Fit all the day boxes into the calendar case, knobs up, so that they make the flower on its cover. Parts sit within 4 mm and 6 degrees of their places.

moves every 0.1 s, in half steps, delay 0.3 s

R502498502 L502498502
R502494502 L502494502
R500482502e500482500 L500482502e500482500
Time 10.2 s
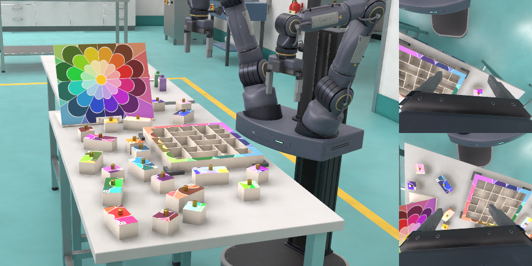C518 R503596773500600500564500423110e535545843 L572615702500600500564500423110e643544734

R500464502e500464500 L500464502e500464500
R502450502e500454500 L500450502e500454500
R502446502e500456498 L502446502e500456500
R502448502e500456498 L502446502e500456500
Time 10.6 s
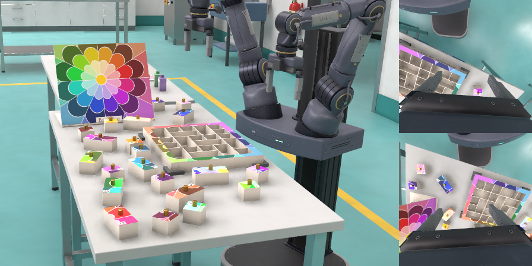C518 R503594773500600500564500423110e535544843 L572614702500600500564500423110e643543734

R500452502e500456498 L502452502e500456500
R502454502e498456500 L500456502e500456500
R502458502e498456500 L500458502e498456498
R500474502e500458502 L502472502e498458498
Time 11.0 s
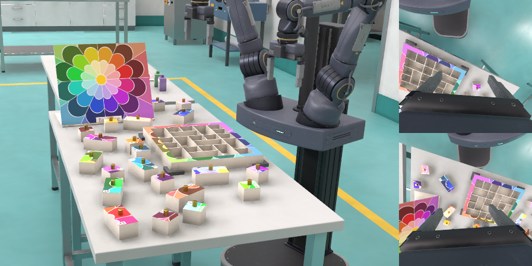C518 R503583773500600500564500423110e535535843 L572602702500600500564500423110e643534734

R500488502
hold
hold
hold
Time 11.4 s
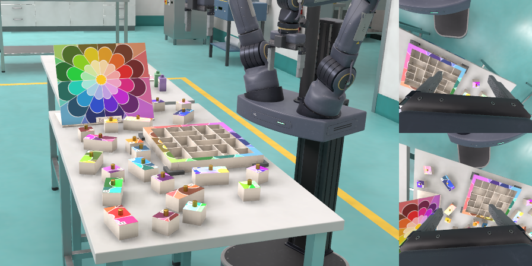C518 R503576773500600500564500423110e535526843 L572595702500600500564500423110e643525734

hold
B500501499
B503507493
B508516484
B513527473
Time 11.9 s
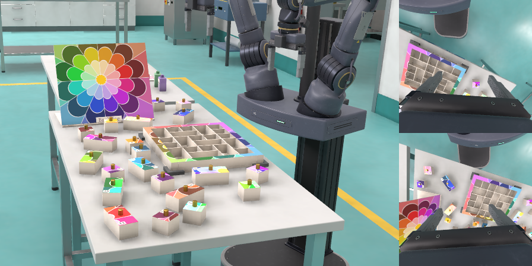C518 R503576773500600500564500423110e535525843 L572595702500600500564500423110e643524734

B517537463
B522546454
B526552448
B529558442
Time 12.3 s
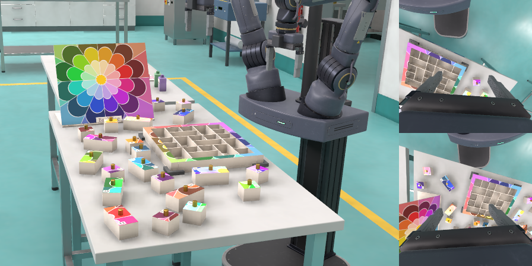C518 R503576771500600500561500421110e538525840 L570595698500600500561500421110e641524727

B531560438
B532562436
B533563435
B531561438
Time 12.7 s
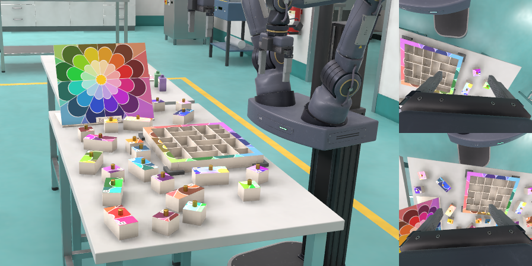C518 R504576764500600500549500413110e549525827 L559595682500600500549500413110e634524700

R502498502 B529558441
B526553446
B522544455
B518537463
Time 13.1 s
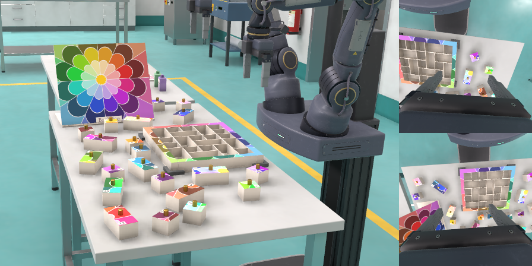C518 R503576755500600500532500405110e558525810 L543595665500600500532500405110e620524670

B513528472
B508517482
hold
hold
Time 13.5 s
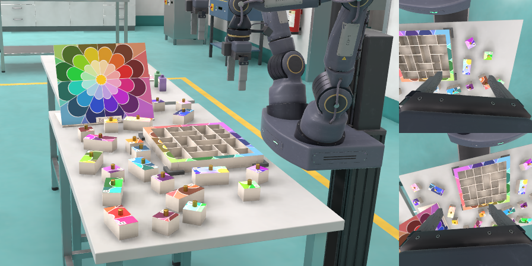C518 R501576749500600500519500402110e564525796 L528595654500600500519500402110e606524648

hold
hold
hold
hold
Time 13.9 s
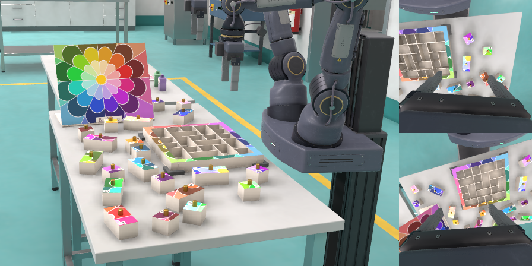C518 R501576748500600500516500401110e565525793 L525595652500600500516500401110e602524644

hold
R504500499500500500460 L502500500500500500460
R507506493500500500460 L501502496500500500460
R513514480500500500460 L498508490500498500460
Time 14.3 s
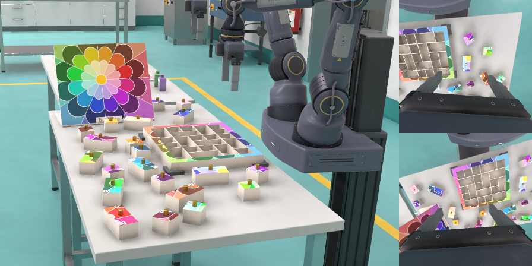C518 R501576748500600500516500401110e565525793 L525595652500600500516500401110e602524644

R524530460500500500460 L494516479500496500500
R535544442500500500460 L492526467500494500500
R544558424500500500460 L488536451500494500460
R550568411500500500460 L484544442500492500460
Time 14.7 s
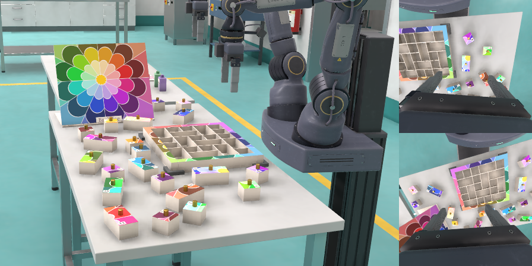C518 R502578745500600500516500401086e565525793 L524596651500600500517500401106e602524644

R551570406 L481550434500490502460
R553572404 L478554429498490502500
R553570406 L478554429498490500500
R554572408 L478554429500490500500
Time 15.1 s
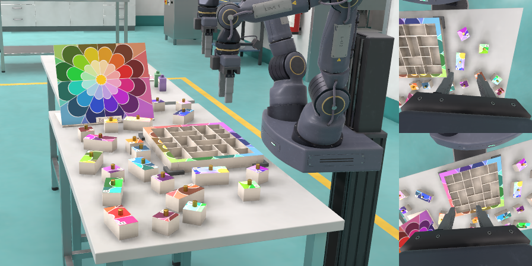C518 R509588732500600500516500401049e562525789 L522603642501600500521500402056e597525643

R552572408 L480556428500488500500
R552572408 L480554428498488502500
R553570406 L478554431498490502500
R553572406 L478554429500490500500
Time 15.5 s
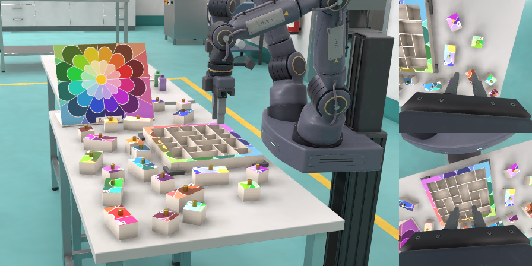C518 R521606709500600501516501401030e555526779 L516616626501600501529501404030e588527641

R553572406 L478556429500490500500
R552572408 L478554431498490500500
R552570408 L481552432498488500500
R552570408 L478552431498488502500
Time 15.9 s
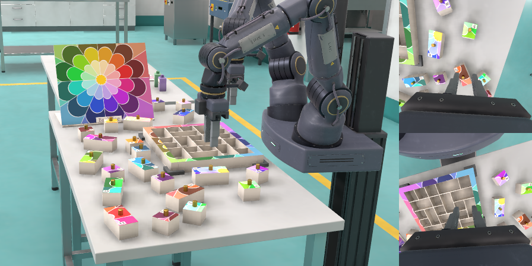C518 R531621690500600501516501401030e548529761 L511628610501600501536500407030e577532637

R552570408e500550401 L479552433500490502500
R550570413e504554404 L480548438500492500500
R544574424e508556412 L484542450498492500500
R535574440e510554425 L488534462498494500500
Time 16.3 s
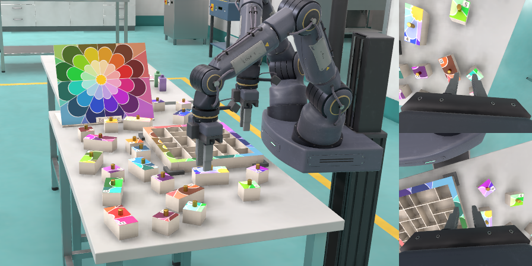C518 R541635670500600501516501401030e547537740 L506639596500600500544500410030e567540630

R522568462e505546444 L493530473
R511556480e502534463 L495526485500498500500
R505538493e498522478 L499520494
R504522501e496514490 L500510500
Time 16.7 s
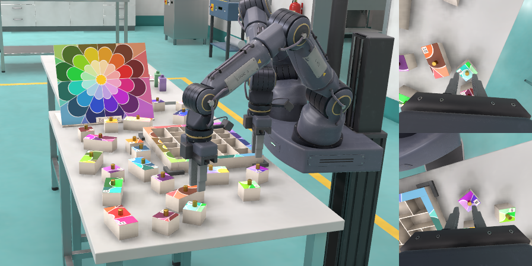C518 R549651655500600501516501401030e548548722 L503648586501600500548500412030e560549625

R502508502 L501504504
hold
R500498502 L503498504
hold
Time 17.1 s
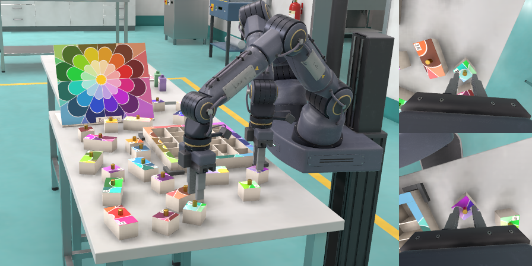C518 R550658653500600500516500401030e548553717 L502652584501600500549500413030e558553623

hold
hold
R503498504 L503496504
R503498506 L503494506
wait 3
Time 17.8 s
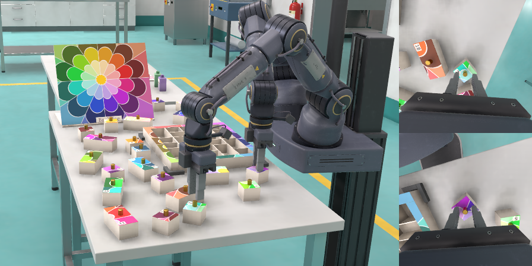C518 R550658653500600500516500401030e548553717 L503652584501600500549500413030e558553623

R502498502500500500470
L502498502
hold
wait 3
R500494502 L500498502498504502500
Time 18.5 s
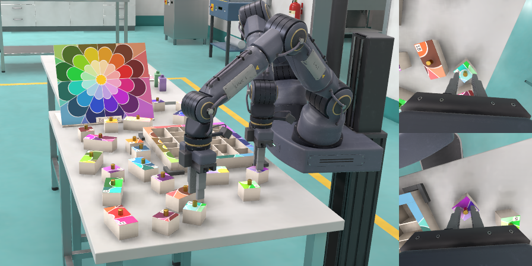C518 R550658654500600500516500401016e548553717 L503652584501600500549500413030e558552623

R500484502 L500498502498512502500
R501466504 L501498504500524500500
R499444508498498500500 L500498502500540500500
R497430517500494500500 L502498502500544500500
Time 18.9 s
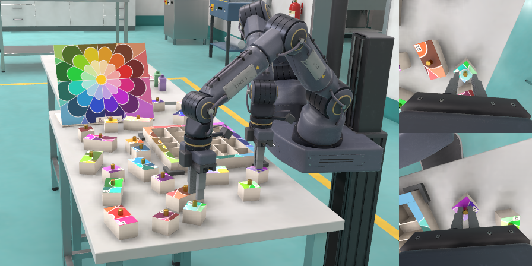C518 R550658654500600500516500401011e548553717 L503652584500600500548500412030e558552623

R489428532500488500500 L502496502500536500500
R480438550500480500500 L501496504500522500500
R471460570500470500500
R463480583500464502500 L502498502500502500500
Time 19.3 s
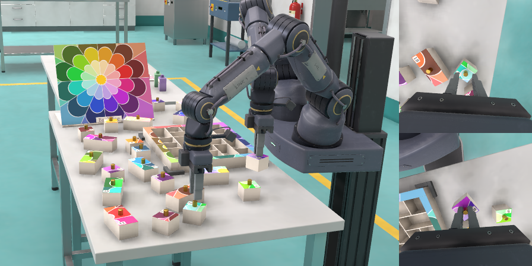C518 R550646656500600500519500402011e549548722 L503652584500600500523500403030e559553622

R458492592500460500500 L502498502
R457496598502458500500e465484581 L502498502
R458498600502458500500e467488584
R457498598500458500500e475488583
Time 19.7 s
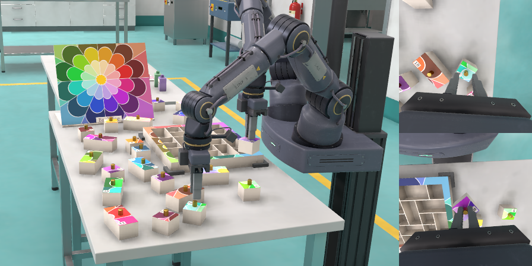C518 R543639670500600500540500408011e545540735 L502652584500600500516500401030e559553621

R456498603500458500500e480488586
R458500600500458500500e485492583
R457500598502458502500e491494583
R457498598502458502500
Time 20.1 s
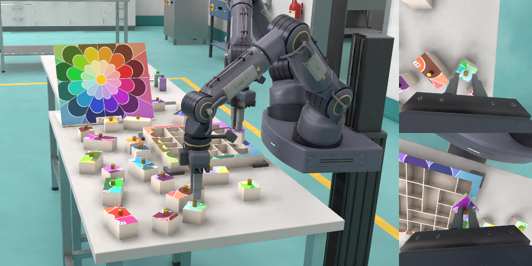C518 R534639690500600500565499424011e539537753 L502652584500600500516500401030e559553621

R458498600500458500500
R460500592500460500500
R465500583500464500500
R472504565502472500500
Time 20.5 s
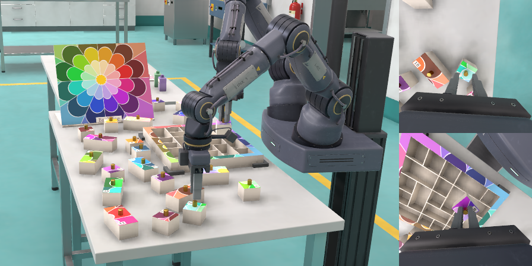C518 R526639708500600500583500444011e538535771 L502652584500600500516500401030e559553621

R482514548502480500500
R488524528500488502500
R496530515
R501526504
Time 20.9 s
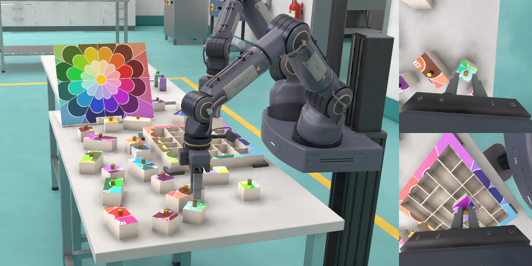C518 R518640726500600500595500468011e540535785 L503652585500600500516500401030e559553621

R502520502500500500500
R502512502
hold
hold
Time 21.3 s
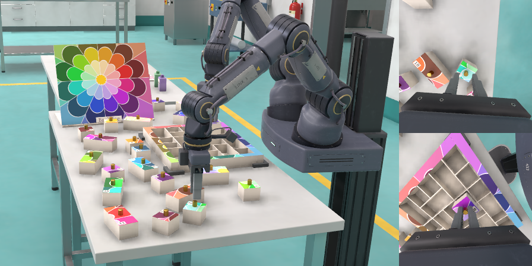C518 R517645728500600500596500471011e538536785 L502652585500600500516500401030e559553621

hold
R500502502 L502504502
R502506502 L502510502
R502514502 L503516504
R502522502 L502520502
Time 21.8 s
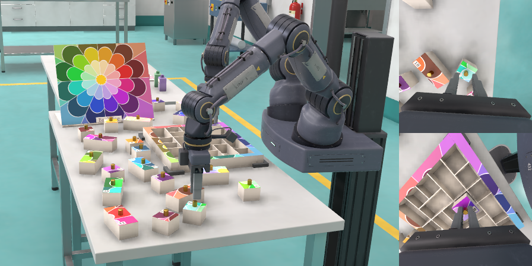C518 R517647728500600500596500471011e537537784 L502652584500600500516500401030e559553621

R503534504 L502520502
R500540502 L500520502
R502536502 L500512502
R502526502 L500508502
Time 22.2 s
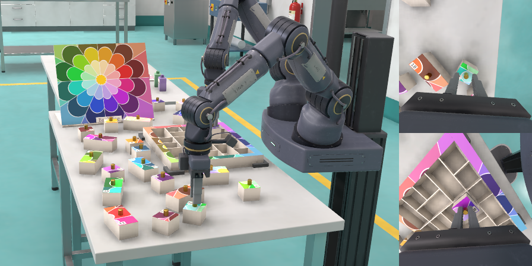C518 R517650728500600500596500471011e535538783 L503656585500600500516500401030e558554621

R502514502
R500504502
hold
hold
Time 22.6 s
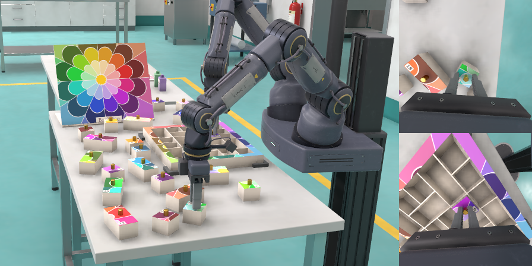C518 R518657728500600500596500471011e531541780 L502659585500600500516500401030e557556620

hold
R500500502500500500519 L502498502498500500470
hold
hold
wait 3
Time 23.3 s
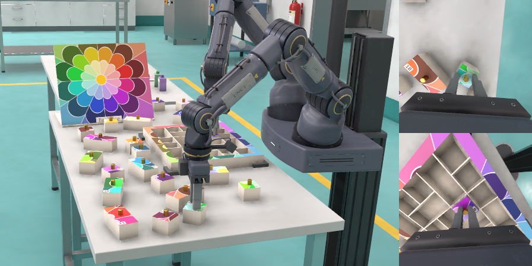C518 R517657728500600500596500471015e531541780 L503659585500600500516500401030e557556620

hold
hold
R502498502 L502494502
R502488502 L502482502
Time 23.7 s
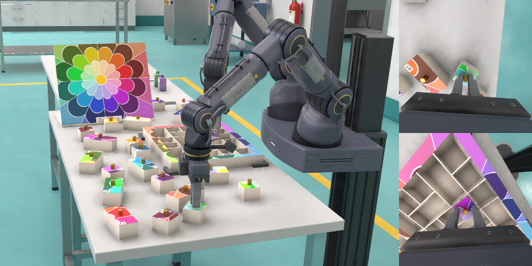C518 R517657728500600500596500471030e531541780 L503659585500600500516500401011e557556620

R500476502 L501464504500502500500
R492460501498502500500 L502434514500508500500
R482452499496506501500 L505414528500516500500
R461458496494510503500 L505418554500532500500
R442476493492514503500 L507440580500550500500
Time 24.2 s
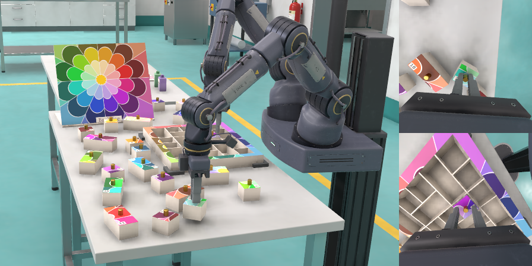C518 R517655728500600501596500471030e532540781 L503655585500600500516500401011e558554621

R421490489490518504500e477522510 L510470608500566500500
R406496485488522504500 L512488624500578500500
R398498484487524506500 L512498632502582500500
R392498483487524508500 L512498634502586500500
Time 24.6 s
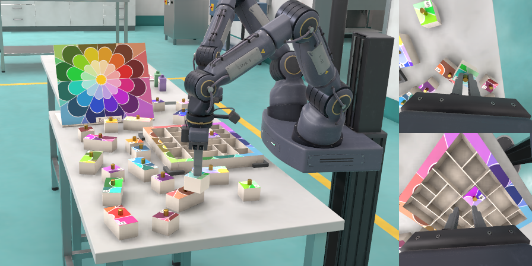C518 R508647727498600496593500464030e534539784 L504640597500600499488499401011e565544626

R394498483487524508500 L514498634500584500500
R394500483487524508500 L514498634500584500500
R394500483487526510500 L512498634500584500500
R392498481487526510500 L512498636500584500500
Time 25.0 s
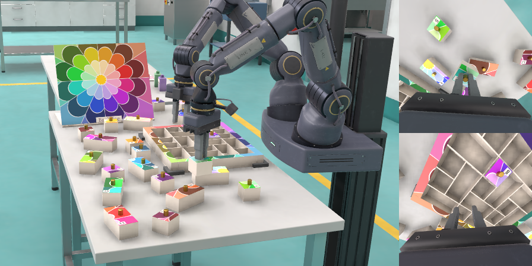C518 R486647724493599488586500449030e528545785 L506640623500600500435500424011e571537632

R393498481489526510500 L514498634500584500500
R396498483489524510500 L514498632500584500500
R396498483490524512500e466548475 L512498632502582500500
R396498483490524512500 L511498630502582498500
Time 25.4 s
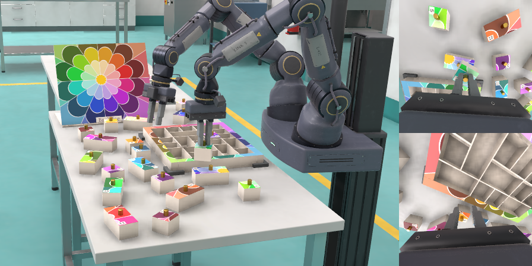C518 R464647720485597482575500434030e521552782 L509639651499600499403499474011e571534637

R395498481490526514500 L513500628500582498500
R399498480492524513500 L512500622500576500500
R412496482494520511500 L510504600500562502500
R425500486493518509500 L509510580502550500500
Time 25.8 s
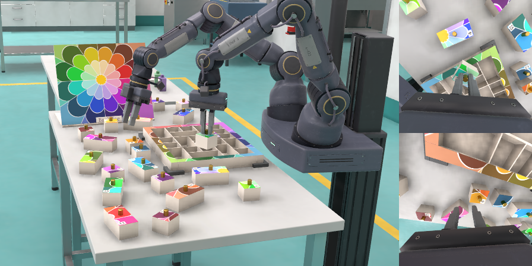C518 R445647717476595479564500423030e514561776 L511639674500600500403500526011e566535642

R450506490495512509500 L506522546502528500500
R466514493497508507500 L504532524502514500500
R483514497 L503532506
R496512499 L502522502
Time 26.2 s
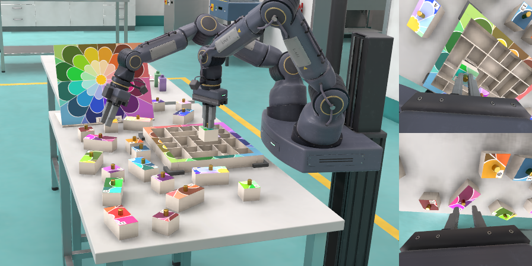C518 R426647714466592479552500415030e509571768 L513641695500600499425500567011e557537648

L502510500
hold
hold
hold
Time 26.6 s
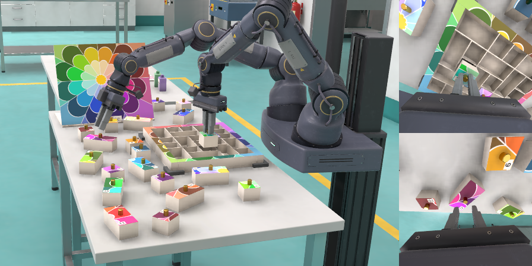C518 R421651713463591479549500413030e507576765 L513647699500600500430500571011e553540650

hold
hold
R502498500 L502498498
R504498497 L502500498
L502500498
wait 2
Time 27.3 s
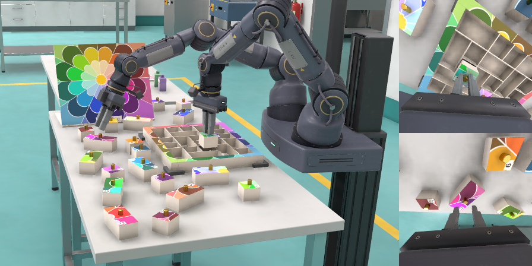C518 R421651713463590479549500413030e507576765 L513647698500600500430500571011e552540650

hold
R502504500500502500500 L502502500
R502510502 L502506500
R504518499 L502514500
R504520501 L502522502
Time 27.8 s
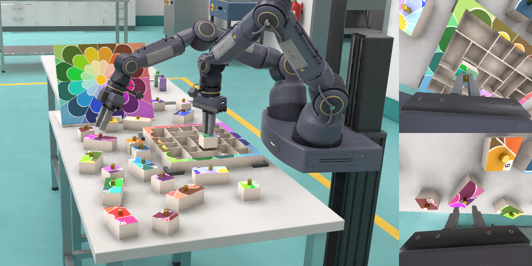C518 R421651713463590479549500413030e507576765 L513647698500600500430500571011e552540650

R504522499 L502532502
R502520502 L502540500
R502514500 L502536500
R500506502 L502526500
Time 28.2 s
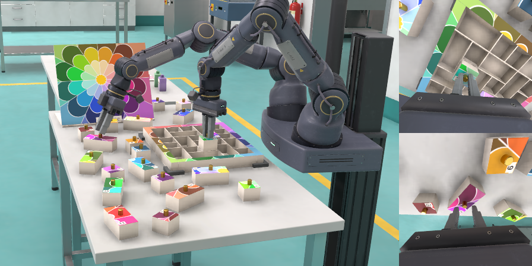C518 R421654713463591479548500413030e507577765 L513651698500600500430500571011e551541650

L502514502
R502500502
hold
hold
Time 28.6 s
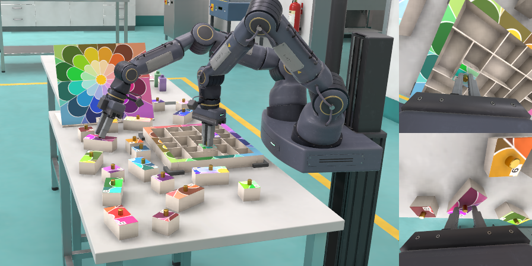C518 R421657713463591479548500413030e506579764 L513658698500600500430500571011e547545652

R502498500500500500470 L502500500500500500519
hold
hold
hold
hold
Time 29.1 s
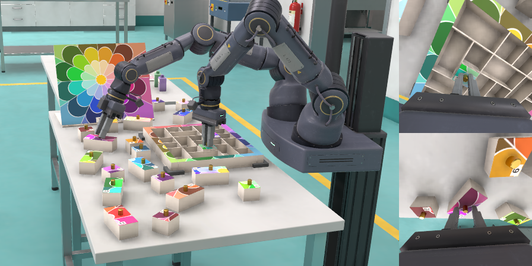C518 R421657713463591479548500413030e506579764 L513658698500600500430500571011e546545652

hold
R504496501
R504484501 L502488500
R504464501500498500500 L502476500
R511434502500494500500 L504460497
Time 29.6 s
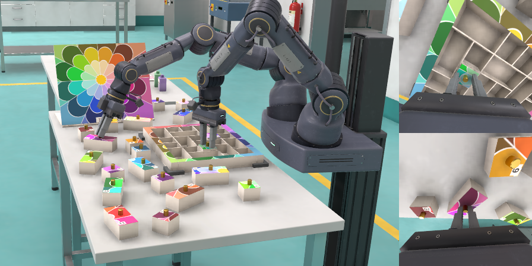C518 R421657713463591479548500413011e506579764 L513658698500600500430500571030e546545652

R524414508500486500500 L507454493500496500500
R548418518500470500500 L512464476500486500500
R570440529500454500500e522450584 L518480461500476500500
R595468537500436500500 L524492439500466500500
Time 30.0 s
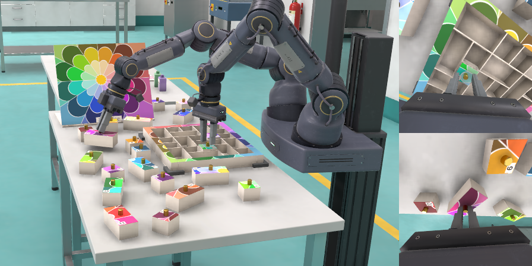C518 R422651713463591479550500413011e508575765 L513654698500600500430500571030e549543651

R613486544500424500500 L532496422500456500500
R623496547500418500500 L538500409500448500500
R625498546500416498500 L540500400500444500500
R625500546500416498500 L540500398500442500500
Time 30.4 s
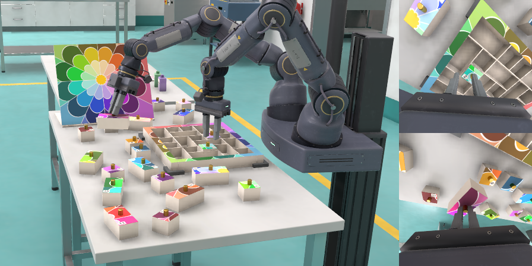C518 R435638718471591469573500432011e513564781 L516649690500600500420500560030e557538646

R625500546500416498500 L540498398498442500500
R628500548500416500500e528510570 L540498398498442500500
R628500548500416500500 L542498398500444500500
R626500548500416498500 L542500398500444500500
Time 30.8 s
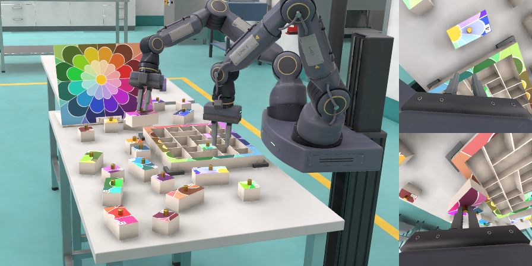C518 R459638727492591459598500482011e520561801 L523649670500600501403500525030e569534640

R621500545500418498500 L540500400500444500500
R619500545500420498500 L538500400500444498500
R612500542500426500500 L537498405500446498500
R593506535500436498500 L535498415498452500500
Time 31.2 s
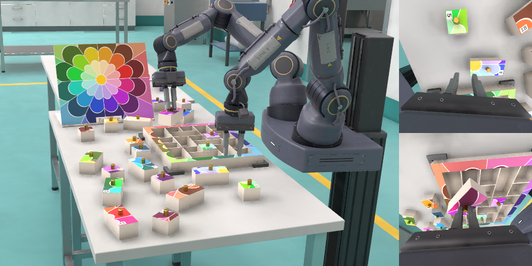C518 R484638736516591461592501539011e527561813 L531649649499600500401500485030e581531636

R571514527500452498500 L529500430498462500500
R543524517500472498500 L520508452498472500500
R522532509500486500500 L513516467500482500500
R507530503e487522504 L508516487500492500500
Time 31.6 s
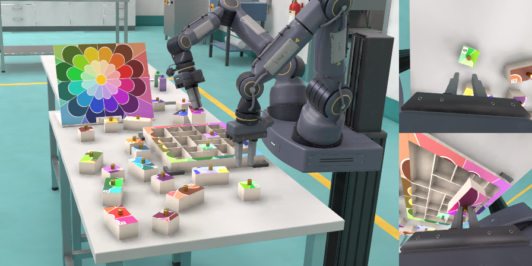C518 R504638744532591473564501577011e532560819 L537649632500600501412500452030e589530635

R502522502 L503512495
L502506502
hold
R502498500
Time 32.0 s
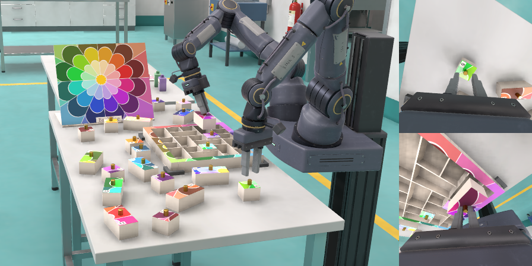C518 R512644747537590479549500587011e531563820 L541651622500600500422500437030e588531633

hold
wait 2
R502502500 L502504500
R502508500 L502510500
R502514502 L502516500
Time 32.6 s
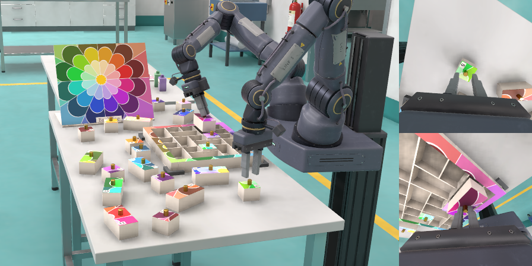C518 R512646747537591479549500587011e530564820 L541652622500600500422500437030e587531633

R502520502 L502520502
R502532502 L502522502
R502540500 L502518500
R502536500 L502512500
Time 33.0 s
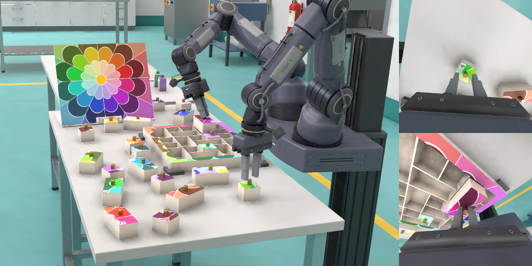C518 R512648747537590479549500587011e529565820 L541655622500600500422500437030e586532632

R502526500 L502508500
R502512502
hold
hold
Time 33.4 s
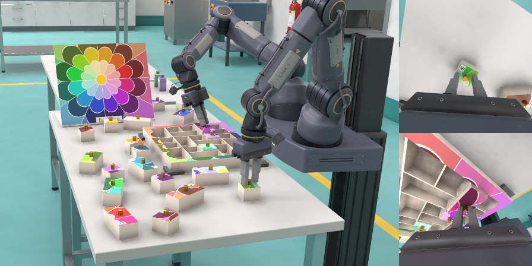C518 R512655747537590479549500587011e527568820 L541658622500600500422500437030e583533630

hold
hold
hold
R500500500
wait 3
R502500500500500500519 L502500502500500500470
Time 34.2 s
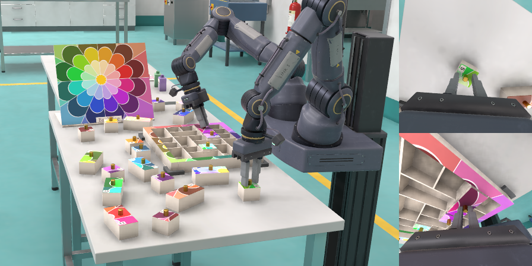C518 R512656747537591479549500587011e526569820 L541659622500600500422500437030e583534630

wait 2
L500498500
R502498502
L502498500
R502494502 L502490500
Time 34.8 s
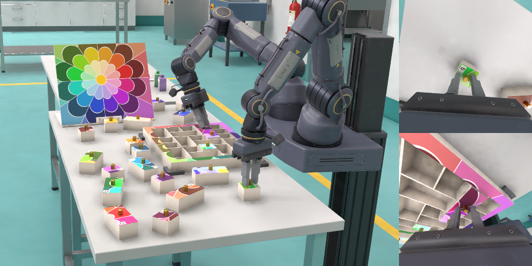C518 R512657747537590479549500587030e526570820 L541659622500600500422500437018e582534630

R502488500 L502476500
R501476504 L499452504
R498464511500500502500 L496426513
R493462521503500506500 L485418531500498500500
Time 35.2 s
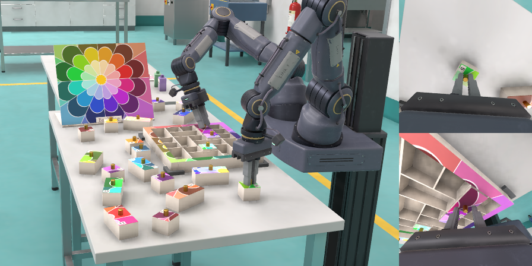C518 R512656747537590479549500587030e526569820 L541658622500600500422500437011e583533630

R489472534503500508500 L472428553
R484486549506500509500 L458454576
R476494565508500513500e534484523 L445478594500498500500
R472498576509502515500 L440494605
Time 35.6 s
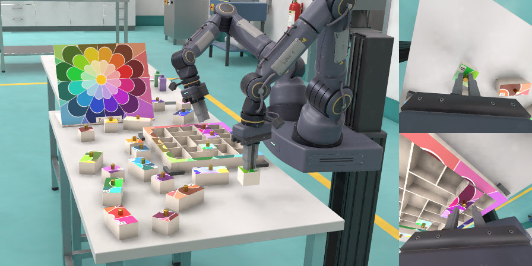C518 R511650749536591480549500587030e529565821 L540645625500600500423500437011e592529635

R471500584509502517500 L439498609500496500500
R470498588509502519500 L437498612
R470498588511500518500 L437500612502496502500
R468498588511500518500 L437500612
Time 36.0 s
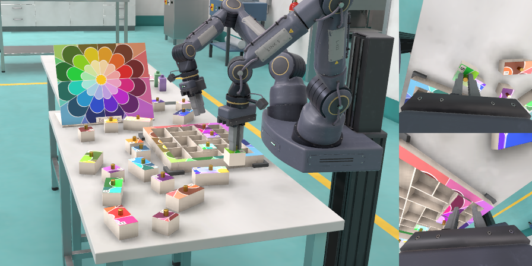C518 R506648761528595484549500587030e537561825 L529640643500600500424500435011e587528638

R468500586511502516500 L439500609
R469500584509502517500 L441498607500498500500e423524537
R471498580509502517500 L440498603500496500500
R475498569509500515500e524496512 L448502590
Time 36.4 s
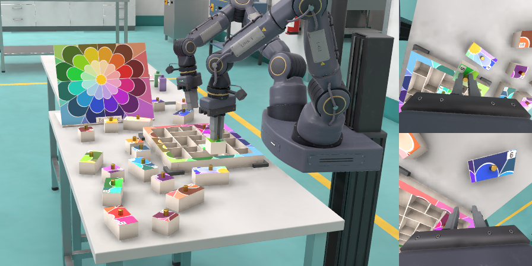C518 R500648779515598491550500587030e546556828 L516640666500600500425500434011e572531643

R481500554508500511500e516500512 L461508569
R486506541506500509500 L475518547
R492512526 L487530522
R498514512503500504500 L497532507500498502500
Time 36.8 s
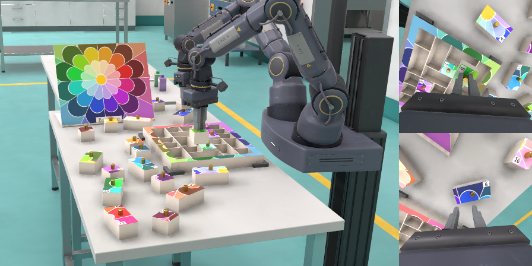C518 R494649794506600496551501586030e552554831 L505640685501600500426500432011e558536652

R500512502 L500526500
R502506500 L502514498
hold
hold
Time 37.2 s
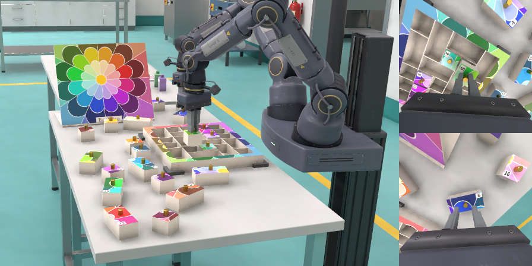C518 R491651802501600499551500586030e554555832 L500645694500600500427500432011e551539656

hold
hold
hold
R503498495 L504498497
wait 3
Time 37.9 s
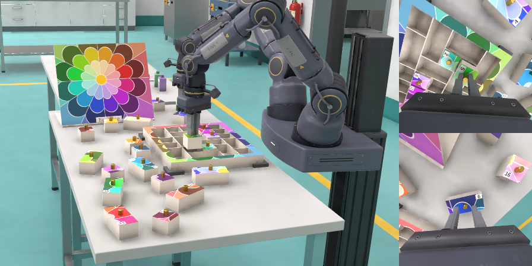C518 R491652802500600500551500586030e553555832 L500647694500600500427500432011e550540657

R504502497 L504502497
R504508497 L504508497
R504516497 L504516497
R502520498 L502522500
R502522498 L502532500
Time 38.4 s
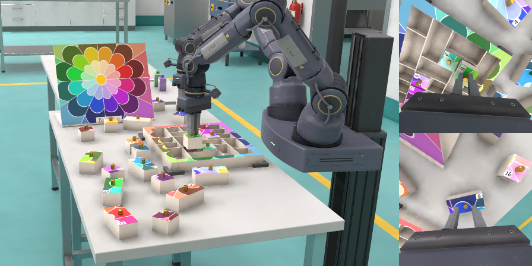C518 R492652802500600500551500586030e553555832 L500647694500600500427500432011e550540656

R502518500 L502538498
R502512498 L502534498
R502506498 L502526498
L504514497
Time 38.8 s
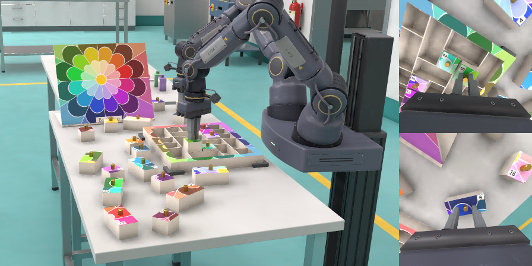C518 R492656802500600500551500586030e551557833 L501651694500600500427500432011e548542657

R504500499
hold
hold
R502498498500500500470 L502500498500500500519
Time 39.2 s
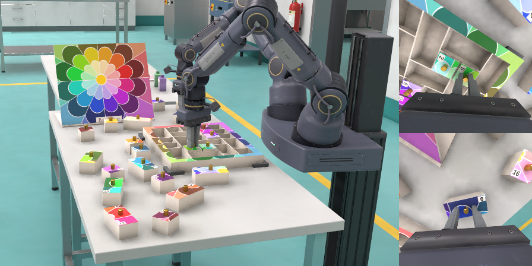C518 R492658802500600500551500586030e550558833 L501658694500600500427500432011e545544658

hold
hold
hold
R502496500 L502498500
hold
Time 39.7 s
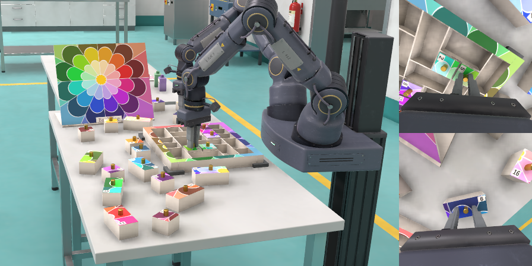C518 R492659802500600500551500586030e550559833 L501658694500600500427500432011e545544658

R502494500 L502496500
R502482498 L502488500
R503460495 L502478498
R510430486500504500500 L501462496
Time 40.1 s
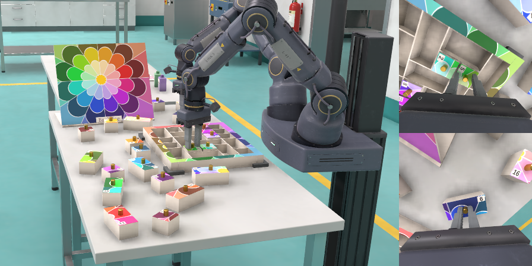C518 R492658802500600500551500586011e550558833 L501658694500600500427500432030e545544658

R517410471500508500500e535450476 L499452492
R533420442500518500500e529450469 L491458481502498502500
R546446413500526500500 L482474466502496502500
R555474394500536500500 L469490450503496504500
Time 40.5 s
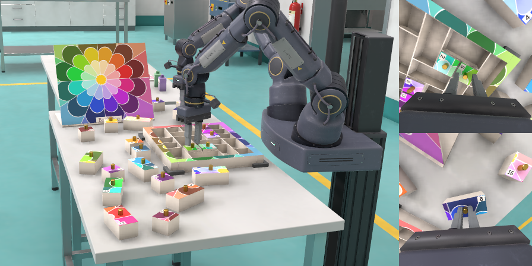C518 R492651801500600500552500586011e553554832 L500654694500600500427500432030e547543657

R560490383500542500500 L459496436505494503500
R562498384500548500500 L453498425505492505500
R560498387500552498500 L448498417505492505500
R559498391500558498500e465490461 L445500414505492507500
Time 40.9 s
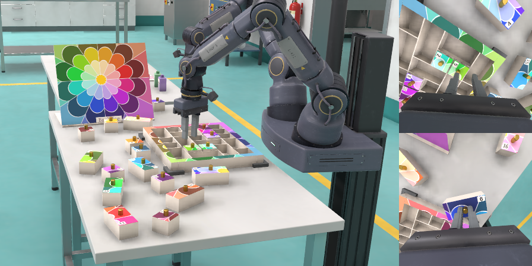C518 R500639785500600500566500575011e558544824 L496648688498600501428500430030e550541653

R556498397498560500500e461496460 L445500414505492507500
R553500402498564500500 L445498414505490507500
R551498404498568500500 L443498412505490507500
R548498411500572498500 L443500412505490507500
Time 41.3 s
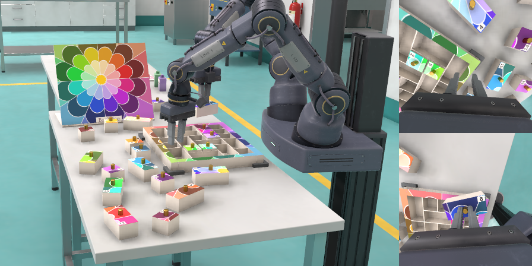C518 R510639765500600500586500551011e552540815 L487648674495600504432500427030e549545645

R547498415500576500500 L443498414505492507500
R543500420500580500500 L445498414503492508500
R540498424498582500500 L446498416503492508500
R537498429498586500500e480496438 L443498414503490508500
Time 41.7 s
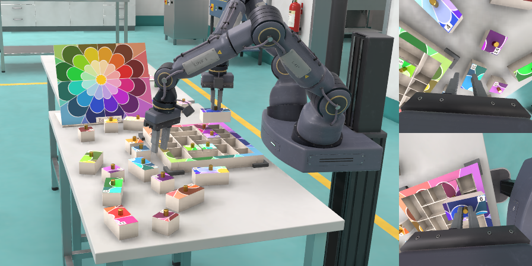C518 R520639745500600500600500509011e545538804 L475648656490599508437500423030e547551637

R536498435498588500500 L446498416505490507500
R533498442500592500500 L446498418505492507500
R532498446500594500500 L448498419503492508500
R523502458498582500500 L454500431501492506500
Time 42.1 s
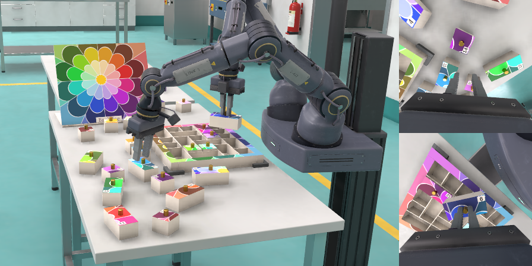C518 R529639728500600500589500454011e540536790 L463648638485598511441500419030e543561632

R519508468498566500500 L462500443501494506500
R512522484498542500500 L476506463501496504500
R507532493500522500500 L486514476501496504500
R504532501500508500500 L492516489500498502500
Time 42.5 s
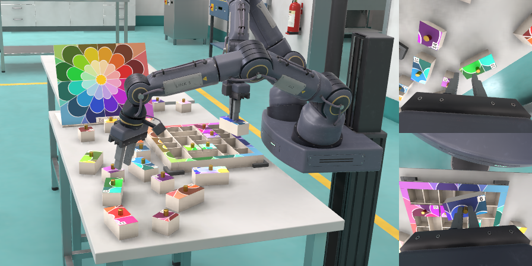C518 R535640715499600500538501407011e540534778 L450648620480597513447500415030e537574629

R502522502 L498510498
R502512502 L501502504
hold
L502498502
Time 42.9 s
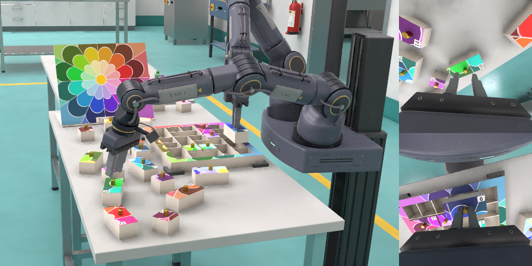C518 R537645713499600500518500402011e538535772 L446651613478597513449500414030e534583629

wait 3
R501498504 L503498506
R501498506
L503496506
hold
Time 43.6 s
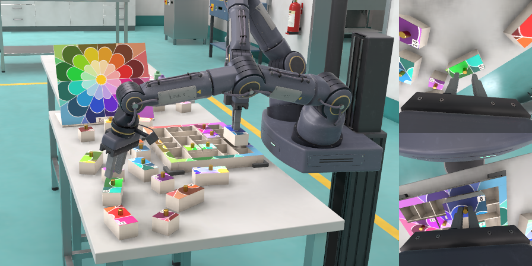C518 R537647713499600500518500402011e537536771 L446651614478597513449500414030e533583629

hold
hold
R500504502 L502504502
R498508502e488508498 L503508504
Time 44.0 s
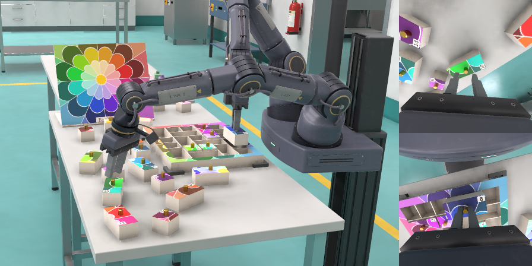C518 R537647713499600500518500402011e537535771 L446651614478597513449500414030e534583629

R500514502e485512494 L503516504
R502520502 L502520502
R502532502 L502522502
R502538502 L502518502
R502536502 L502512502
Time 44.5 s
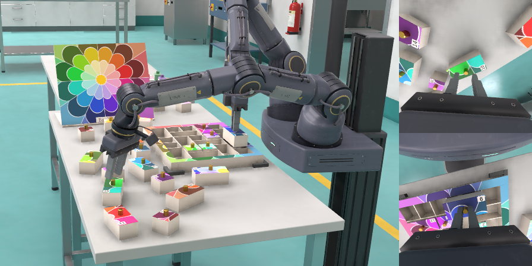C518 R536648713499600500518500402011e536537771 L446653614478597513449500414030e533583629

R502526502 L502506502
R500512502
hold
hold
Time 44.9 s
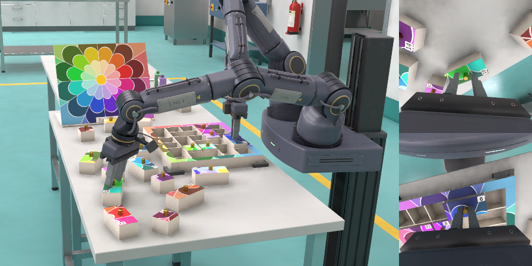C518 R536656713500600500518500402011e533539766 L446657614478597513449500414030e533586629

R502500502500500500519 L503498504500500500470
hold
hold
L502498502
hold
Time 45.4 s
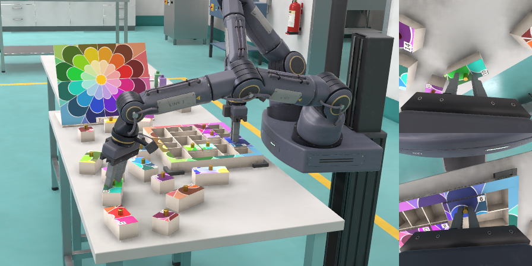C518 R536658713499600500518500402011e532540765 L446658614478597513449500414030e533586629

hold
R500496502 L502490502
R500490502 L502474502
R500480502 L503446504500498500500
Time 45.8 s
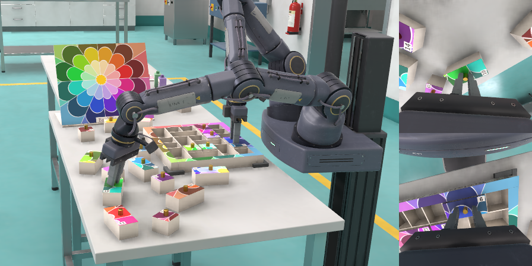C518 R536658713499600500518500402030e532540765 L446658614478597513449500414011e533586629

R498468500 L501418506500494500500
R490462502 L497414509500486500500
R480462501 L492426511500476500500
R470474501 L490458516500468500500
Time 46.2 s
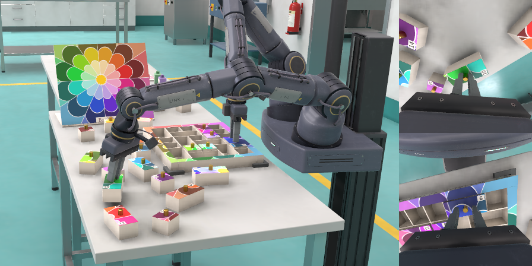C518 R536656713500600500518500402030e533539766 L446653614478597513449500414011e533584629

R457486499500502500500 L486480516498462500500
R445494497 L485496521500458500500
R433498497e473522510 L484498525500456500500
R425500498e469526509 L486498527500458500500
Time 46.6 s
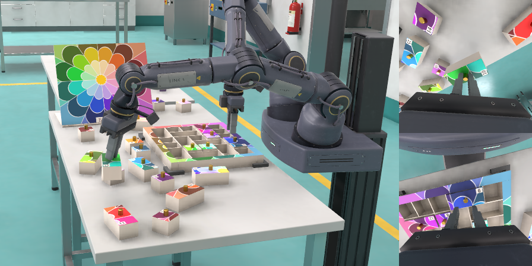C518 R532649713499600500519500402030e535538771 L444639616476597510463500407011e533577633

R423500499e471526507 L488498526500460500500
R422498497e472526503 L490496526500460502500
R422498497 L492496528500460502500
R422498497 L495496529500462500500
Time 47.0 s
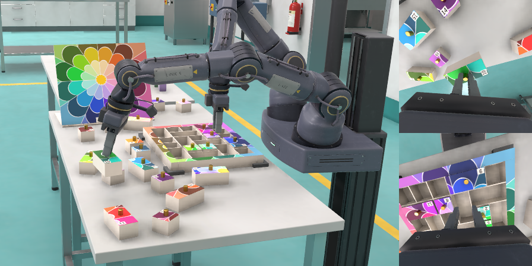C518 R519648712500600500518500402030e530541773 L441639620475597502492500400011e532575637

R420500497 L497498531500464500500
R420500495500502500500 L499498533500464500500
R422498497 L503496532500464500500
R420498497 L506496536500464500500
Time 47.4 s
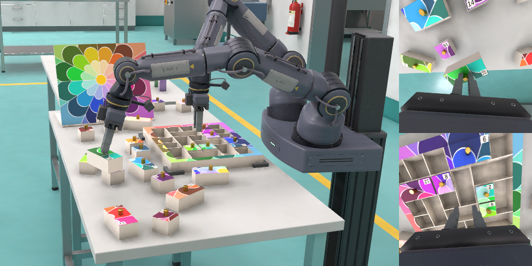C518 R502648712500600500518500402030e525546773 L438639626474597495520500402011e531572643

R422498497 L512498537500466500500
R420500495e471544486 L517498540500468500500
R422498497e471546485 L521498539500470500500
R420498497 L525498542500470500500
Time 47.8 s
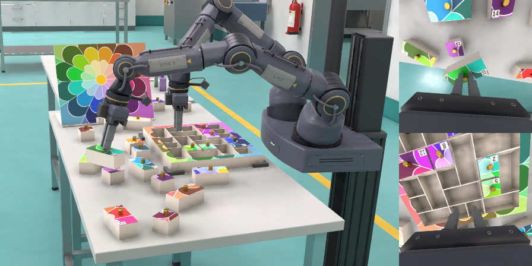C518 R486648711500600500517500401030e519553771 L438639632477597489544500410011e529570649

R422498497498502502500 L530496544500470500500
R432500495 L538498544500472500500e511470520
R437498496 L544498545500472500500
R449500496 L551498548500472500500
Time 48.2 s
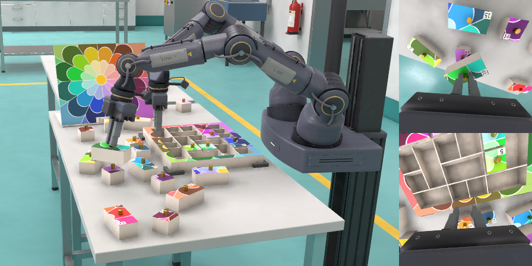C518 R471648710500600500517500401030e514561768 L441639639479597484561500421011e531564654

R461504498 L559498549500474498500
R476510500 L566496554500474498500
R486512500 L574496555500476500500
R494512501 L582498555500478500500
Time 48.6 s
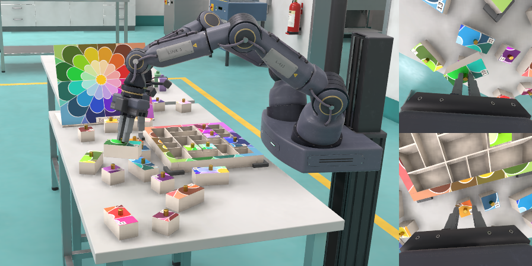C518 R455648709500600500516500401030e510569763 L450639649483596480577500437011e535556659

R498510500 L593498558500478500500
R500506500 L603498560500478500500
L611498561500480500500
L624498565502480498500
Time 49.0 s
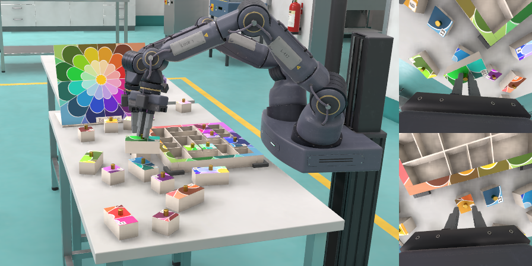C518 R451651709500600500516500401030e509573760 L464639660487596477587500451011e542546665

L632498563502482498500
L625502558500484498500
L612506550500488500500e549472514
L577516534500492498500
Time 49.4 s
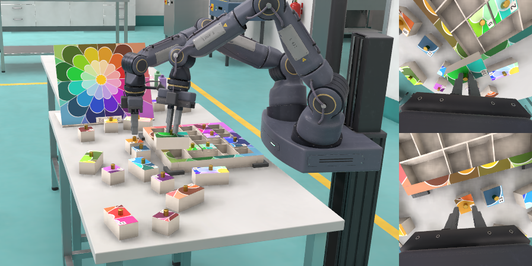C518 R451652709500600500516500401030e509574760 L487639672490596476593501464011e554535672

L546530519
L519534507
L507528503500500500500
L502514502
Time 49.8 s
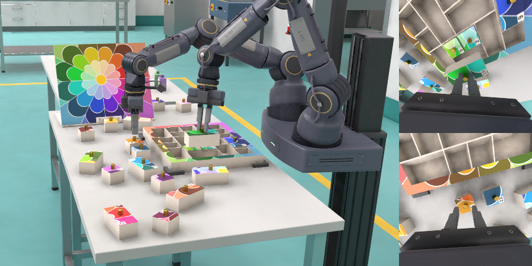C518 R451652709500600500516500401030e509574760 L509640682492597475596500473011e565528675

hold
hold
L502498500
hold
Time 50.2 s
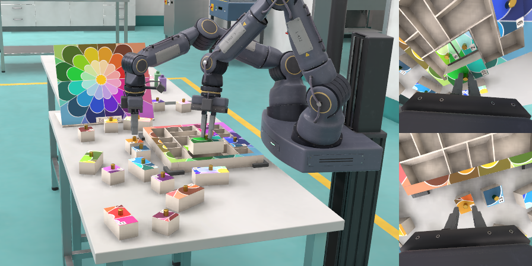C518 R451652709500600500516500401030e509574760 L511646683493597475596500473011e563530678

hold
hold
R504498499 L502498498
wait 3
R502502500 L500502500
R502508500 L500508500500498500500
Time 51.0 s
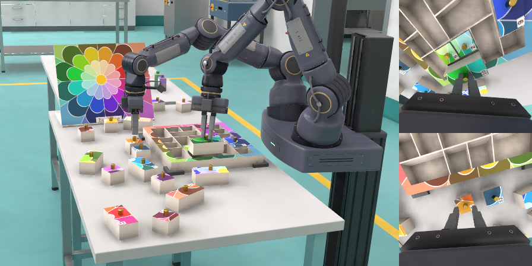C518 R451652709500600500516500401030e509574760 L511646683493597475596500473011e562530678

R502516500 L502516500
R502520502 L502522502
R502522502 L502530502
R502520500 L502540500
R500514500 L502536500
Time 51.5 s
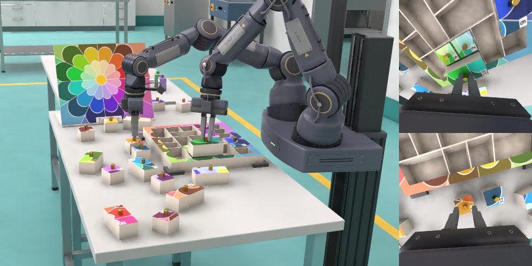C518 R451653709500600500516500401030e508575760 L511648683494597475597500474011e561531678

R502506502 L502526500
L502512500
hold
hold
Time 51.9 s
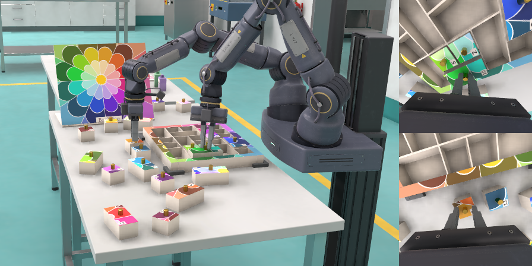C518 R451658709500600500516500401030e508577759 L511655683494597475597500474011e557534682

R502498500500500500470 L502500500500500502519
hold
hold
hold
hold
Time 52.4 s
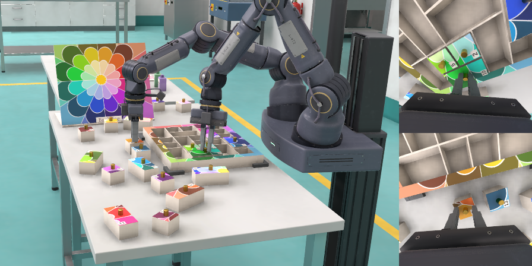C518 R451658709500600500516500401030e508577759 L511657683493597475597500474011e556535682

hold
R502490500 L502492500
R502478500 L502480500
R504452501500496500500 L499468494502500500500
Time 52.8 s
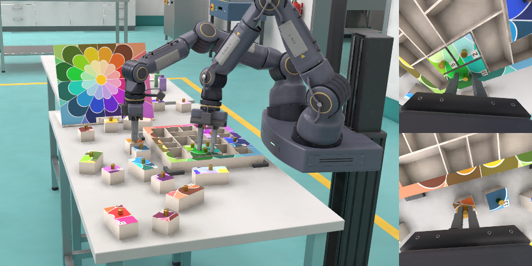C518 R451658709500600500516500401011e508577759 L511657683493597475597500474030e556535683

R509424503500490500500 L491456483
R519416503500476500500e513464516 L480462465506498497500
R531426505500458500500 L469476444508498497500
R544456511502438500500 L459492426510498498500
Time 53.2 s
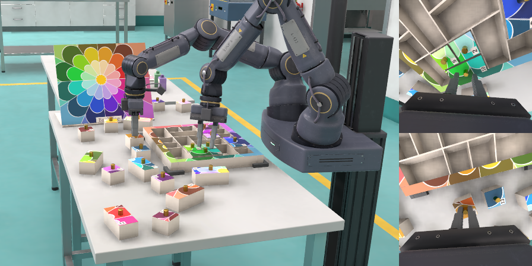C518 R451652709500600500518500402011e508575760 L510653682493597476597500474030e558533681

R557476513500420500500 L449498411512496498500
R563492516500408500500 L443498402514496498500
R565498516500404500500e508480549 L443498400514496498500
R565500516500404500500e508486545 L443498398514496498500
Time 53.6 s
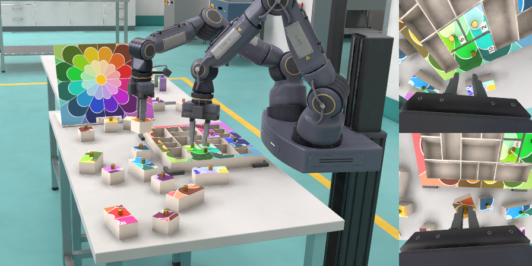C518 R458640710499600500550500413011e512566765 L503648670495598481597500475030e558533670

R561500514500412500500e507490539 L443500402514496498500
R555502513500422500500e506494534 L446500406514496498500
R542508509500440500500 L452498419512496498500
R530518507502458500500 L461502434510496498500
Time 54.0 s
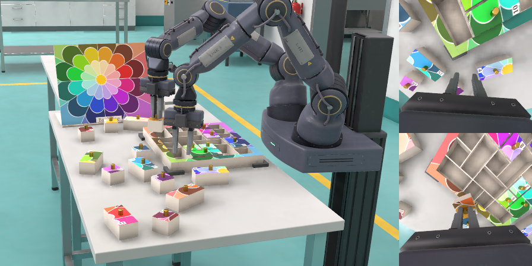C518 R471639713499600499593500463011e514560775 L491648649498600491598500479030e553538655

R517528505502478498500 L474510454
R509532503500492498500 L486516474502500502500
R503526504 L494516491
R502514502 L500510500
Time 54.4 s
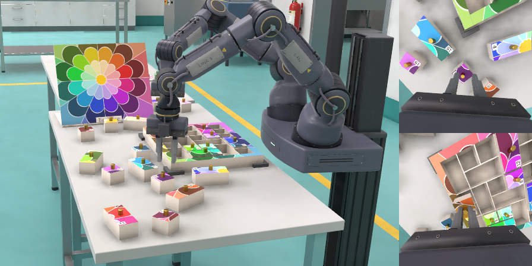C518 R478641715499600500600501499011e516559781 L482649634500600499598500481030e547547645

L502502502500500500500
hold
L502498502
hold
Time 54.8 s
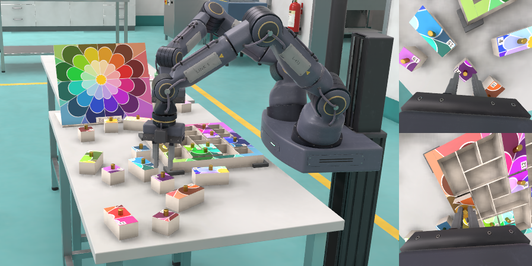C518 R479647715500600500600500503011e514561781 L479652631500600500598500481030e545550643

hold
R500502502 L502504502
R501506504500498500500 L502510502
R501514504 L502516500
R502522502 L500520500
R502532500 L502520502
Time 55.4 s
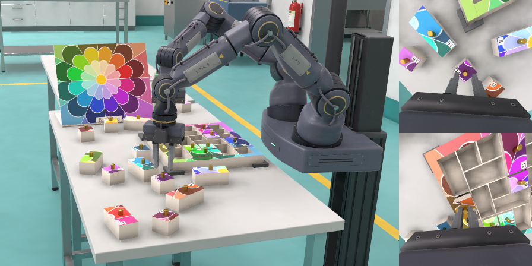C518 R479647715500600500600500503011e514562780 L480652631500600500598500481030e545551643

R502538500 L502518502
R502534502 L502512500
R502524502 L502508500
R500512502
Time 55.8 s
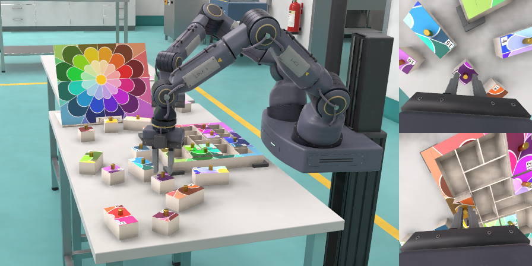C518 R479651715501600500600500504011e513564780 L479656631500600500598500481030e543553642

L502500502
hold
hold
R502498502500500502519 L502498502500500500470
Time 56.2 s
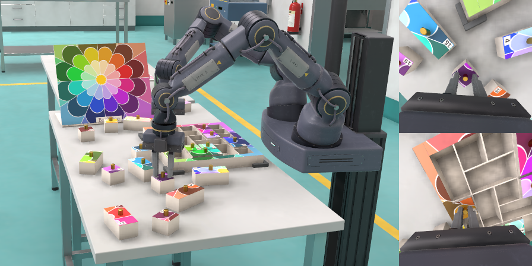C518 R479657715500600500600500504011e512566779 L479658631500600500598500481030e543554642

hold
hold
hold
hold
hold
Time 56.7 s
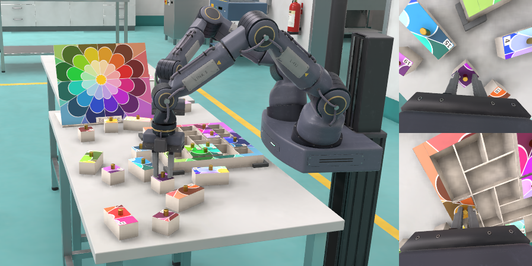C518 R479657715500600500600500504011e512566779 L479659631500600500598500481030e542554642

hold
hold
R502496500 L502490502
R502488500 L502474502
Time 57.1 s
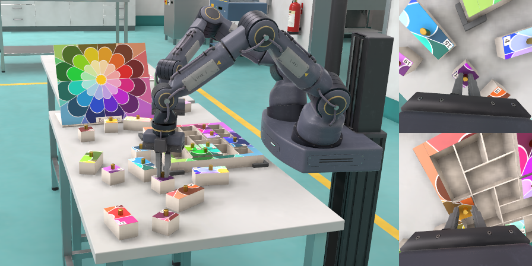C518 R479657715500600500600500504030e512566779 L479659631500600500598500481011e542554642

R501476504500502500500 L503448508500504500500
R497462509500504500500 L507420515500512500500
R493458517500508500500e507490519 L516412536500530500500
R488466528498514500500e508492523 L527430563500552500500e540458508
R479480544500524500500 L535458588500572500500e536464508
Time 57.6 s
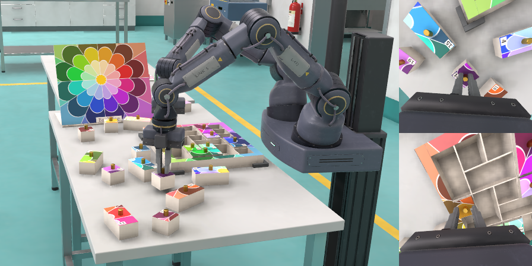C518 R479655715500600500600500503030e512565779 L480654631500600500598500480011e544551643

R473492555500530500500 L542482605500588500500e528472512
R466496566500536500500 L547496614500598500500e521478515
R462500575500542500500 L548500620500600500500e515482516
R458498580500544500500 L548498620500600500500e509486515
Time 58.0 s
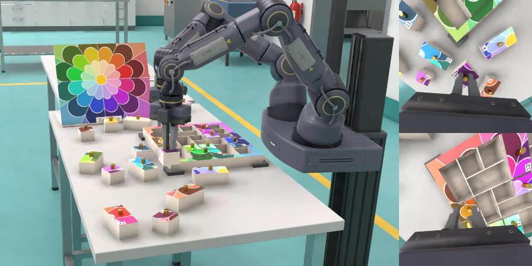C518 R477649720500600499600500496030e515562784 L483641640500600500589500455011e553542644

R457498580500544500500 L548498618500600500500
R457500582500544500500 L550498617500602500500
R457500582500546500500 L550498619500602498500
R459498582500544500500 L548498618500600498500
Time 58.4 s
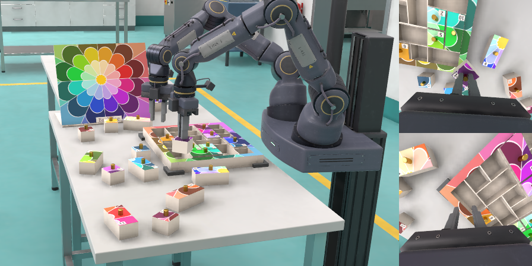C518 R468648735500600500594500466030e516561791 L494640666500600500533500406011e557537648

R458498580500544500500 L548500618500602500500
R460498578502544500500e499516520 L550500619502602500500
R461498571502540500500 L550498619502602500500
R468500562500534500500 L550498617500602500500
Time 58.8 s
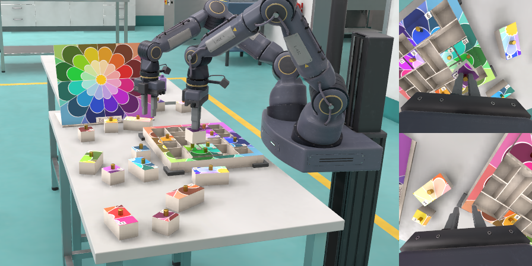C518 R459648752500600499579500438030e518561797 L503639690500600499463499407011e556536652

R474502551500528502500 L550500617500602500500
R484506535500520502500 L548500616500598500500
R489512520500512500500 L547498614500598500500
R496514511500506500500 L541500599500588500500e462532553
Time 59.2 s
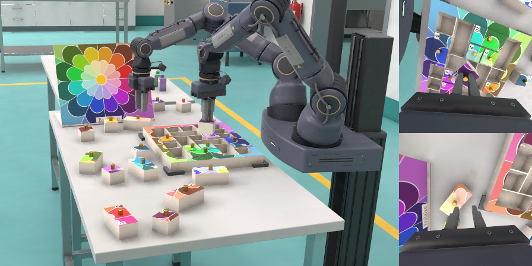C518 R452648766500600500560500420030e518564800 L512639712500600500415500448011e551539660

R499512504 L536506583502572500500
R502506500 L523516553502548500500
L515528530502526500500
L508534511500512500500
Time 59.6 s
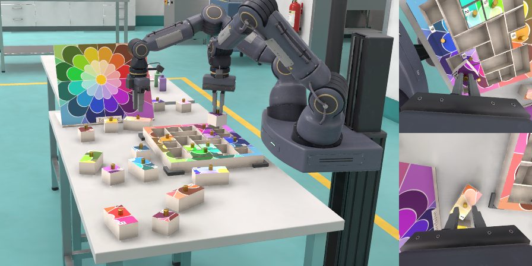C518 R448651773500600499549499413030e517566801 L523640738500600499403500523011e544544672

L504528501
L502516498
hold
hold
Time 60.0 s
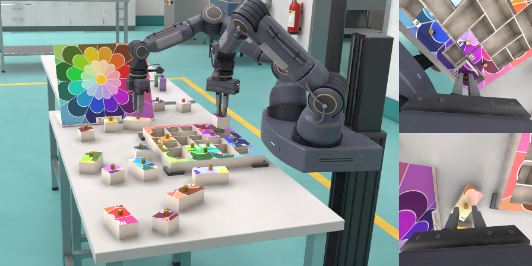C518 R448652773500600500549500413030e517567801 L526645746500600500411500545011e540548678

hold
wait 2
R503498495
hold
L504498497
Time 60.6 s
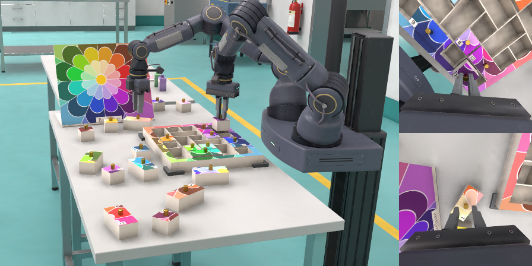C518 R448652773500600500549500413030e517567801 L526647746500600500411500545011e539549679

hold
hold
R502502500 L502502498
R502508500 L501508496
R502516500 L501516496
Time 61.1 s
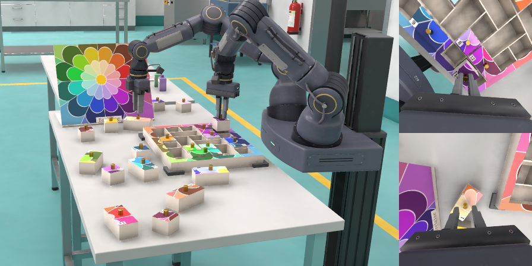C518 R448652772500600500549500413030e517567801 L526647745500600500411500545011e539549679

R502520498 L502522498
R502520498 L502530500
R502516500 L504538499
R504512499 L504534497
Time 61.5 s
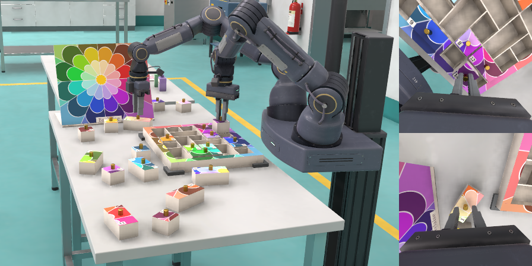C518 R448654773500600500549500413030e516567801 L526649745500600500411500545011e538550679

R504506497 L502524498
R502502498 L502514498
hold
hold
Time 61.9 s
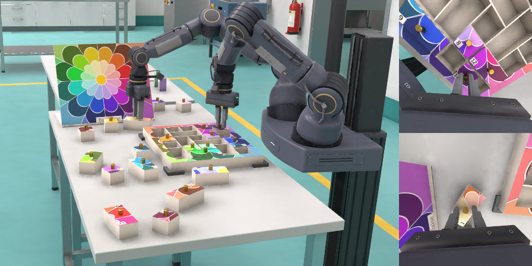C518 R448658773500600500549500413030e516569801 L526656745500600500411500545011e536553682

hold
R504498497500502500470 L502500500500500500519
hold
hold
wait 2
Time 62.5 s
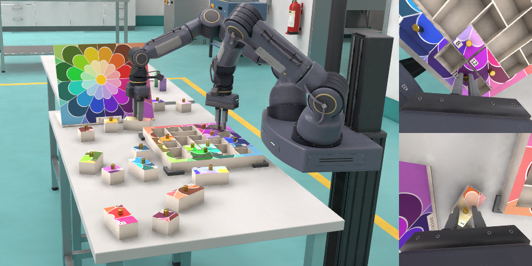C518 R448658773500600500549500413030e515570801 L526658745500600500411500545011e536554682

hold
L504498497
hold
R502490500 L502490498
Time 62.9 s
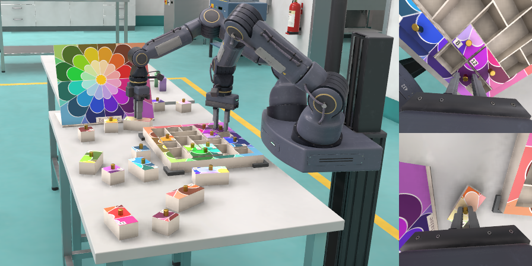C518 R448658773500600500548500412012e515569801 L526658745500600499411500545030e536554682

R502476500 L502476498
R505452495500496500500 L500462488500494502500
R510426488502490500500 L499454472500486502500
R520414474500476500500e520464499 L497458444500470500500
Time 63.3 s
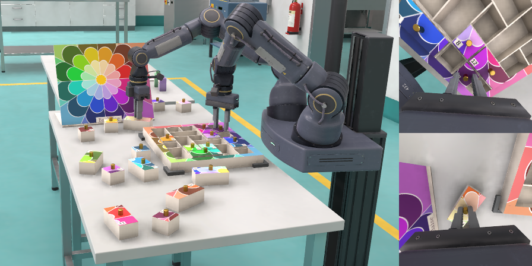C518 R448658773500600500548500412011e515569801 L526657745500600499411500545030e536553682

R535426456500460500500e520466501 L495476418500456500500
R551450439500440500500 L490492392500442500500
R564474421500422500500 L490498380500436500500
R570490409500412500500 L489500372502432500500
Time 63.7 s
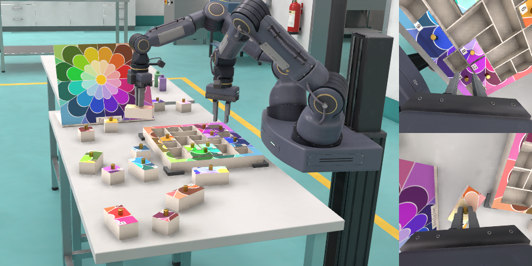C518 R451644769500600500558500419011e519563801 L525649738500600500405500532030e540548676

R574498407500408500500 L489500370500430500500e546478423
R576498406500408500500 L489500370500428500500
R577498404500406500500e491502481 L486498368500428500500
R576498406500408500500 L487498372500432500500
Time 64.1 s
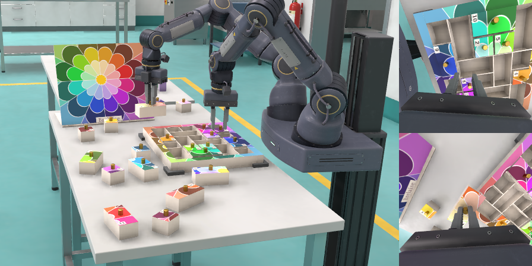C518 R461639755500600500589500454011e522557800 L523648716500600500400500493030e548541661

R575500404500406500500 L489498370500430498500
R574498409500408500500 L489500372500430500500
R571498413500414498500 L487500374498430500500
R561502425500426498500e478520463 L488498376498432500500
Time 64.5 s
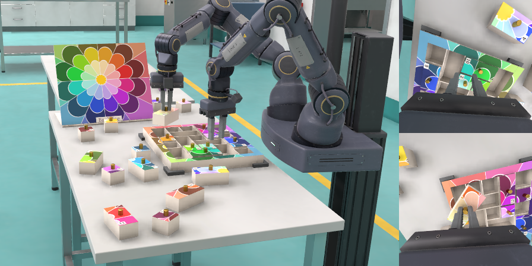C518 R478639734500600500596500527011e521556796 L519648686500600500420500440030e559537647

R545510442498442500500 L489498384500438500500
R531520465498462500500 L490502404500448500500
R519528483500480500500 L494510430498462500500
R507530495500494500500 L497514460498476500500
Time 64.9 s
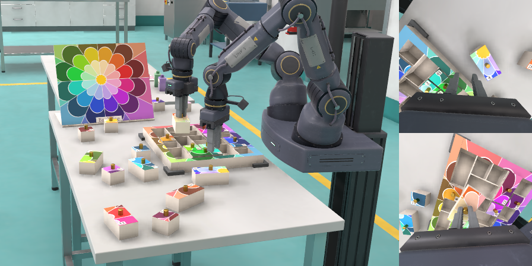C518 R491640717500600500566500575011e517558788 L516648661500600500457500409030e567535639

R502524500 L499516484
R500514502 L500510498
L500504500
L502500502
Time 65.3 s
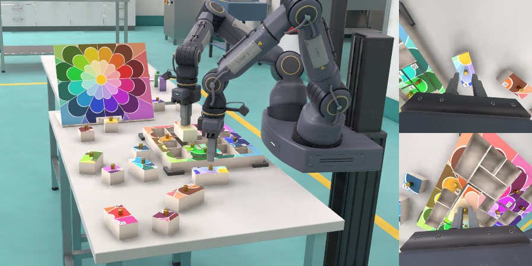C518 R494645713500600500555500583011e515562784 L515650648500600500480500402030e569536636

hold
hold
R502498502
hold
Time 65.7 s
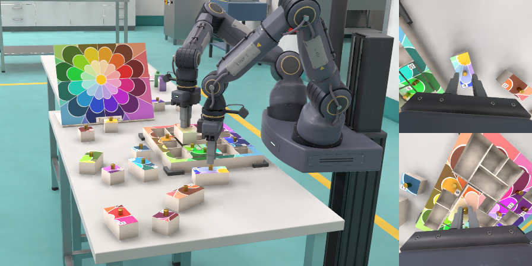C518 R494647713500600500556500583011e514562784 L514652647500600500481500402030e568537635

L501498504
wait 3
R502502502 L502504502
R503506504 L502510502
R503514504 L502516502
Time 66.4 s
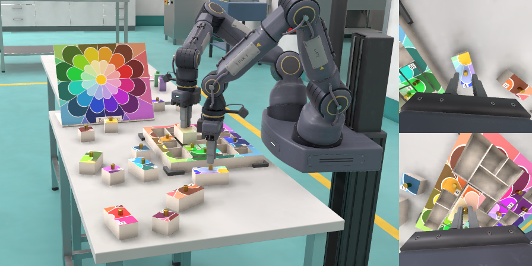C518 R494647713500600500556500583011e514562784 L514652648500600500481500402030e568537636

R500520502 L502520502
R502532500 L500520502
R502540500 L500518502
R502536502 L502514502
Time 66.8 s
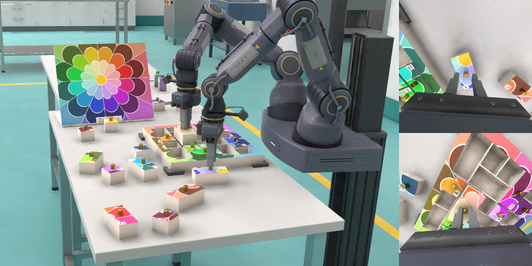C518 R494649713500600500556500583011e514563784 L514654648500600500481500402030e566537636

R502524502 L502508500
R502512502 L502502500
hold
hold
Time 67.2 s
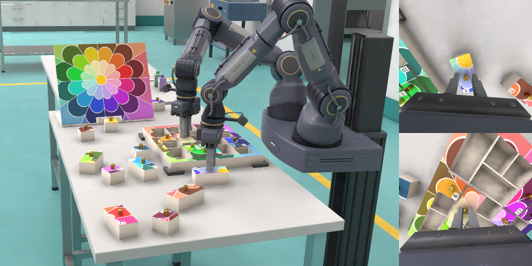C518 R494656713500600500556500583011e512566783 L514658648500600500481500402030e563539635

hold
hold
R500498502
R501498504
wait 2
R502500502500500500519 L502498502500500500470
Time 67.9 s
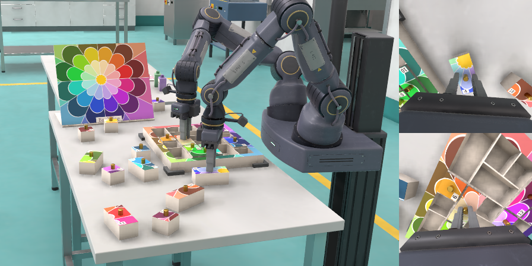C518 R494657713500600500556500583011e511567783 L514658648500600500481500402030e563539635

hold
hold
hold
hold
hold
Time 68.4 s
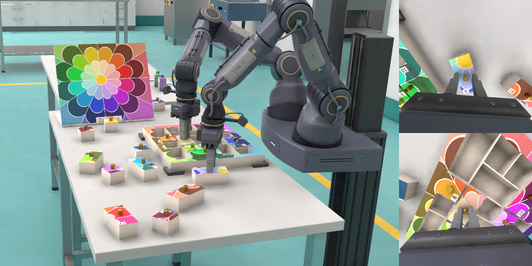C518 R494657713500600500556500583019e512567783 L514658648500600500481500402030e563539635

hold
hold
R502496502 L502496502
R502488502 L502484502
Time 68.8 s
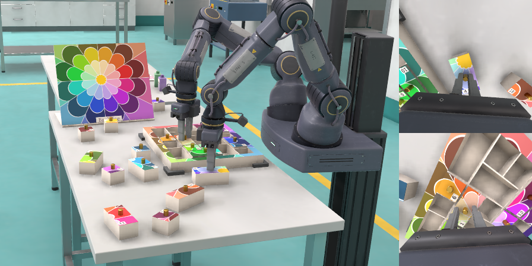C518 R494658713500600500556500583030e512567783 L514658648500600500481500402011e563539635

R500478502e503498506 L500464502
R494460503500506500500e506492509 L501434508500508500500
R485452505498512498500 L503414516500520500500
R467456509495524497500 L501420530500540500500
R448472515495538493500 L502444546500560500500
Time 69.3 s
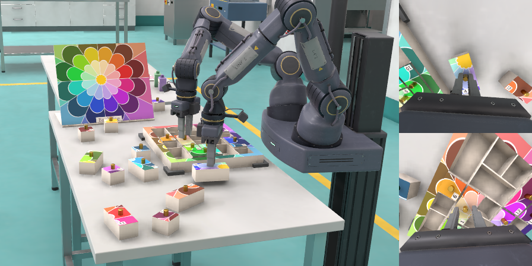C518 R494655714500600500556500583030e512566784 L514654648500600500481500402011e565538636

R428488518492552491500 L502472562500580500500
R412496521488562490500 L502490573500594500500
R405500526487570492500 L502500575500600500500
R399498527485574492500 L503500577500602500500
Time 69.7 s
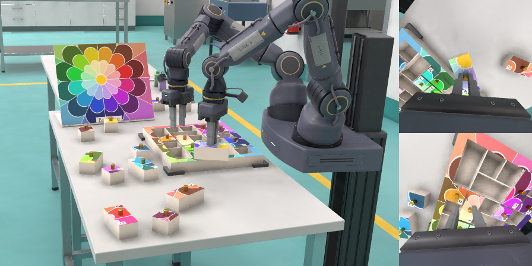C518 R487647715503600497568500573030e513565786 L514641654500600500456500410011e574533637

R399498525483574495500e488532512 L503498577500602500500e467516497
R397498525481574497500e487534510 L505498578500602500500
R401500525482572501500e489528506 L502498575500600500500
R401498525484572503500e492524499 L504498574500600500500
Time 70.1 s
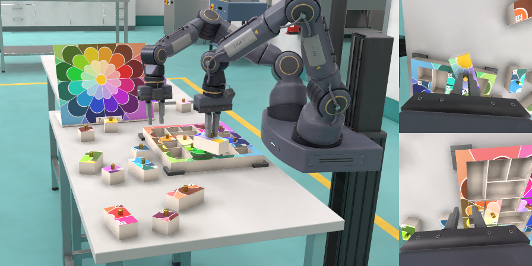C518 R466647720505599484596500527030e512569788 L515639670500600500406500467011e570534638

R401498525485572505500 L502498575502600500500
R401498525483572507500 L502500575502598500500
R401498525483572509500 L502498575500600502500
R401498525486572511500 L504498574500600502500
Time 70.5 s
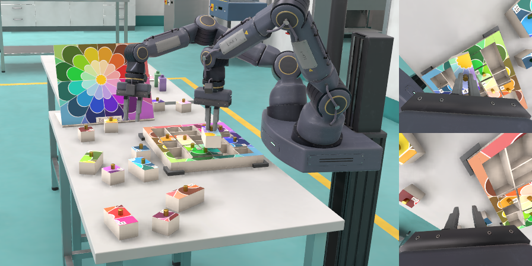C518 R444647726493596472597500476030e509575790 L515639686500600500407500537011e562538639

R402498522488572512500 L504498572500598500500
R406498520490570514500 L501500569500594500500
R418498518492562513500 L502504559502580500500
R436498515496548511500 L503510544502558500500
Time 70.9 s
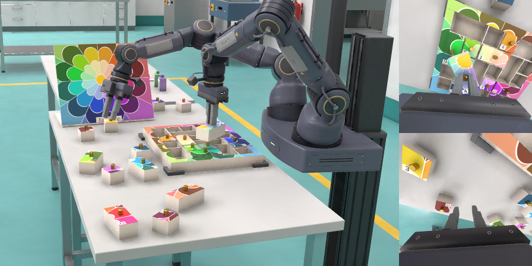C518 R424647731473592471573499431030e508579787 L515639701500600500454500589011e553543642

R455506509497534509500 L504522526500536500500
R473514507499522506500 L502532514500518502500
R488516504 L503532504
R498510500500504502500 L502522500
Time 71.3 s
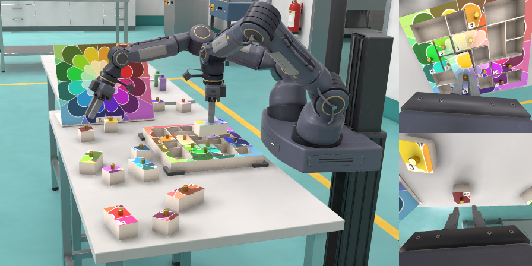C518 R407647735456588481540500408030e505582778 L515641712500600500503500600011e545549647

R502504500 L502510498500500500500
L502502500
R504500499
hold
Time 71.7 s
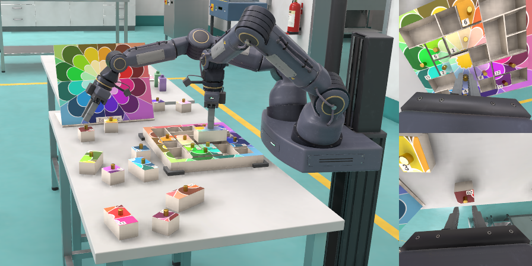C518 R404650736453587484533500405030e504586774 L515647713500600500508500600011e541552649

hold
R502502500 L504502497
R502508502 L504506497
R504516501 L502514498500502500500
R504520501 L502520500
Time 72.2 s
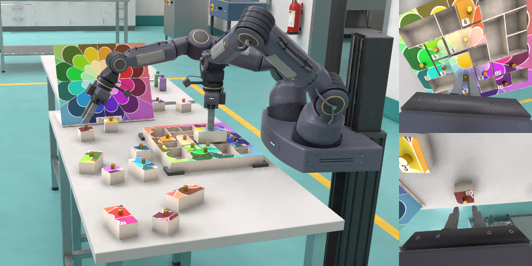C518 R405651736453587484533500405030e504586774 L515647713500600500508500600011e541552649

R502522500 L502532500e482522503
R502518500 L502538500e478526504
R502512500 L502536500
R504508501 L502526500
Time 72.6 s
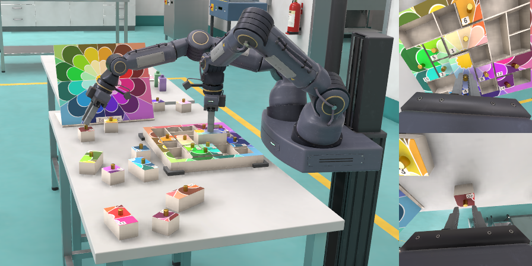C518 R405654736453587484533500406030e504587775 L515650713500600500509500600011e540553649

L502514500
hold
hold
hold
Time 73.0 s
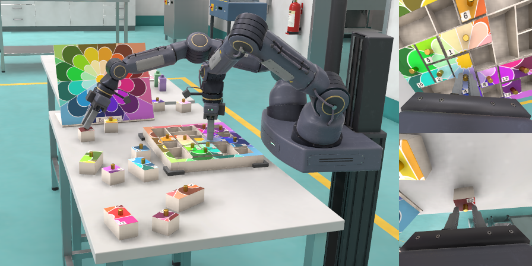C518 R404657736453587484533500406030e504589774 L515656713500600500509500600011e537557650

hold
hold
R504498497
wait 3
R504496499500500500470 L504500499500500500519
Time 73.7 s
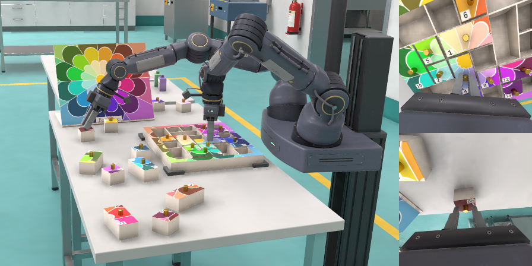C518 R405657736453587484533500406030e504589774 L515657713500600500509500600011e536557650

hold
hold
hold
hold
hold
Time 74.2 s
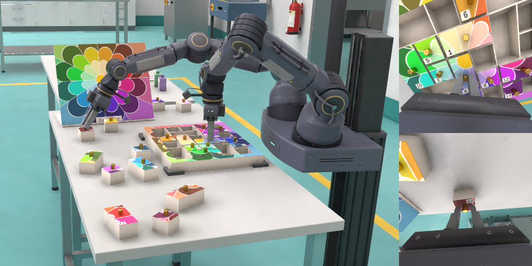C518 R405657736453587484533500406025e504589774 L516657713500600500509500600012e536557650

R502496502 L502496500
R502482502 L500484500
R504462501 L500470498500498500500
R516430499e511462516 L497458492500492500500
R533410503 L489454484500484500500
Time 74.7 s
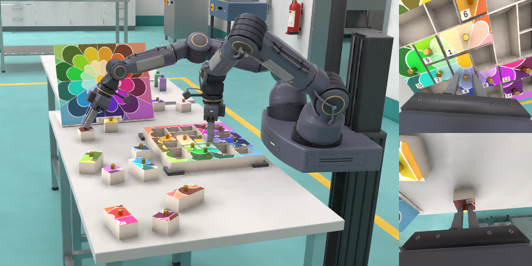C518 R405657736453587484533500406011e504589774 L516657713500600500509500600030e536557650

R560418506 L472466468500468500500
R589444510500502500500 L455484449500450500500
R614474514500504500500 L438498429500428500500
R632490517 L425498415500414500500
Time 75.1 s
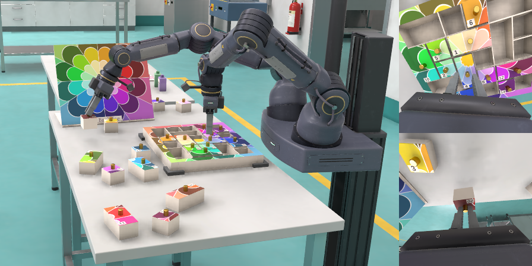C518 R409643736453587484533500405011e506580778 L514649711500600500501500600030e540554648

R641500519500504498500e570410541 L418498408500408500500
R643500517500504498500e572418529 L416498407498406500500
R641500517500504498500e574424516 L416500407498404500500
R638500516500504498500e574428506 L418500406498406502500
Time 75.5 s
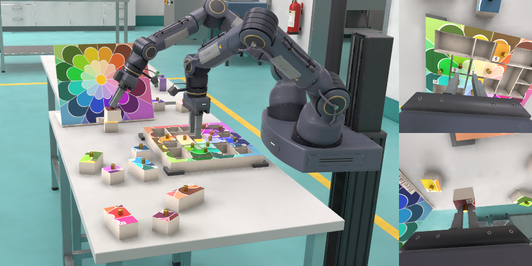C518 R428638738452586485531500405011e517559789 L502648699500600501459500591030e543552643

R636500516e573438502 L420500406500408502500
R630500515500504500500e573446500 L418498408500408502500
R614504514 L423498415500412500500
R589510510 L431500424498422500500
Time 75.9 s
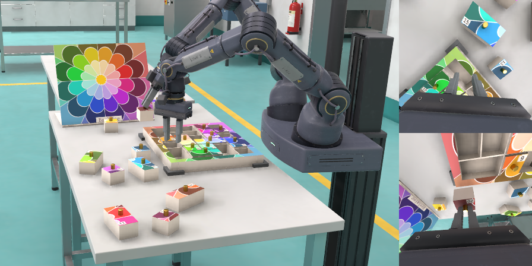C518 R456638742452586486528500404011e533542793 L484648680500600500411500545030e542555640

R556524505 L448506442498442500500
R527534502500502498500 L465512461498462500500
R510534500 L483516481500478502500
R504524499 L495514493
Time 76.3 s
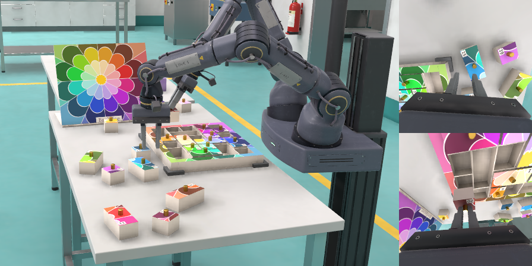C518 R481639745451586487526500404011e547532792 L467648661500600500402500480030e538561640

R504510499 L502508500
hold
hold
hold
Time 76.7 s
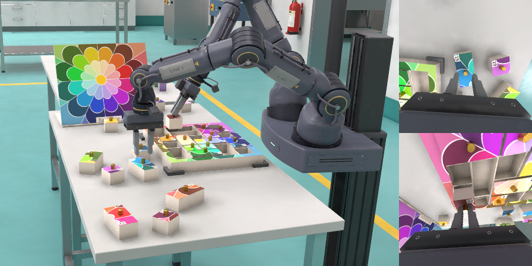C518 R482645745452587487525499403011e544533790 L463651657500600500406500467030e535565641

hold
R500500500
hold
R500500502
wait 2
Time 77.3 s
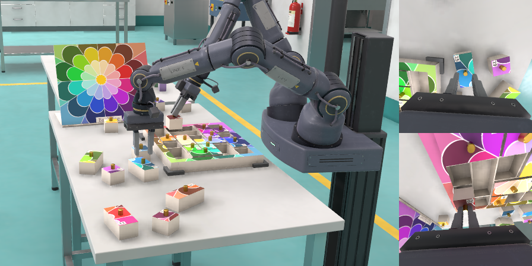C518 R482646745452587487525500403011e543534790 L463652657500600500406500467030e535565641

hold
R502502500 L502504500
R502506500 L502510502
R502514500500498500500 L502518502
R502522500 L502520500
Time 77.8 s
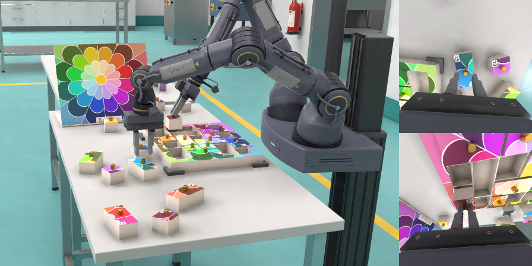C518 R482646745452587487525500403011e543534790 L463652657500600500406500467030e535565641

R502532500 L502520500
R502536500 L502518500
R502534500 L502514502
R502526500 L502508500
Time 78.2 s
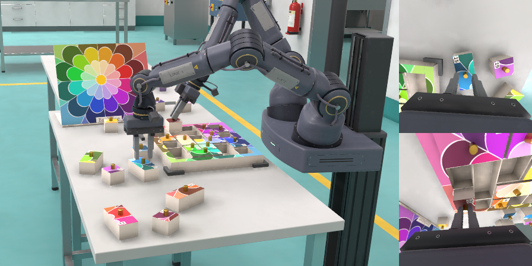C518 R482649745452587487526500403011e541535789 L463655657500600500406500467030e534567641

hold
R502504502
hold
hold
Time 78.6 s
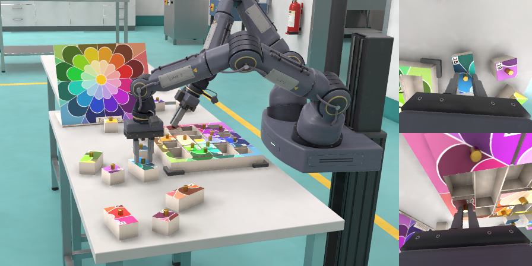C518 R482656745452587487526500403011e535539789 L463658657500600500406500467030e534568641

R502500500500500500519 L502498502500500500470
hold
hold
hold
hold
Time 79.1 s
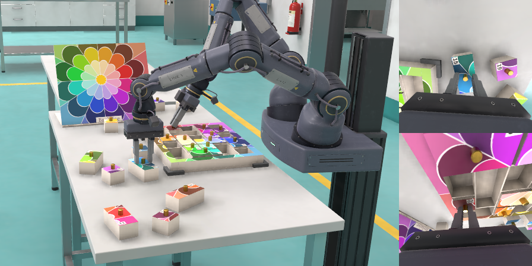C518 R482656745452587487526500403011e535540789 L463658657500600500406500467030e534568640

hold
R502496502 L502496500
R502488502 L502482500
R502478500 L504462501
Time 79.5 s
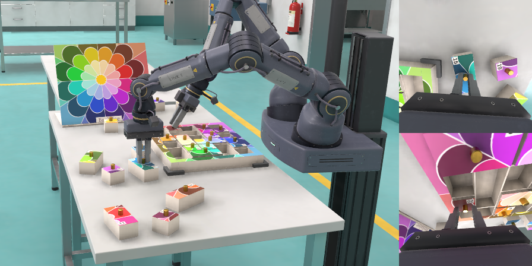C518 R482656745452587487526500403030e534540789 L463658657500600500406500467011e534568641

R501466496502500500500 L513434506
R496460490502500498500 L525414514500502500500e528456497
R491470473503500493500 L550420530500506500500e540444495
R483486456504498489500 L572444545500510500500e548440494
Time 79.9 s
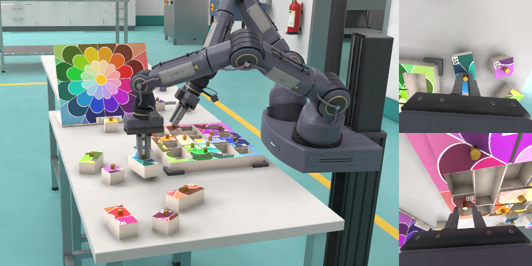C518 R482654745452587486526499403030e536538789 L463655657500600500406500467011e534566641

R473498434505498483500 L595470559500512500500
R467498420507498479500 L608490565500512498500
R464500407506496475500 L615498572500512498500
R464498403506496475500 L615498572500512498500
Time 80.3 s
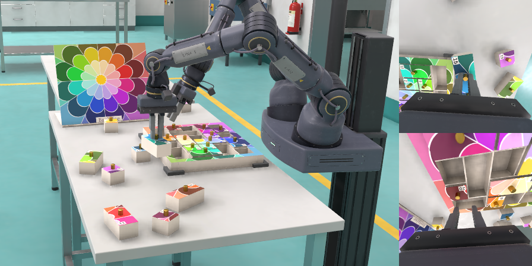C518 R479648738457590489527501404030e538536786 L474640664499600500404499472011e543555640

R463498399508496474500 L617498572502514500500
R461498401508496476500 L617500570502514500500
R461498399508496474500 L617500572502514500500
R460498407506496477500 L608500567500512498500
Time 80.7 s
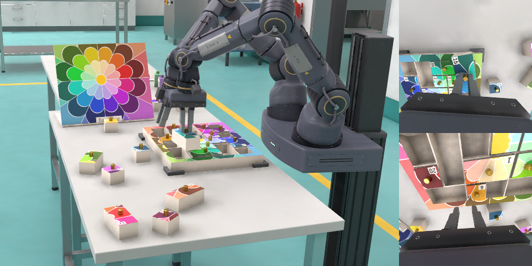C518 R472648722472596492529500404030e525546779 L495639676499600500402499479011e554543641

R464498417507496481500 L593504558500510498500
R471500434506498485500 L570510545500508498500
R480508453504500489500 L545522529
R487514472503500493500 L523532514502502500500
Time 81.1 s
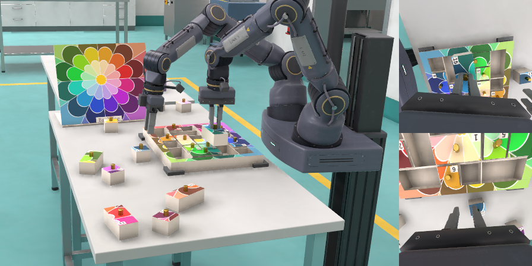C518 R464648701490599497532500405030e514562762 L518639690499600500401499488011e563535644

R494514487 L509530505
R497510496500500500500 L504522501
R500504500 L500510502
hold
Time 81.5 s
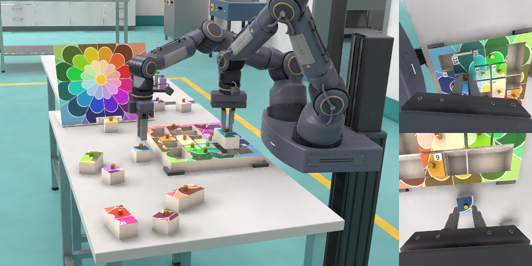C518 R459651690500600500533500406030e512575747 L528645696500600501400500492011e563534647

hold
hold
hold
hold
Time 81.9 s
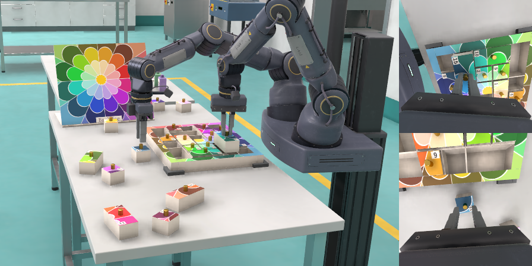C518 R459652690500600500533500406030e511576746 L528647696500600501400500492011e560535648

hold
R503498504
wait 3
R502504502 L502502500
R502510502 L502506500
R500516502 L504514499500502500500
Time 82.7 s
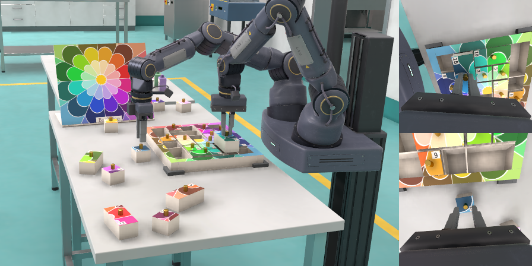C518 R459652690500600500533500406030e511576746 L528647696500600501400500492011e560535648

R500520502 L502522502e480514499
R502520502 L502532502e472518503
R502520502 L502538502
R502514502 L502534502
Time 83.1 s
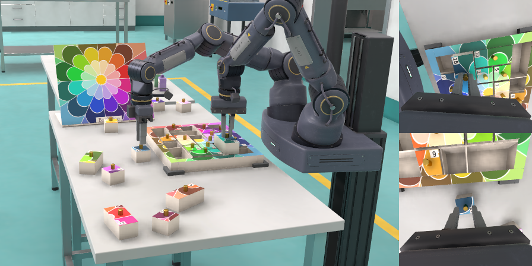C518 R459654690500600500533500406030e511577746 L528649696500600501400500493011e559536648

R502508502 L502526502
hold
L502504500
hold
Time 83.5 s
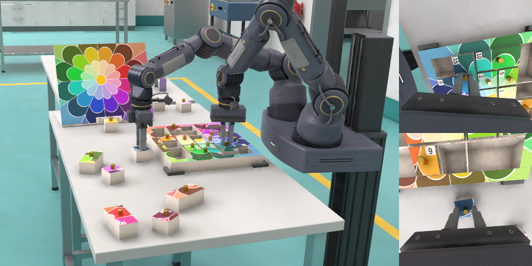C518 R459658690500600500533500406030e510579746 L528656696500600501400500493011e554539649

hold
R502498502500500500470 L502500500500500500519
hold
hold
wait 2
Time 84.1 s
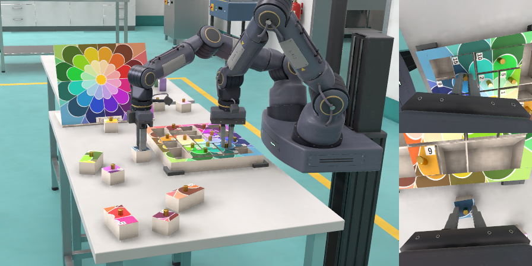C518 R459658690500600500533500406029e510579746 L528657696500600501400500493011e553540650

hold
R502492502 L502490502
R502482502 L500474500
R504462501 L496460488500494500500
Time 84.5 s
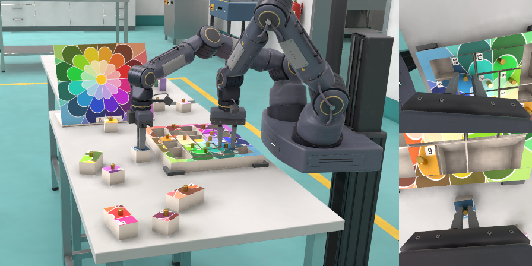C518 R459658690500600500533500406011e510579746 L528658696500600501400500493030e553540650

R508440501500496500500 L491454471500486500500
R520426501500490500500 L483462444500472500500
R539426502500482500500e512452526 L473480413498460500500
R561442504500472500500 L466496392498450500500
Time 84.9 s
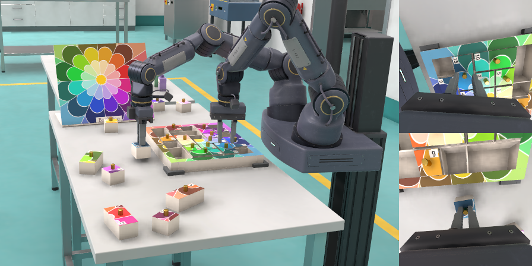C518 R459654690500600500533500406011e511577746 L528652694500600501400500491030e556538648

R582462507500460500500 L461498377500444500500
R599482508500452498500 L459498373500442500500
R607494509500448498500 L458498371500440500500
R611498508500446498500 L458500371498440500500
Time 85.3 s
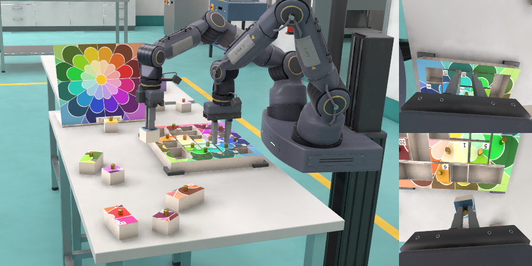C518 R466641690499600500544500410011e514567751 L522648679500600500406500467030e564536641

R611500508500446500500 L458500371498442500500
R613498508500444500500e516472526 L458498371498442500500
R613498508502444500500e514478522 L459498373498442500500
R613498510502444498500 L456498371498440500500
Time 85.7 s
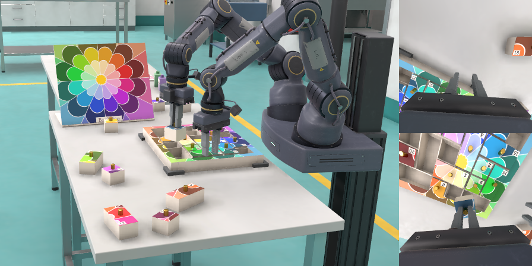C518 R489639692500600500576500435011e518556759 L512648650500600501431501427030e569537634

R609498508500446498500 L459498375498442500500
R611500508500446498500 L459498373500442500500
R613498508500446500500 L459500373500442502500
R605498507500448500500 L458500371498440502500
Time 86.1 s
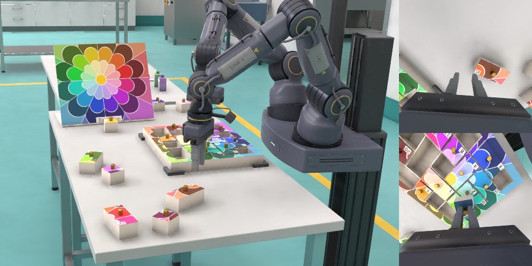C518 R512639693500600500595500469011e522550764 L503648623500600500466500406030e567542628

R595498509500454500500 L458498371498440500500e460568466
R572506508500464498500 L459496377498444500500
R554514505500474498500 L458498381498446500500
R533524503500484500500e489514484 L465500398498454500500
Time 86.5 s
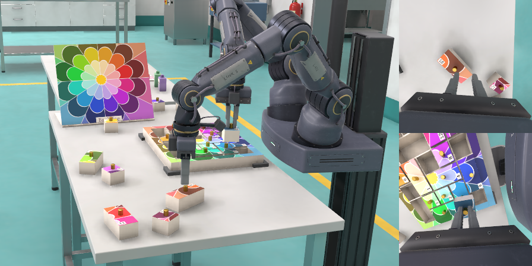C518 R531639694499600500600501502011e526545764 L495649600500600501503501400030e560551622

R516530501 L473506425498464500500
R507528503500498500500 L485510456498478502500
R503520504 L492514479498490502500
R503510504 L499512494
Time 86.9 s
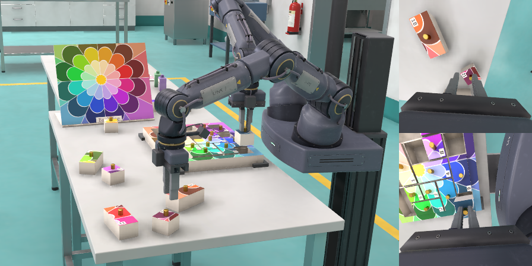C518 R543642694500600500597500522011e527546761 L487649576501600501539500408030e551569616

hold
R500500502
hold
hold
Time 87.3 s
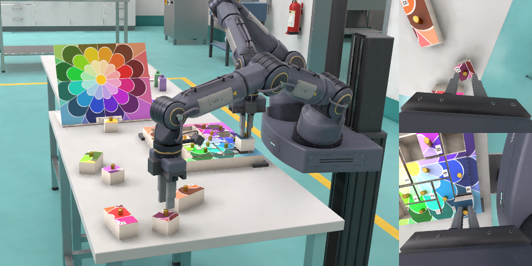C518 R543647694500600500597500523011e525548759 L485652570500600500548500413030e547577615

hold
hold
L503496504
hold
L503496504500498500500
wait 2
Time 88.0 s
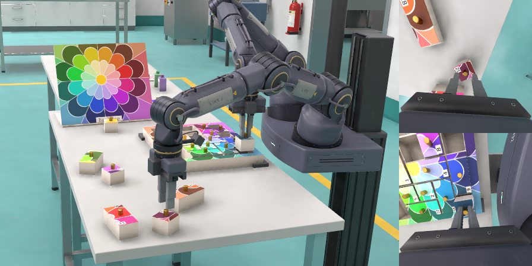C518 R543647694500600500597500523011e525548759 L485652570500600500548500412030e547577615

R501502504 L500502502
R501506504 L501508504
R503514504 L503516504
R502522502 L503520504
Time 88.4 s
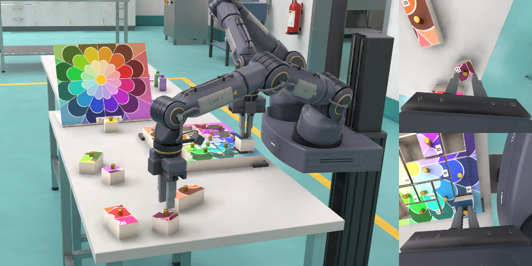C518 R543647694500600500597500523011e525548759 L485652570500600500549500413030e547577615

R502532502 L502520502
R503538504 L502518502
R503534504 L502512502
R503526504 L503506504
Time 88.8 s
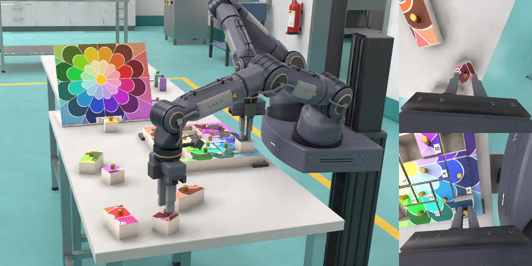C518 R543650694500600500597500523011e524549758 L485655570500600500549500413030e547578615

R500514502
hold
L502498502
hold
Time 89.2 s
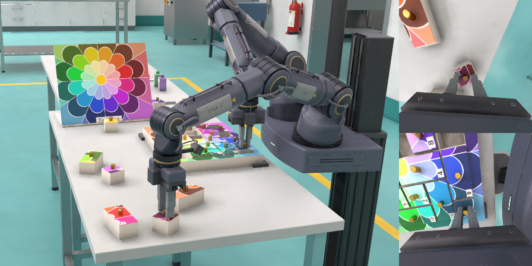C518 R543657694500600500597500523011e523552754 L484658570500600500549500413030e547580614

R502498502500500500519 L502498502500500500470
hold
hold
hold
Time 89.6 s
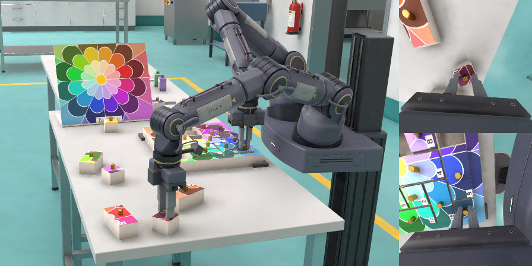C518 R543657694500600500597500523011e523552754 L485658570500600500549500413030e547580614

hold
hold
R500498502 L503494504
R500488502 L503480504
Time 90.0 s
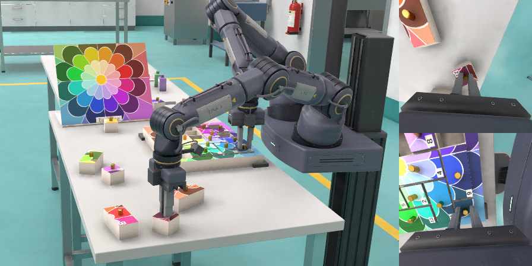C518 R543657694500600500597500523028e523552754 L485658570500600500549500413011e547580614

R501474504 L501460506500502500500
R498460514498504500500 L503430516500506500500
R493454530498510500500 L503408532500512500500
R484466551500518500500 L506418564500522500500
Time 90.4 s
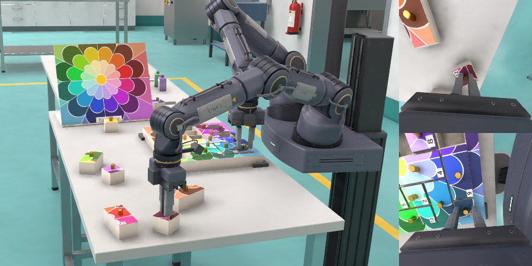C518 R543657694500600500597500523030e523552754 L485657570500600500549500413011e547579615

R475484571500524500500e509480569 L507446592500532500500
R466494589500532500500e514480585 L507472618500542500500
R462498604500536500500e524478593 L508488634500546500500
R461498610500538500500 L509498642500550500500
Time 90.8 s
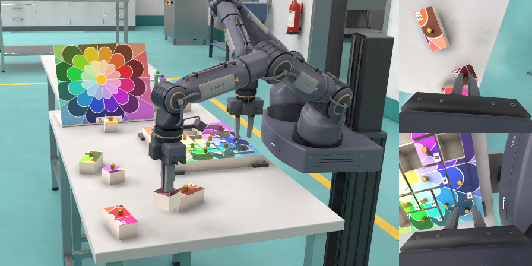C518 R541649700500600500599500517030e526546763 L485642576500600500541500409011e550567618

R461498610500538500500 L511498640500550500500
R459500610502540500500 L511498640500550500500
R459500610502540500500 L509498640500550500500
R461500610500540500500 L509498640502550500500e503478528
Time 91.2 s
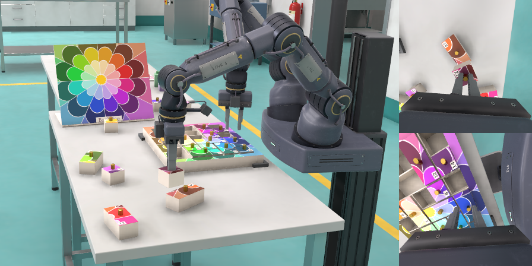C518 R534648719500600499600500493030e531541781 L486639602500600500511500401011e556552626

R460498612500540500500 L509498642502552500500e496484527
R461498610500538500500 L511498638500550500500e491488530
R461498608502538502500 L509498638500550500500
R461500608502538502500 L509498638500548500500
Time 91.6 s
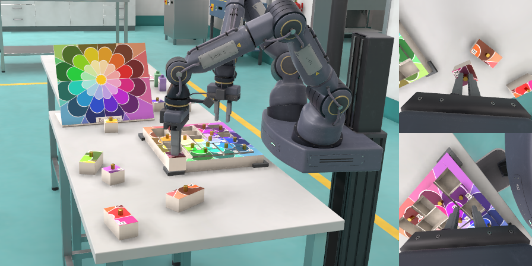C518 R527648739500600500595500468030e542537797 L488639627499600500479500402011e559544633

R461500610500540500500 L509498640500550500500
R460498612500540500500 L511500640502550500500
R461498610500540500500 L509498640502552500500
R461498610502538500500 L509498640500550500500
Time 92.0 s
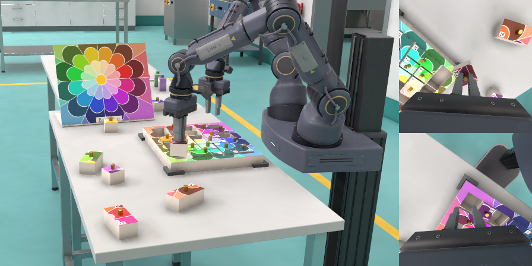C518 R519648761500600500583500444030e554534806 L490639655500600500446500416011e556542640

R461500608502538500500e508510525 L508498636500550500500
R461498608502540502500e502514526 L510498636500550500500
R463498605500538502500 L510500636502550500500
R463498607500538500500 L511498638502550500500
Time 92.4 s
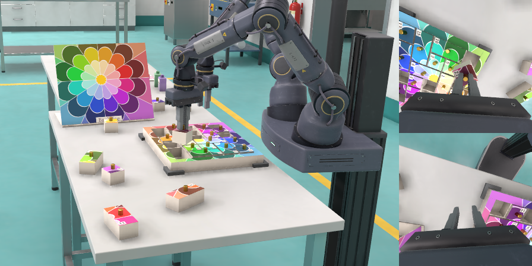C518 R511648784500600499563499423030e560534810 L492639684500600500420500440011e550543650

R463500609500540500500 L511500638502550500500
R461498608502540500500 L508498634500550502500
R463498605502538502500 L509498630500548502500
R467498593502534502500 L508502610500540502500e474538573
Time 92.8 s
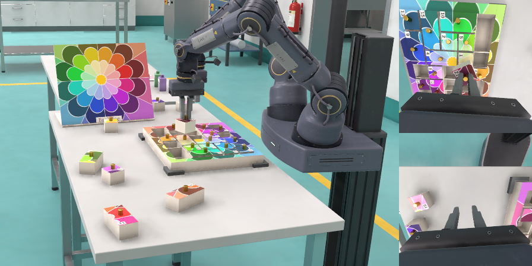C518 R502648809500600499537499407030e559537816 L494639716500600500403500476011e542547663

R473500582500530500500 L508508586502532500500
R481506558500522500500 L505522552502520500500
R490512536502514500500 L504532526
R495514517 L503532506500502502500
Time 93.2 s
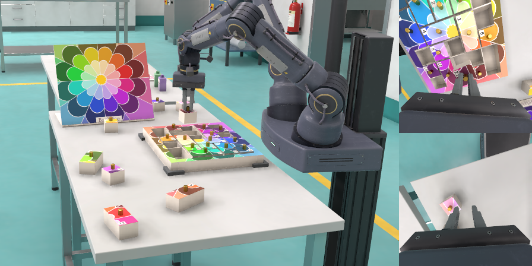C518 R494648831500600500511500401030e556542820 L496639742500600500400500509011e536553680

R499510504500502502500 L502522500
R502506500 L502510498
hold
L502498498500500500500
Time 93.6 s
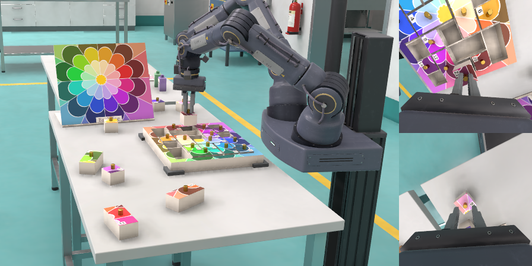C518 R491651840500600500499500400030e552546823 L496645750500600500402500518011e533558686

hold
hold
hold
R503498495 L503498495
L503498493
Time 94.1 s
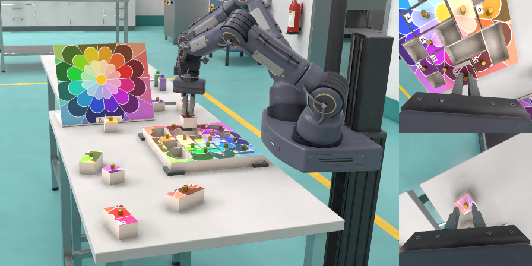C518 R491652841500600500499500400030e552547824 L496647750500600500402500519011e533559686

R501498496
L504498497
R502498498
hold
L502500498
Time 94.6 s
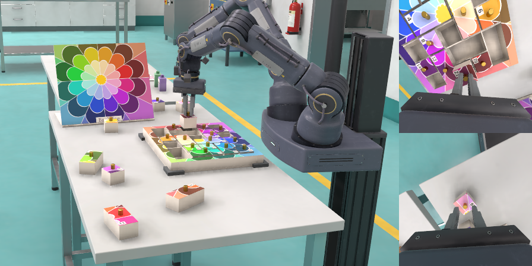C518 R491652840500600500499500400030e552547824 L496647749500600500402500518011e533559686

R502504500 L502504498
R502510500 L502510498
R502518500 L502516500
R502520498 L502524500
R504520497 L502532498
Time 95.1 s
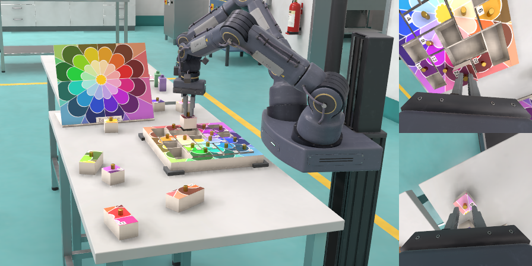C518 R491652840500600500499500400030e552547824 L496647749500600500402500519011e533559686

R504516497 L502538498
R502510500 L502532498
L504522497
R502500498
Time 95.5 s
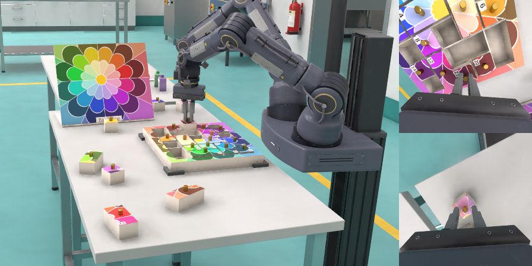C518 R491657840500600500499500400030e551549825 L496653749500600500402500518011e532561687

hold
hold
hold
R502498500500500500470 L502498498500500500519
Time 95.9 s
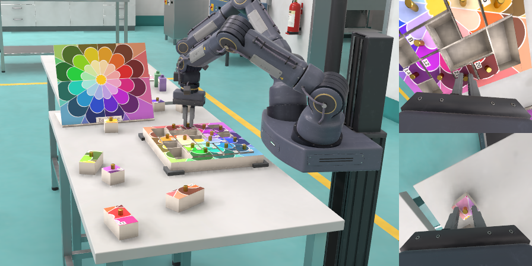C518 R491658840500600500499500400030e550550825 L496657749500600500402500518011e531563688

hold
hold
hold
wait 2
R502492498 L502494500
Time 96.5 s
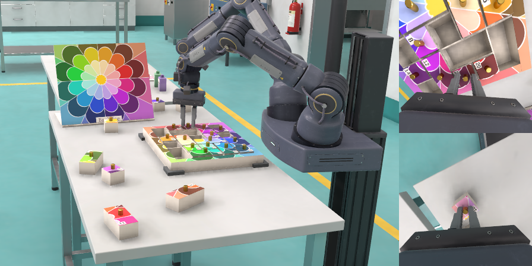C518 R491658840500600500499500400012e550550825 L496657749500600500402500518030e531563688

R502476498 L502482500
R503454493 L499466494500498500500
R505424483502496500500e528468485 L491452485502490500500
R508414462500488500500 L479450471506480499500
R512424435500480500500 L462466454508468501500
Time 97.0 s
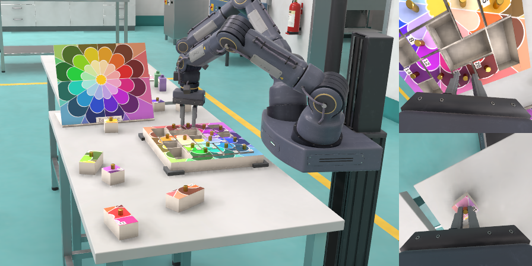C518 R490657840500600499499499400011e550549825 L496656749500600500402500518030e531563687

R513452409500470500500 L447484436510456500500
R517476384500462500500 L432496422514444502500
R519492371500458500500 L425498413517438503500
R520498365500458500500 L422500409515436506500
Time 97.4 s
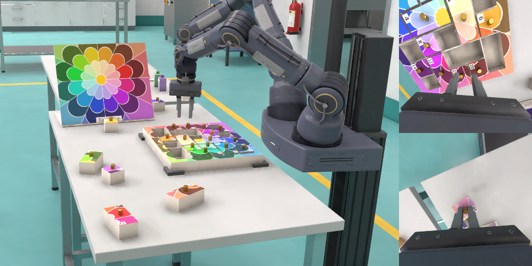C518 R491642833500600500506500400011e557541820 L492647744500600503400500506030e532559682

R521498367500458500500 L424498411515436506500e499508443
R521498367498456500500 L424498411513436508500
R520498365498456500500 L422498409514436510500
R520498365500456498500 L422498409512436512500
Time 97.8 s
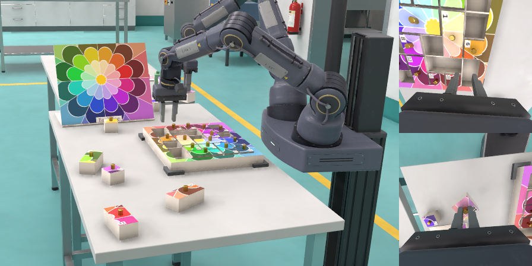C518 R494639808500600501534501406011e559536814 L476647728495599513407500464030e532559670

R520498363500456498500e457512483 L422498408511434514500
R519498367500458500500 L423498411509436515500
R520500365498456500500 L422498409507434515500
R520498365498456500500 L423498411505436515500
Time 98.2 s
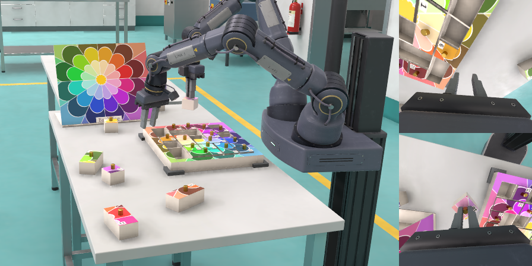C518 R498639781500600500561500421011e555535809 L460647709482597517432500426030e532560661

R519498367498458500500 L425498413503438518500
R519498369500458500500 L423498411501436518500
R519500379500462500500e436528442 L425498413501438516500
R516504400500468500500e444528446 L430496422498442514500
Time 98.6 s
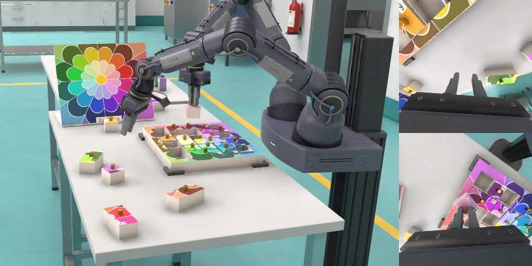C518 R501639753500600500582500443011e544538803 L443647691466593510472500404030e531561660

R513514431498478500500e459524458 L447500438498454512500
R509526458498486500500e467522469 L462508456498466511500
R503532483 L477514471497478507500
R501528496500498500500 L490514487
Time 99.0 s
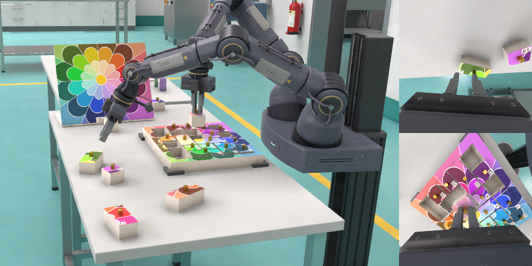C518 R504640729500600500594500467011e532543792 L428647674455589493515500401030e527568664

R502518500 L497512496
R502508500
hold
hold
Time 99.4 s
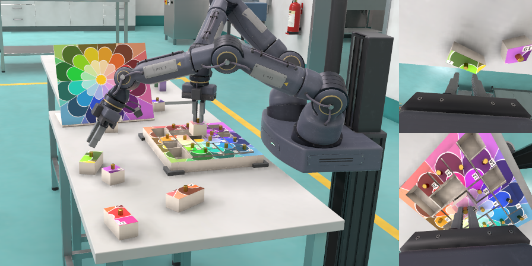C518 R505645723500600500596500474011e527546787 L421650667453587484533500406030e524575668

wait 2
R502498502
L504498501
R502498502
hold
R502500502
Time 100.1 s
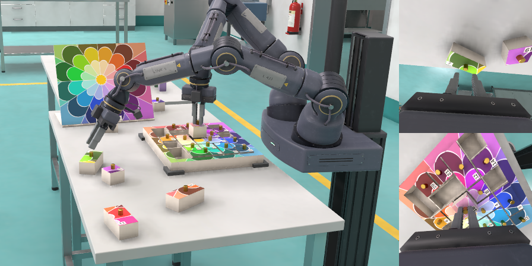C518 R505647723500600500596500474011e526547787 L421651667453587484533500405030e523576668

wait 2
R502500500 L502502500
R502504500 L502508500
R502512500 L502514500
R502520500 L502520500
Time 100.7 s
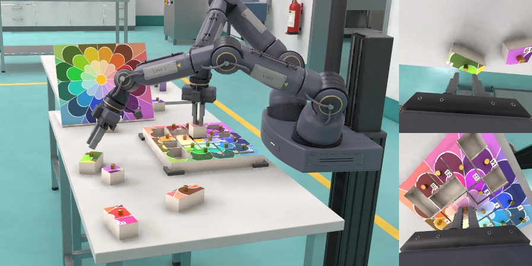C518 R505647724500600500596500474011e526547787 L421651667453587484532500405030e524575668

R502530500 L502520502
R502538500 L504520501
R502538500 L504514499
R502528500 L504508499
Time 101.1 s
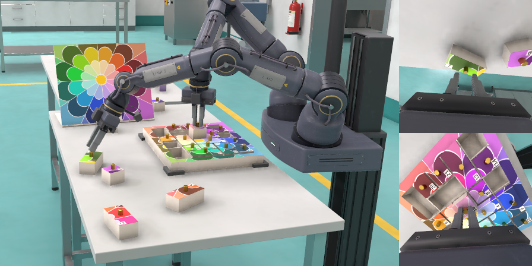C518 R505649724500600500596500474011e525548786 L421653667453587484532500405030e523577668

R502516502 L502502500
hold
hold
R502500500500502500519 L502498500500500500470
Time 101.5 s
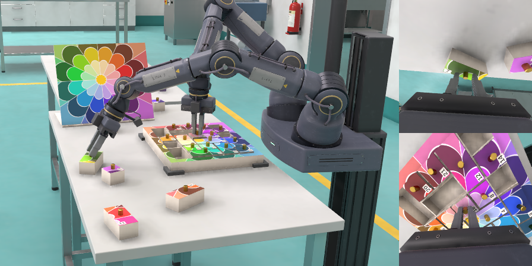C518 R505657724500600500597500474011e522551784 L421657667453587484533500405030e522579668

hold
hold
hold
hold
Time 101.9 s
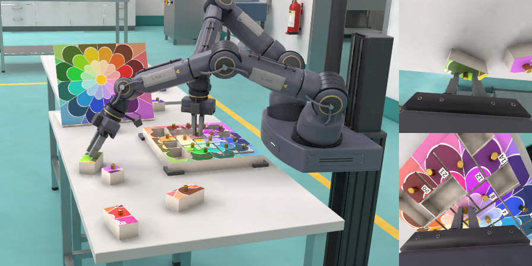C518 R505657724500600500596500473011e522551784 L421657667453587484532500405030e522579668

hold
hold
hold
hold
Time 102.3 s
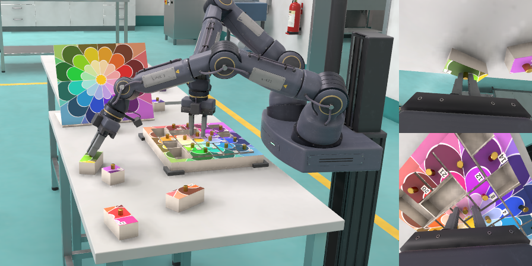C518 R505658724500600500596500473030e522551784 L421657667453587484532500405012e522579668

R502488500 L504484499
R502476500 L504468499
R498460502500502502500 L509436503500506502500
R493452505500504502500 L519414505500516500500
R478460512498512500500 L536416508500536500500
R457476521496524501500e504504524 L555438511500558500500
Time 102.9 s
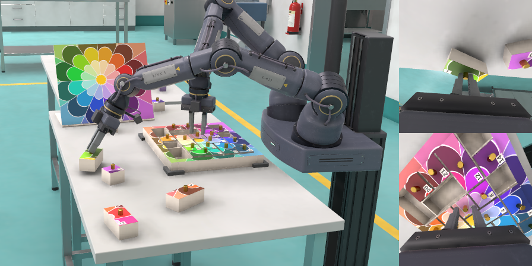C518 R505655724500600500596500473030e523550784 L421654667453587484532500405011e523577668

R433492533496536501500e496512525 L571468515500580500500
R415498540496544503500e491516522 L584486520500594500500e554476373
R404498546496550503500 L593496523502602498500e548506371
R399498549495554505500 L593498523502604498500
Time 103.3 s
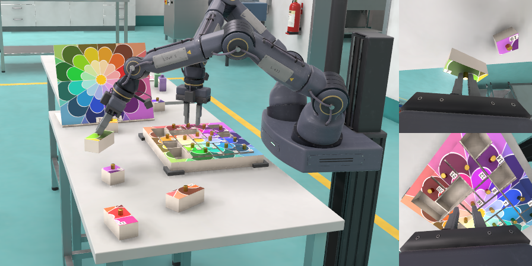C518 R498648727499600498592500462030e526548788 L429639669450586498503500400011e530563660

R397500551495556505500 L593498523502604500500
R397500551495556507500 L593500523500604500500
R399498551497556507500 L593500521500604500500
R397498551497556507500 L593500523502606500500
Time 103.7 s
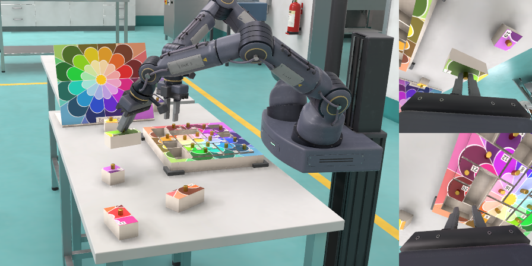C518 R481648735497600496576500435030e524551792 L445638673459587527444500417011e540561636

R399498549497554507500 L593500523502604498500
R395500552497554507500 L595500523502604498500
R397498550499554508500e465550484 L593500523500602498500
R399498551499554508500e464554478 L591502521500600498500
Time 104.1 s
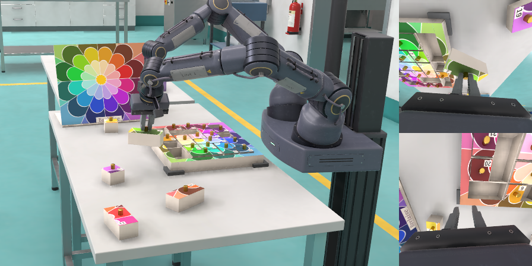C518 R460648746492600496545500411030e521555792 L463638677487587548403499475011e543568625

R410498545499548508500e463556474 L576504520500584498500
R419498540499544506500e468556467 L561510514502568498500
R440504528501534506500e470552468 L542522509500544500500
R459512519503522504500 L523532504500522500500
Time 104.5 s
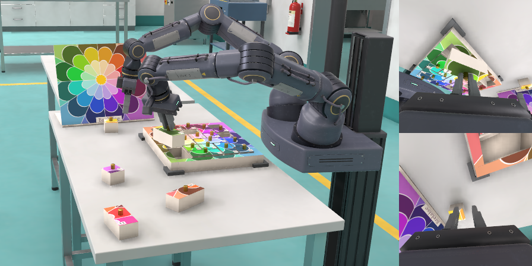C518 R438648757486599499508500400030e514565789 L482638682522587544411500545011e540572626

R479516510500512502500 L511532502500508500500
R493514505 L504524501
R502508502 L502512500
L502504500500500500500
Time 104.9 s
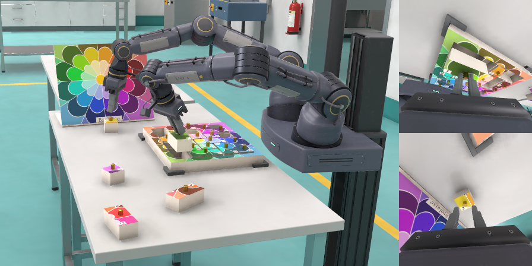C518 R425649763484599503483500401030e508574783 L490642684536587534431500572011e538575628

hold
hold
R502502500 L502502502
R502508500 L502506502
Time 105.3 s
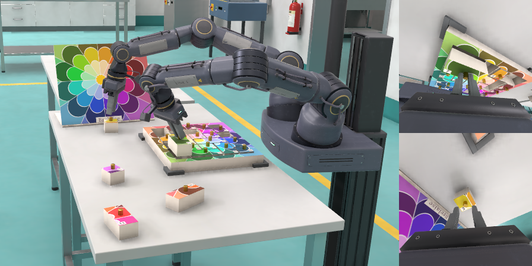C518 R424651764483599503481500402030e508576783 L491646684537587534432500573011e537576628

R502516502 L502514500
R502520502 L500520500
R502522502 L502532500
R502520500 L502538500
R504514499 L502536500
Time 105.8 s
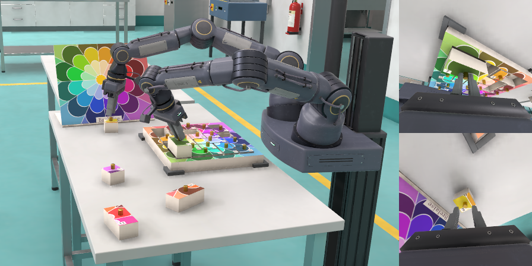C518 R423653764483599503481500402030e507577783 L491647684537587534432500573011e536577628

R504506499 L502524500
L502512500e496516499
hold
L502500500
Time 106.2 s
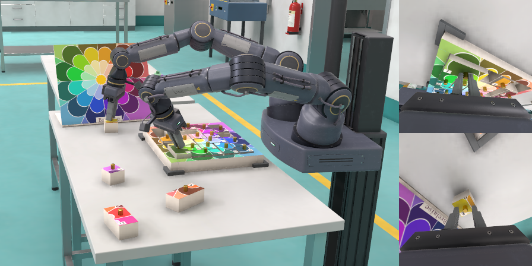C518 R423657764483599503481500402030e507579783 L490654684537587534432500573011e535581628

hold
R502498500500500500470 L502500500500500500519
hold
hold
hold
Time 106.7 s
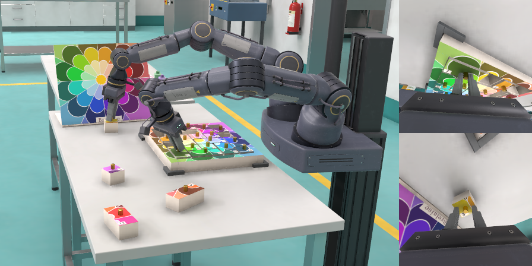C518 R423658764483599503481500402030e507579783 L490656684537587534432500573011e535583627

hold
hold
R502496502 L502496502
R502484502 L502486500
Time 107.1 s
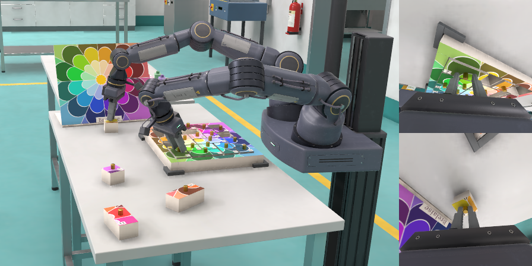C518 R423658764483599503481500402011e507580783 L490656684537587534432500573030e535583627

R504464499 L502474498
R505436493500492502500 L500460488500492500500
R505416483500482502500 L495454472500482502500
R507418466500464500500 L487464447498468502500
R510438450500444500500 L482482428498454500500
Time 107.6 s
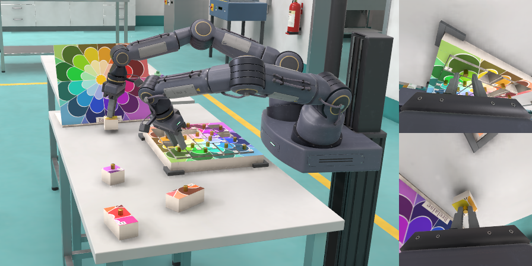C518 R423655764483599503481500402011e507578783 L490654684537587534432500573030e535581627

R516470435500424500500 L477496409498442500500
R522488425500410500500 L473500395498434500500
R530496422500402500500 L469498388498430502500
R536498425500402500500 L469498388498428502500
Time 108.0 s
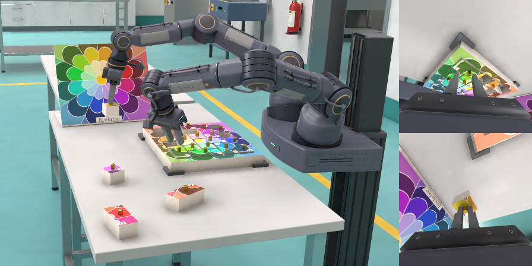C518 R424639756482598498512500401011e509572782 L487647672526587541415500553030e542576622

R543500428500402500500e494514491 L470498389498428500500e545496464
R547500431500402500500e494514491 L470498391498430500500e538498471
R554500432500402500500e494510489 L470498389496428501500e533496478
R560498433500400500500e500506486 L469498386496428499500
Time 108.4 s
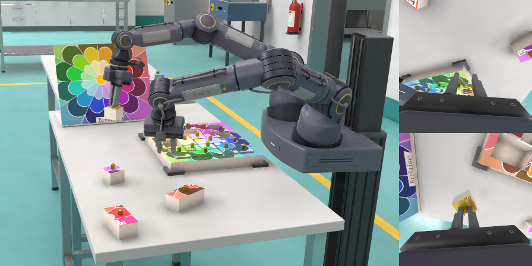C518 R429638742487598488566500425011e509572780 L481647652506588548401500512030e552573612

R567498438500402500500e500504486 L472500389498430498500
R571498442500404500500e500502486 L470498391498430500500
R580498446500402500500e500500488 L470498391498428500500
R585498447500402500500 L470498391498430498500
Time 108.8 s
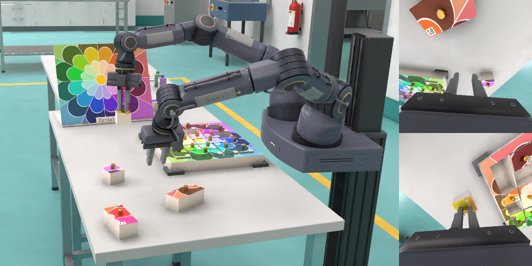C518 R439639728497599483599500485011e508573778 L474647629483589543408500462030e560572607

R593498448500400500500 L469498388498428498500
R595498452500402500500 L468498392498428498500
R599498459500406500500 L470498393498430498500
R597498462498412498500 L471498395498432498500
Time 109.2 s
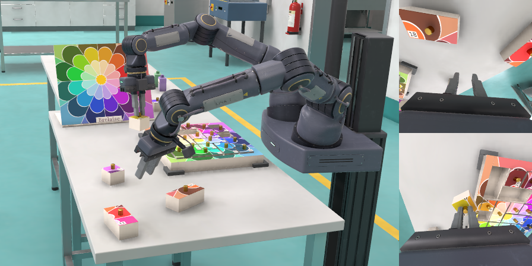C518 R455639716509599486586500551011e509572776 L467647606465589529438501422030e562572606

R584504470500428498500e498502488 L472498405498438498500
R567512479500444498500 L476498417500444498500
R541524489500466500500 L484506442500460498500
R520532497498484500500 L490514461498472498500
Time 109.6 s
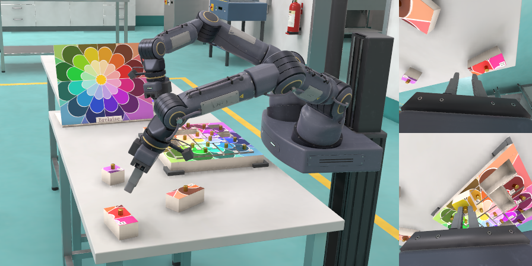C518 R474639706516599494535500594011e510569773 L461647583457590508482500402030e556575609

R508530501 L495514481
R503520504500500500500 L499510496498496500500
R503510504 L502506502
hold
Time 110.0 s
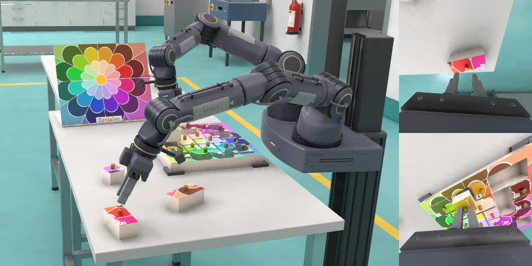C518 R484643702517599499507500600011e509571772 L457649569458591495514500401030e548583612

hold
hold
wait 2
R501498504 L503496506
hold
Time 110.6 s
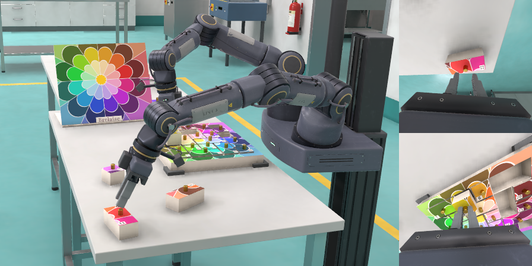C518 R484646702517599499507500600011e508572772 L456651568458591493516500401030e548584612

hold
hold
R502502502 L501502504
R502506502 L501508504
R502514502 L503516504
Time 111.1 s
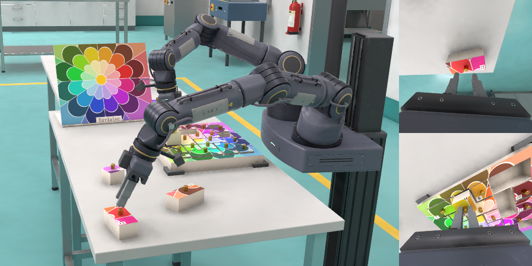C518 R484646703517599499507500600011e508572772 L456651569458591493516500401030e548584612

R502520502 L503518504
R502532502 L503520504
R503538504 L503518504
R501536504 L502514502
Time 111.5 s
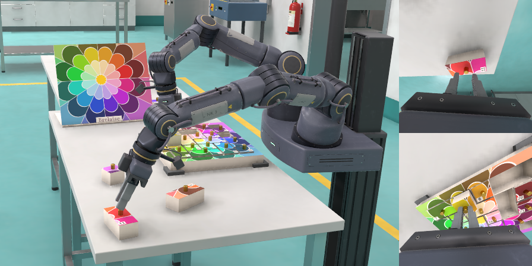C518 R484648702517599499507500600011e508573772 L456653569458591493516500401030e547585612

R500526502 L502506502
R502512502 L503500504
hold
hold
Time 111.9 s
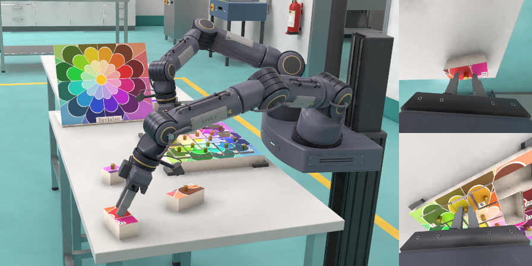C518 R484656703517599499507500600011e507576771 L456657569458591493515500401030e547587611

hold
R500498502500500500519 L502496502500500500470
hold
R502500502
hold
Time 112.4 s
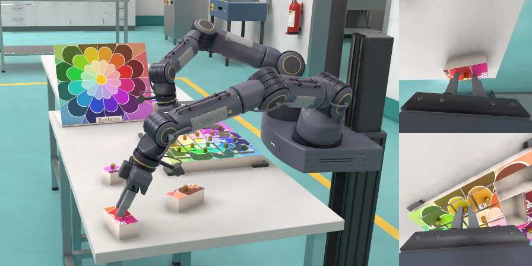C518 R484657702517599499507500600011e507577771 L456657569458591493515500401030e547587611

L503498504
hold
L503496504
R502492502 L503482504
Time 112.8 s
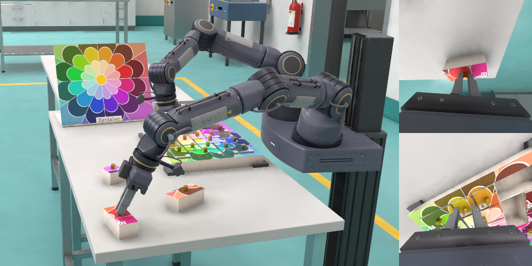C518 R484657702517599499507500600030e507577771 L456657569458591493515500401011e547587611

R503484504 L503460504500498500500
R503468506500502500500 L499428506500496502500
R504460512500504500500 L498412512500494500500
R504460522500510500500 L493418521500488500500
R506470536500516500500 L489444530500482500500
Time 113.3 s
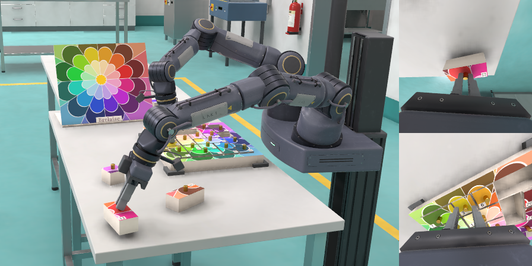C518 R484655702517599499507500600030e507576771 L456652569459591493516500401011e547585612

R508482549498524500500e510482551 L483472541500476500500
R510492561498528498500e512486563 L480488548500474500500
R510498573500534498500e517482568 L478496550500474500500
R511498581500540498500e524476573 L478496552500474500500
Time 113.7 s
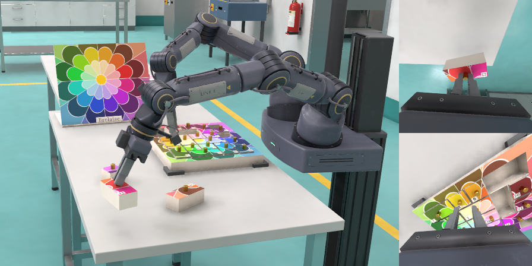C518 R484648706517599498514500599030e509571775 L454639572459591490524500403011e547576615

R510498585500544498500 L479498556498472500500
R508498586500542498500 L481496558498474500500
R506498588500544498500 L480498560500474502500
R504500586500544498500 L482496560500474500500
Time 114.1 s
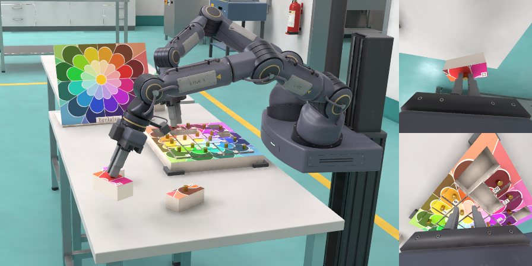C518 R486648720517598493537500593030e513566790 L449638582462591483542500409011e544571622

R502500583500542498500 L484498561500476500500
R502500585500542500500 L484498565500476500500
R500498585498544500500 L485498567500476500500e476504540
R498498585498544500500 L487498571500478500500e477504542
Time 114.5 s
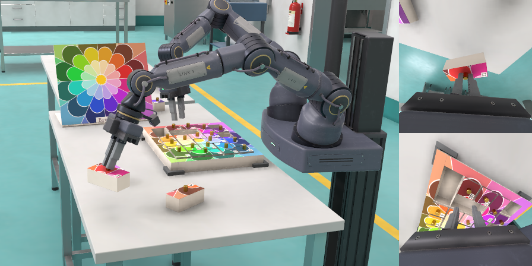C518 R488648737515598488564500577030e522560804 L445638594466591475558500418011e539568630

R495498582498542498500 L489498569500478500500
R493498582500542498500 L492498572500478500500
R493500582500544498500 L494498574500478500500
R491500583498544500500e537492530 L496498576500478500500
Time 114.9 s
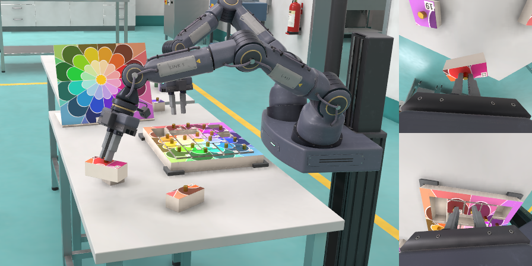C518 R487648757510598482586501551030e532555814 L442638609471591469572500430011e535567639

R489498583498544500500e535494529 L499498579500480502500
R487498579498542500500e530496523 L501498579500480500500
R485498582500542500500 L505498582500482500500
R483498582500544500500 L508498584500482500500
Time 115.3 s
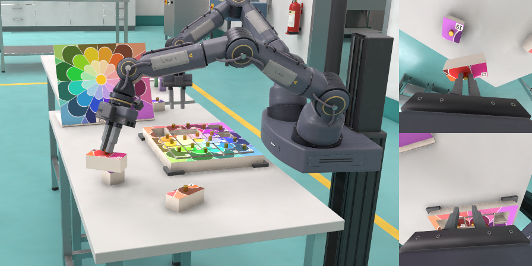C518 R486648772505598479597500525030e541552820 L440638622475591466581500441011e531567650

R483498580500544500500 L512498587500482500500
R481498578498544500500 L517500588502482500500
R478498577498542500500 L521498588502482500500
R476498577498542500500 L525498589500482500500
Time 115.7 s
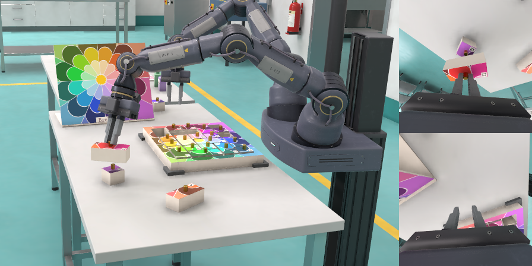C518 R482648791498597477600500491030e547551824 L441638641481590462589500454011e529566660

R475498579500542500500 L530498594500484500500
R474498577500542502500 L536500595500484500500
R472498578500544502500 L543498598500484500500
R470498576500544502500 L547498598500484500500
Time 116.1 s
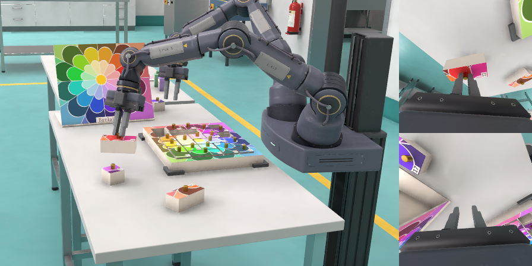C518 R477648807491597478592499461030e550551827 L445638660486591460594500466011e528564671

R468498574498544500500 L551498601500486500500e514486548
R467498572498542502500e488526514 L557498602500486500500e516486546
R470498566500538502500 L566498605502486500500
R473498559500534502500 L573498610502488500500
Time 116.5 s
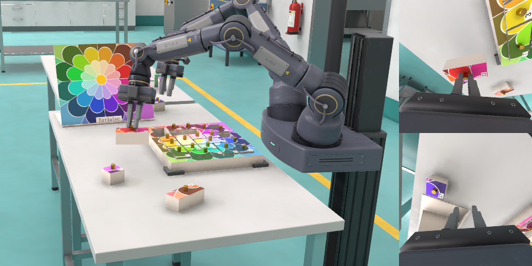C518 R471648823484597481576500435030e550553829 L453638681490590459597500477011e531561682

R477500546500526502500 L581498610500488500500
R482506535500520500500 L588498613500488500500
R489510522500514500500 L594498614500488500500
R494512511 L598500612502490500500
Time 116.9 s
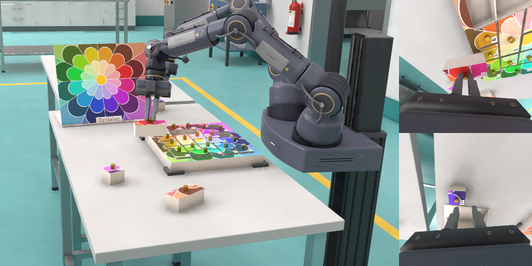C518 R465648837479597485556500417030e548558831 L467638703494591458599500485011e535557692

R499510504502504502500 L591504594502492500500
R500506500 L575508573500492498500
L548522543
R502500498 L524532522500498500500
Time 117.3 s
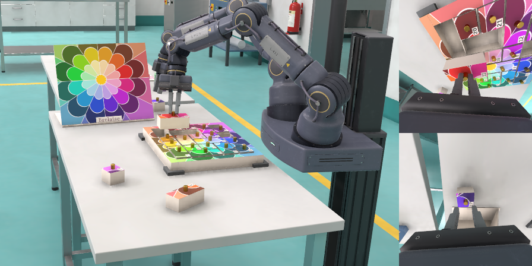C518 R462650841478597487549499413030e545561832 L483638723496591458600501493011e543553704

L509532505
L504522501
L502510498
L502502498
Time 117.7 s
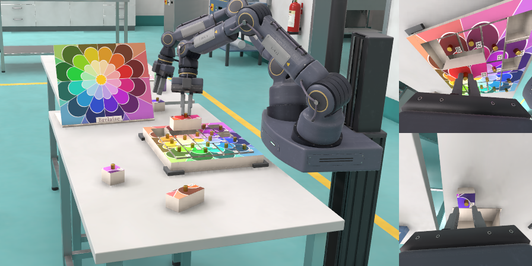C518 R462651841477597488549500413030e545561831 L494644734498590457600500496011e547554711

hold
hold
hold
hold
R503496493 L503500495
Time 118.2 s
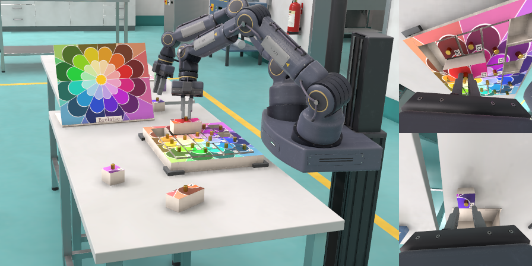C518 R462651841477597488549500413030e545561832 L494646734498591458600500496011e546555712

L503500493
hold
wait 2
R502504498 L502502498
R502508498 L500506498
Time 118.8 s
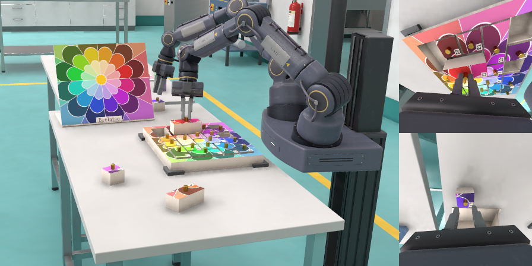C518 R462651841477597488549500413030e545561831 L494646734498591458600500496011e546555712

R502516498 L500514498
R504520497 L502520500
R504520499 L504530499
R504516499 L502536498e484522503
R502512500 L502534498
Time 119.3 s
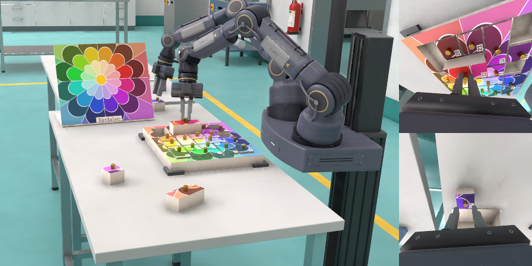C518 R462653841477597488549500413030e544562832 L494648734498591458600500496011e546556712

R502508498 L502524498
L504514497
hold
hold
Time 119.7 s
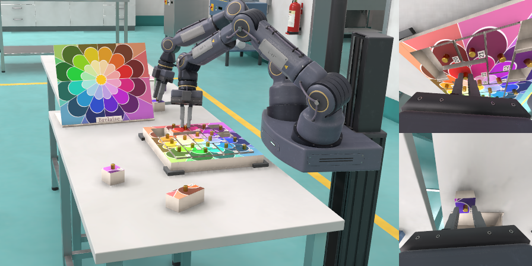C518 R462657841477597488549500413030e543564832 L494655734498591458600500496011e543559713

R502498498500500500470 L502500500502500500519
hold
hold
hold
hold
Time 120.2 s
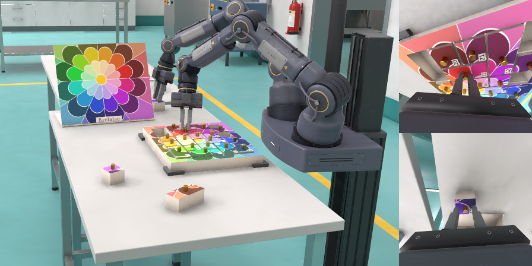C518 R462658841477597488549500413030e543564832 L494656733498591458600500496011e543560713

R504496499
R504488499 L504490497
R504474497 L504478497
R505448493500498500500 L502466489
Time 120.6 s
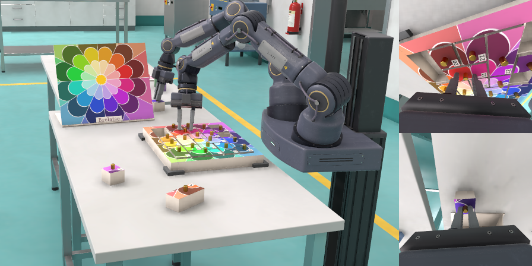C518 R462658841477597488549500413011e543564832 L494657734499591458600500496030e543560713

R512420484500494500500 L504460473502500500500
R523412466500488500500 L504464451504498501500
R539430441500478500500 L504480426506498501500
R553456418500470500500 L505494406510500500500
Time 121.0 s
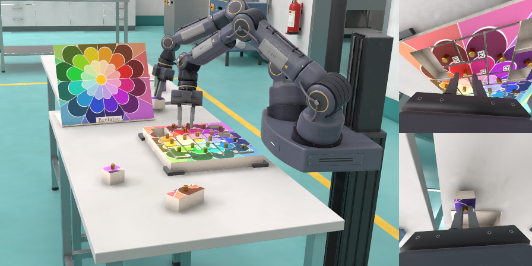C518 R462653841478597487549500413011e544561832 L494653733499591458600500496030e544558712

R565480402498464500500 L504498390512500500500
R571494389498458500500e540462485 L506498379512500500500
R574498386500458500500e536468484 L506498377512500498500
R576498386500458500500 L506498377512500500500
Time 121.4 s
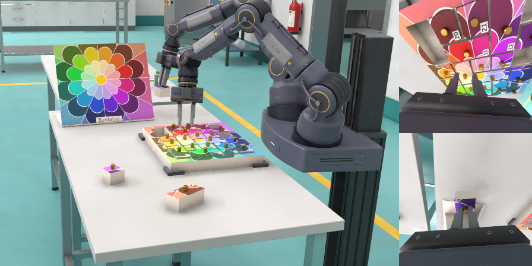C518 R469639830479597485561500421011e552550827 L494649720498593462600500497030e545549701

R574498386500458500500 L506498377510498500500
R573498389500456500500 L506498379510498500500e512482411
R574498386500456498500 L504498378512500500500
R573498389500458498500 L504498380512500500500
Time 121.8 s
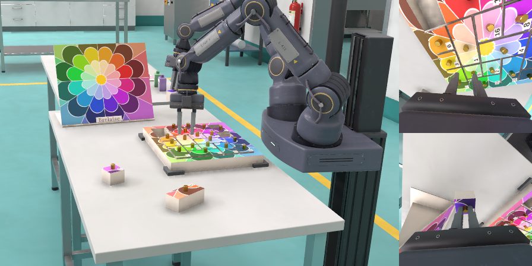C518 R483639807484597479581501441011e560542823 L495649695499596471600500497030e547541683

R574498386498458500500 L506498379512500500500
R575498388498458500500 L507500381512498500500
R575498388500458500500 L504500380512498500500
R572498387500458500500 L504498380510500500500
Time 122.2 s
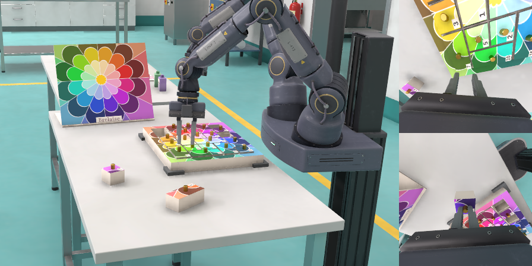C518 R496639787491597476594500465011e564536818 L495648673499597478600500497030e551538664

R574498386500456500500 L504498378510500500500
R573498391500458498500e456512489 L506498379512500500500
R570498393498460498500 L504498380512500500500
R563502404498464500500 L506498388510500500500
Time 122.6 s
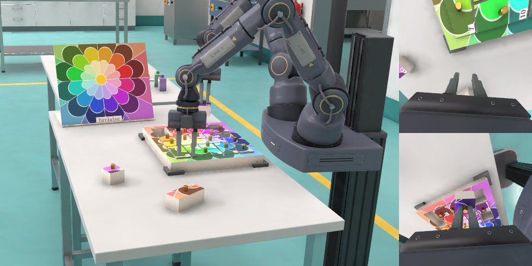C518 R511639764498597475600501495011e563534813 L495648649500599486600500498030e555539649

R552506422500470500500 L505500398508500501500
R538516447500480500500 L504504416508498499500
R520528472498490500500 L503510443506500499500e498528464
R509532490498496500500 L501514467
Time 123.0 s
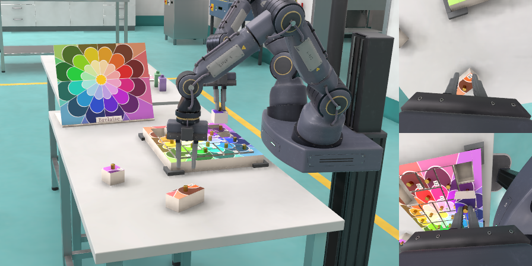C518 R526639739507597475596500527011e553536809 L496648621500600496600500498030e558543636

R504526499 L504514485
R502516502 L502510498
R500506502500500500500 L502504502
hold
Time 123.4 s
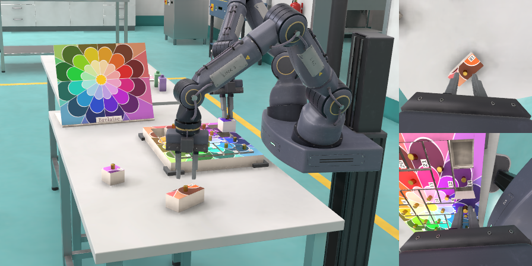C518 R531644731509597476593500536011e544539805 L496650608500600500600500498030e558548628

hold
hold
hold
hold
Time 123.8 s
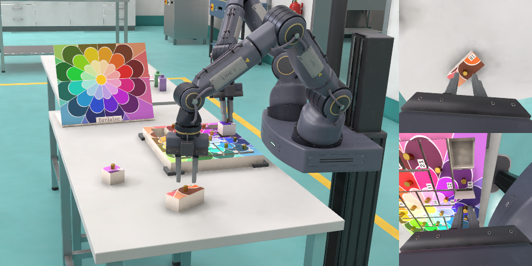C518 R531646731509597476593500536011e542540805 L496652607500600500600500498030e558548628

R500500502 L501498504
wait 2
L502498502
hold
R502500502
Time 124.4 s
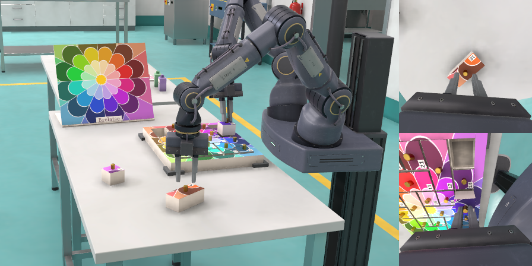C518 R531646732509597476593500536011e542540805 L496652608500600500600500498030e557548628

R502502502 L502504502
R502506502500502500500 L502510502
R502514502 L502516502
R504522501 L502520502
R502532502 L502522502
R502538500 L502518500
R502536500 L500512500
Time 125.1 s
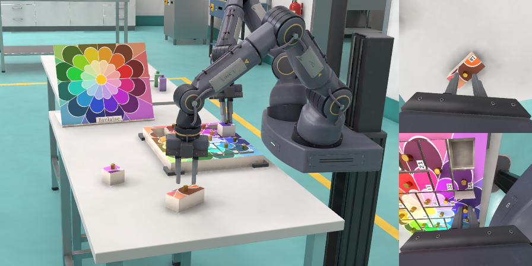C518 R531648732509597476594500535011e541541804 L496654608500600500600500498030e557549628

R504526501 L502506500
R502514502 L502502502
hold
hold
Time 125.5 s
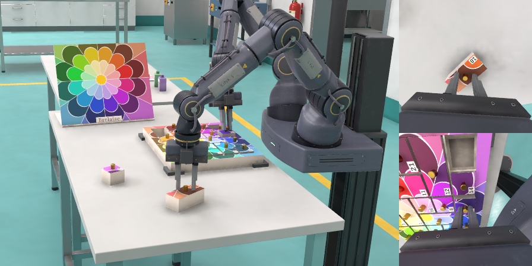C518 R531654732509597476594500535011e535544801 L496658608500600500600500498030e555551627

hold
R502498502500500500519 L502498502500500500470
hold
hold
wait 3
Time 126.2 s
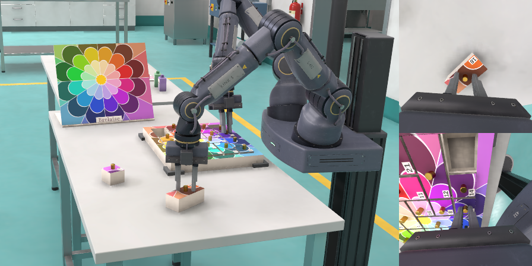C518 R531657732509597476594500535011e534545801 L496658608500600500600500498030e555551627

hold
hold
R500496500 L500490500
R500490502 L500476500
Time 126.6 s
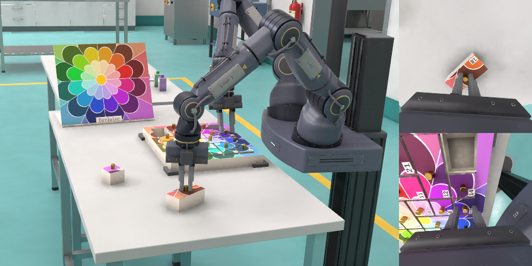C518 R531657732509597476594500535030e534545801 L496658608500600500600500498011e555551627

R501476504 L499450508500502500500
R499462508 L499422518500506502500
R495456517502500502500 L496412539500518500500
R488460526504500501500 L491430566500530500500
R478468538504500501500 L483456594500544500500
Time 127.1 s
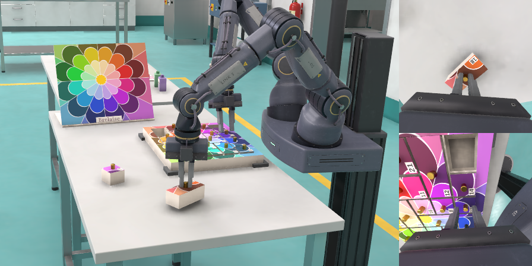C518 R531655732509597476594500535030e536544802 L496654608500600500600500498011e557549628

R472474551504500501500 L478480615500554500500
R466474562507500503500 L477494630500560500500
R463474569509500505500e543490527 L477498633500562500500e476502526
R459472574509500505500e542490523 L477498631500562500500
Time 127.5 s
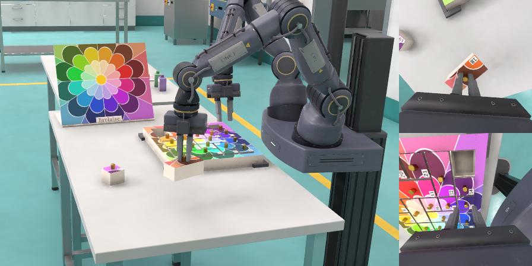C518 R528647737508597478594500535030e544540806 L494640620500600500598500478011e561542634

R460472576509500503500 L477498630500562500500
R458470576509500503500 L475500632502564500500
R459472574509500505500 L475500632500562500500
R459472574509500505500 L477498630500560500500
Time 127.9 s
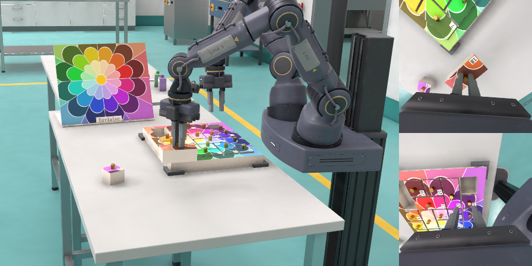C518 R521642748506598482594500535030e553537812 L490639643500600500583500444011e557541640

R460472576511500504500 L477498631500562500500
R460472576511500502500 L477498631502562502500
R459472574509500503500 L477500630502562502500
R461472569509500505500 L476498628500562500500e451538559
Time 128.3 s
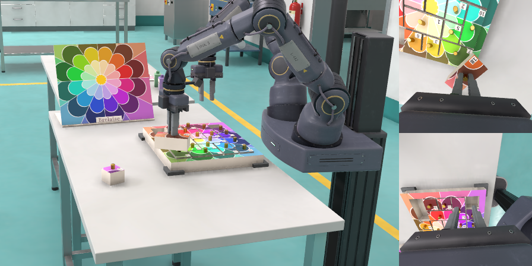C518 R512636766504599489594500535030e561535813 L484639674500600499546499411011e549544649

R462472567509500505500 L477498631500564500500e450546567
R469476556507500503500 L476498628500560502500
R477482544507500503500 L478498623500558502500
R483486531 L482500610500552500500
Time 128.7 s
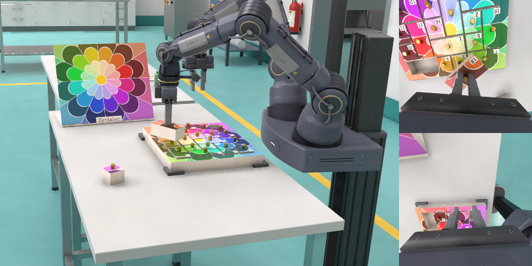C518 R503630781502600495594500535030e564534813 L479639701500600500502500400011e539550660

R489490520 L486506587500542500500
R496494511 L489516559502530502500
L495528531502516502500
L500532512
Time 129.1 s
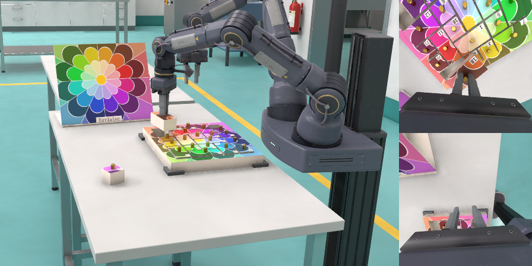C518 R497626791500600499593500536030e565534814 L474639726500600500462500408011e532559676

L502526502500502500500
L502516498
hold
hold
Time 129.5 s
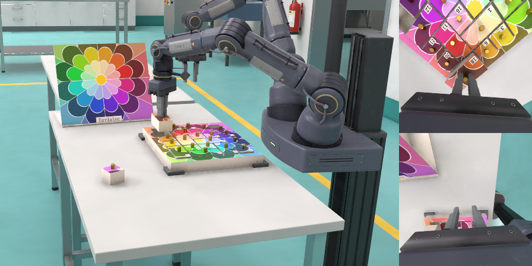C518 R497626793500600499593500536030e565534814 L473645735500600500449500414011e529565683

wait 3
R504498497 L504498497
R503498495 L503498495
hold
hold
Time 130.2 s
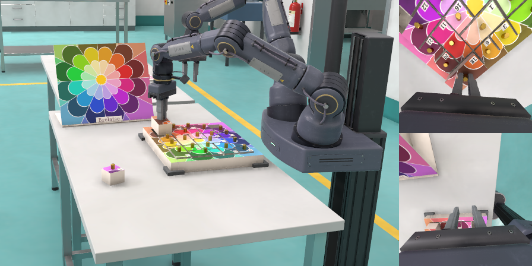C518 R497626793500600499593500536030e565534814 L473647735500600500449500414011e528566683

hold
L502500498
L504506497
L504514497
L502522498
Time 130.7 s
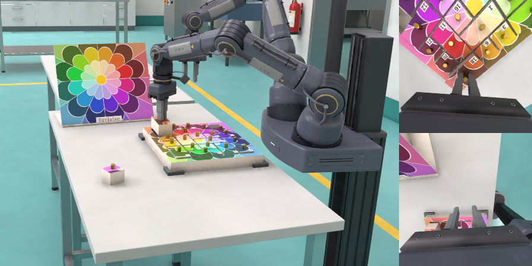C518 R497626792500600499593500536030e565534814 L473647734500600500449500414011e528566683

L502530498
L502536498
L504534499
L504526499
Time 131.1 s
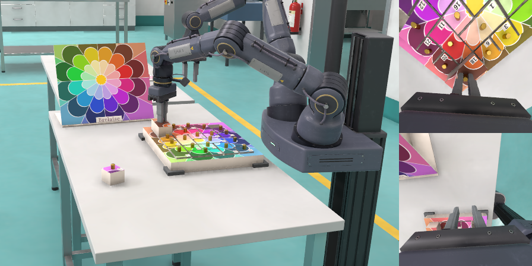C518 R497626792500600499593500536030e565534814 L473650734500600500449500414011e528567683

L504514499
hold
hold
L502500498500500502519
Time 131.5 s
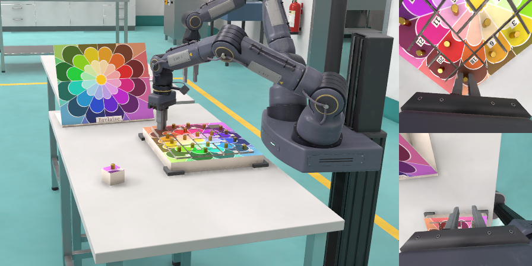C518 R497626792500600499593500536030e565534814 L473656734500600500449500414011e527570684

hold
hold
hold
hold
hold
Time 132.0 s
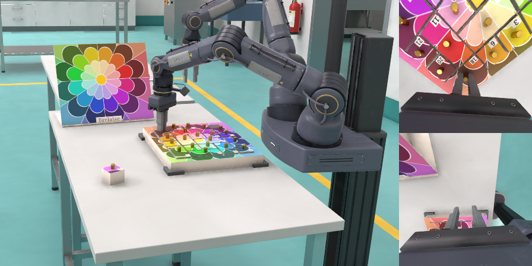C518 R497626792500600499593500536030e565534814 L473657734499600500449500414013e527570684

L502488500
L502472500
L501458494500498500500
L497452480500496500500e505484481
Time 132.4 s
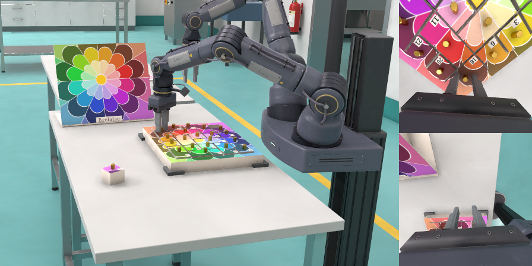C518 R497626792500600499593500536030e565534814 L473658734499600500449500414030e526570684

L489458457502492502500
L480478428503488504500
L471494399503484504500
L464500380503482506500
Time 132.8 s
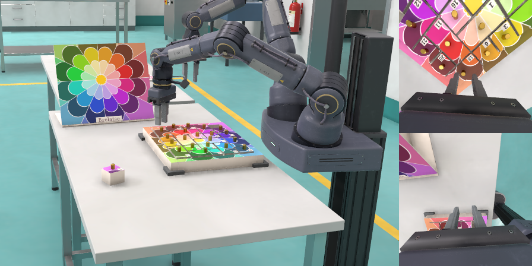C518 R497626792500600499593500536030e565534814 L472651733499600500450500413030e528567682

L458500369503480506500
L460498369501478508500
L460496369501478508500
L460498367501478508500
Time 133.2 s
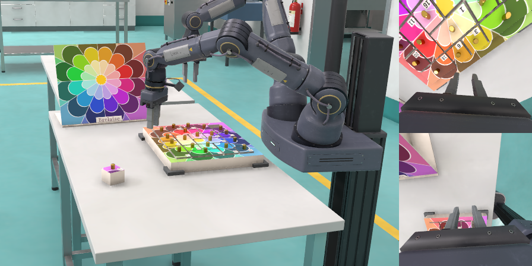C518 R497626792500600499593500536030e565534814 L465648711495600502461500408030e529564670

L458498369501478506500e504522440
L460500371501480506500
L460500371501480508500
L460498367501478508500
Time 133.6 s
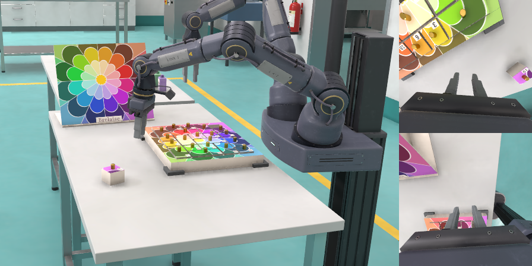C518 R497626792500600499593500536030e565534814 L457648688491600502474500404030e530564656

L462504379501480506500
L468514394499482506500
L477530423499488506500
L486538452499492504500
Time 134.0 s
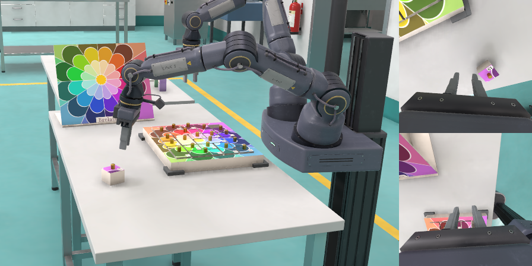C518 R497626792500600499593500536030e565534814 L447648658486599502490500400030e531569646

L494540477
L499530494
L502516498
hold
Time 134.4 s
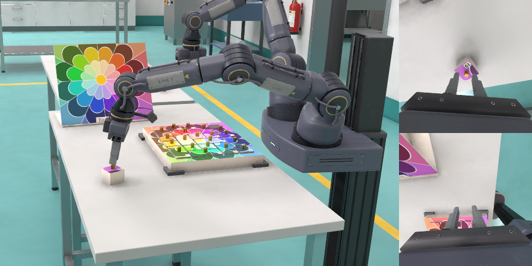C518 R497626792500600499593500536030e565534814 L442655644483599500498500400030e529577642

hold
L502498502
hold
hold
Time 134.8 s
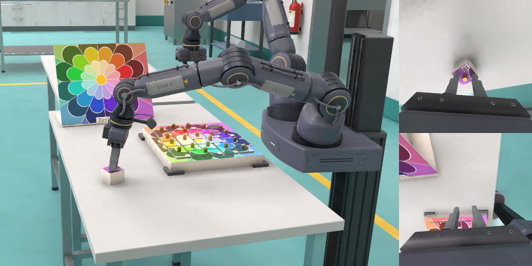C518 R497626792500600499593500536030e565534814 L442658643483598500498500400030e528580642

hold
hold
L502498502
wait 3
L502500500500500500470
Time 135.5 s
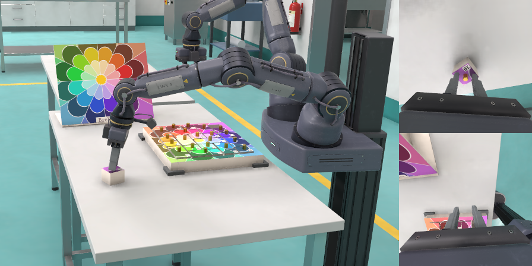C518 R497626792500600499593500536030e565534814 L442658644483598500498500400030e528580642

hold
hold
hold
hold
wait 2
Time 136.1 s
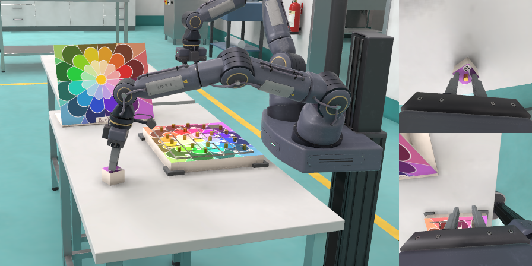C518 R497626792500600499593500536030e565534814 L442658644483598500498500400030e528580642

hold
L504490499
L504474499
L507448505
L510422513
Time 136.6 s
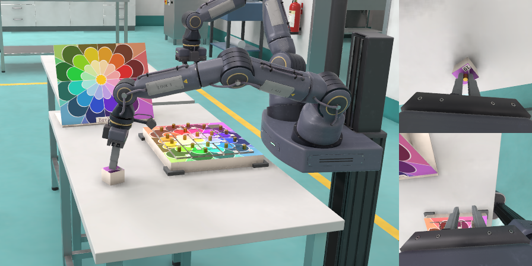C518 R497626792500600499593500536030e565534814 L442658644483598500498499400011e528580642

L523414531500502500500
L539432552502506500500
L555456576502508500500
L566480594500508500500e535438504
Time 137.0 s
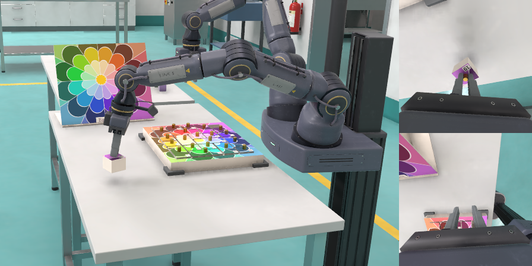C518 R497626792500600499593500536030e565534814 L443646645482598500498499400011e530574642

L574494603500510500500
L576498607500510500500
L576498607502510500500
L577498609502510498500
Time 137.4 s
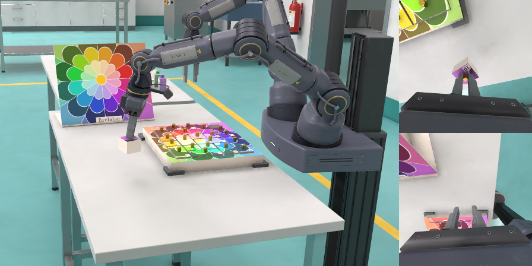C518 R497626792500600499593500536030e565534814 L453639659482598501494500400011e537560643

L575500607500510498500
L577500609500510500500
L577500609500512500500
L576498607502512500500
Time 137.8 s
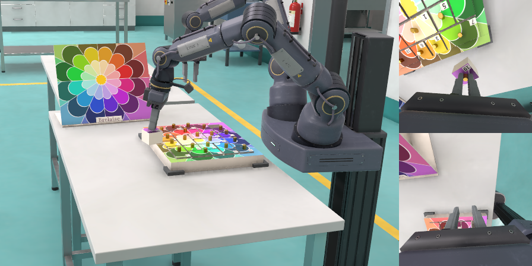C518 R497626792500600499593500536030e565534814 L470639683483598502486500401011e543550648

L575498607502510500500
L577498609500510500500e504486548
L576498607500510500500
L579498609500510500500
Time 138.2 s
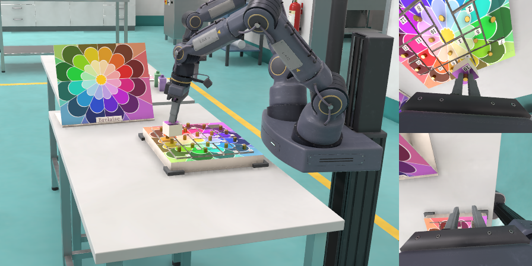C518 R497626792500600499593500536030e565534814 L485639706483598504478500402011e546543657

L576498605500510500500
L574498605502510500500
L574498603502510500500
L572500602500510500500
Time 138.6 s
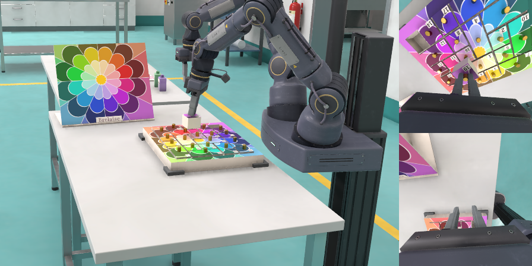C518 R497626792500600499593500536030e565534814 L499639725483598504472499404011e548540668

L566502592500510500500
L553506572502508500500
L536516545
L520530525
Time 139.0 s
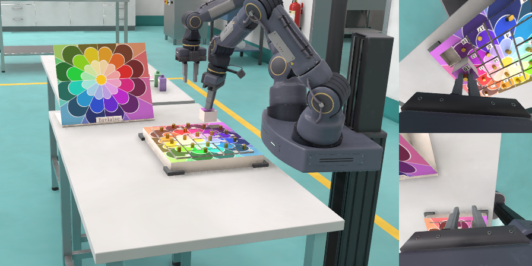C518 R497626792500600499593500536030e565534814 L516639749483598506465499406011e549539682

L508532509500502500500
L504526499
L504514497
hold
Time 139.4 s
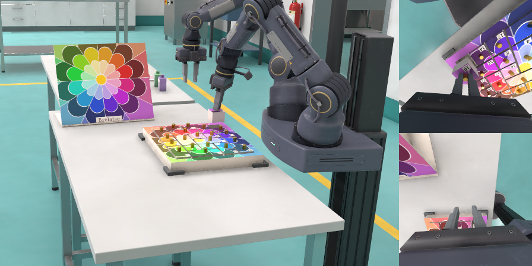C518 R497626792500600499593500536030e565534814 L522644758484598507462500407011e550541691

hold
hold
hold
hold
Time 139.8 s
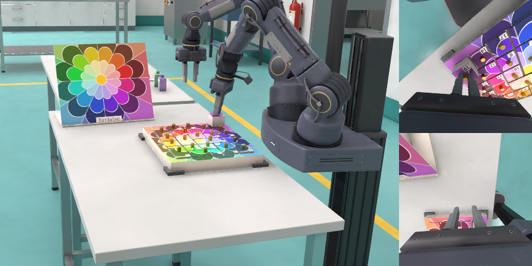C518 R497626792500600499593500536030e565534814 L522647758484598507461500408011e549543693

L500498498
hold
L502498498
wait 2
L502502498
L502508498500498500500e492508499
L502514498
L502520498
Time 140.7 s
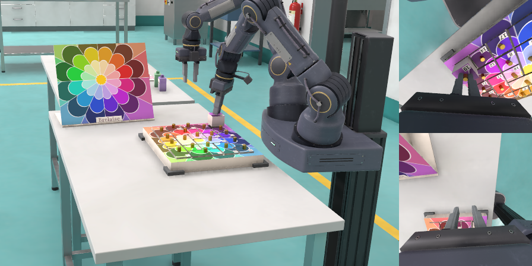C518 R497626792500600499593500536030e565534814 L522647758484598507461500408011e549543693

L502530498
L504538497
L504536497
L502528498
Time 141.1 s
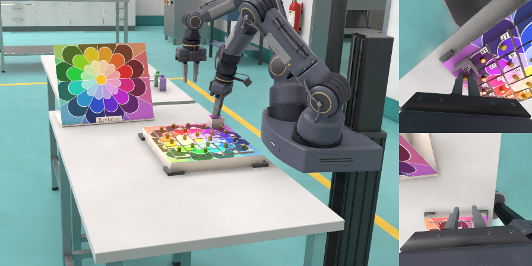C518 R497626792500600499593500536030e565534814 L522649758484598507462500407011e547544694

L502514498
hold
hold
L502498498500500500519
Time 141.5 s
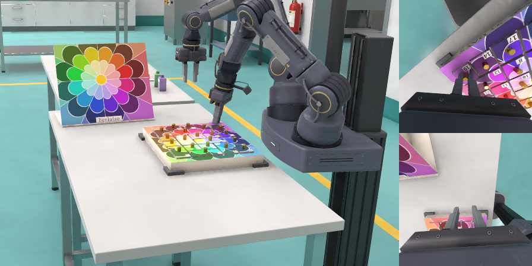C518 R497626792500600499593500536030e565534814 L522657758484598507462500407011e546547697

hold
hold
hold
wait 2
L504496499
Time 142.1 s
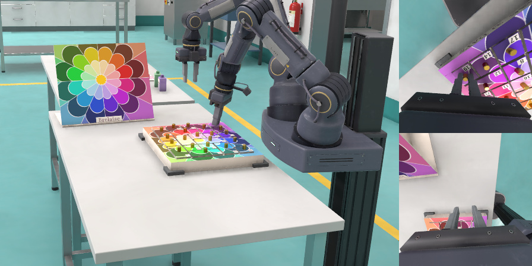C518 R497626792500600499593500536030e565534814 L522657758484598507462500407013e545547697

L504482497
L503466493
L504452475
L511448454500500498500
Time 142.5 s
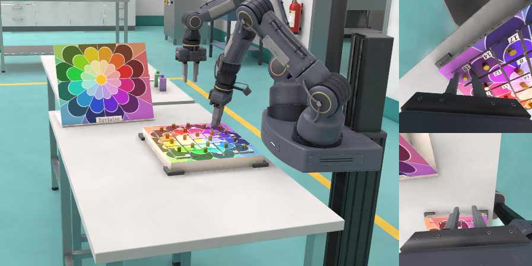C518 R497626792500600499593500536030e565534814 L522657758484598507462500407030e545547697

L515456420497500496500
L519464393497500494500
L522472377497500494500e529466396
L523470369499500494500
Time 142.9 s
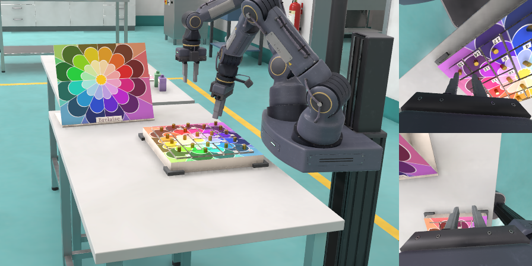C518 R497626792500600499593500536030e565534814 L523647751485599506462500407030e548542690

L524470366497500492500
L524468364497500492500
L524470366497500492500
L524470362497500492500
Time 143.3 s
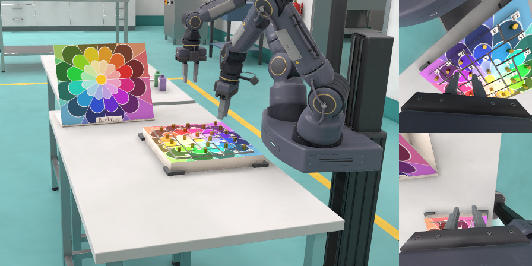C518 R497626792500600499593500536030e565534814 L526641726488599505462500407030e555535670

L524470366497500494500
L523470367497500494500
L523470367497500492500
L523470369497500492500
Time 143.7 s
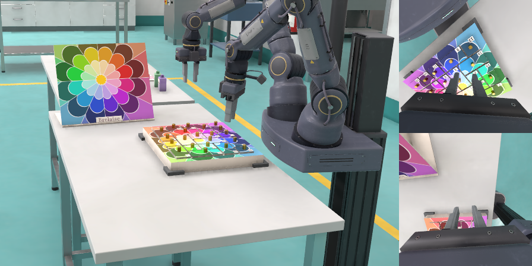C518 R497626792500600499593500536030e565534814 L531635699493600503462501407030e571529650

L521472379495500495500
L517474394495500495500
L512482423
L508488450
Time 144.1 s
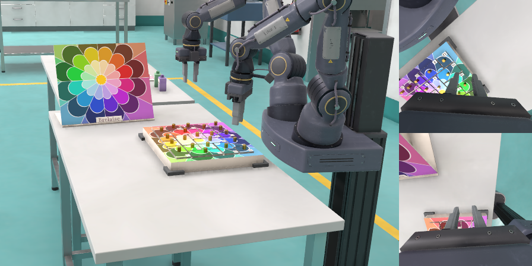C518 R497626792500600499593500536030e565534814 L534630675497600502462501407030e591526641

L504494477
hold
hold
hold
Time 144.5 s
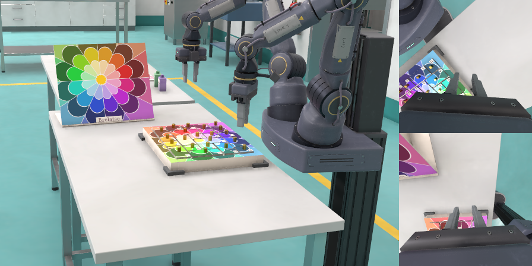C518 R497626792500600499593500536030e564534814 L537626657500600500462500407030e601525642

hold
hold
L502500502
hold
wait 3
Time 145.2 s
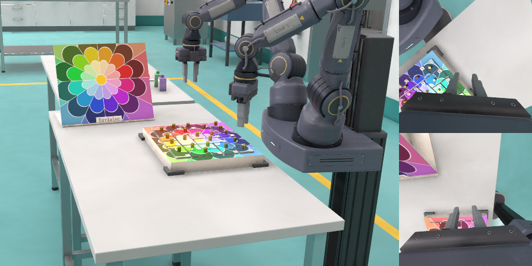C518 R497626792500600499593500536030e565534814 L537626657500600500462500407030e601525642

hold
hold
hold
hold
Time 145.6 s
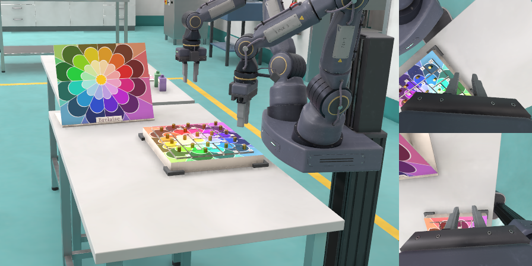C518 R497626792500600499593500536030e565534814 L537626657500600500462500407030e601525642

hold
hold
hold
hold
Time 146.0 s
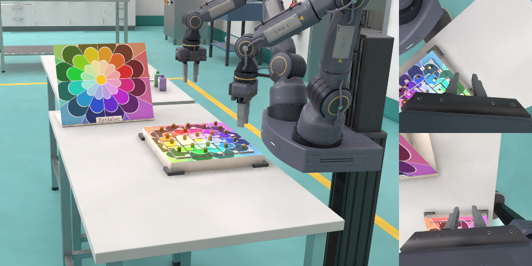C518 R497626792500600499593500536030e565534814 L537626657500600500462500407030e601525642

done
